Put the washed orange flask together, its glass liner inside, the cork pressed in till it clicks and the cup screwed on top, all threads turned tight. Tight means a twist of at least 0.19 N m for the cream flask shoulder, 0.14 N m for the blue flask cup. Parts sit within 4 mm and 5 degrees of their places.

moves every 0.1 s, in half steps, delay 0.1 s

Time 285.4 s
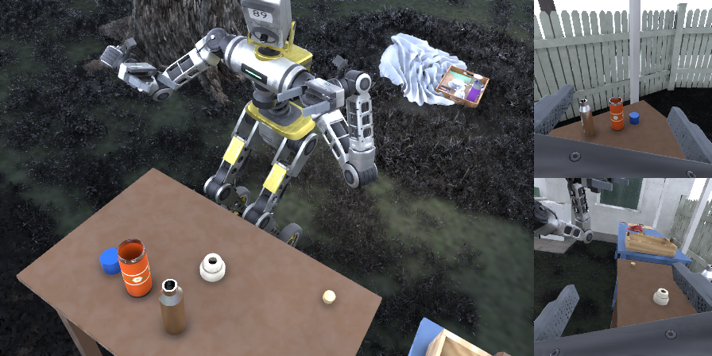C545 R437684526582507444450462422110e417733599 L530652473414507449452526584110e594716482

hold
R500496500 L500496500
R500486500e500486500 L500486500e500486500
R500472500e501470502 L500472500e498472501
R500460500e500460500 L500460500e498460501
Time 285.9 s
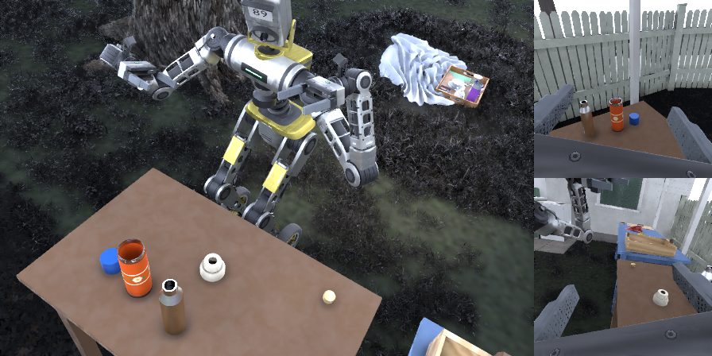C545 R437681526582507444450462422110e416732598 L530650473414507449452526584110e595714482

R500452500e496454497 L500450500e506450499
R500448500e496454495 L500448500e508446498
R500456500e499458498 L500458500e502458499
R500460500e500460500 L500460500e500460500
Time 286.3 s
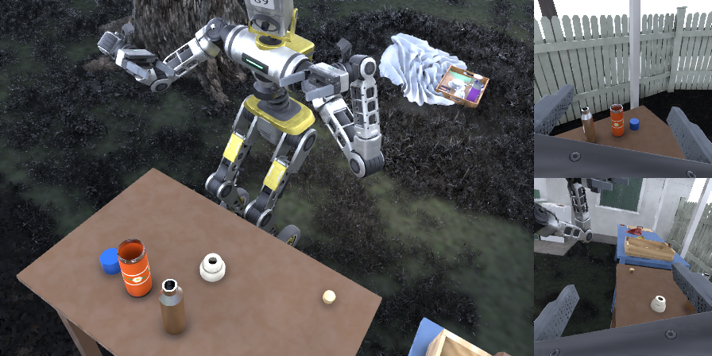C545 R437671526582507444450462422110e416722598 L530639473414507449452526584110e596703482

R500464500e501462502 L500462500e498464501
R500460500e500460500 L500460500e500460500
R500460500e500460500 L500460500e500460500
R500460500e500460500 L500460500e500460500
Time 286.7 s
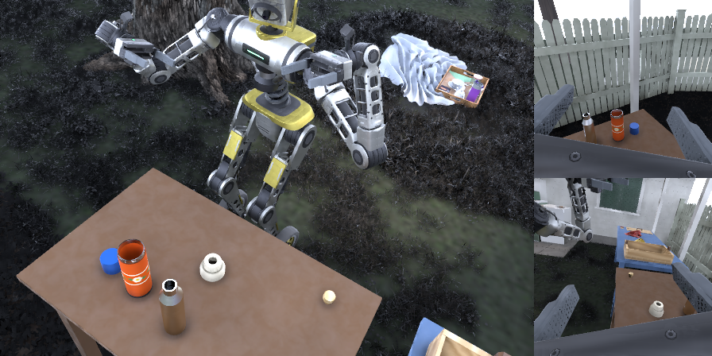C545 R437662526582507444450462422110e416714598 L530630473414507449452526584110e596695482

R500462500e501462502 L500462500e498462501
R500460500e500460500 L500462500e498462501
R500464500e501462502 L500464500e496464500
R500472500e504468505 L500472500e492474502
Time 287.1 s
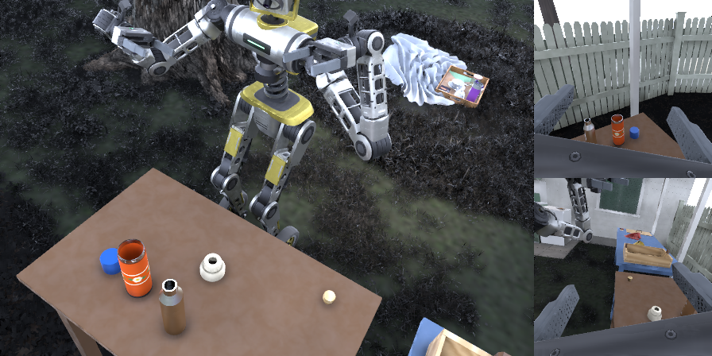C545 R437653526582507444450462422110e416705598 L530622473414507449452526584110e596686482

R500486500e504480505 L500484500e492488502
L500496500
R500500500
hold
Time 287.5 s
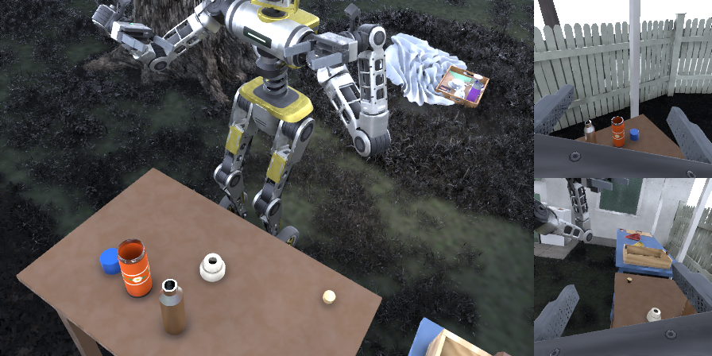C545 R437651526582507444450462422110e417700599 L530619473414507449452526584110e594683482

hold
hold
B501500504
B504500514
B508500527
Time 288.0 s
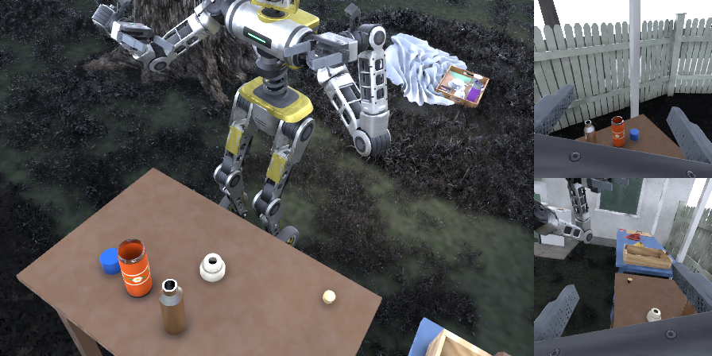C545 R438650526583507444450462422110e417700598 L531619473415507448452526584110e595683482

R501500497 B512500540
L502500499 B515501552
B518501561
B520501567
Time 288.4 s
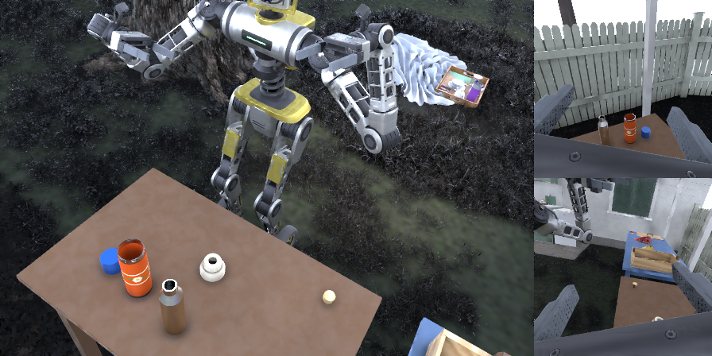C545 R442650512589507454460462417110e413700582 L541619470421507439442526577110e603682487

R501500497 B521501572
L500500500 B521502574
B521502572
B520501568
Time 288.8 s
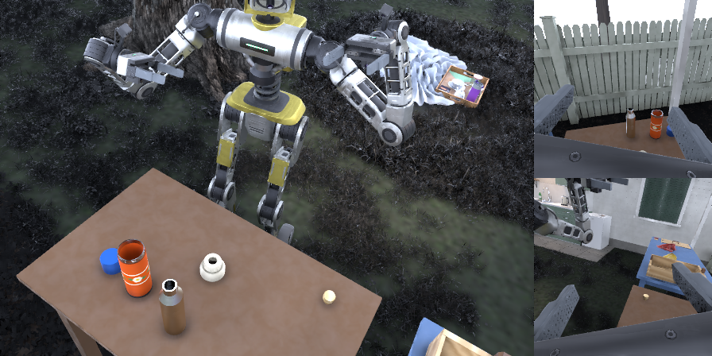C545 R456650488596507474479462410110e412700550 L561619469436507423427526563110e618683499

B518501562
B515501554
B512501544
L500500500 B509500531
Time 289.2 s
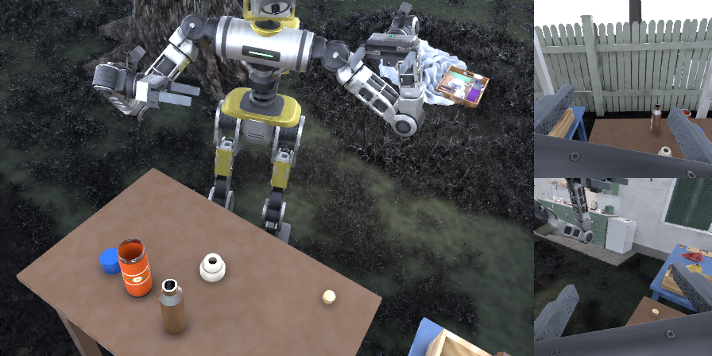C545 R472650470600507493497462408110e417700522 L579619471452507412416526548110e629683512

R496500502 B505500518
R495500503 L497500499 B504500503
B514500485
B530499466
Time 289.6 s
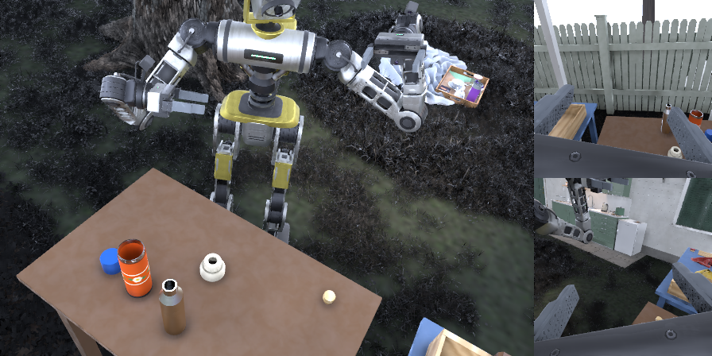C545 R477650465600507500502462408110e419700513 L584619473458507410413526543110e632683516

L495502489 B543498453
B547498448
R498500501 B543498453
B531499466
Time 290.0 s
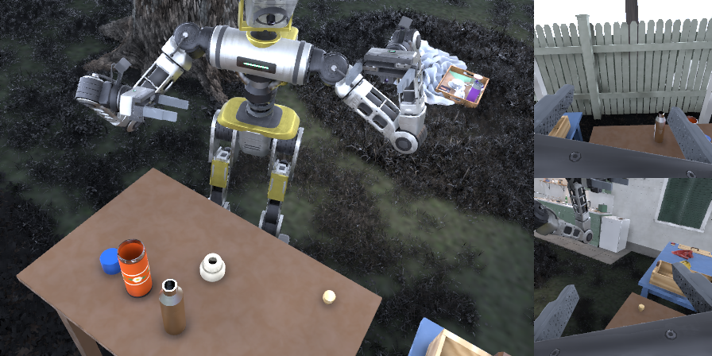C545 R462651454599507486490462408110e411700510 L568619448446507416420526554110e622682485

B514500484
R504496503 L505498506
hold
hold
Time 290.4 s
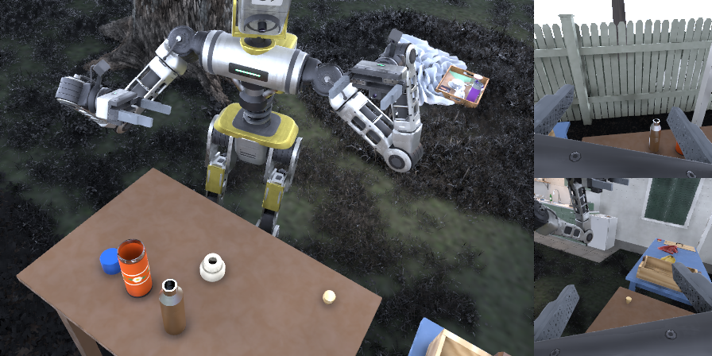C545 R453650450598507480484462409110e406700509 L560619436441507420423526559110e615682470

hold
R500502500
hold
hold
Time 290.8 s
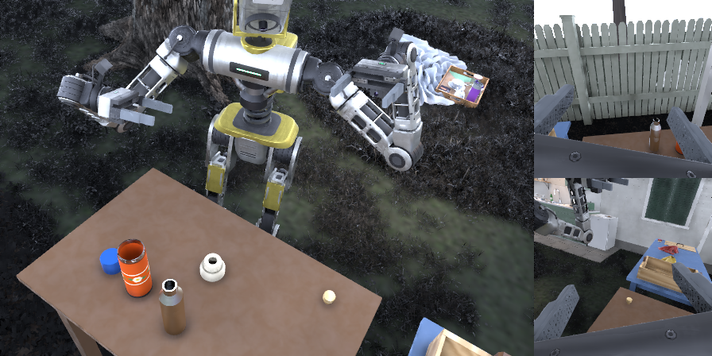C545 R454650450598507480484462409110e406700509 L560619437441507419423526558110e616683471

hold
R491506491503504501500 L500508482505500497460
R482514482506506504500 L501520460514500493500
R473524471511510504500 L493536439522502490500
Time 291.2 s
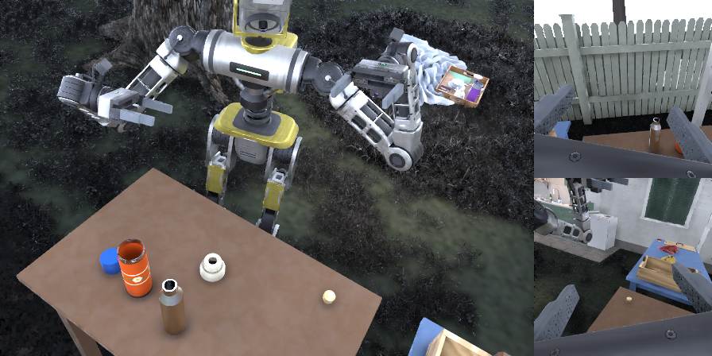C545 R453651449598507479483462409110e406700509 L560619436441509420423526559110e616682471

R466534461513514505500 L483550424527502487500
R461546456516518506500 L469562422529500486500
R458556454516520506500 L456568426527500487500
R460564455516520506500 L444570434525500488500e506456490
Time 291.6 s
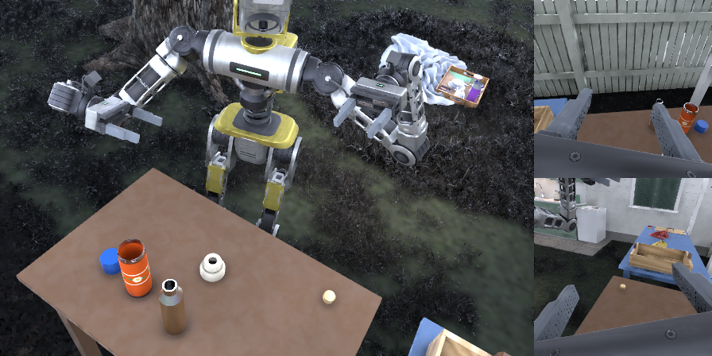C545 R446658442595513471476471408110e404699511 L556630420442530424426521564070e619678473

R465568459515520504500 L438572441523500489500e492470473
R470572461514520502500 L435572447523500491500e465492450
R474574464512520503500 L428572452521500492500
R475576467512520503500 L424572457520500490500
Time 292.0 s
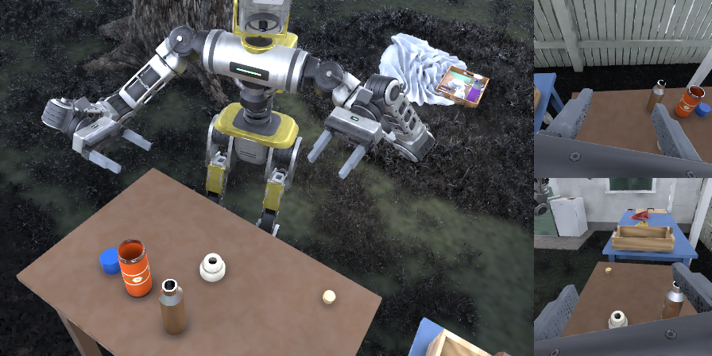C545 R438673432589520459462481409110e403701514 L543646407446548431428515568070e617672467

R477576471510520502500 L422572462518500491500
R482578471510518502500 L419570466516500492500
R485580474509516500500 L419568466516500492500
R486580476509516500500 L418568468514500493500
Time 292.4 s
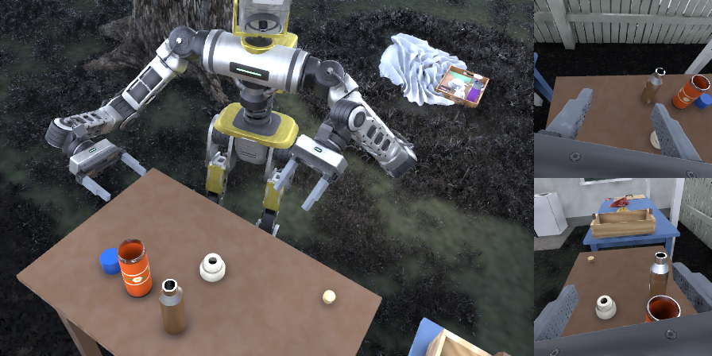C545 R433690425582525448450487414110e405705518 L526662398449561439429510570070e603676455

R487580477509518500500e520524510 L417568471514500493500
R490580478506518499500 L418568473514500493500
R490582480506516499500 L416568474513500494500
R491582482506514499500 L415568476511500495500
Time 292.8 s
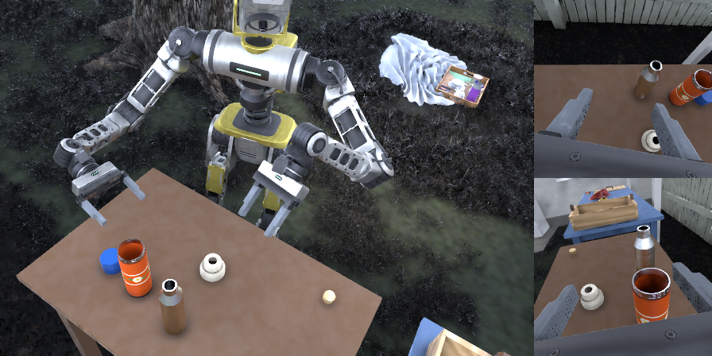C545 R430708420575528440439493421110e409710521 L509677391453571447429506570070e586680447

R493580481506514499500 L415566476513498494500
R494580483506516499500 L414566477513498494500
R495580485505514497500 L414564479511500495500
R496574487504512498500 L420560481509500496500
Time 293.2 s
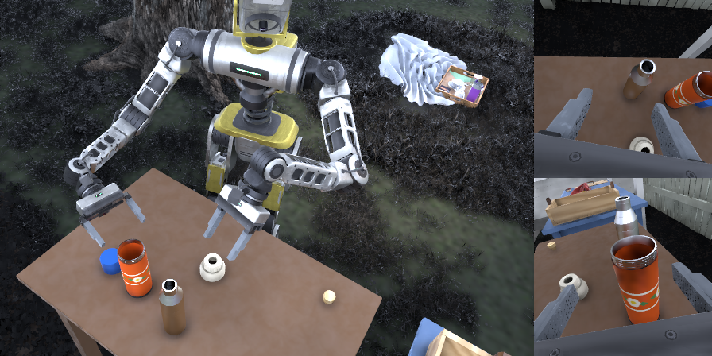C545 R429726416568530433431497428110e414714522 L490693386458578454429503570070e569682443

R498564487504512498500 L425554483509500496500
R498548492504510498500 L441544488507500497500
R498532496 L458528491504500498500
R499516498 L480514496
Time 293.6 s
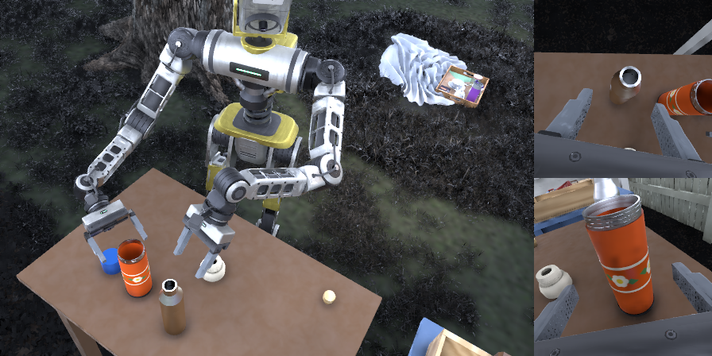C545 R428740414563531429425500434110e418716521 L474705383461583460429501571070e553681443

L493504499
hold
hold
R511506486500502500500 L495512494
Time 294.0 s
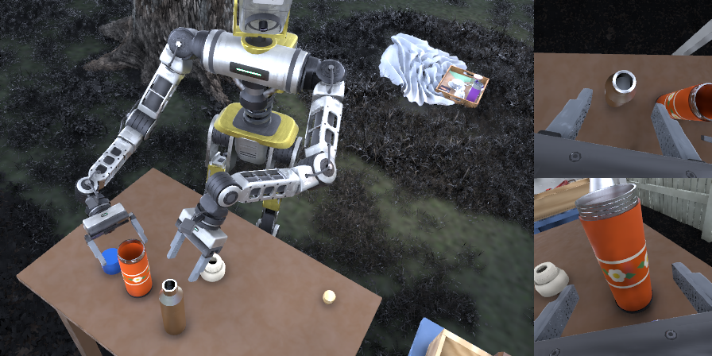C545 R428742413563531428425500434110e419716520 L472707382461583461429500571070e550681443

R523514469 L489526485
R536520454 L481542478
R543524446 L476550474
R539520452 L479544479
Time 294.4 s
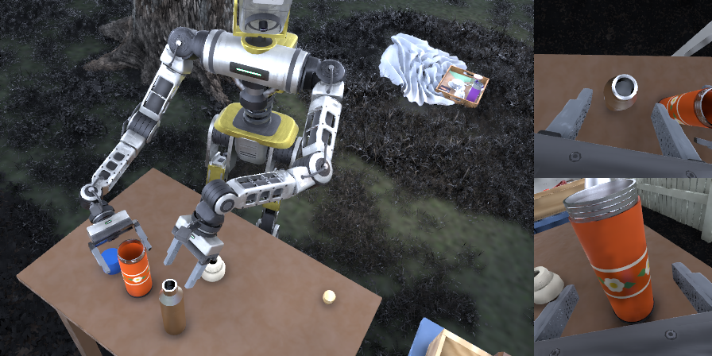C545 R433745407562531428424500435110e422715514 L469712379461583461429500571070e546681444

R530514466 L484532485
R516508483 L492516493
hold
R500500500
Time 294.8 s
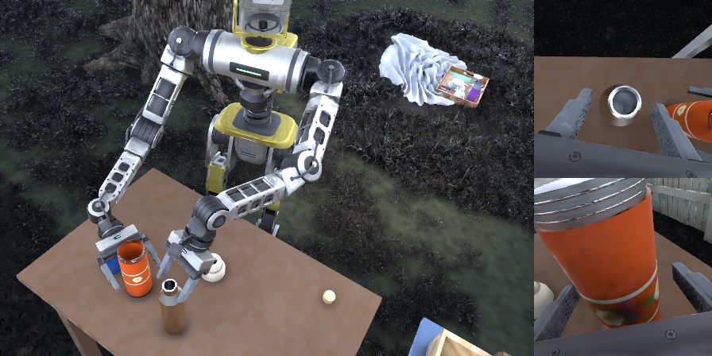C545 R439748400562531428424500435110e427712505 L466720376461583461429500571070e540681445

hold
R500500500500500500460 L500500500500500500460
R500500500500500500460 L500500500500500500460
R500500500500500500463 L500500500500500500474
hold
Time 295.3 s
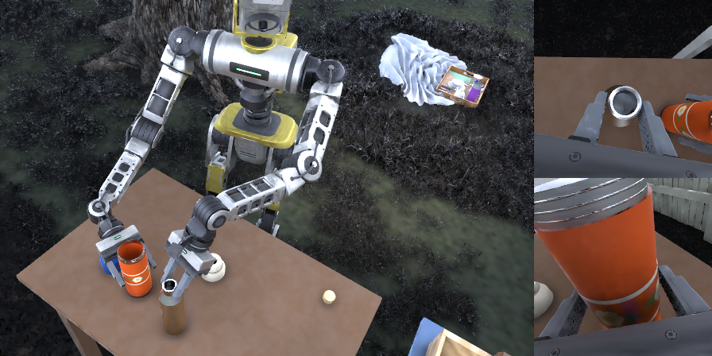C545 R439748399562531428424500435070e427712505 L466720376461583461429500571034e541681445

hold
hold
R500498500 L500496500500500500490
R501486502 L499482503
R503474505e500508513 L500462509500502500500
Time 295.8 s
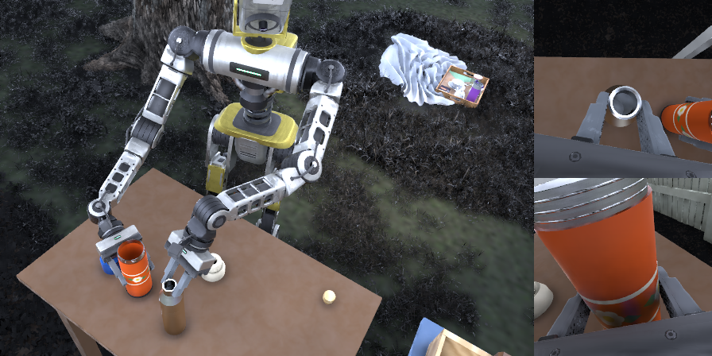C545 R439748399562531428424500435069e427712506 L466720376461583461429500571034e541681445

R509470518e500518527 L501446526500506500500
R517474530500498500500 L504440545500508500500
R521484539 L504446558501510502500e530512497
R524492546 L503452567501510502500
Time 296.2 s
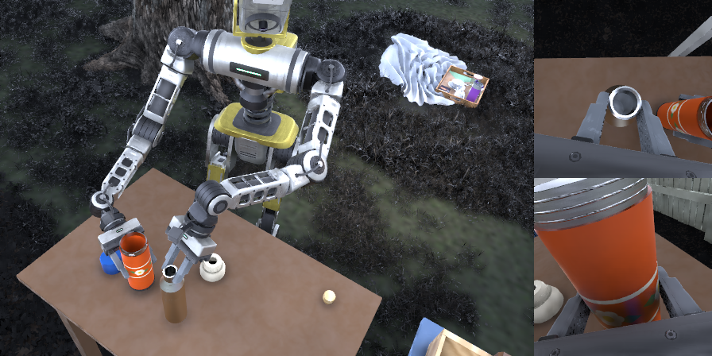C545 R441743403562531428424500435069e426716512 L466709381460583462432501573034e545680444

R531498556499496498500 L507450574500510500500
R536498567 L508442581500510500500
R539498572500496500500 L510436582500510500500
R538500570 L514430580500510500500
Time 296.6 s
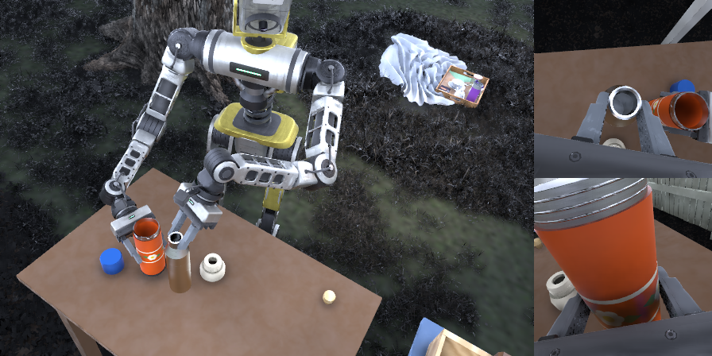C545 R448742415563531429425500433069e426721525 L467698397457583465437500578034e551681443

R535500559 L517424576502510499500
R528504549499498498500e512512548 L517422572503510501500
R520514537 L516422566501510502500
R514524524500498500500 L515426559500508500500e509454487
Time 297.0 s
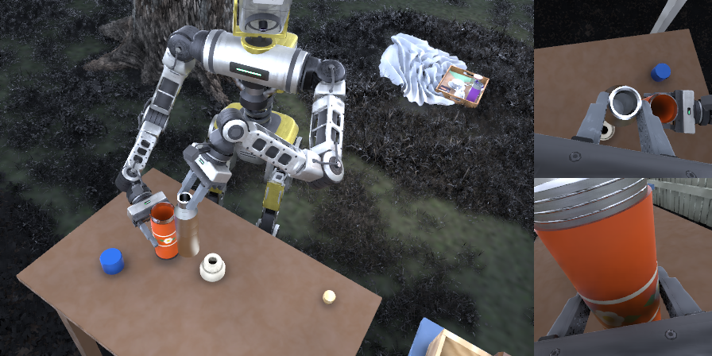C545 R455742429564531430426500432069e427725539 L471682414455583469443500582034e554677442

R508526512 L513442545500506500500e520444486
R503524505 L508460531500504500500e520456490
R500514500 L505478515e509476496
hold
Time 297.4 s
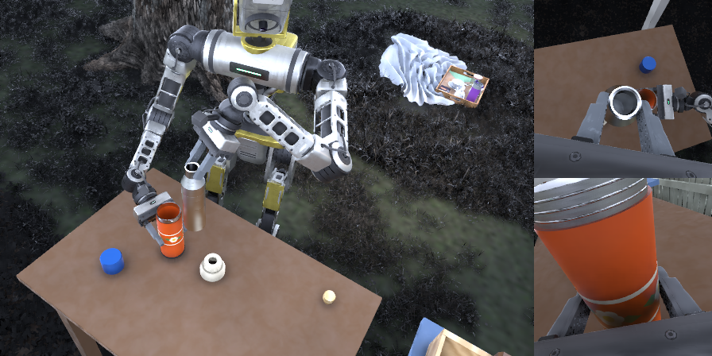C545 R457748432565531431427500432069e429725542 L474669424453583471447500585034e557667439

R500502500
hold
L496500502
L483500510
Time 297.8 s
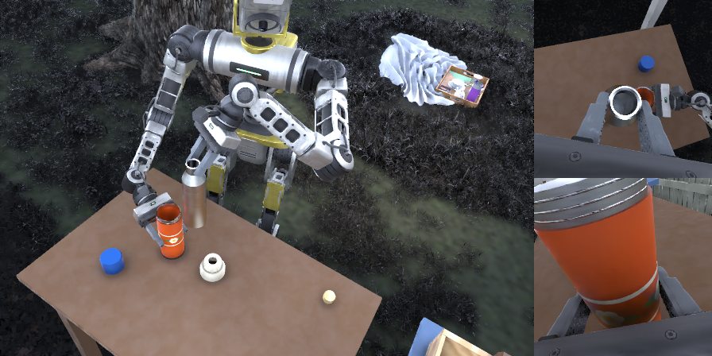C545 R457748432565531430427500432069e429726542 L474668424453583471447500585034e557666439

L465500519
L441502530
L425504538498500501500
L431504537
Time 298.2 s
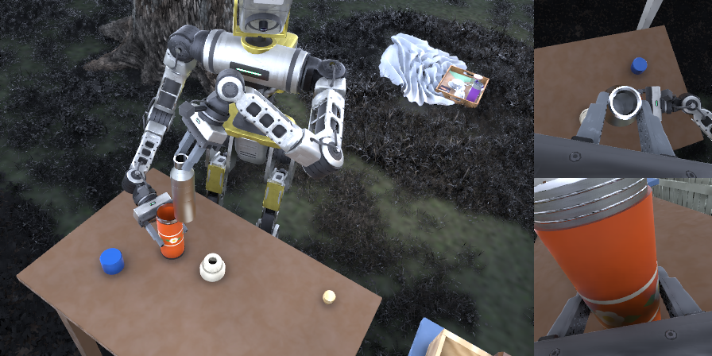C545 R457748432565531430427500432069e429726542 L464669430453583471447500585034e550665439

L449508529
L470520517
L484530508
L495536503
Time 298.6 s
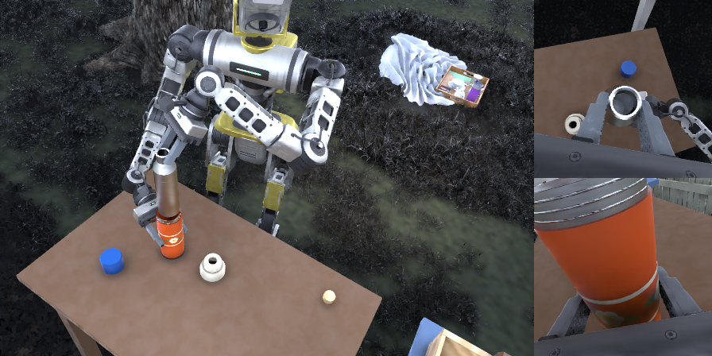C545 R457748432565531430427500432069e429726542 L455672435453583470447500585034e541664441

L500538500
L500552500
L500570500
L502586499
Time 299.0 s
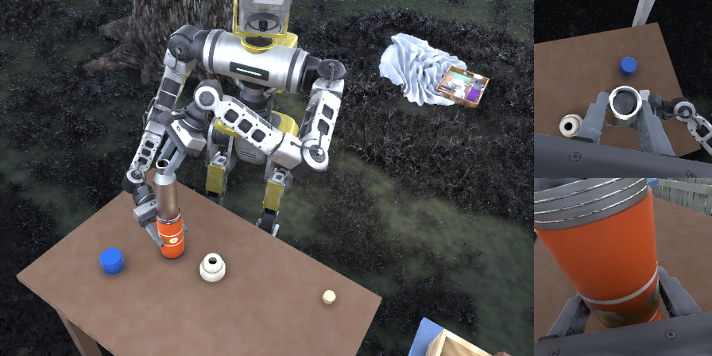C545 R457748432565531430427500432069e429726542 L454683435453583470447500585034e542670442

L502592499
L500596500e519558516
L500594500
L501582502
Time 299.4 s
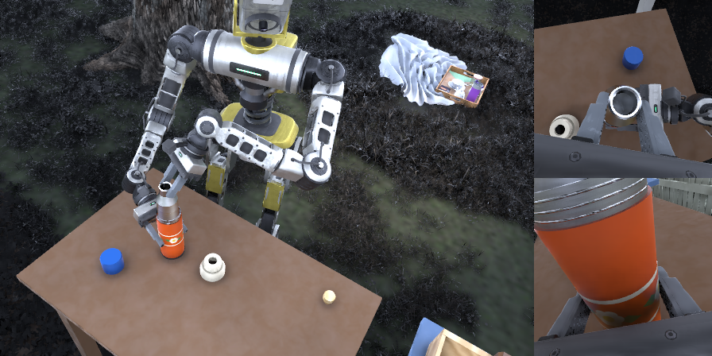C545 R457748432565531430427500432069e429726542 L454704435453583470447500585034e547682444

L501564502
L500546500
L500528500
L500512500
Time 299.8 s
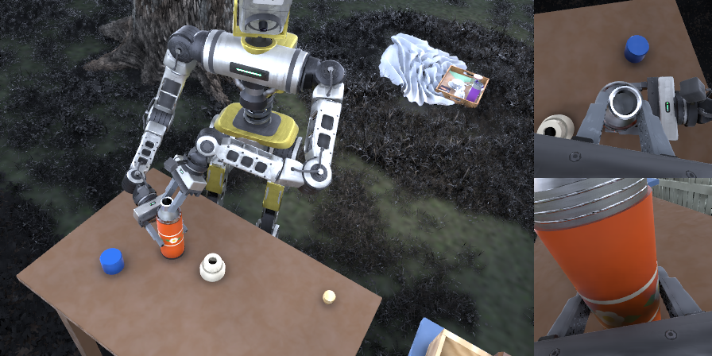C545 R457748432565531430427500432069e429726542 L454717435453583470447500585034e550689447

L500502500
hold
hold
L500500500500500500528
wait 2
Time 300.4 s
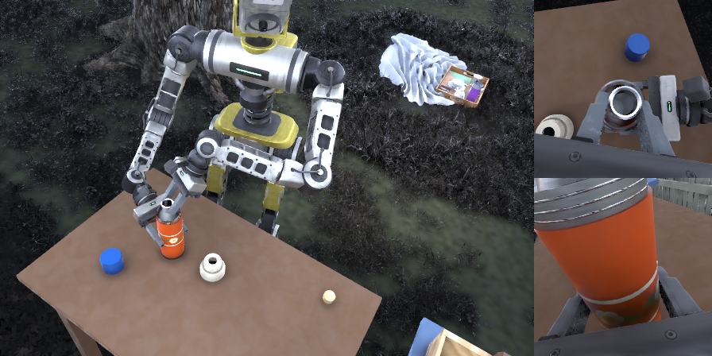C545 R457748432565531430427500432069e429726542 L454718435453583470447500585034e550690447

hold
hold
hold
L509488505500500500518
L516474510
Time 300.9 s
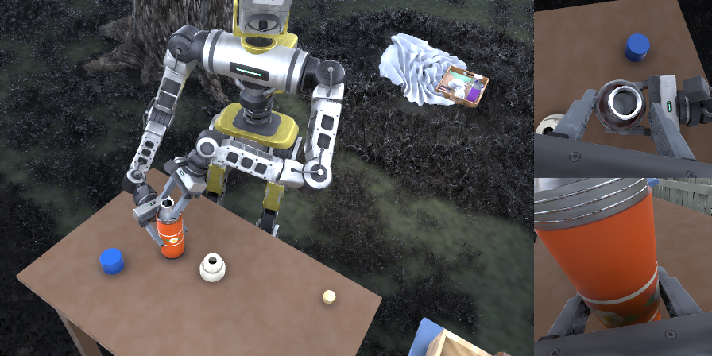C545 R457748432565531430427500432069e429726542 L454718435453583470447500585062e550690447

L521466512500502500500
L528468511500504496500
L534478510498510492500
L539494508496518487500
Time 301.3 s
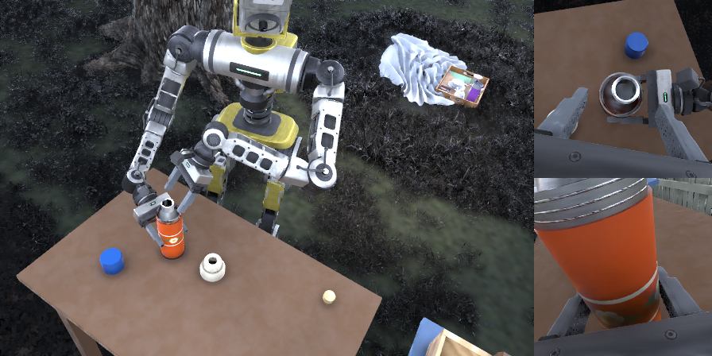C545 R457748432565531430427500432069e429726542 L459711438453584471449501586080e553688446

L540524496497522479500
L540550481501524475500
L543566469506524471500
L549574459509524467500
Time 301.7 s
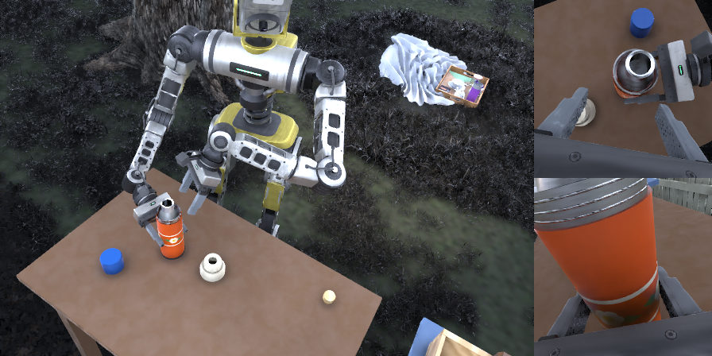C545 R457748432565531430427500432069e429726542 L468715437461589476464509593080e558685444

L549576454512522465500
L550576452515520466500
L547572455514518469500
L545564459515516471500
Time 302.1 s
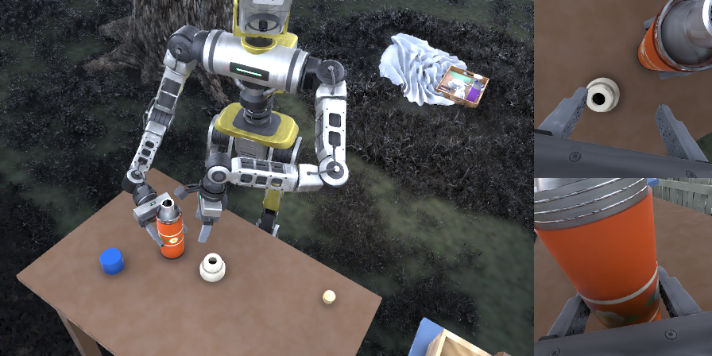C545 R457748432565531430427500432069e429726542 L478732427482598490482507598080e559684444

L535548467511514477500
L524534475508510485500
L512518488
hold
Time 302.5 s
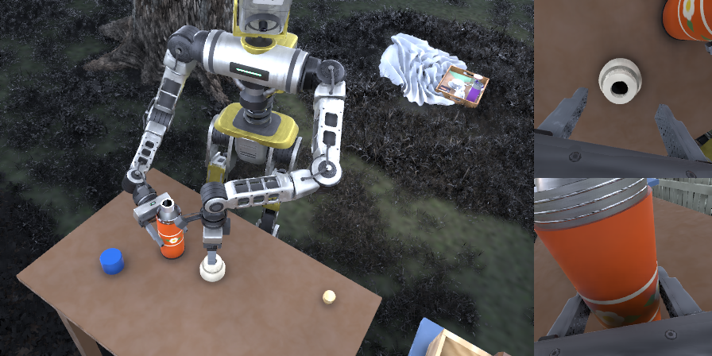C545 R457748432565531430427500432069e429726542 L486743420499600500493500600080e554684444

hold
hold
L500514500
L499532498
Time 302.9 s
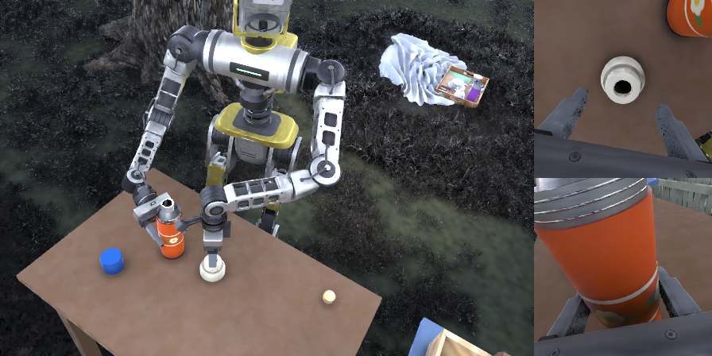C545 R457748432565531430427500432069e429726542 L487744419500600500494500600080e554684444

L497550499
L498560501
L500552500
L500538500
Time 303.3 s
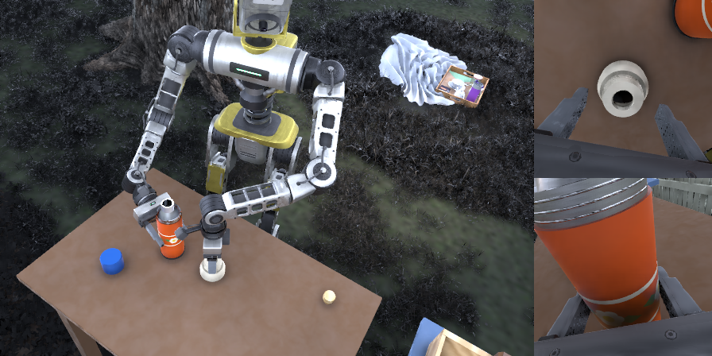C545 R457748432565531430427500432069e429726542 L486754419500600500494500600080e553688446

L499520498
hold
L500500500
hold
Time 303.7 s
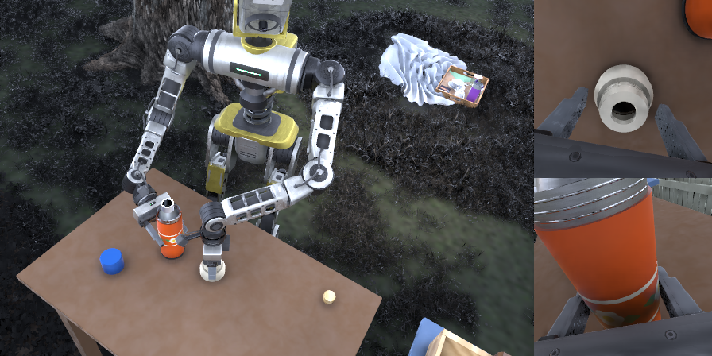C545 R457748432565531430427500432069e429726542 L486759419500600500494500600080e551690447

L500500500500500500464
hold
hold
hold
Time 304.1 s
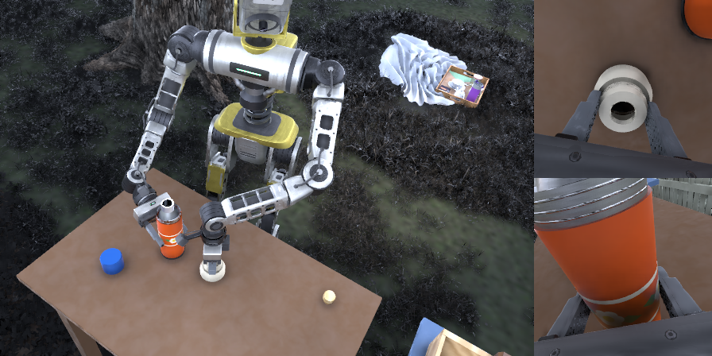C545 R457748432565531430427500432069e429726542 L486759419500600500494500600051e552690447

L500496500
L500482500500492500500
L496462497500480500490
L489438492500460500500
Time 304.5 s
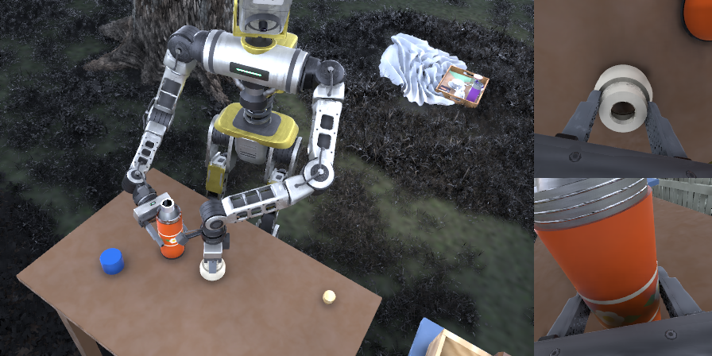C545 R457748432565531430427500432069e429726542 L486756419500600500489500599051e552690447

L481418487502444499500
L472408483502432499500
L465406477500426500500
L458408472499420498500
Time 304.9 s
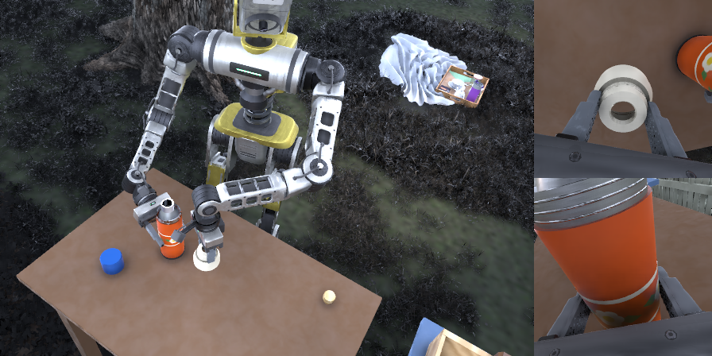C545 R457748432565531430427500432069e429726542 L481738416500600500447500585051e549683444

L455412471499418498500
L452414474500416500500
L453418480498414501500
L454424493498412501500
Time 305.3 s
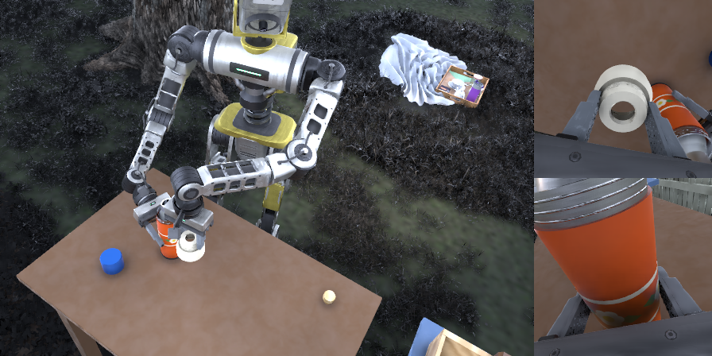C545 R457748432565531430427500432069e429726542 L471718410500600501407500537051e536673444

L457430503500412500500
L460440519500412500500e453470518
L464450537500412500500
L467460556500412500500e490490507
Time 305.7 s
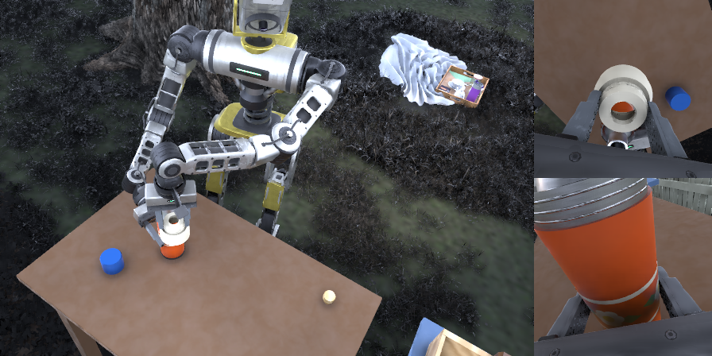C545 R457748432565531430427500432069e429726542 L462704413500600500404500471051e524663448

L471468569500412500500e502488499
L476478574500418500500e508478494
L482488569502428499500e506476495
L487506555502444499500e502496499
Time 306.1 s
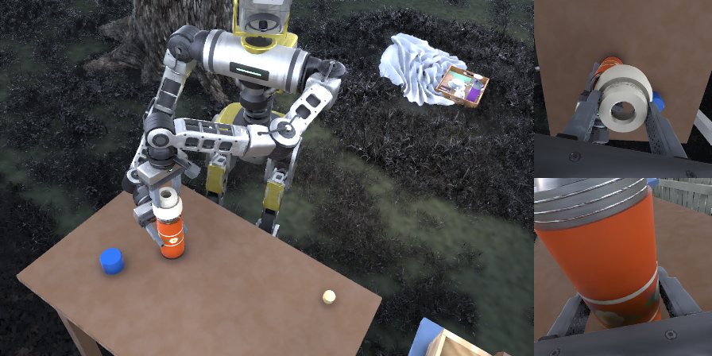C545 R457748432565531430427500432069e429726542 L456698428500600499440499420051e523660448

L489526541503460501500
L492544521503478501500
L498554505500492500500
L500550500
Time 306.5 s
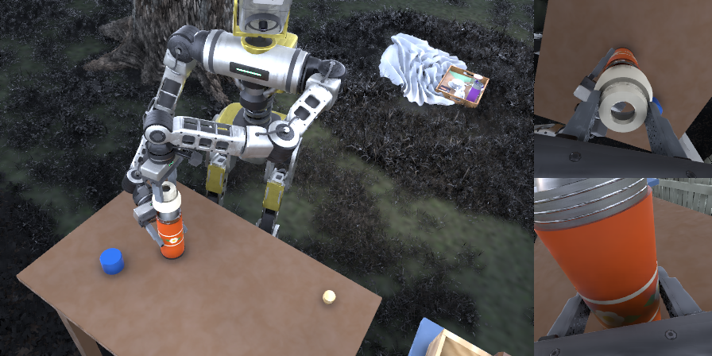C545 R457748432565531430427500432069e429726542 L454704435500600500463500407051e524662448

L500540500
L500524500
hold
hold
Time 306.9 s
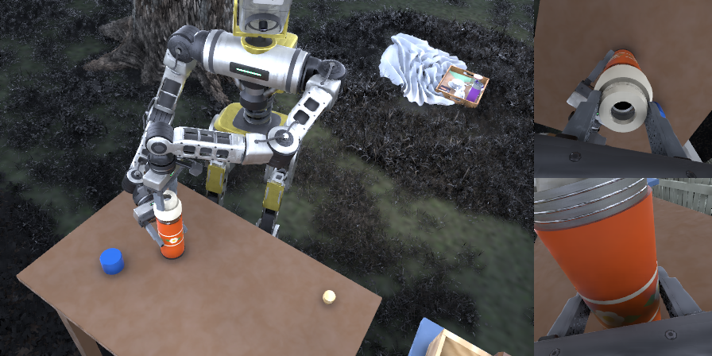C545 R457748432565531430427500432069e429726542 L454711435500600500463500407051e524667448

hold
L502500499
L503500501
L501502502
L500504500
hold
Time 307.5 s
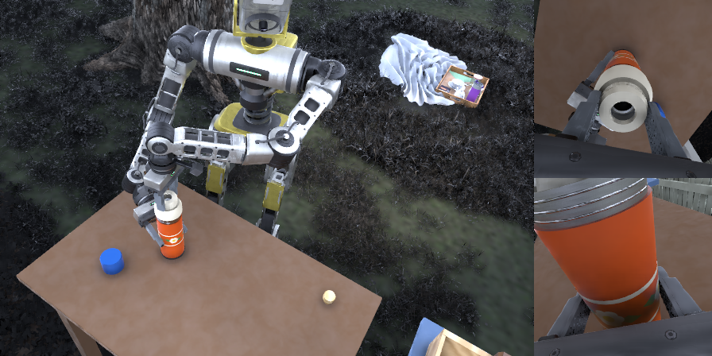C545 R457748432565531430427500432069e429726542 L454712435500600500463500407051e525667448

L500504500
L500504500
L500504500
L500504500
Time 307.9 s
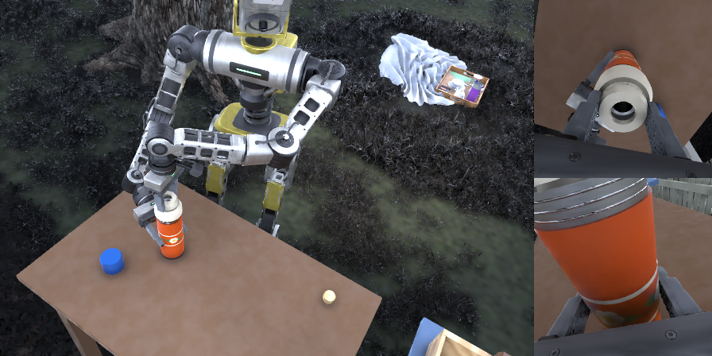C545 R457748432565531430427500432069e429726542 L454712435500600500463500407051e525667448

L502504499
L501504497
L499506498500508500500
L499504498500546500500
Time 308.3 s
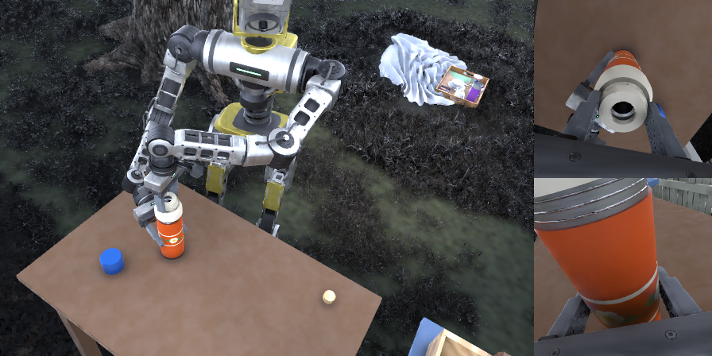C545 R457748432565531430427500432069e429726542 L455713435500600500463500407051e525668448

L499504498500588500500
L501502497500606500500
L501502497500608500500
L499502498500610500500
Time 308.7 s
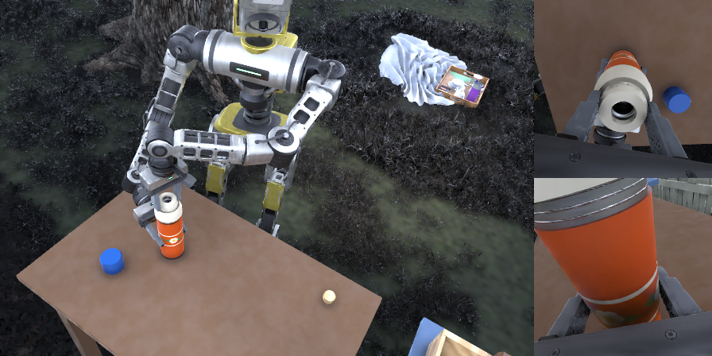C545 R457748432565531430427500432069e429726542 L454713435500600500420500441051e525666448

L499502498500610500500
L499502498500610500500
L499502498500608500500
L499502498500608500500
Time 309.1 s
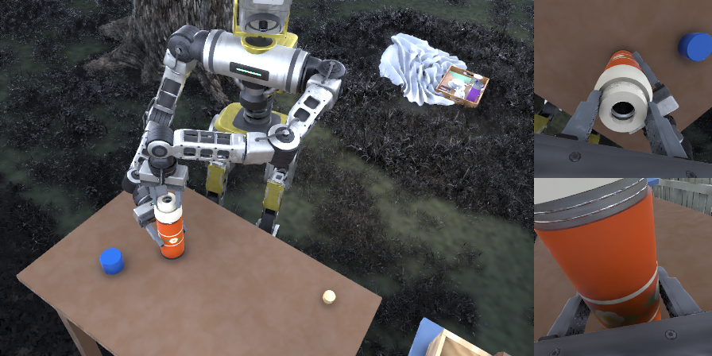C545 R457748432565531430427500432069e429726542 L454714435500600500402500520051e525664447

L500502500500610500500
L500502500500610500500
L500500500500610500500
L500500500499610498500
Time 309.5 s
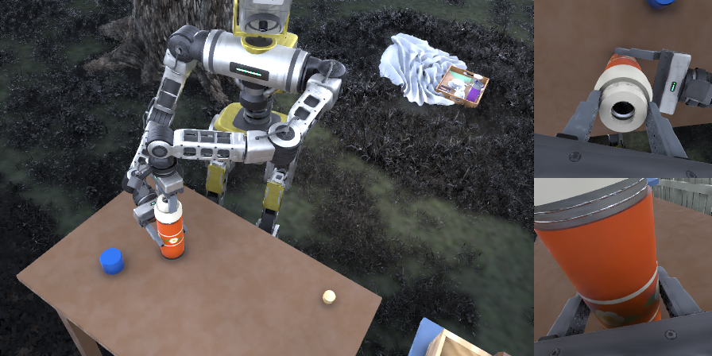C545 R457748432565531430427500432069e429726542 L454714435500600500448500586051e525663447

L500500500499610498500
L500500500500610500500
L500500500500610500500
L500500500500610500500
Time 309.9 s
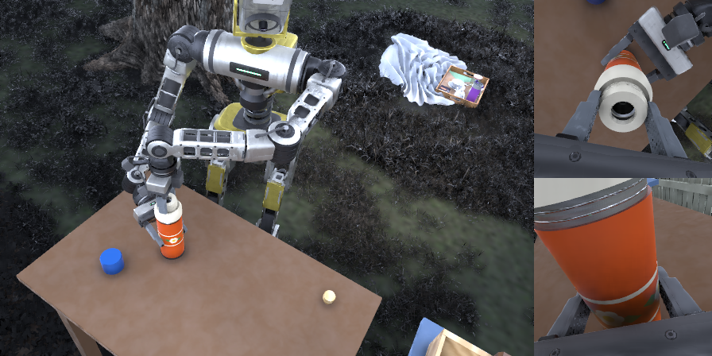C545 R457748432565531430427500432069e429726542 L454714435500600500529500596051e525661447

L498500501500610500500
L500500500500610500500
L500500500500608500500
L500500500500608500500
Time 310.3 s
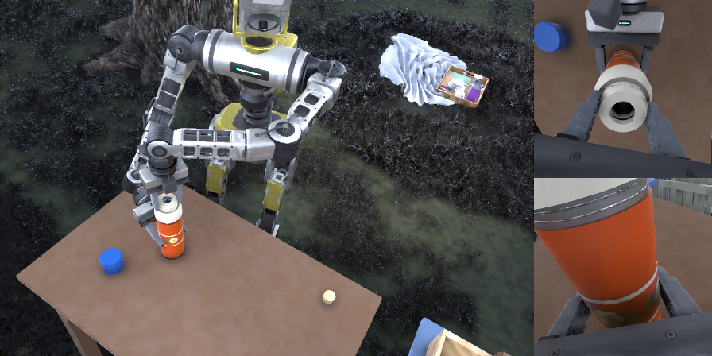C545 R457748432565531430427500432069e429726542 L454714435500600500590500543051e525660447

L500500500500610500500
L500500500500610500500e500502500
L500500500500610500500
L502500499500610500500
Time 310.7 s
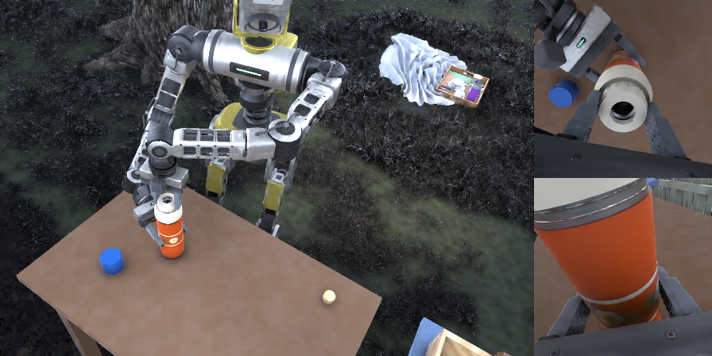C545 R457748432565531430427500432069e429726542 L454714435500600500593500462051e526660447

L502500499500602500500
L502500499499564498500
L500500500
hold
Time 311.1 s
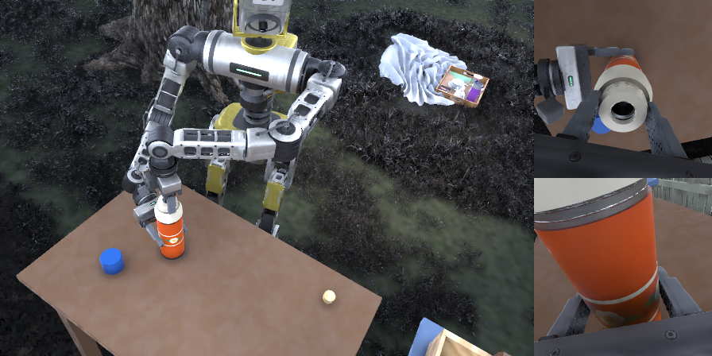C545 R457748432565531430427500432069e429726542 L454714435500600500547500412051e526660446

hold
L502500499500500500515
hold
hold
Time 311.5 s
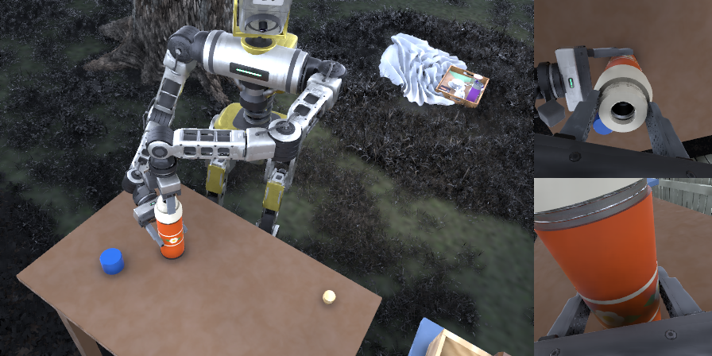C545 R457748432565531430427500432069e429726542 L454714435500600500546500411066e526660446

hold
L500500500500476500500
L500500500500432500500
L500500500500402500500
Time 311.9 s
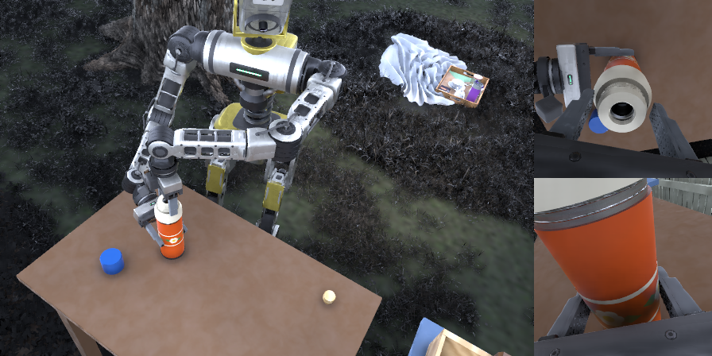C545 R457748432565531430427500432069e429726542 L455714435500600500559500419066e526660446

L500502500500392500500
L498502501500390500500
L498500501500390500500
L499500498500392500500e496508502
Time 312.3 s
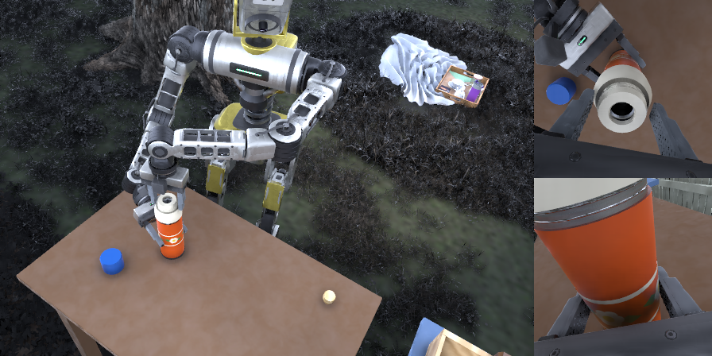C545 R457748432565531430427500432069e429726542 L454714435500600500599500487066e526660446

L499500498500392500500
L500500500500390500500
L500500500500390500500
L500500500500392500500
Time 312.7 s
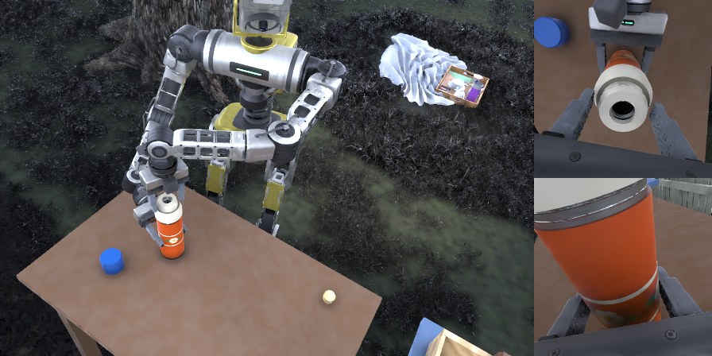C545 R457748432565531430427500432069e429726542 L454714435500600500576500565066e525661447

L500500500500392500500
L500500500500392500500
L500500500498390501500
L500500500498390501500e503514501
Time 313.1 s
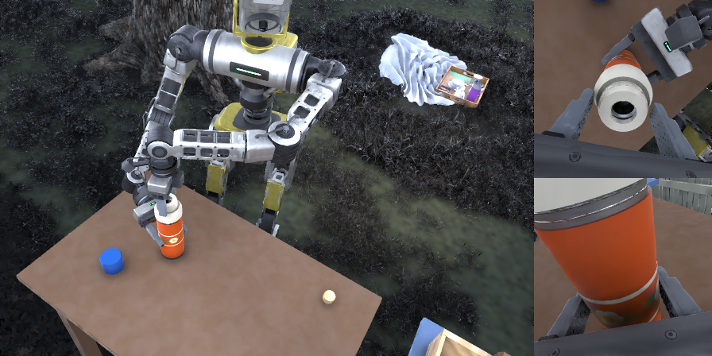C545 R457748432565531430427500432069e429726542 L454714435500600500504500600066e525662447

L499500498500392500500
L499502498500392500500
L500500500500392500500
L500500500500390500500
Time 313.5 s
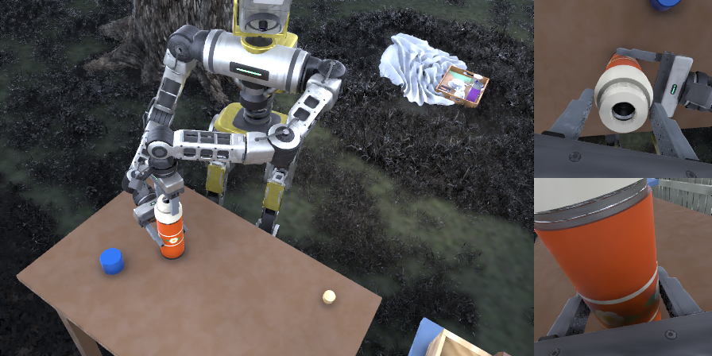C545 R457748432565531430427500432069e429726542 L454714435500600500429500570066e525664447

L500500500500390500500
L500500500500392500500
L500500500500392500500
L500502500500416500500
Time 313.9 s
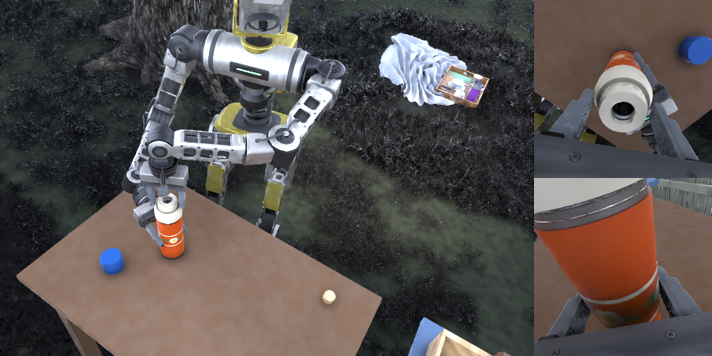C545 R457748432565531430427500432069e429726542 L454714435500600500400500495066e525665447

L500502500500460500500
L500500500500490500500
hold
L500500500500500500478
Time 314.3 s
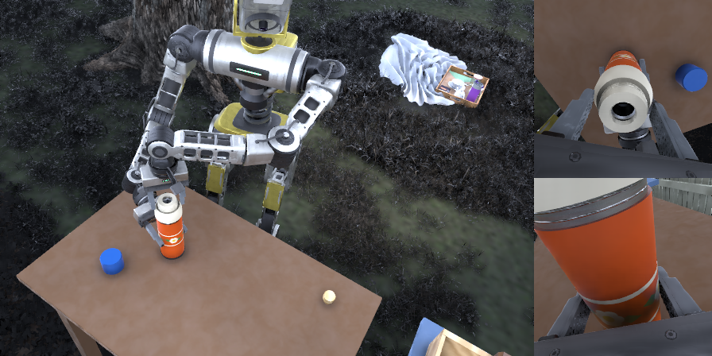C545 R457748432565531430427500432069e429726542 L454714435500600500406500467066e525666448

hold
hold
hold
L500500500500526500500
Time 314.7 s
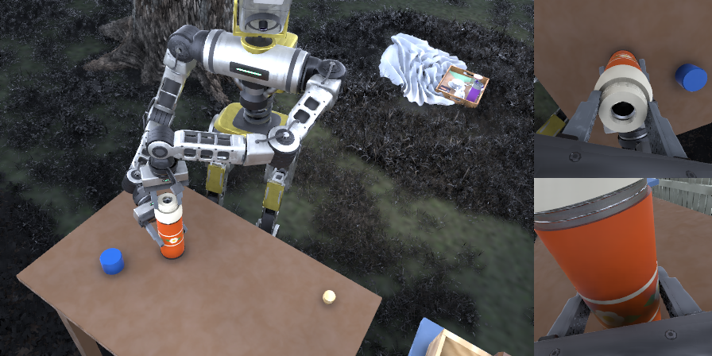C545 R457748432565531430427500432069e429726542 L454714435500600500406500467051e525666447

L500500500500570500492
L500500500500600500500
L500500500500608500500
L500500500500610500500
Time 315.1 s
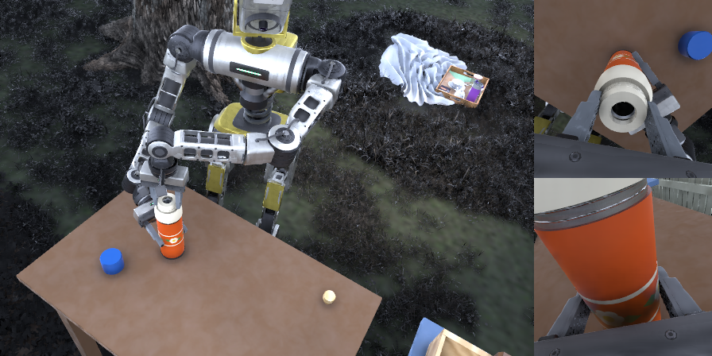C545 R457748432565531430427500432069e429726542 L454714435500600500402500522051e525665447

L500500500500610500500
L500500500500610500500
L500500500500610500500
L500500500500610500500
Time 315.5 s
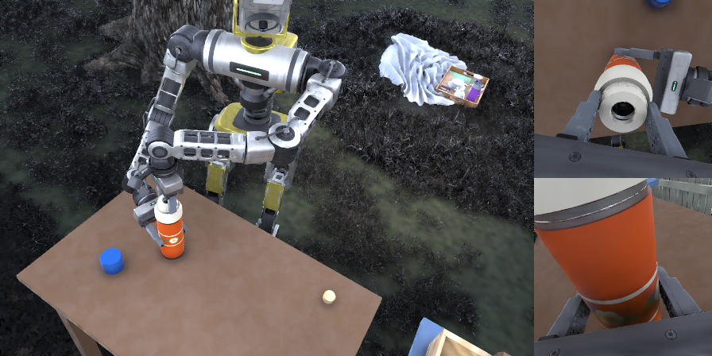C545 R457748432565531430427500432069e429726542 L454714435500600500451500587051e525663447

L500500500500608500500
L500500500500608500500
L499500498499610498500
L499500498499610498500
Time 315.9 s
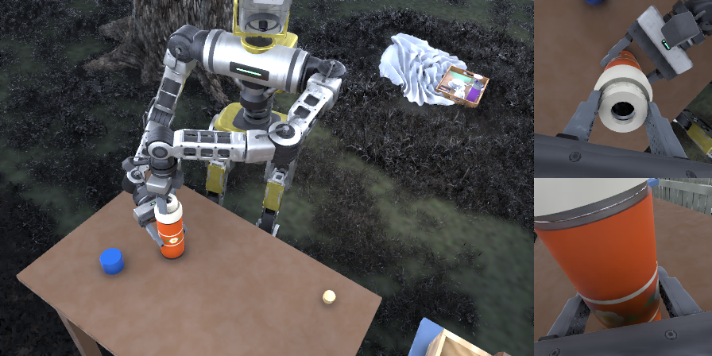C545 R457748432565531430427500432069e429726542 L454715435500600500531500595051e526662447

L502500499500610500500
L502500499500610500500
L500500500499610498500e496502502
L499500498499610498500
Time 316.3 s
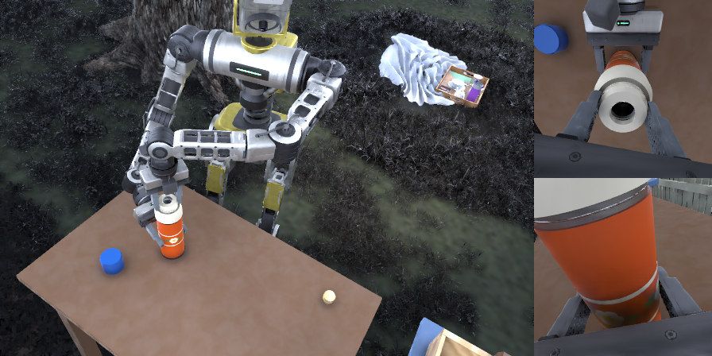C545 R457748432565531430427500432069e429726542 L454715435500600500591500541051e526661447

L501500497500610500500
L502500499500610500500
L500500500498610501500
L499500498499608498500
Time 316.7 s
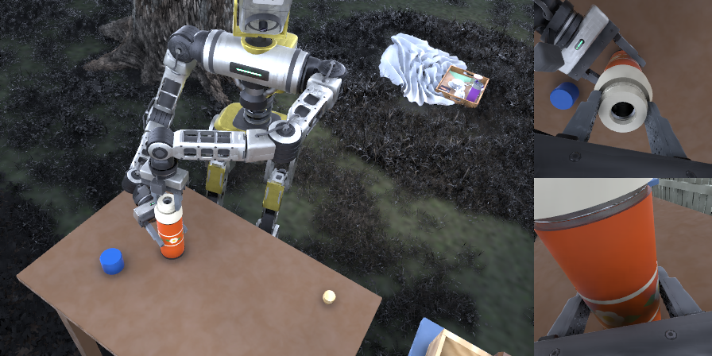C545 R457748432565531430427500432069e429726542 L454715435500600500591500459051e526661447

L499500498499608498500
L500500500500586500500
L500500500500542500500
hold
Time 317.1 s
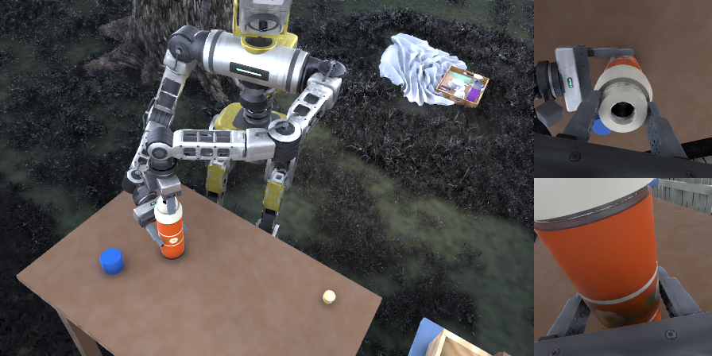C545 R457748432565531430427500432069e429726542 L454715435500600501545500411051e525660447

hold
L500500500500500500516
hold
hold
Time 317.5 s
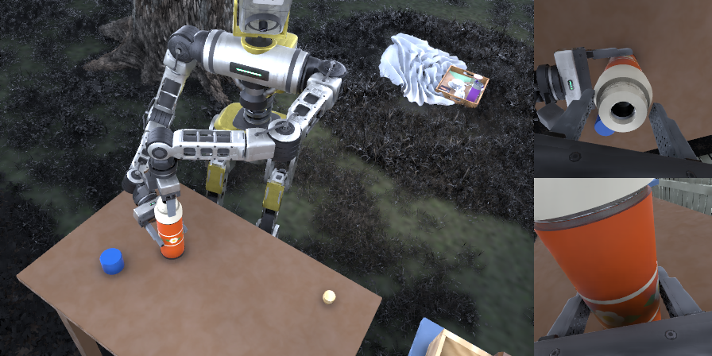C545 R457748432565531430427500432069e429726542 L454715435500600500544500410067e525660447

hold
L500500500500492500500
L500500500500454500500
L499500498500412500500
L499502498500394500500
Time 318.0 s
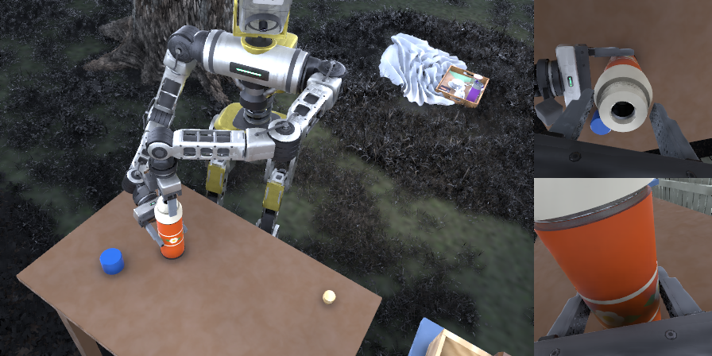C545 R457748432565531430427500432069e429726542 L454715435500600500557500418067e525660447

L500502500500390500500
L500500500500390500500
L500500500500390500500
L500500500500390500500e498510501
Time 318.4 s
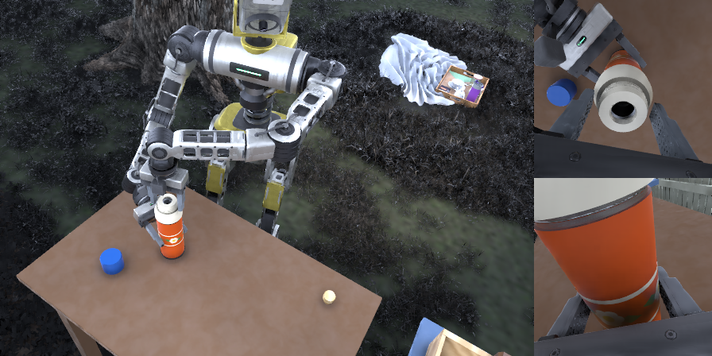C545 R457748432565531430427500432069e429726542 L454715435500600500599500485067e525660447

L500500500500392500500
L500500500500392500500
L500500500500390500500
L500500500500390500500
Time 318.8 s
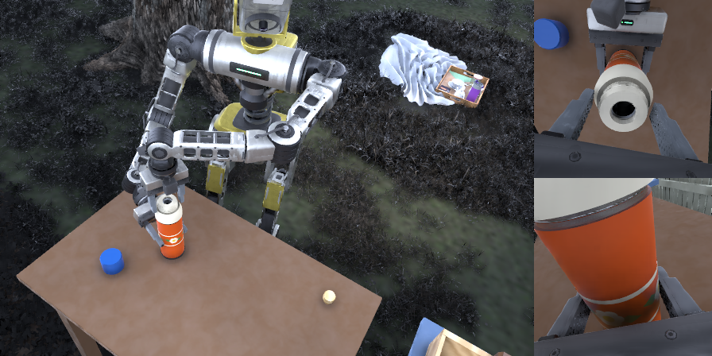C545 R457748432565531430427500432069e429726542 L454715435500600500577500563067e525662447

L500500500500390500500
L500500500500390500500
L500500500498390501500
L500500500498390501500
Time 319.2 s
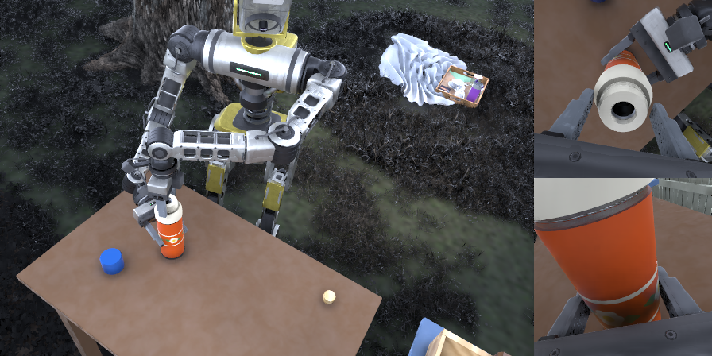C545 R457748432565531430427500432069e429726542 L454715435500600501505499600067e525662447

L500500500500392500500
L500500500502392499500e497512504
L500500500500390500500
L500502500500390500500
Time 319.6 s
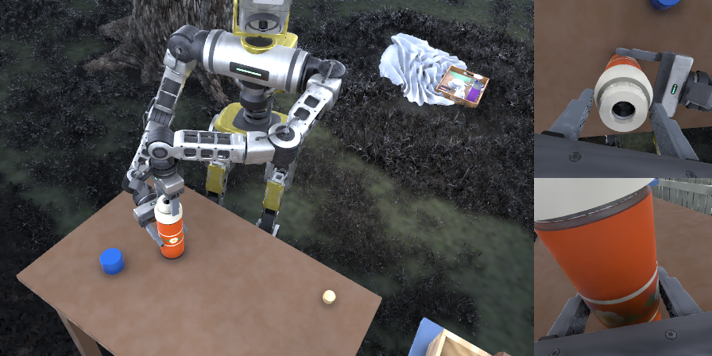C545 R457748432565531430427500432069e429726542 L454715435500600500429500571067e525664447

L499500498500390500500
L500500500500390500500
L500502500500398500500
L500502500500438500500
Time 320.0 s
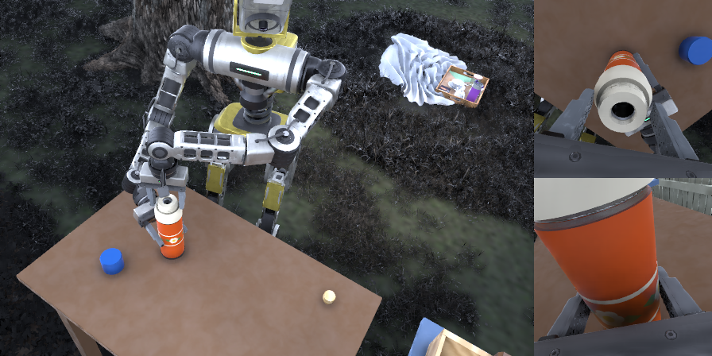C545 R457748432565531430427500432069e429726542 L454715435500600500400500495067e525665447

L500500500500478500500
hold
L500500500500502500478
hold
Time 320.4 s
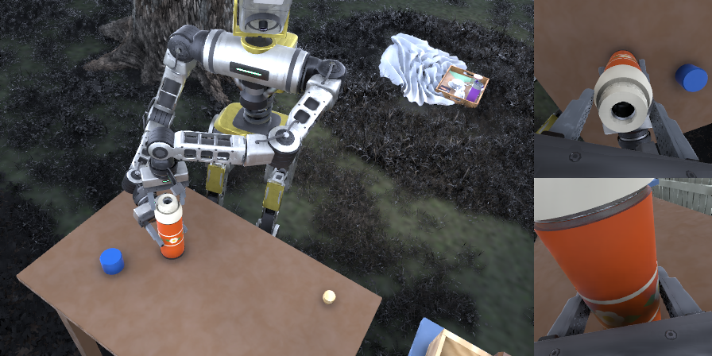C545 R457748432565531430427500432069e429726542 L454715435500600500406500467067e525666447

hold
hold
L499500498500508500500
L499500498500546500491
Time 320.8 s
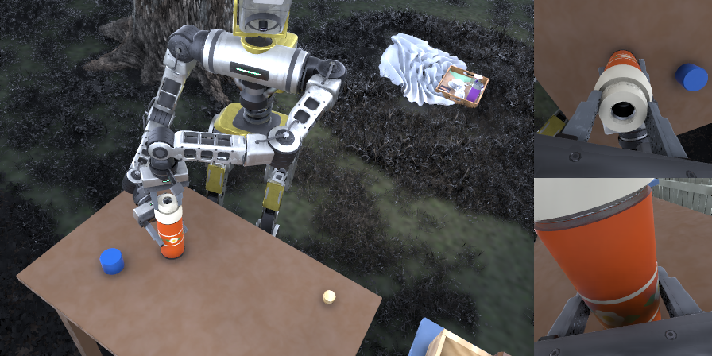C545 R457748432565531430427500432069e429726542 L454715435500600500405500468051e525666447

L500500500500586500500
L500500500500606500500
L500500500500610500500
L500500500500610500500
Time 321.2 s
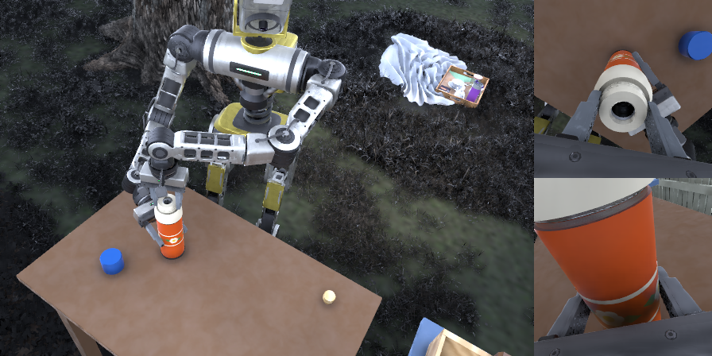C545 R457748432565531430427500432069e429726542 L454715435500600500402500522051e525665447

L500500500499610498500
L500500500499610498500
L501500497500608500500
L501500497500608500500
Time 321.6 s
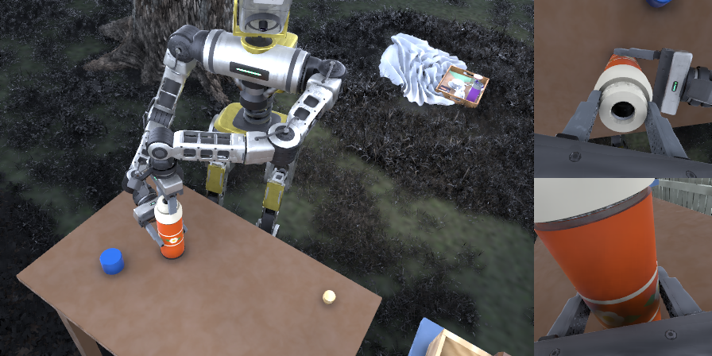C545 R457748432565530430427500432069e429726542 L454715435500600500451500587051e525663447

L500500500499610498500
L500500500497610499500
L499500498500610500500e503502501
L499500498500610500500
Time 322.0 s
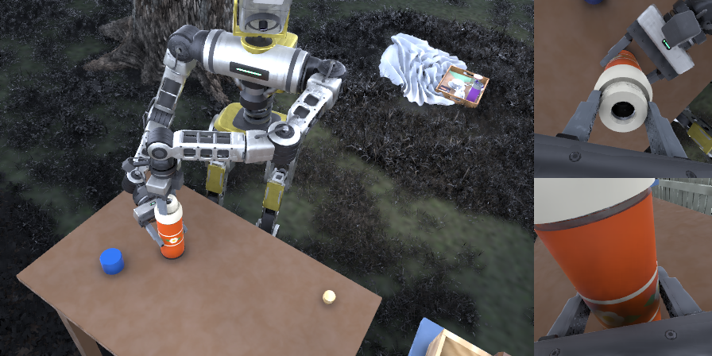C545 R457748432565531430427500432069e429726542 L454715435500600500531500595051e525662447

L500500500500610500500
L500500500500610500500
L500500500500610500500
L500500500500610500500
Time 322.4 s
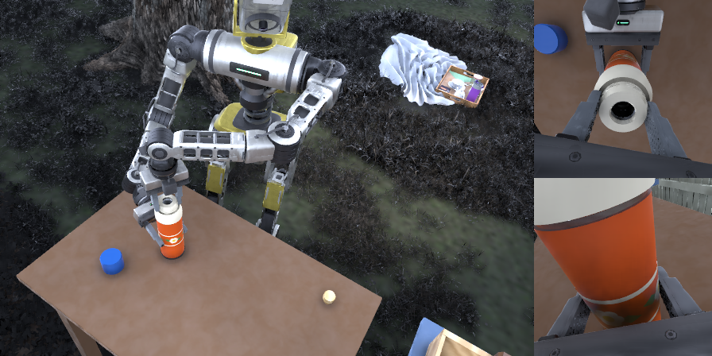C545 R457748432565531430427500432069e429726542 L454715435500600500591500541051e525662447

L499500498500610500500
L499500498500608500500
L500500500500608500500
L500500500500610500500
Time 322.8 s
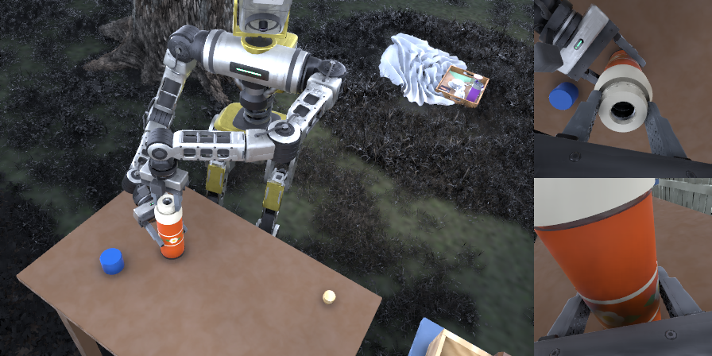C545 R457748432565531430427500432069e429726542 L454716435500600500592500460051e525661447

L500500500500602500500
L500500500500564500500
hold
L500500500500504500500
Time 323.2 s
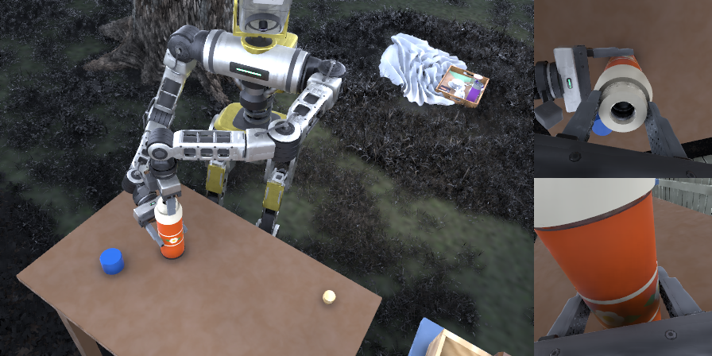C545 R457748432565531430427500432069e429726542 L454716435500600500545500411051e526660447

hold
hold
L499500498500500500515
hold
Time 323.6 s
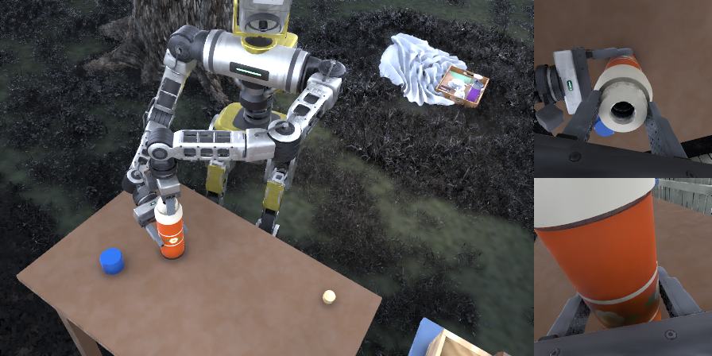C545 R457748432565531430427500432069e429726542 L454716435500600500544500410052e526660447

L500500500
hold
L500500500500492500500
L500500500500456500500
L500500500500418500500
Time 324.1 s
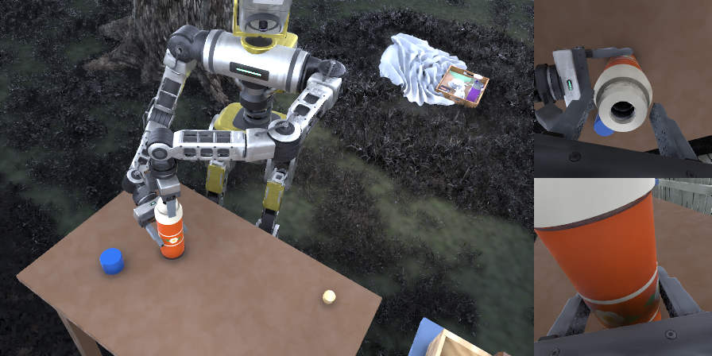C545 R457748432565531430427500432069e429726542 L454716435500600500546500411066e526660447

L500502500500402500500
L500502500500398500500
L500500500500398500500e498508501
L500500500500398500500
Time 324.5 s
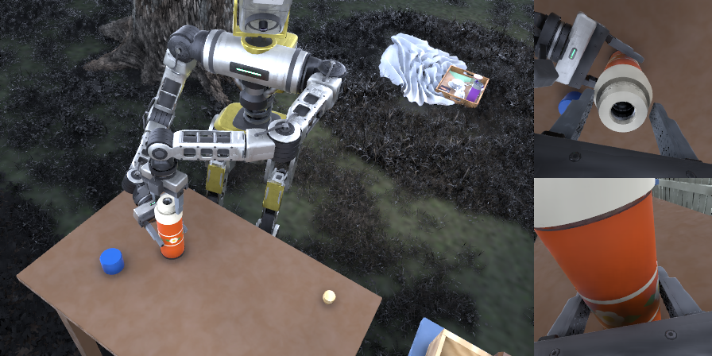C545 R457748432565531430427500432069e429726542 L454716435500600500592500461066e525660447

L500500500500398500500
L500500500500398500500
L500500500501398502500
L499500498500398500500
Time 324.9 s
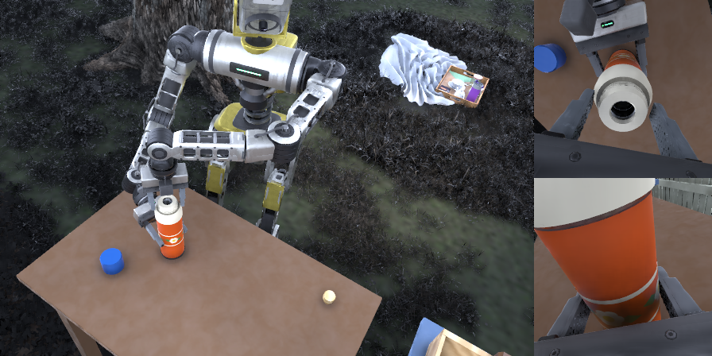C545 R457748432565531430427500432069e429726542 L454716435500600500593500536066e525661447

L499500498500398500500
L500500500500398500500
L500502500500398500500
L500500500500398500500e501512502
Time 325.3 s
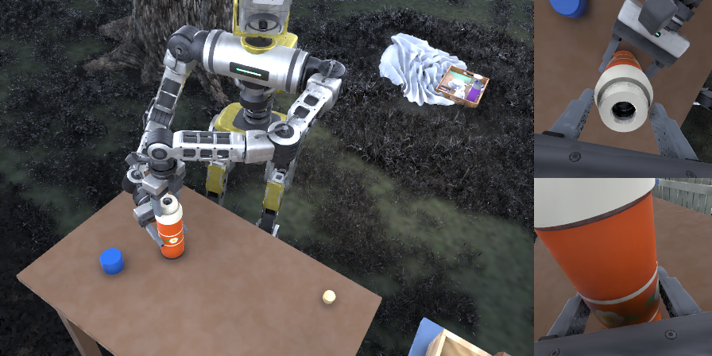C545 R457748432565531430427500432069e429726542 L454716435500600500541500591066e525662447

L500500500500398500500
L500500500498398501500
L500500500498398501500
L500500500500398500500
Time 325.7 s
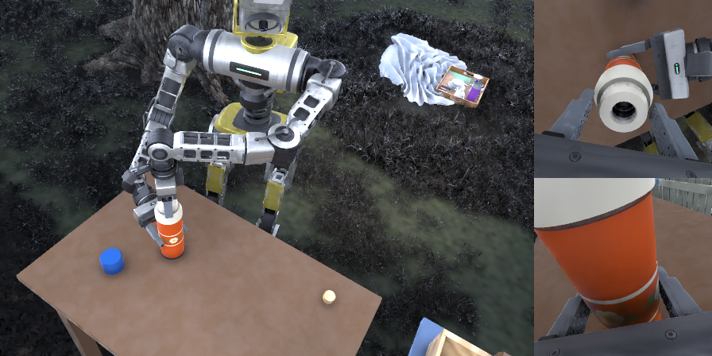C545 R457748432565531430427500432069e429725542 L454716435500600500465500594066e525664447

L500502500500398500500
L500500500500398500500
L500500500500398500500
L500500500500398500500
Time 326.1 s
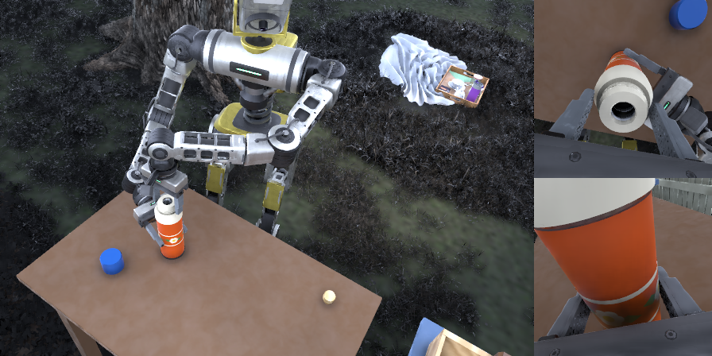C545 R457748432565531430427500432069e429726542 L454716435500600500409500542066e525665447

L500500500500398500500
L500500500500406500500
L500500500500442500500
L500500500500480500500
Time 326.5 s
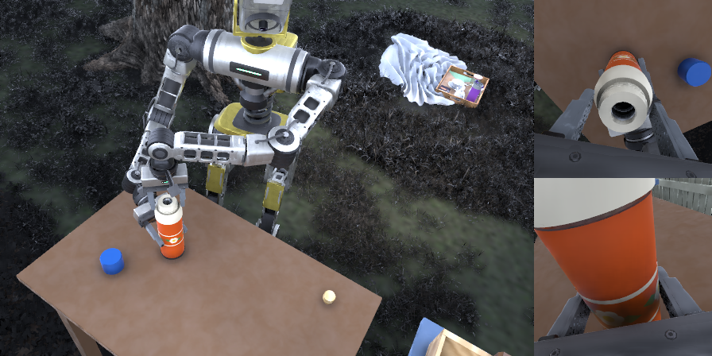C545 R457748432565531430427500432069e429726542 L454716435500600500405500468066e525666447

hold
L499500498500500500478
hold
hold
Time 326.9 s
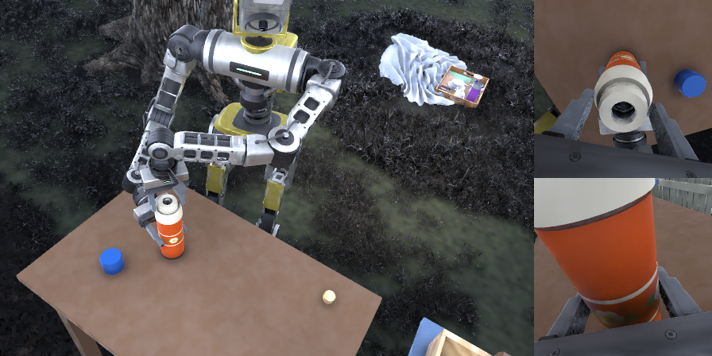C545 R457748432565531430427500432069e429726542 L454716435500600500408500460054e525666448

L500500500
L500500500500508500500
L500500500500546500500
L500502500500586500490
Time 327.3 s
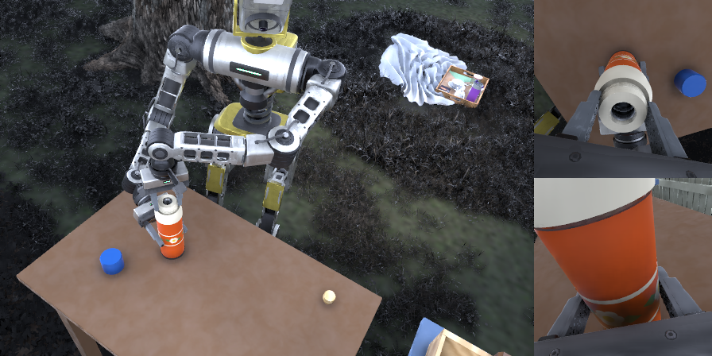C545 R457748432565531430427500432069e429726542 L454716435500600500408500462051e525666448

L500502500500604500500
L500502500500606500500
L500502500500606500500
L500502500500606500500
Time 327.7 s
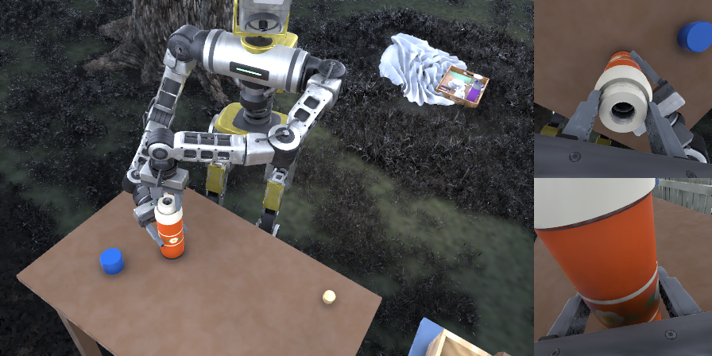C545 R457748432565531430427500432069e429725542 L454716435500600500405500532051e525665447

L500502500499608498500
L500502500499608498500e498500501
L502502499499606498500
L502502499499606498500
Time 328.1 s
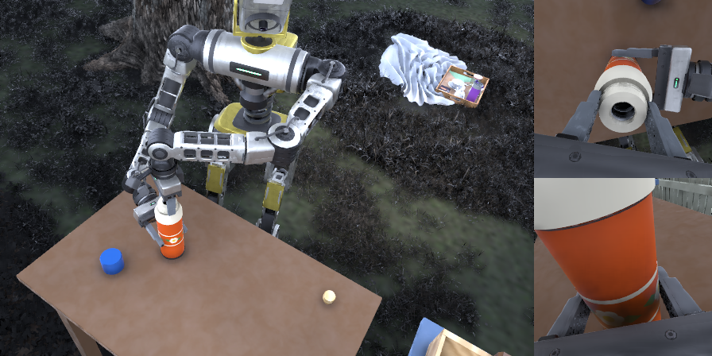C545 R457748432565531430427500432069e429726542 L454716435500600500459500591051e525664447

L502502499499608498500
L502502499499608498500
L501502497499608498500
L501502497499606498500
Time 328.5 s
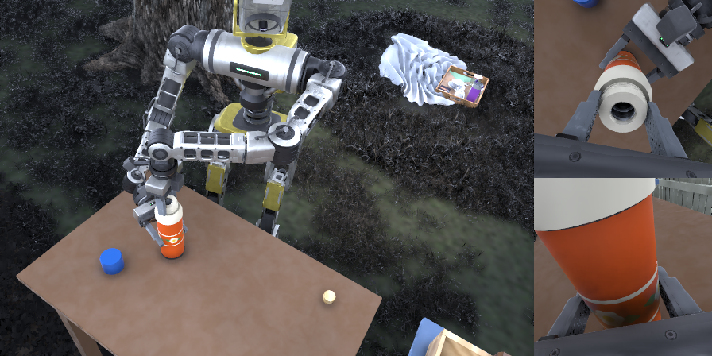C545 R457748432565531430427500432069e429726542 L454716435500600500538500592051e526663447

L501502497500606500500
L501502497500608500500
L499502498500608500500
L499502498500606500500
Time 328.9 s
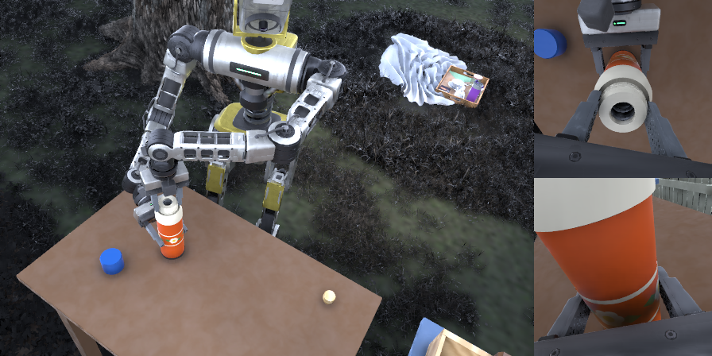C545 R457748432565531430427500432069e429726542 L454716435500600500593500536051e526661447

L500502500500606500500
L500502500500604500500
L499502498500588500500
L499502498500568500500
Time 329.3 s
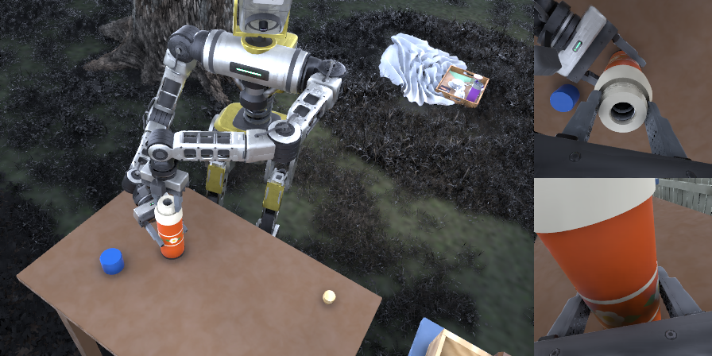C545 R457748432565531430427500432069e429726542 L454716435500600500591500458051e526661447

L499502498500554500500
L500500500500544500500
L500500500500530500500
hold
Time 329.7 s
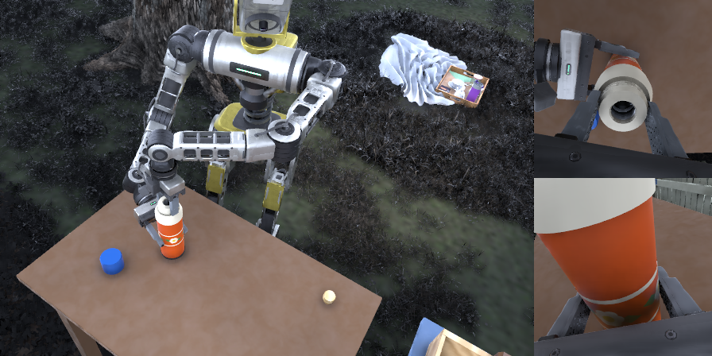C545 R457748432564531430426500433069e429726542 L454716435500600500566500425052e526660447

hold
L500500500500500500515
hold
hold
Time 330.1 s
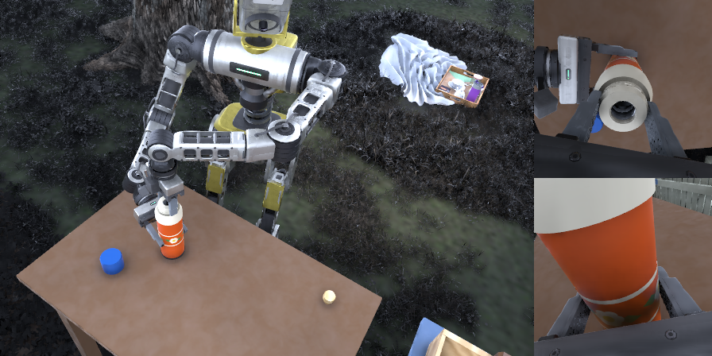C545 R457748432564531430426500432069e429726542 L454716435500600500562500422053e526660447

hold
hold
hold
L500482500
L504464498497496499500
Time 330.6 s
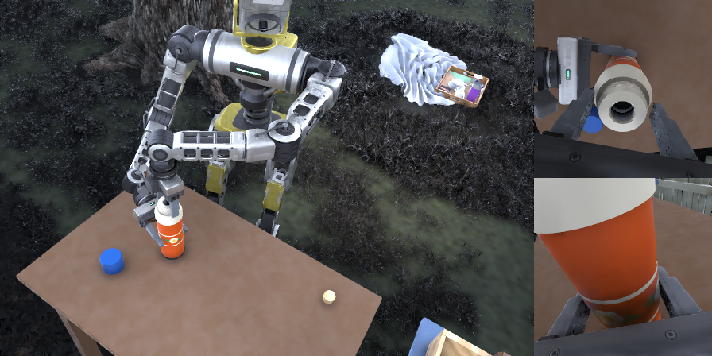C545 R457748432565531430427500432069e429726542 L454716435500600500562500422066e526660447

L520450495496484500500
L539444493494470501500e541478480
L558460488490452503500
L574482482485438505500
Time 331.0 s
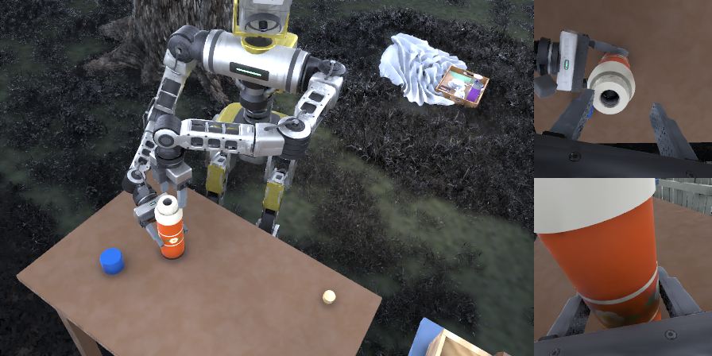C545 R457748432565531430427500432069e429726542 L460705434499600496574498433066e530655444

L587498478482428509500
L596506478483420510500
L602508478482414513500
L602508478482414518500
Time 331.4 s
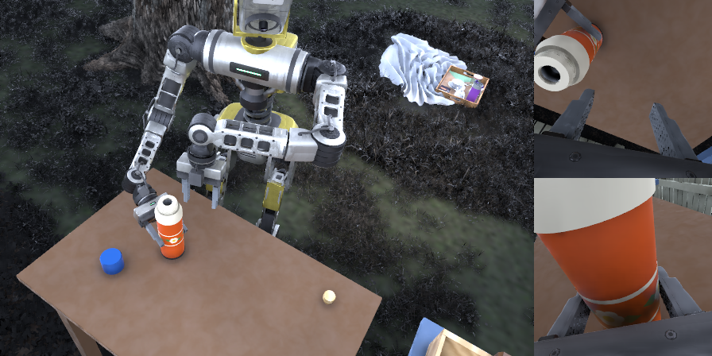C545 R457748432565531430427500432069e429726542 L480704429499598482599498484066e550654439

L602512478482414522500
L601518478483414526500
L598524477487414528500
L595528477488414530500
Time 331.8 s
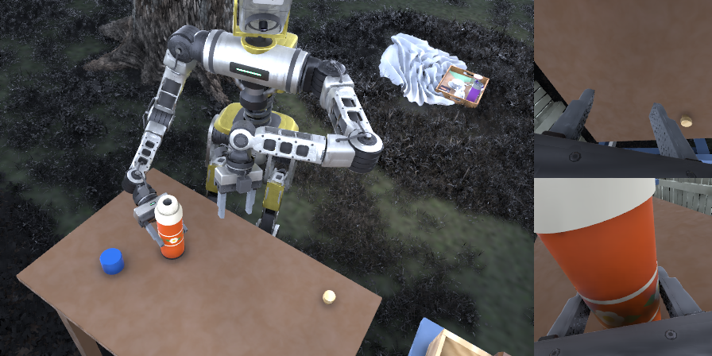C545 R457748432565531430427500432069e429726542 L503708424498594467587518547066e573657439

L593532477489414532500
L592538478490414536500
L590544479491416537500
L590546479492416539500
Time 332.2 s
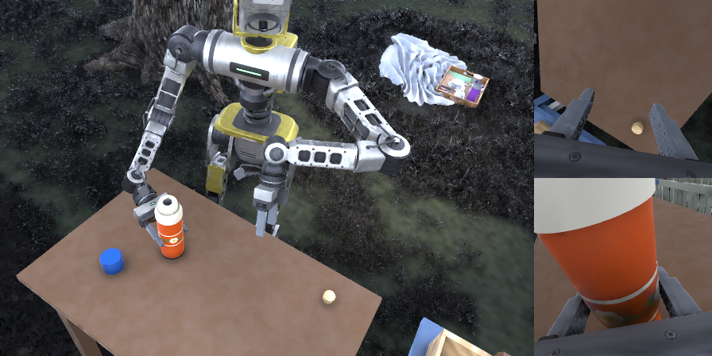C545 R457748432565531430427500432069e429726542 L523715419498591459533540586066e594664447

L587548478493416541500
L585552479494416543500
L585556479495416545500
L584558477497418544500
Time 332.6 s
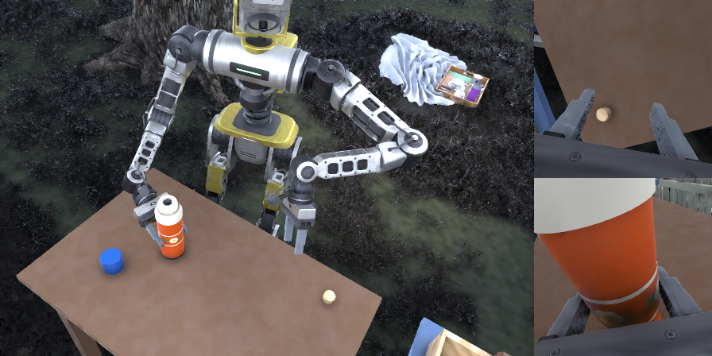C545 R457748432565531430427500432069e429726542 L543726414498588453463543582066e611669459

L583560478497418546500
L579560480497418546500
L575558482497422544500
L567556483498430541500
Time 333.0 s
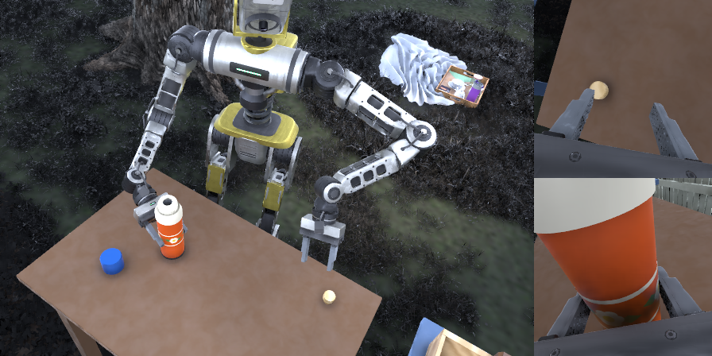C545 R457748432565531430427500432069e429726542 L561740409498587450411522541066e620670471

L554544487499446534500
L538530491500462522500
L518516496501480511500
L504506498
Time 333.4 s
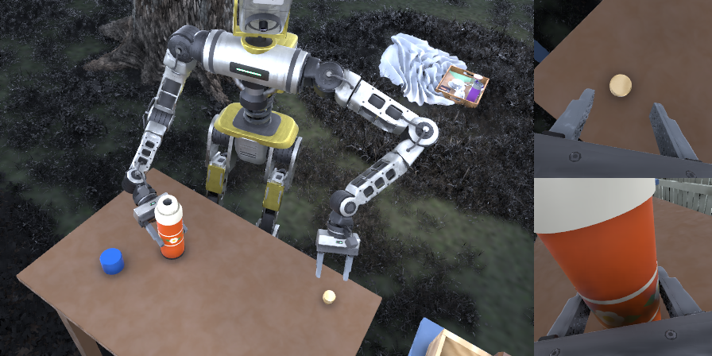C545 R457748432565531430427500432069e429726542 L571748407498586449400501505066e623670475

hold
L500500500500500500500
hold
L499502498
L500512491
L499526485
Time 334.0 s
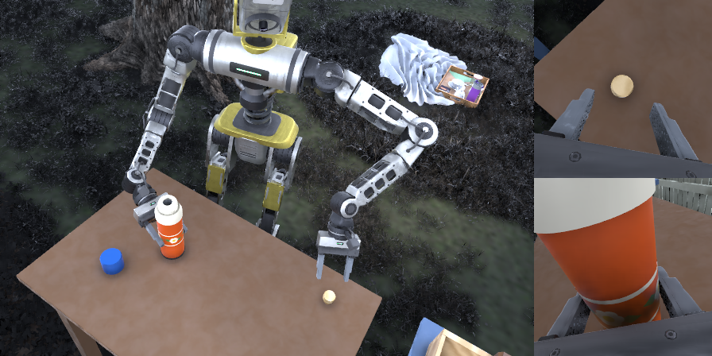C545 R457748432565531430427500432069e429726542 L571749406498586449400500504066e623670475

L500542476e481520478
L499550470
L500542471
L500534482
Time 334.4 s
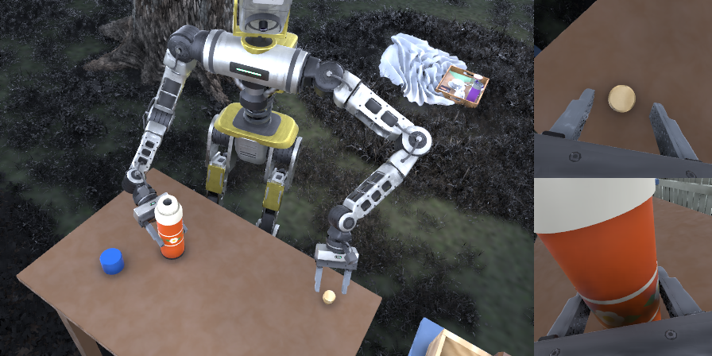C545 R457748432565531430427500432069e429726542 L571758400498586449400500504066e619675471

L499518489
hold
hold
hold
L500500500500500500460
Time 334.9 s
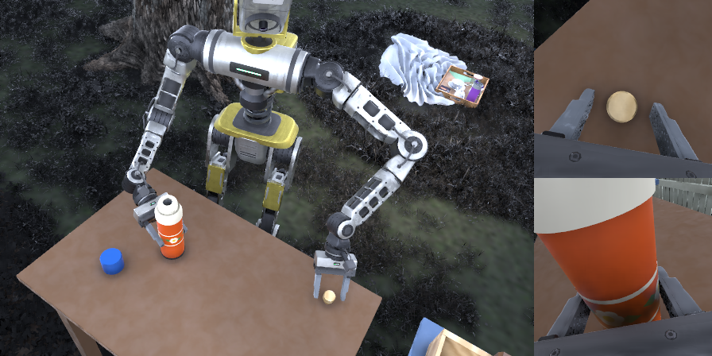C545 R457748432565531430427500432069e429726542 L571761398498586449400500504066e617678470

L500500500500500500460
L500500500500500500460
hold
hold
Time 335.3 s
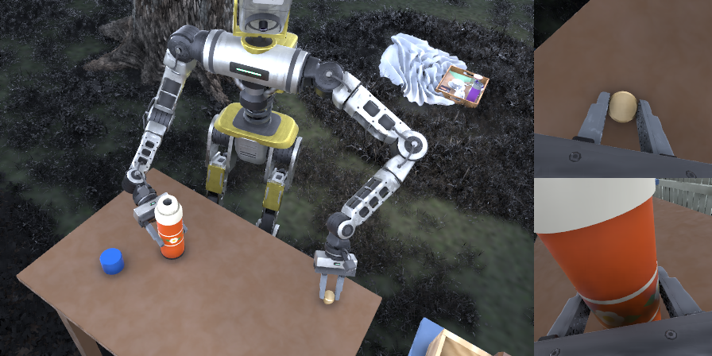C545 R457748432565531430427500432069e429726542 L571761398498586449400500504032e617678470

hold
L498490501500502500500
L495472503500508500500
L481454507500512500500
L461442512500516500500
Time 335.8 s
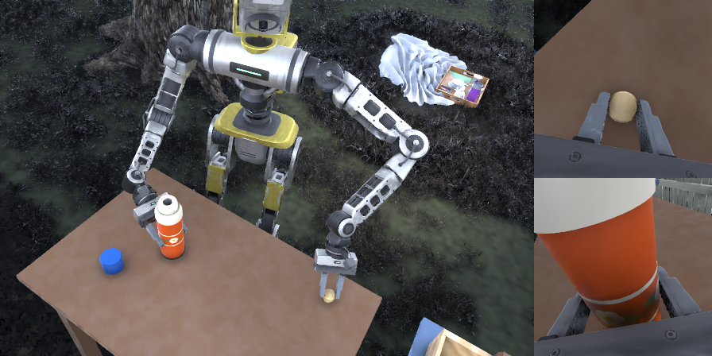C545 R457748432565531430427500432069e429726542 L571759399496586449400500507032e618676470

L447442519502518499500
L437448521502516499500
L430452525502514499500
L423454528502516499500
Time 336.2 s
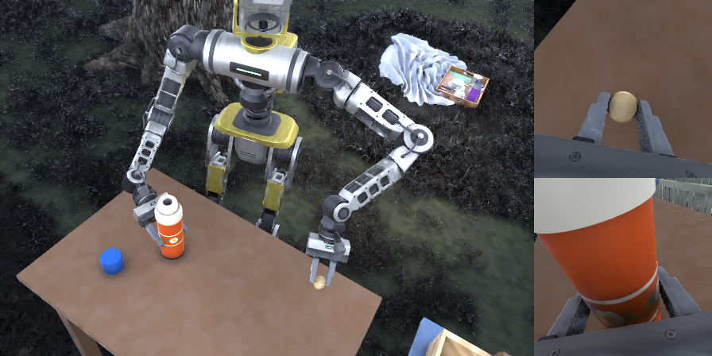C545 R457748432565531430427500432069e429726542 L560746403491586450402500519032e619673470

L416454529502516499500e480498472
L411452532503516501500
L406450532501516502500
L406450534500518500500
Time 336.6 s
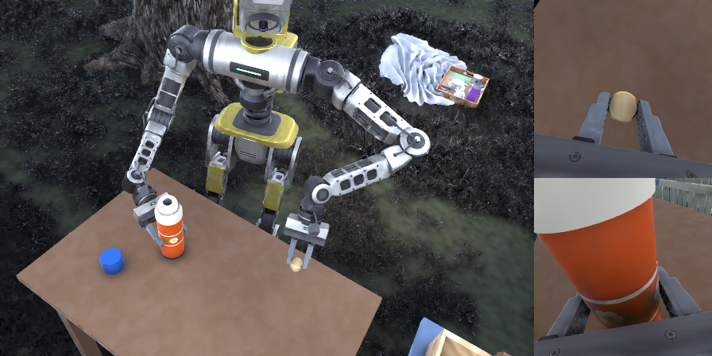C545 R457748432565531430427500432069e429726542 L542736409485587453405500531032e614673465

L406448534500518500500
L405448532500518500500
L405450532500518500500
L405450532500518500500e430496451
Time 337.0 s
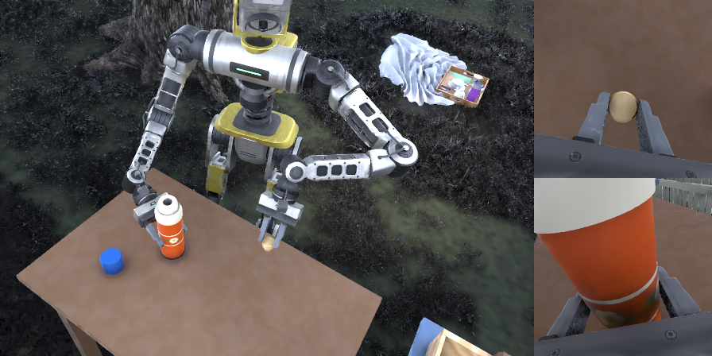C545 R457748432565531430427500432069e429726542 L521724417479587455410500543032e603676455

L404452531501520502500e425490454
L403452529500520500500
L403452529500522500500
L401454530498524501500
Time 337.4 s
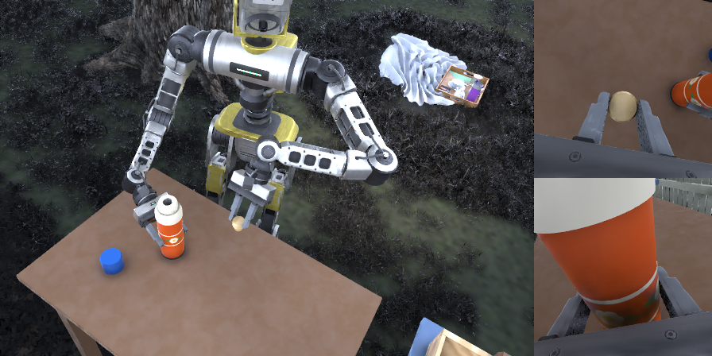C545 R457748432565531430427500432069e429726542 L500713424472587459417500556032e586674445

L398456529499526503500
L397460525501528502500
L397464521500530500500
L400468517498534501500
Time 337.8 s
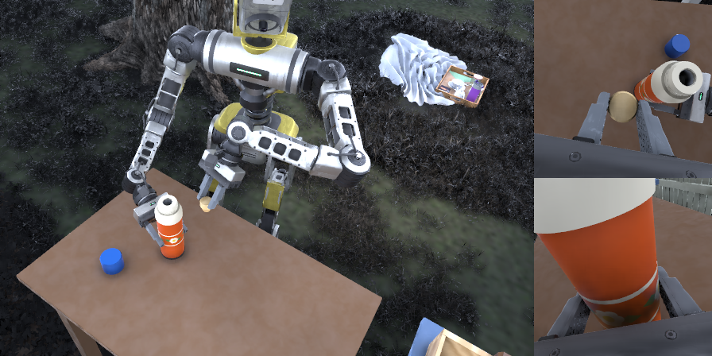C545 R457748432565531430427500432069e429726542 L477704431464587465430500571032e567671440

L411478514499532503500
L429488510499526503500
L449502505499518503500
L469522504499510503500
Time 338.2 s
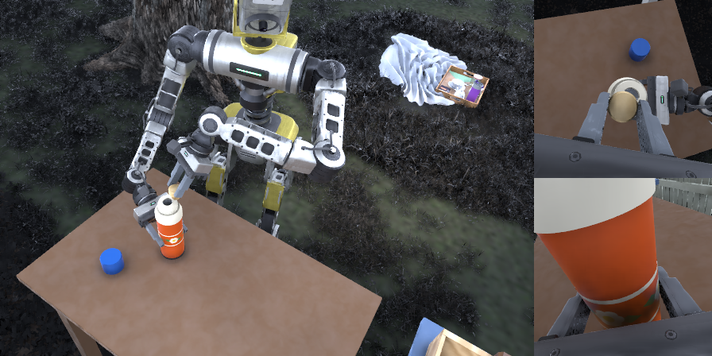C545 R457748432565531430427500432069e429726542 L458699434457586473448500585032e551668440

L486526502501506502500
L496514500500502500500
hold
hold
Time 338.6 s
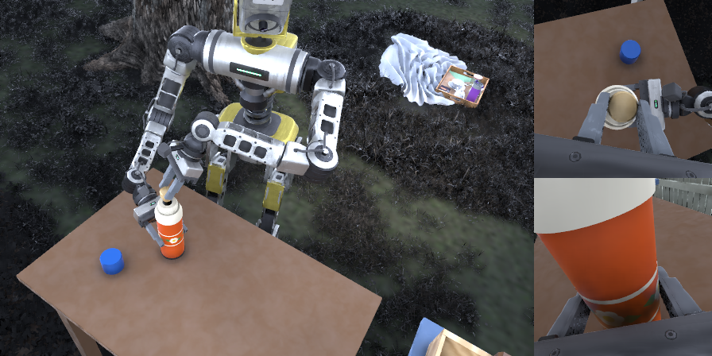C545 R457748432565531430427500432069e429726542 L453702435455586476453500588032e549670440

hold
L502508499
L502516499
L500518500
L500518500
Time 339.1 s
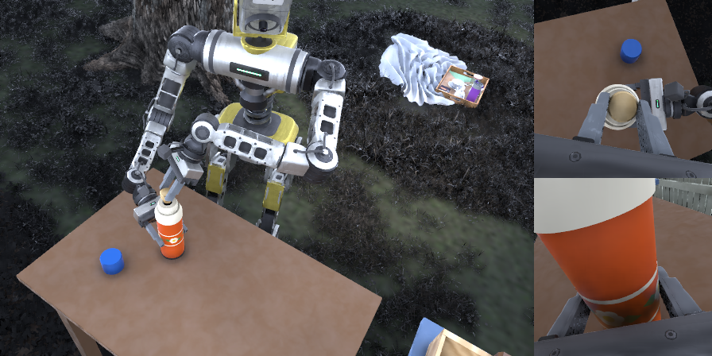C545 R457748432565531430427500432069e429726542 L454704435455586476453500588032e549671440

L500528500
L500538500
L500540500
L503542501
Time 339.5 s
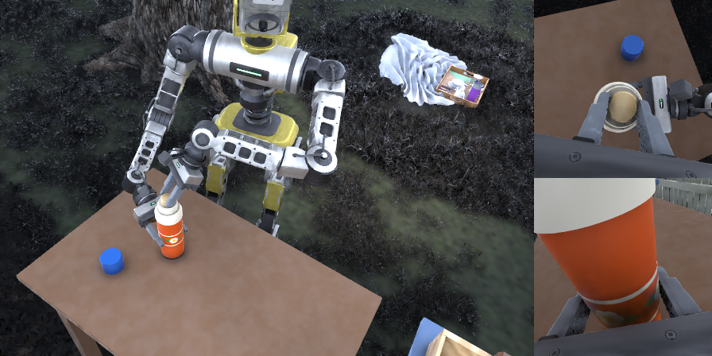C545 R457748432565531430427500432069e429726542 L453709435454585475453500588032e549674441

L503542501
hold
hold
L502520499
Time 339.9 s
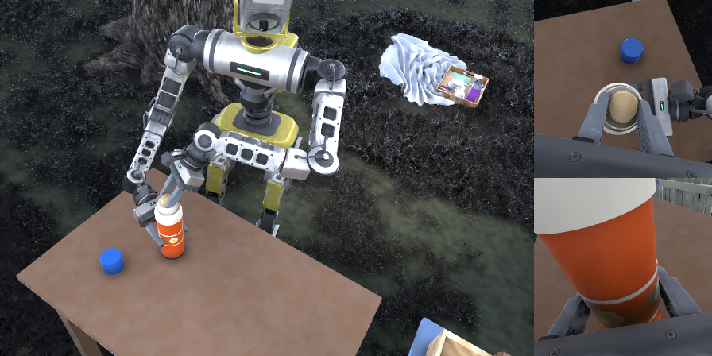C545 R457748432565531430427500432069e429726542 L453710435452584474453500588033e550675441

L502506499
L500496500
L501490502
L500488500
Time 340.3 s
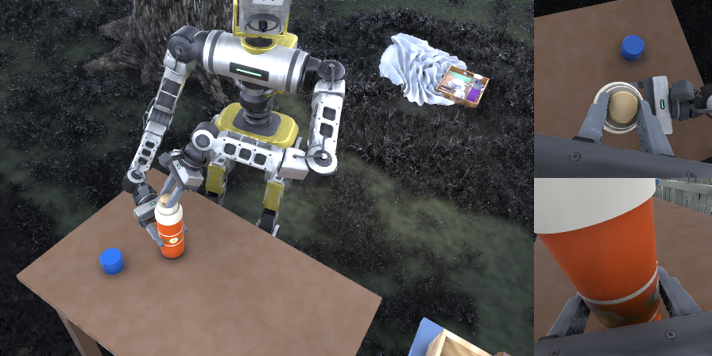C545 R457748432565531430427500432069e429726542 L454710435455586475452500588032e549674441

L500488500
hold
hold
L501496502
R498506501500500500531 L501500502500500500524
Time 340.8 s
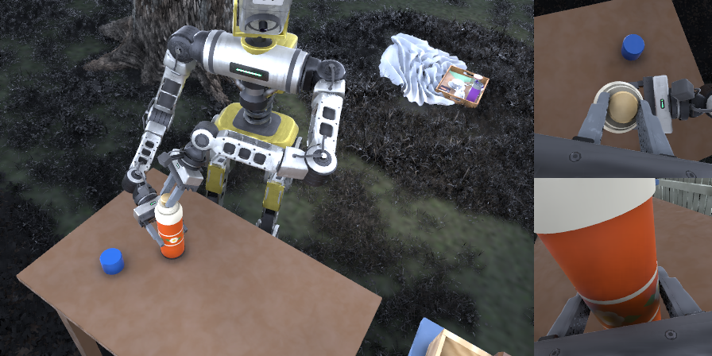C545 R458748432565531430427500432069e429726542 L454710435455586476452500588032e549674441

L501502502
hold
L502504499
hold
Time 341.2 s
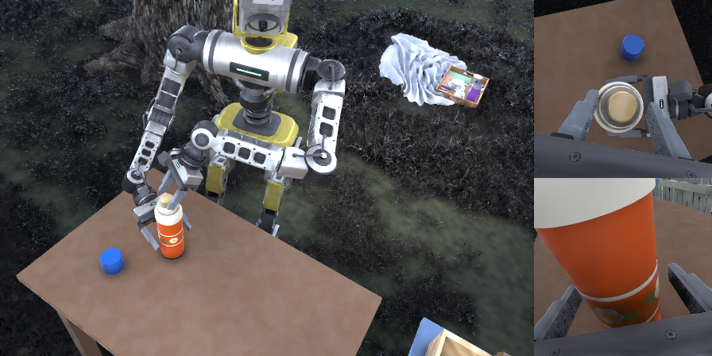C545 R457749432565531430427500432100e429726542 L453710435455586475452500588056e549674441

hold
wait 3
L503502501
hold
L500502500
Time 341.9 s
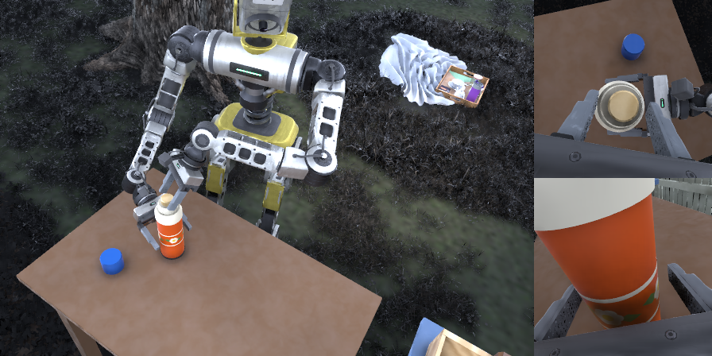C545 R457749432565531430427500432100e429726542 L454710435455586476452500588056e549674441

hold
R500500500
R499498503 L500498500500500500540
R488494512 L505492502500500500540
R473488526 L512482506501502502540
R456480543501498502500 L519474507500504504521
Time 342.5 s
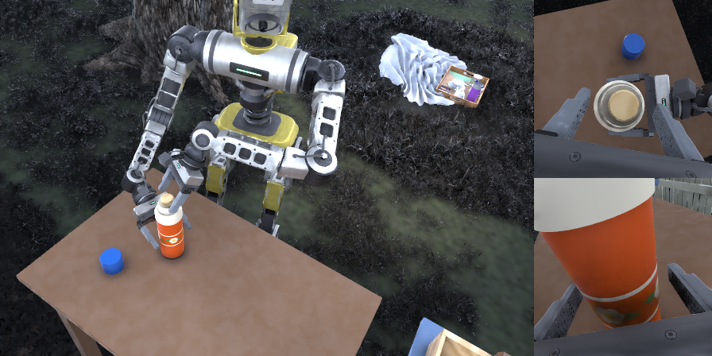C545 R456748433565531430427500432100e428726543 L454710435455586476452500588089e550674441

R443476552499498507500 L527470505500506504500
R437476539496492520500 L532476498502510508500
R435478518493486537490 L536488492502516514500
R441484488491480551500e449470473 L534504484502520517500e574514507
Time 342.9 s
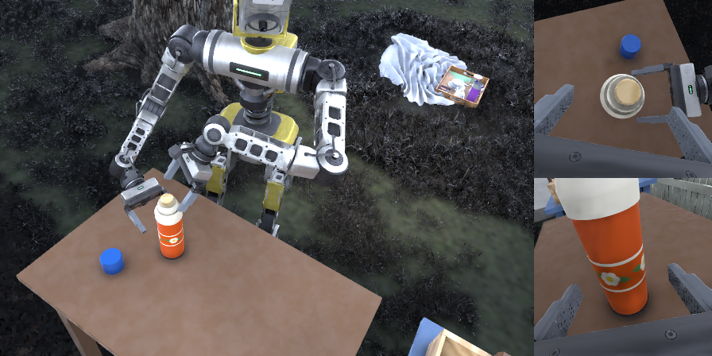C545 R445743443564535432429494430100e420722552 L460704436450584478457498590110e557673440

R450490466491474560500 L531514481502520519500
R452496454493468563500 L526526481501522521500
R452498454494462565500 L525534479500522524500
R457500456494458565500 L521540483499522525500
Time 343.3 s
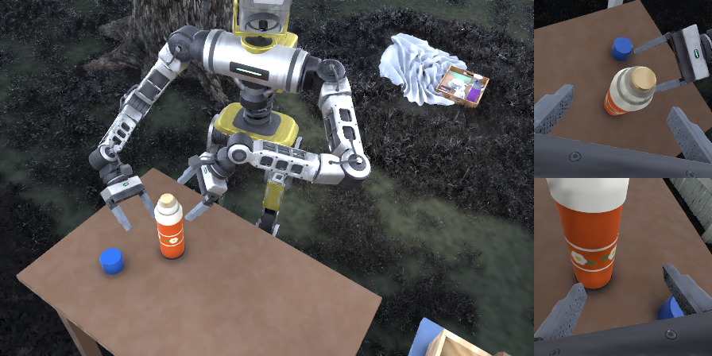C545 R433741437557557441453463420090e409714541 L467706432436576488473491596110e573677442

R461502461497454563500 L515548490497524526500
R466506465500450560500 L509556496497524526500
R469508468503446556500 L504560498495522527500
R474510473505444553500e506466424 L499562503493522528500
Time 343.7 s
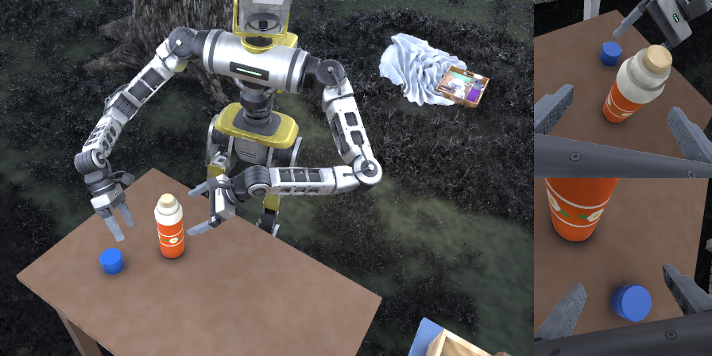C545 R424741428541580457506450413090e403705524 L470717429421562500492489599110e583686449

R477510475509442551500 L498564505493520528500
R481514478512438548500 L495564509492516526500
R481514478514436544500 L492562511492516524500
R482514482518438538500 L492554511492514521500
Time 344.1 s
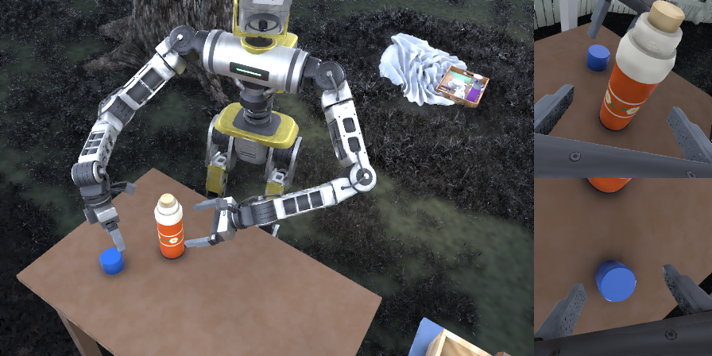C545 R418744423522595477560469426090e405697507 L470731430411545510508493599110e583699456

R485512483520442533500 L492546511495510518500
R489508487516454524500 L493536508495508513500
R494506492512468516500 L496524506495504509500
R496504497508484507500 L497512504498502505500
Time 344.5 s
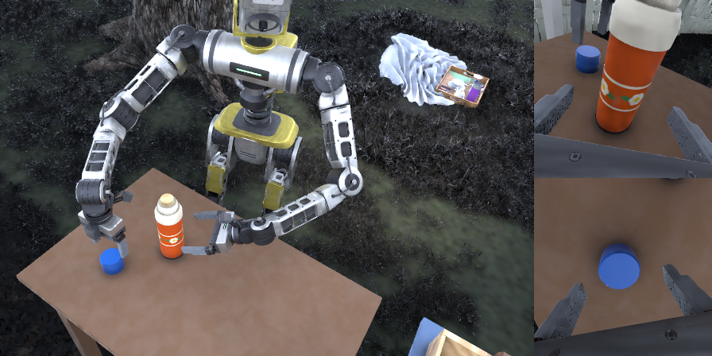C545 R415747419503600497590495457090e412689493 L468741432407533517517499599110e577709464

hold
R500500500500500500500
R500500500
hold
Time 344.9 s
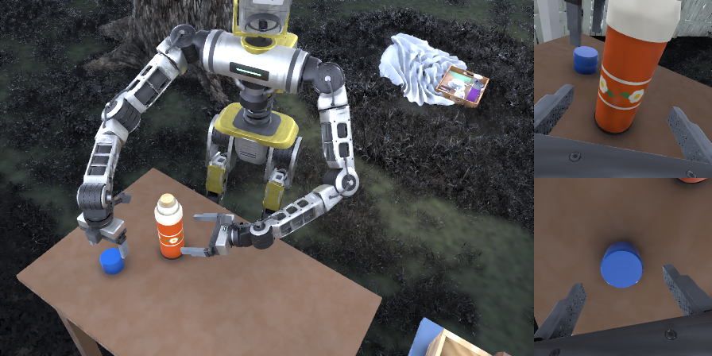C545 R415747419500600500593500463090e414687491 L468743433406530517518500598110e576711465

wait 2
L499498498
hold
L500500500
hold
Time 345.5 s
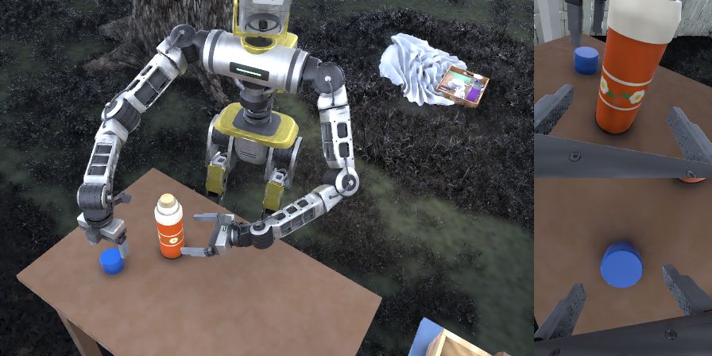C545 R415747419500600500593500463090e414687491 L468742433406530517518500598110e576711465

hold
R499516498 L484506503
R497532499 L463512507
R497550499 L443518510
R497560499 L432522510499500498500
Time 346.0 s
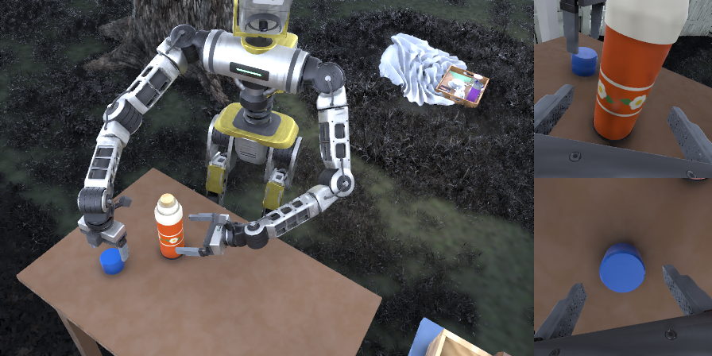C545 R414752419500600500593500463090e415688490 L462744434406530517518500598110e573711465

R497552499 L438520510
R500536500 L455514508
R500520500 L478508504
hold
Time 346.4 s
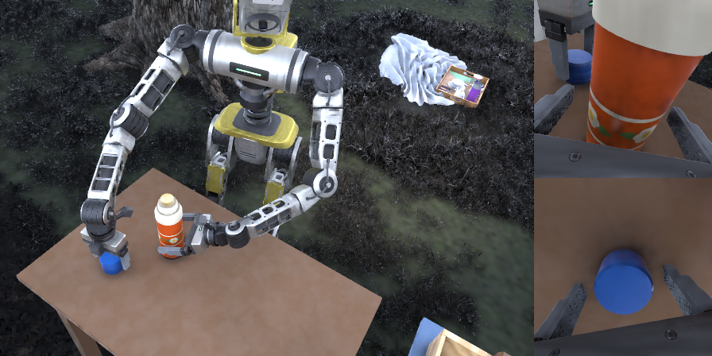C545 R414762419500600500593500463090e420690489 L450748436407531517518500598110e561713465

L500500500
L500500500
R500500500500500500463 L500500500500500500460
L500500500500500500460
L500500500500500500463
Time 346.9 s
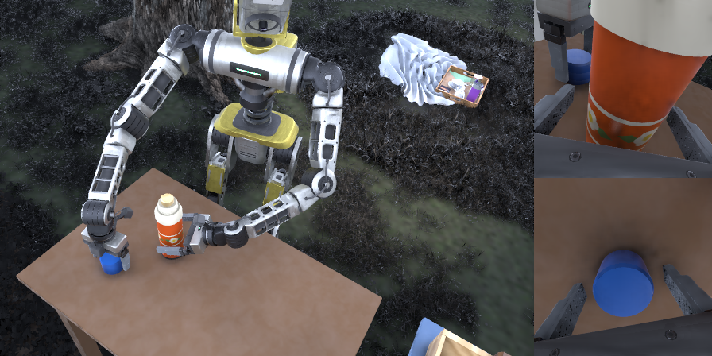C545 R414762419500600500593500463088e420690488 L450748436407531517518500598096e560713465

hold
hold
R500500500500500500493
R500496500500500500504
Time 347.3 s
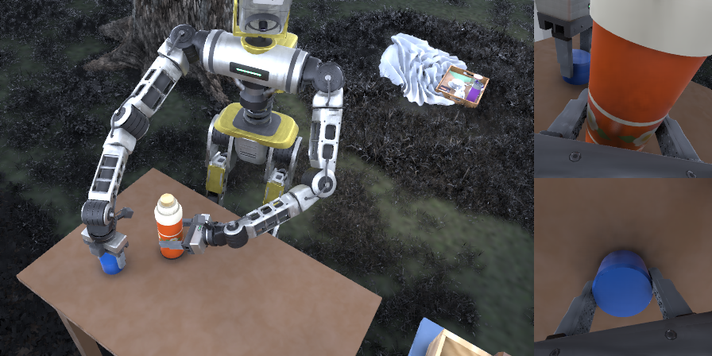C545 R414762419500600500593500463059e420690488 L450748436407531517518500598069e560713465

R500482500500498500500
R503462501500494500500
R509436500500488500500e477492511
R517416498500484500500
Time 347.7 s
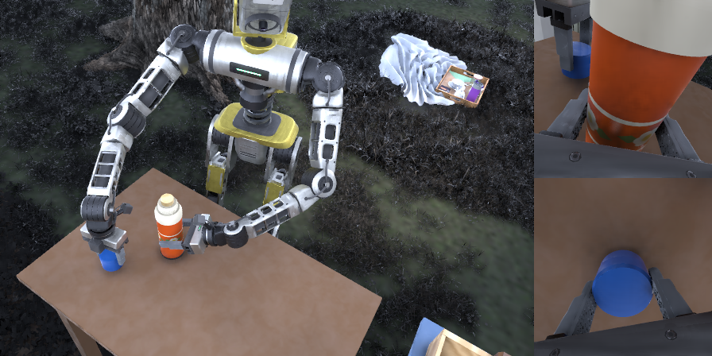C545 R415756419500600500594500466059e418689489 L450748436407531517518500598069e560713465

R525406497500482500500
R531404496500480500500
R539404497502478499500
R543404497502478499500
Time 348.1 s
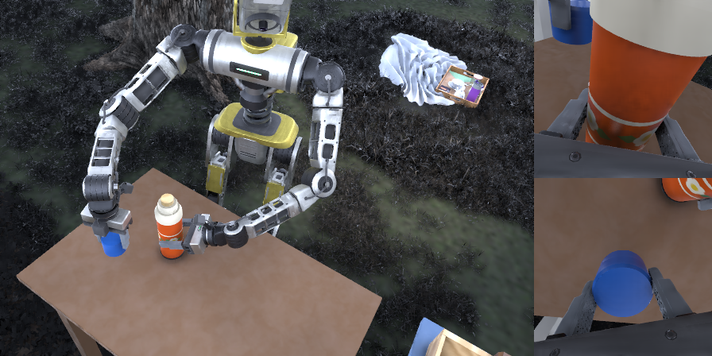C545 R420735418500600499598500480059e413685490 L450748436407531517518500598069e560713465

R545408496500478500500e499458480
R545412496500478500500e495440480
R545416501502478499500e492430484
R546418507502476499500e494430487
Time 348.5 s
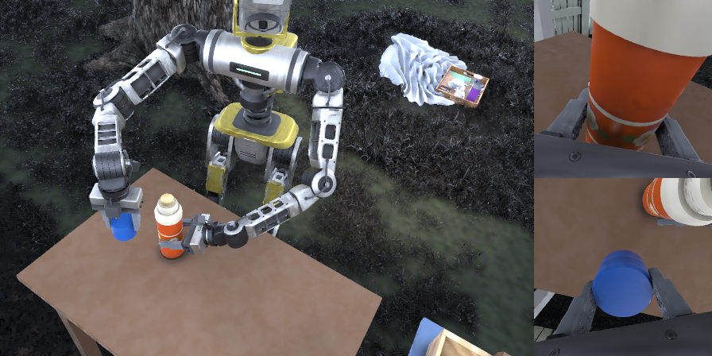C545 R430715417500600500600500497059e412675487 L450748436407531517518500598069e560713465

R549422514500474500500e494432492
R553430523500472500500e491436500
R557444539502468499500e486444507
R556460553502466499500e486460509
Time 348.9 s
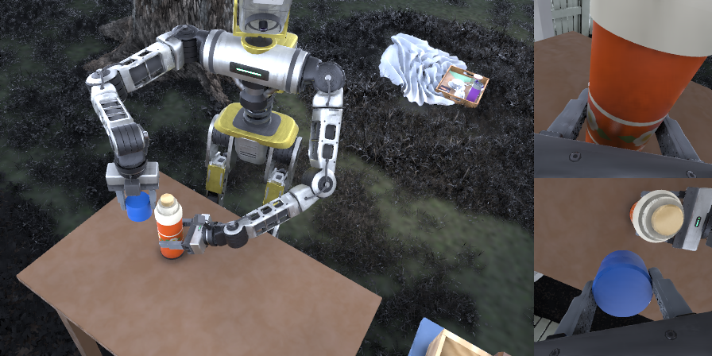C545 R442699422499600500598501518059e410660485 L450748436407531517518500598069e560713465

R551478555502470499500e485482511
R544494550501474497500
R531516536501482497500
R520536524500488500500
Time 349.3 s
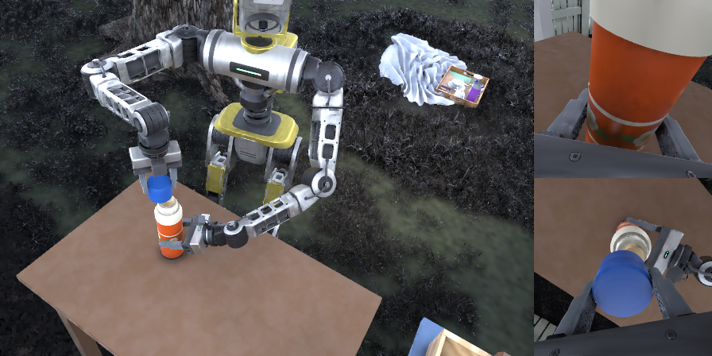C545 R452695433500600500592500539059e407654487 L450748436407531517518500598069e560713465

R510544511
R504540503
R500522500
hold
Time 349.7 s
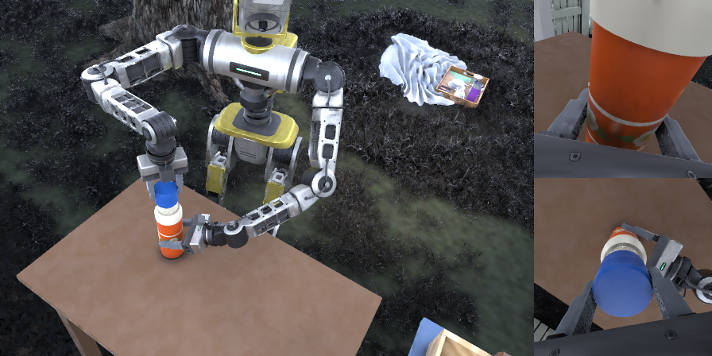C545 R454704435500600500591500542059e406659488 L450748436407531517518500598069e560713465

R500500500
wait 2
R502506499
R503510501
R501512502
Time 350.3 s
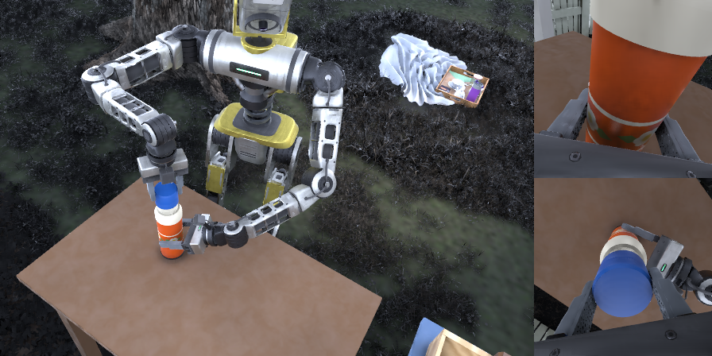C545 R454705435500600500591500542059e406659488 L450748436407531517518500598069e560713465

R500512500
R500512500
R500512500
R500512500
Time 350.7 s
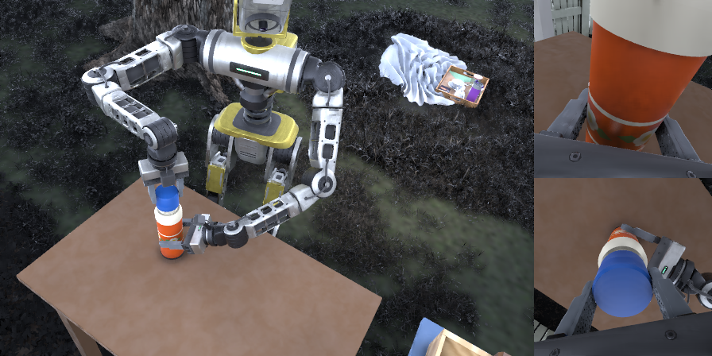C545 R454708435500600500591500542059e406661488 L450748436407531517518500598069e560713465

R500512500500508500500
R500508500500546500500
R499504498500586500500
R499502498500606500500
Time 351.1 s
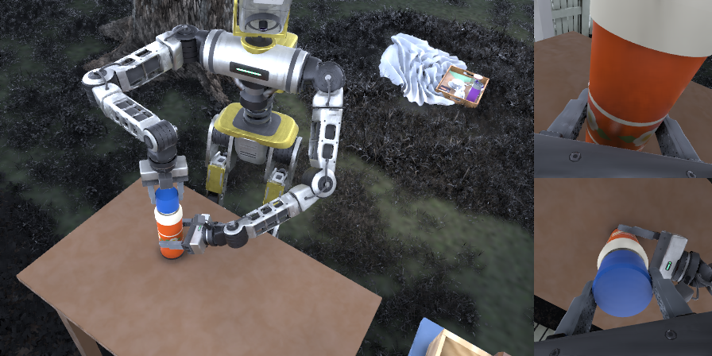C545 R454709435500600500598500520059e406662488 L450748436407531517518500598069e560713465

R500502500500610500500
R500502500500610500500
R500502500500610500500
R500502500500610500500
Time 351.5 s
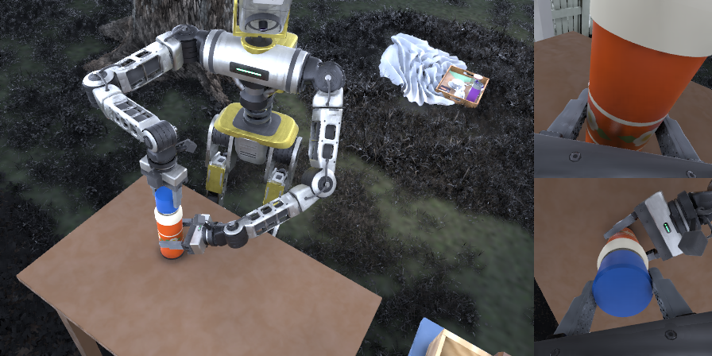C545 R454709435500600500581500441059e406663488 L450748436407531517518500598069e560713465

R500502500500610500500
R500502500500610500500
R500502500500610500500
R500500500500610500500
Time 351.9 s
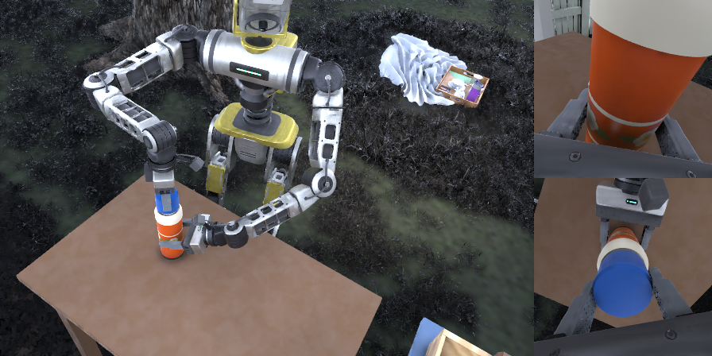C545 R454710435500600500510500401059e406664488 L450748436407531517518500598069e560713465

R500500500500610500500
R500500500500608500500
R500500500500608500500
R500500500500610500500
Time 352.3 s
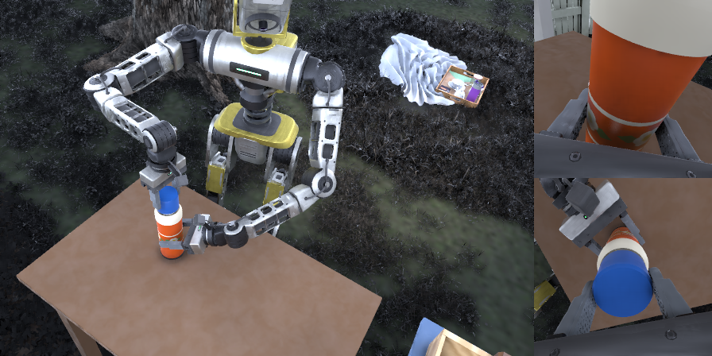C545 R454710435500600500434500425059e407666488 L450748436407531517518500598069e560713465

R500500500500610500500
R500500500500610500500
R500500500500610500500
R500500500500610500500e498496501
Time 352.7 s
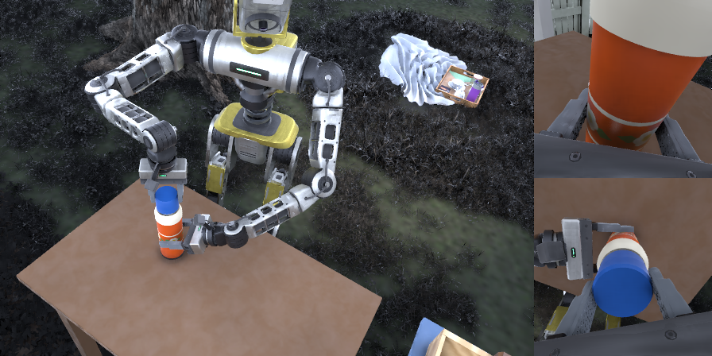C545 R454710435500600500400500499059e407667488 L450748436407531517518500598069e560713465

R500500500500610500500
R500500500500610500500
R500500500500608500500
R500500500500608500500
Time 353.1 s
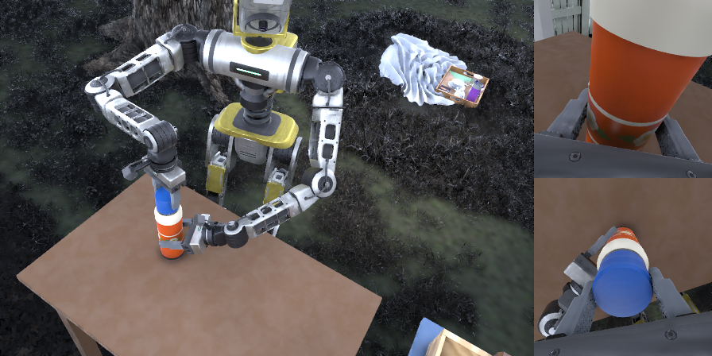C545 R454710435500600500432500574059e407668488 L450748436407531517518500598069e560713465

R500500500500610500500
R500500500500610500500
R500500500500602500500
R500500500500564500500
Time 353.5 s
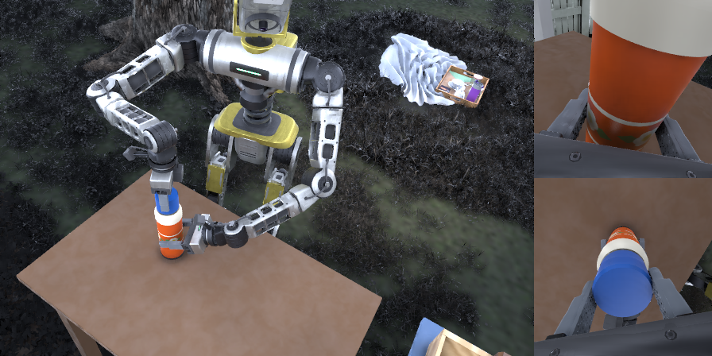C545 R454710435500600500508500600059e408670488 L450748436407531517518500598069e560713465

R500500500500522500500
hold
hold
R500500500500500500517
hold
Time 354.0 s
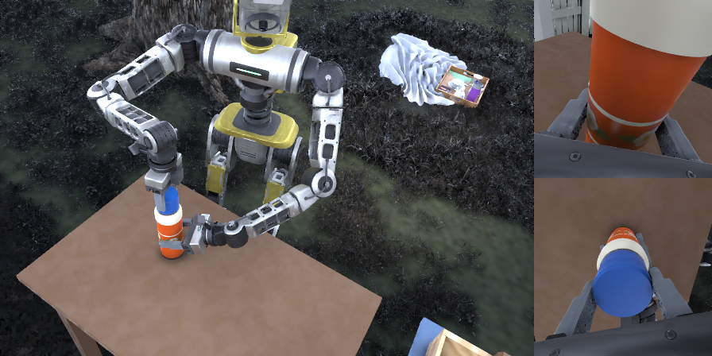C545 R454710435500600500527500596059e408671488 L450748436407531517518500598069e560713465

hold
hold
R500500500500476500500
R500500500500432500500
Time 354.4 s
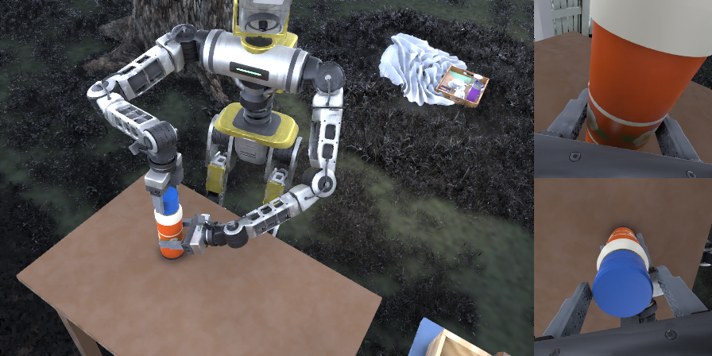C545 R454710435500600500527500596076e408671488 L450748436407531517518500598069e560713465

R500500500500404500500
R500500500500396500500
R500500500500394500500
R500500500500392500500
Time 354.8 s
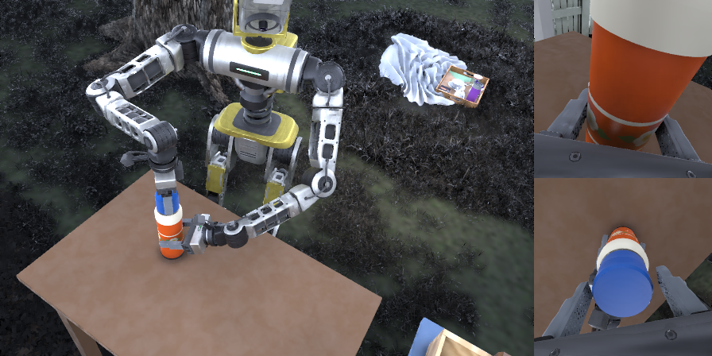C545 R454710435500600500464500593076e407669488 L450748436407531517518500598069e560713465

R499500498500392500500
R499500498500394500500
R500500500500394500500
R500498500500392500500
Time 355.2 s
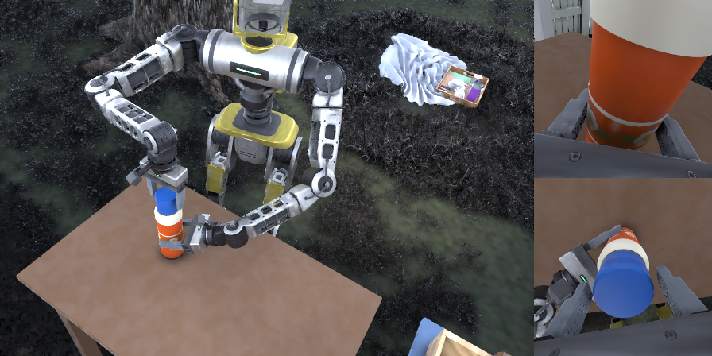C545 R454710435500600500408500538076e407667488 L450748436407531517518500598069e560713465

R500500500500392500500
R500500500500394500500
R500500500500394500500
R500500500500394500500
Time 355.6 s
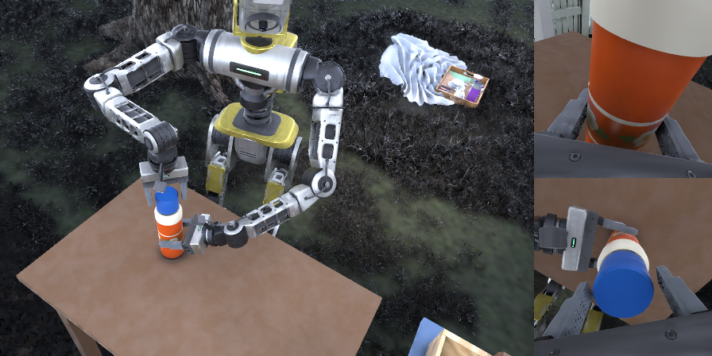C545 R454710435500600500409500459076e407665488 L450748436407531517518500598069e560713465

R500500500500394500500
R500500500500394500500
R500500500500392500500
R500498500500392500500
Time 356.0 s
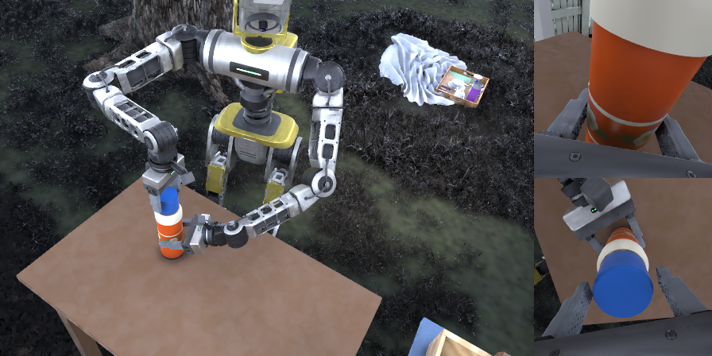C545 R454710435500600500467500406076e406664488 L450748436407531517518500598069e560713465

R500498500502418499500
R500500500502462499500
R500502500500490500500
hold
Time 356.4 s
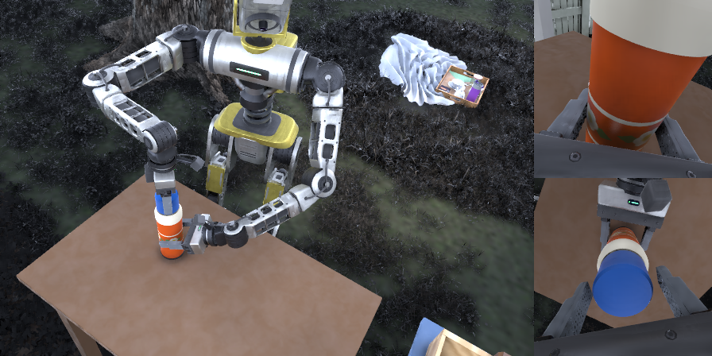C545 R454710435500600500524500403076e406663488 L450748436407531517518500598069e560713465

R500500500500502500477
hold
R500500500500500500500
hold
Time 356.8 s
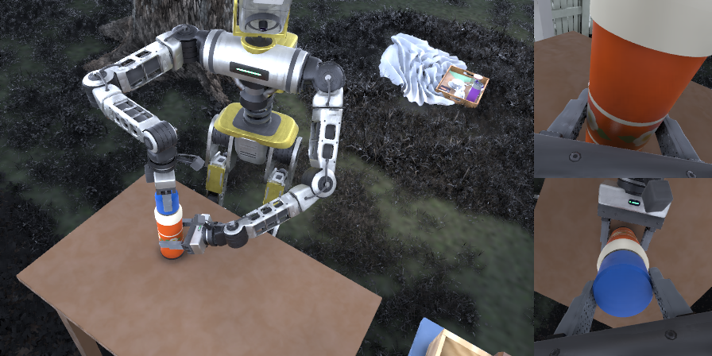C545 R454710435500600500524500403059e406663488 L450748436407531517518500598069e560713465

R500500500500524500500
R500500500500570500492
R500500500500600500500
R500500500500608500500
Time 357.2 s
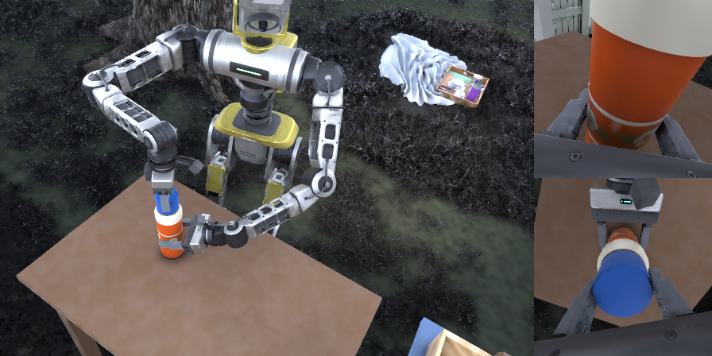C545 R454710435500600500500500400059e406663488 L450748436407531517518500598069e560713465

R500500500500610500500
R500500500500610500500
R500500500500610500500
R500500500500608500500
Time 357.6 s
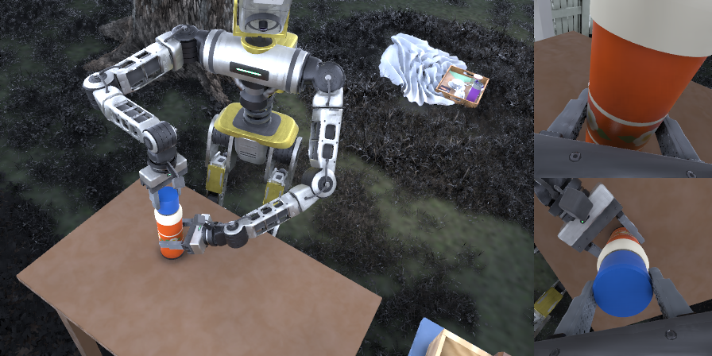C545 R454710435500600500426500432059e406665488 L450748436407531517518500598069e560713465

R500500500500608500500
R500500500500610500500
R500500500500610500500
R500500500500610500500
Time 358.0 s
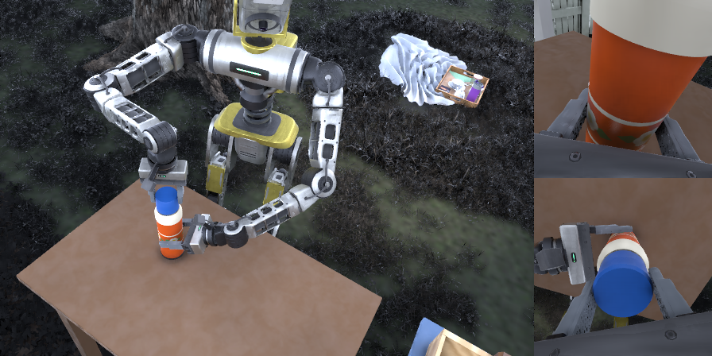C545 R454710435500600500400500509059e407666488 L450748436407531517518500598069e560713465

R500500500500610500500
R500500500500610500500
R500500500500610500500
R500500500500610500500
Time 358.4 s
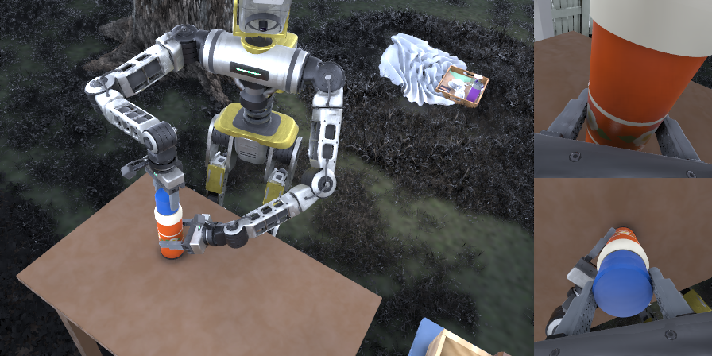C545 R454710435500600500440500580059e407668488 L450748436407531517518500598069e560713465

R500500500500610500500
R500500500500608500500
R500500500500584500500
R500500500500540500500
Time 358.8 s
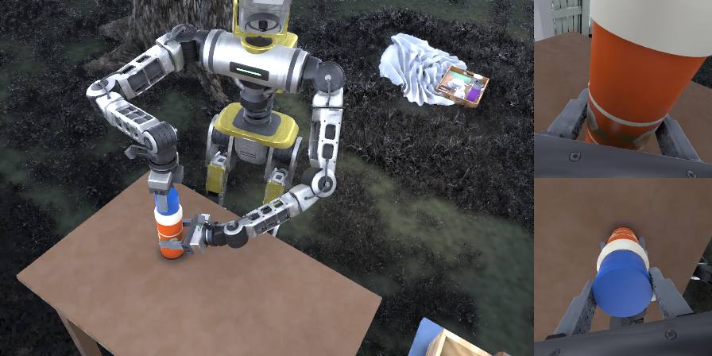C545 R454711435500600500518500598059e408670489 L450748436407531517518500598069e560713465

R500500500500510500500
hold
hold
R500500500500500500517
hold
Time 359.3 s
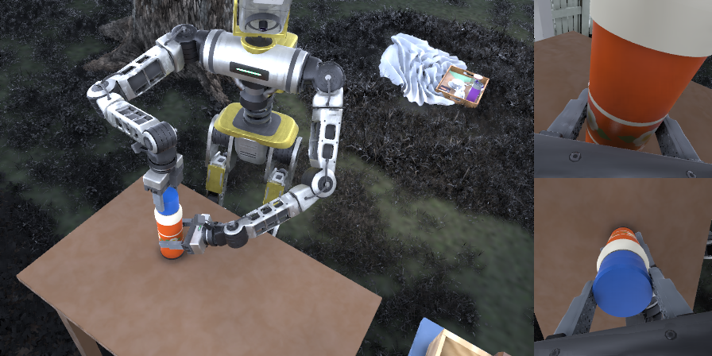C545 R454711435500600500535500593059e408671489 L450748436407531517518500598069e560713465

hold
hold
R500500500500478500500
R500500500500436500500
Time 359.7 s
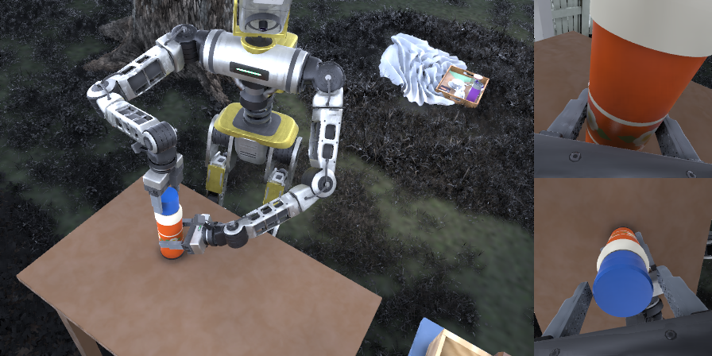C545 R454711435500600500536500593076e408671489 L450748436407531517518500598069e560713465

R500500500500408500500
R500500500500402500500
R499500498500402500500
R499500498500400500500
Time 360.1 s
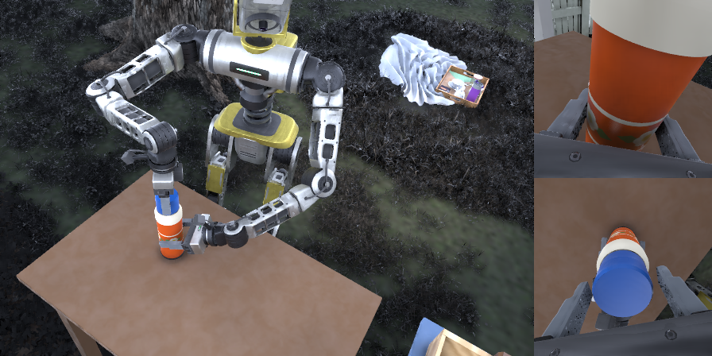C545 R454711435500600500477500597076e407669489 L450748436407531517518500598069e560713465

R500500500500400500500
R501500502500400500500
R500500500500400500500
R500500500500400500500
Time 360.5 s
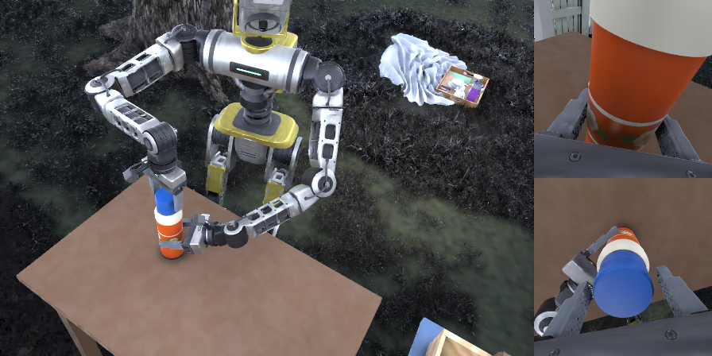C545 R454711435500600500416500554076e407667488 L450748436407531517518500598069e560713465

R500500500500400500500
R500500500500400500500
R500498500500400500500
R500498500500400500500
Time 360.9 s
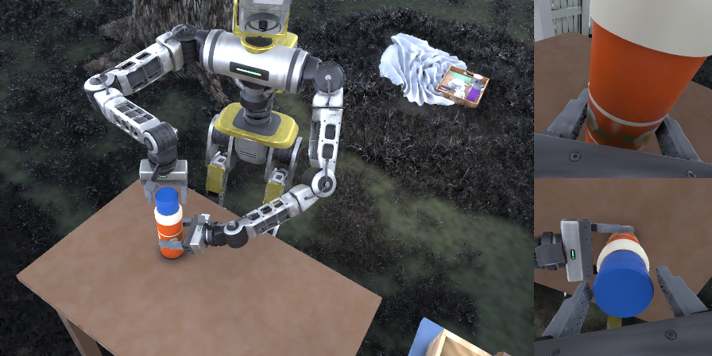C545 R454711435500600500402500481076e407666488 L450748436407531517518500598069e560713465

R500500500500400500500
R500502500500400500500
R500500500499400498500
R500500500500400500500
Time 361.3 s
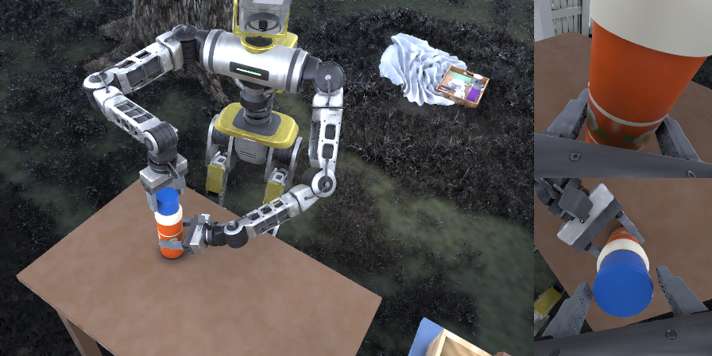C545 R454711435500600500442500418076e406664488 L450748436407531517518500598069e560713465

R500500500500402500500
R500500500500400500500
R499500498500422500500
R500500500500464500500
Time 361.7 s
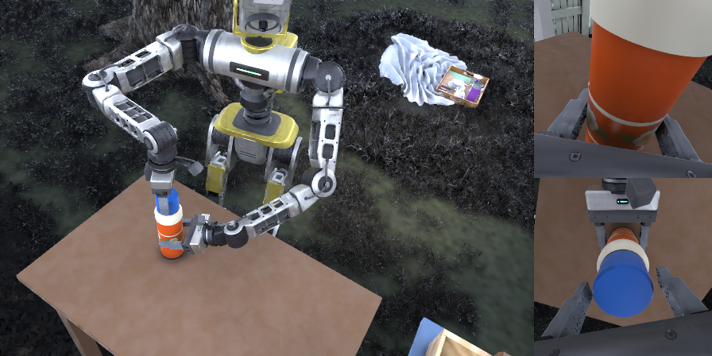C545 R454711435500600500514500401076e406663489 L450748436407531517518500598069e560713465

hold
R500500500
R500500500500500500477
hold
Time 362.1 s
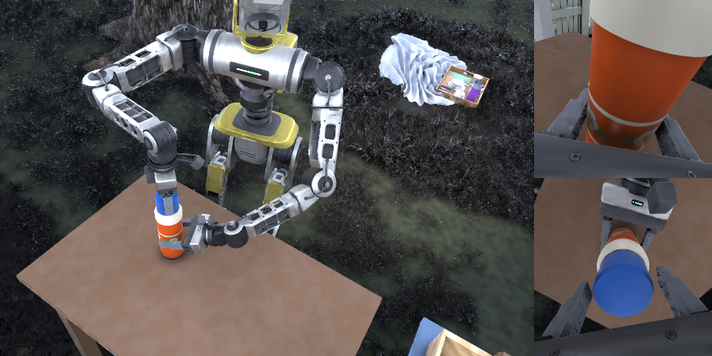C545 R454711435500600500530500405076e406663489 L450748436407531517518500598069e560713465

hold
hold
R500500500500524500500
R500500500500568500493
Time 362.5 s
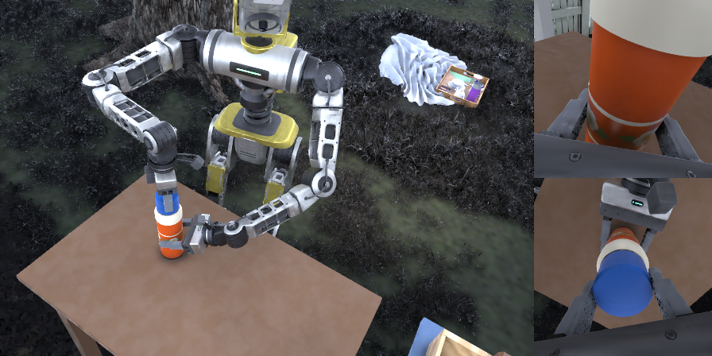C545 R454711435500600500530500405059e406663489 L450748436407531517518500598069e560713465

R500500500500596500504
R500500500500604500500
R500500500500606500500
R500500500500606500500
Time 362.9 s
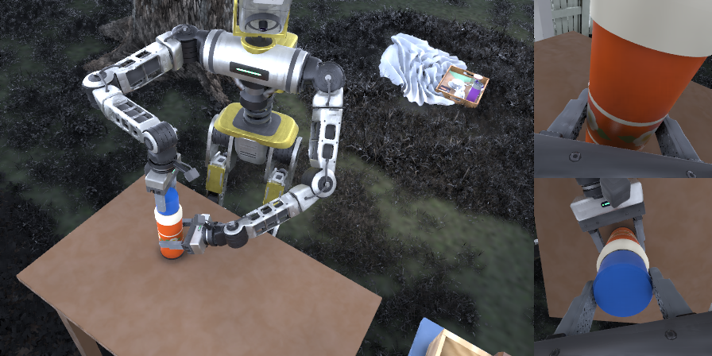C545 R454711435500600500468500405059e406664489 L450748436407531517518500598069e560713465

R500500500500606500500
R500500500500606500500
R500500500500604500500
R500500500500604500500
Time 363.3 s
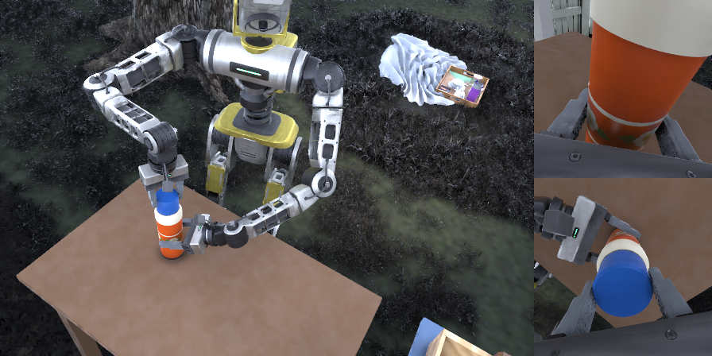C545 R454711435500600500409500458059e406665488 L450748436407531517518500598069e560713465

R500500500500606500500
R500500500500606500500
R500500500500606500500
R500500500500606500500
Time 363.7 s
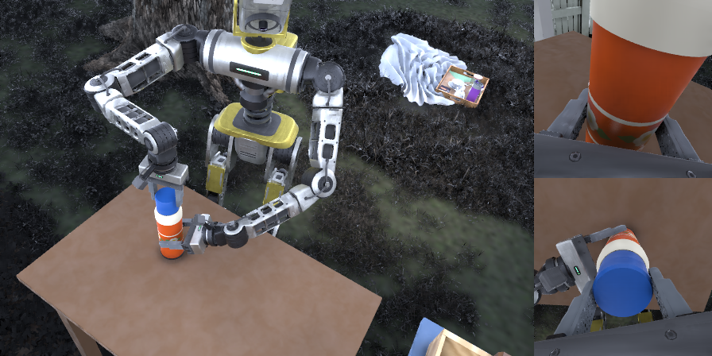C545 R454711435500600500407500536059e407667488 L450748436407531517518500598069e560713465

R500500500500606500500
R500500500500606500500
R500500500500594500500
R500500500500576500500
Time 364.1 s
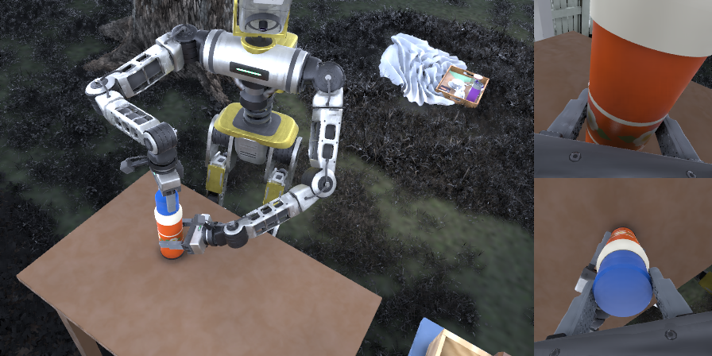C545 R454711435500600500461500592059e407669489 L450748436407531517518500598069e560713465

R500500500500560500500
R499500498500550500500
R500500500500536500500
hold
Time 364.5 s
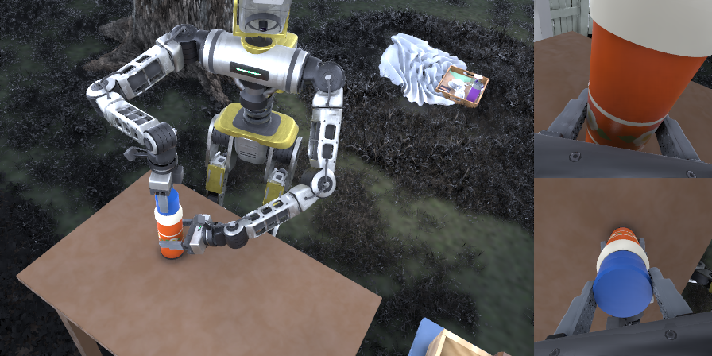C545 R454711435500600500507500600059e408670489 L450748436407531518519500598069e559713465

hold
R499500498500506500500
hold
R500500500500506500531 L499500498500494500540
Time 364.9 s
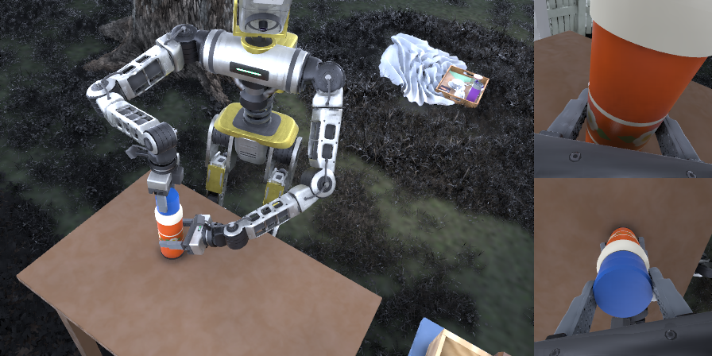C545 R454711435500600500513500599059e408670489 L450748436407531519520500598069e559712465

L499500498500494500540
L499502498500496500527
L500502500
R500492500 L504498500
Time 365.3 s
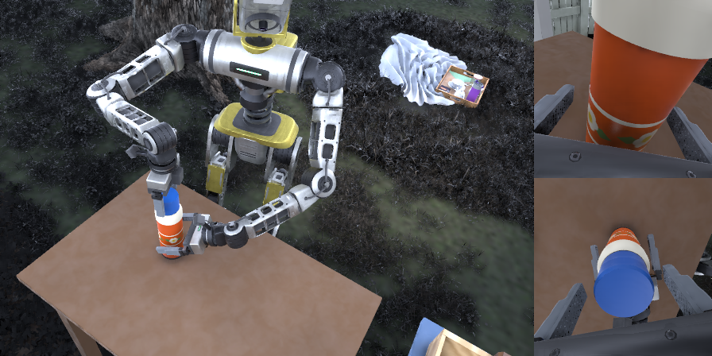C545 R454711435500600500515500599090e408670489 L450748436407531518519500598110e559713465

R500478500e498480496 L514494498
R500458500497498499500e492458497 L524490495
R497442504497494499500e487450502 L535484494
R490436511494482496500e476446514 L547478491
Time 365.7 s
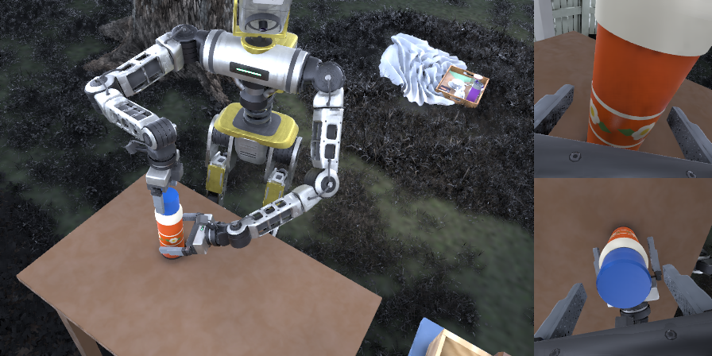C545 R454706435500600499515500599090e407666488 L453747435407531517518500598110e563712465

R483444519487464491500e460462532 L557476488
R476456525481450489500 L562474490
R473468531477442489500 L562472490
R472478534475440490500 L557474490
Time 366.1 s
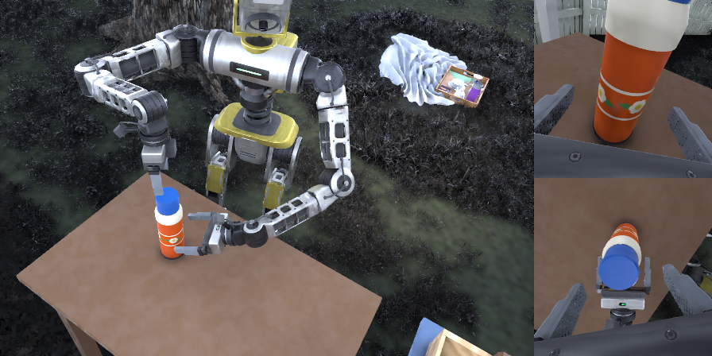C545 R451694439507599491490510599090e399658495 L465742433407531517518500598110e574710464

R471480532473442491500 L549478492
R475482526475452494500 L539484494
R483486519481466498500 L529488495
R490494511490480498500 L516492497
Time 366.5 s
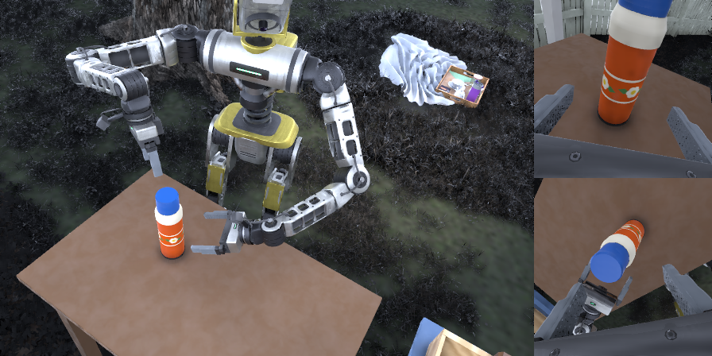C545 R445689446520595477452530583090e388660510 L476737431407531517518500598110e584707465

R495498504497492499500
R500500500500498500500
hold
hold
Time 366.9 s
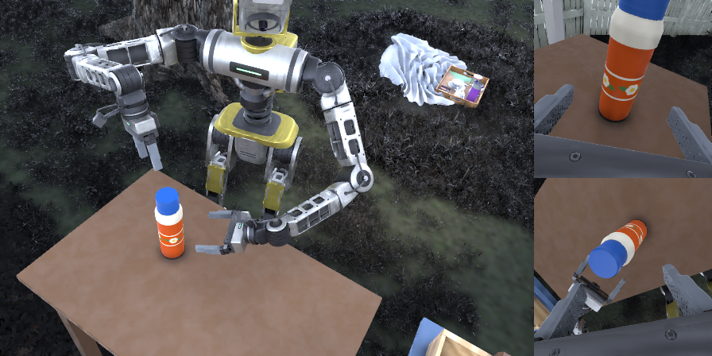C545 R444688447523594474445534576090e387660513 L478736431407531517518500598110e586707465

hold
hold
hold
hold
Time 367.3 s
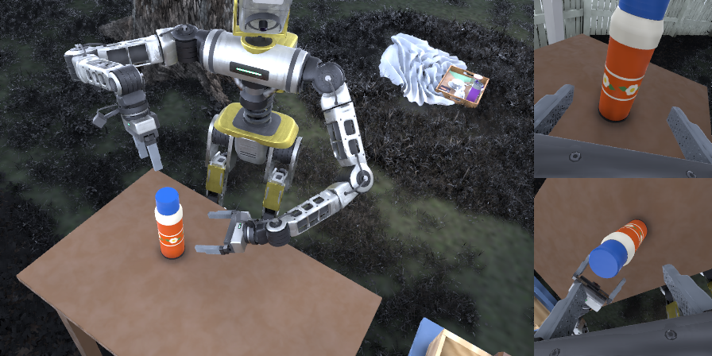C545 R444688447523594474445534576090e387660513 L478736431407531517518500598110e585707465

hold
hold
hold
hold
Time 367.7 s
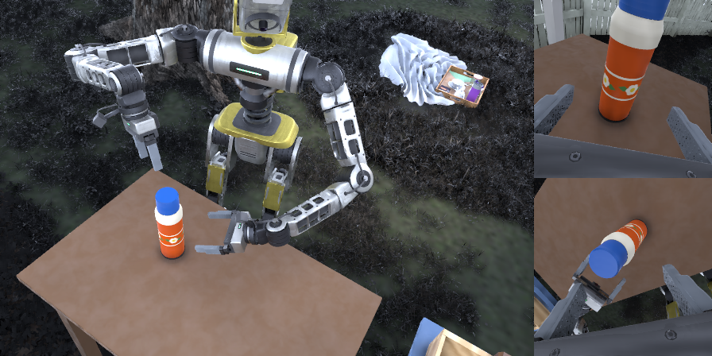C545 R444688447523594474445534576090e387660513 L478736431407531517518500598110e585707465

done
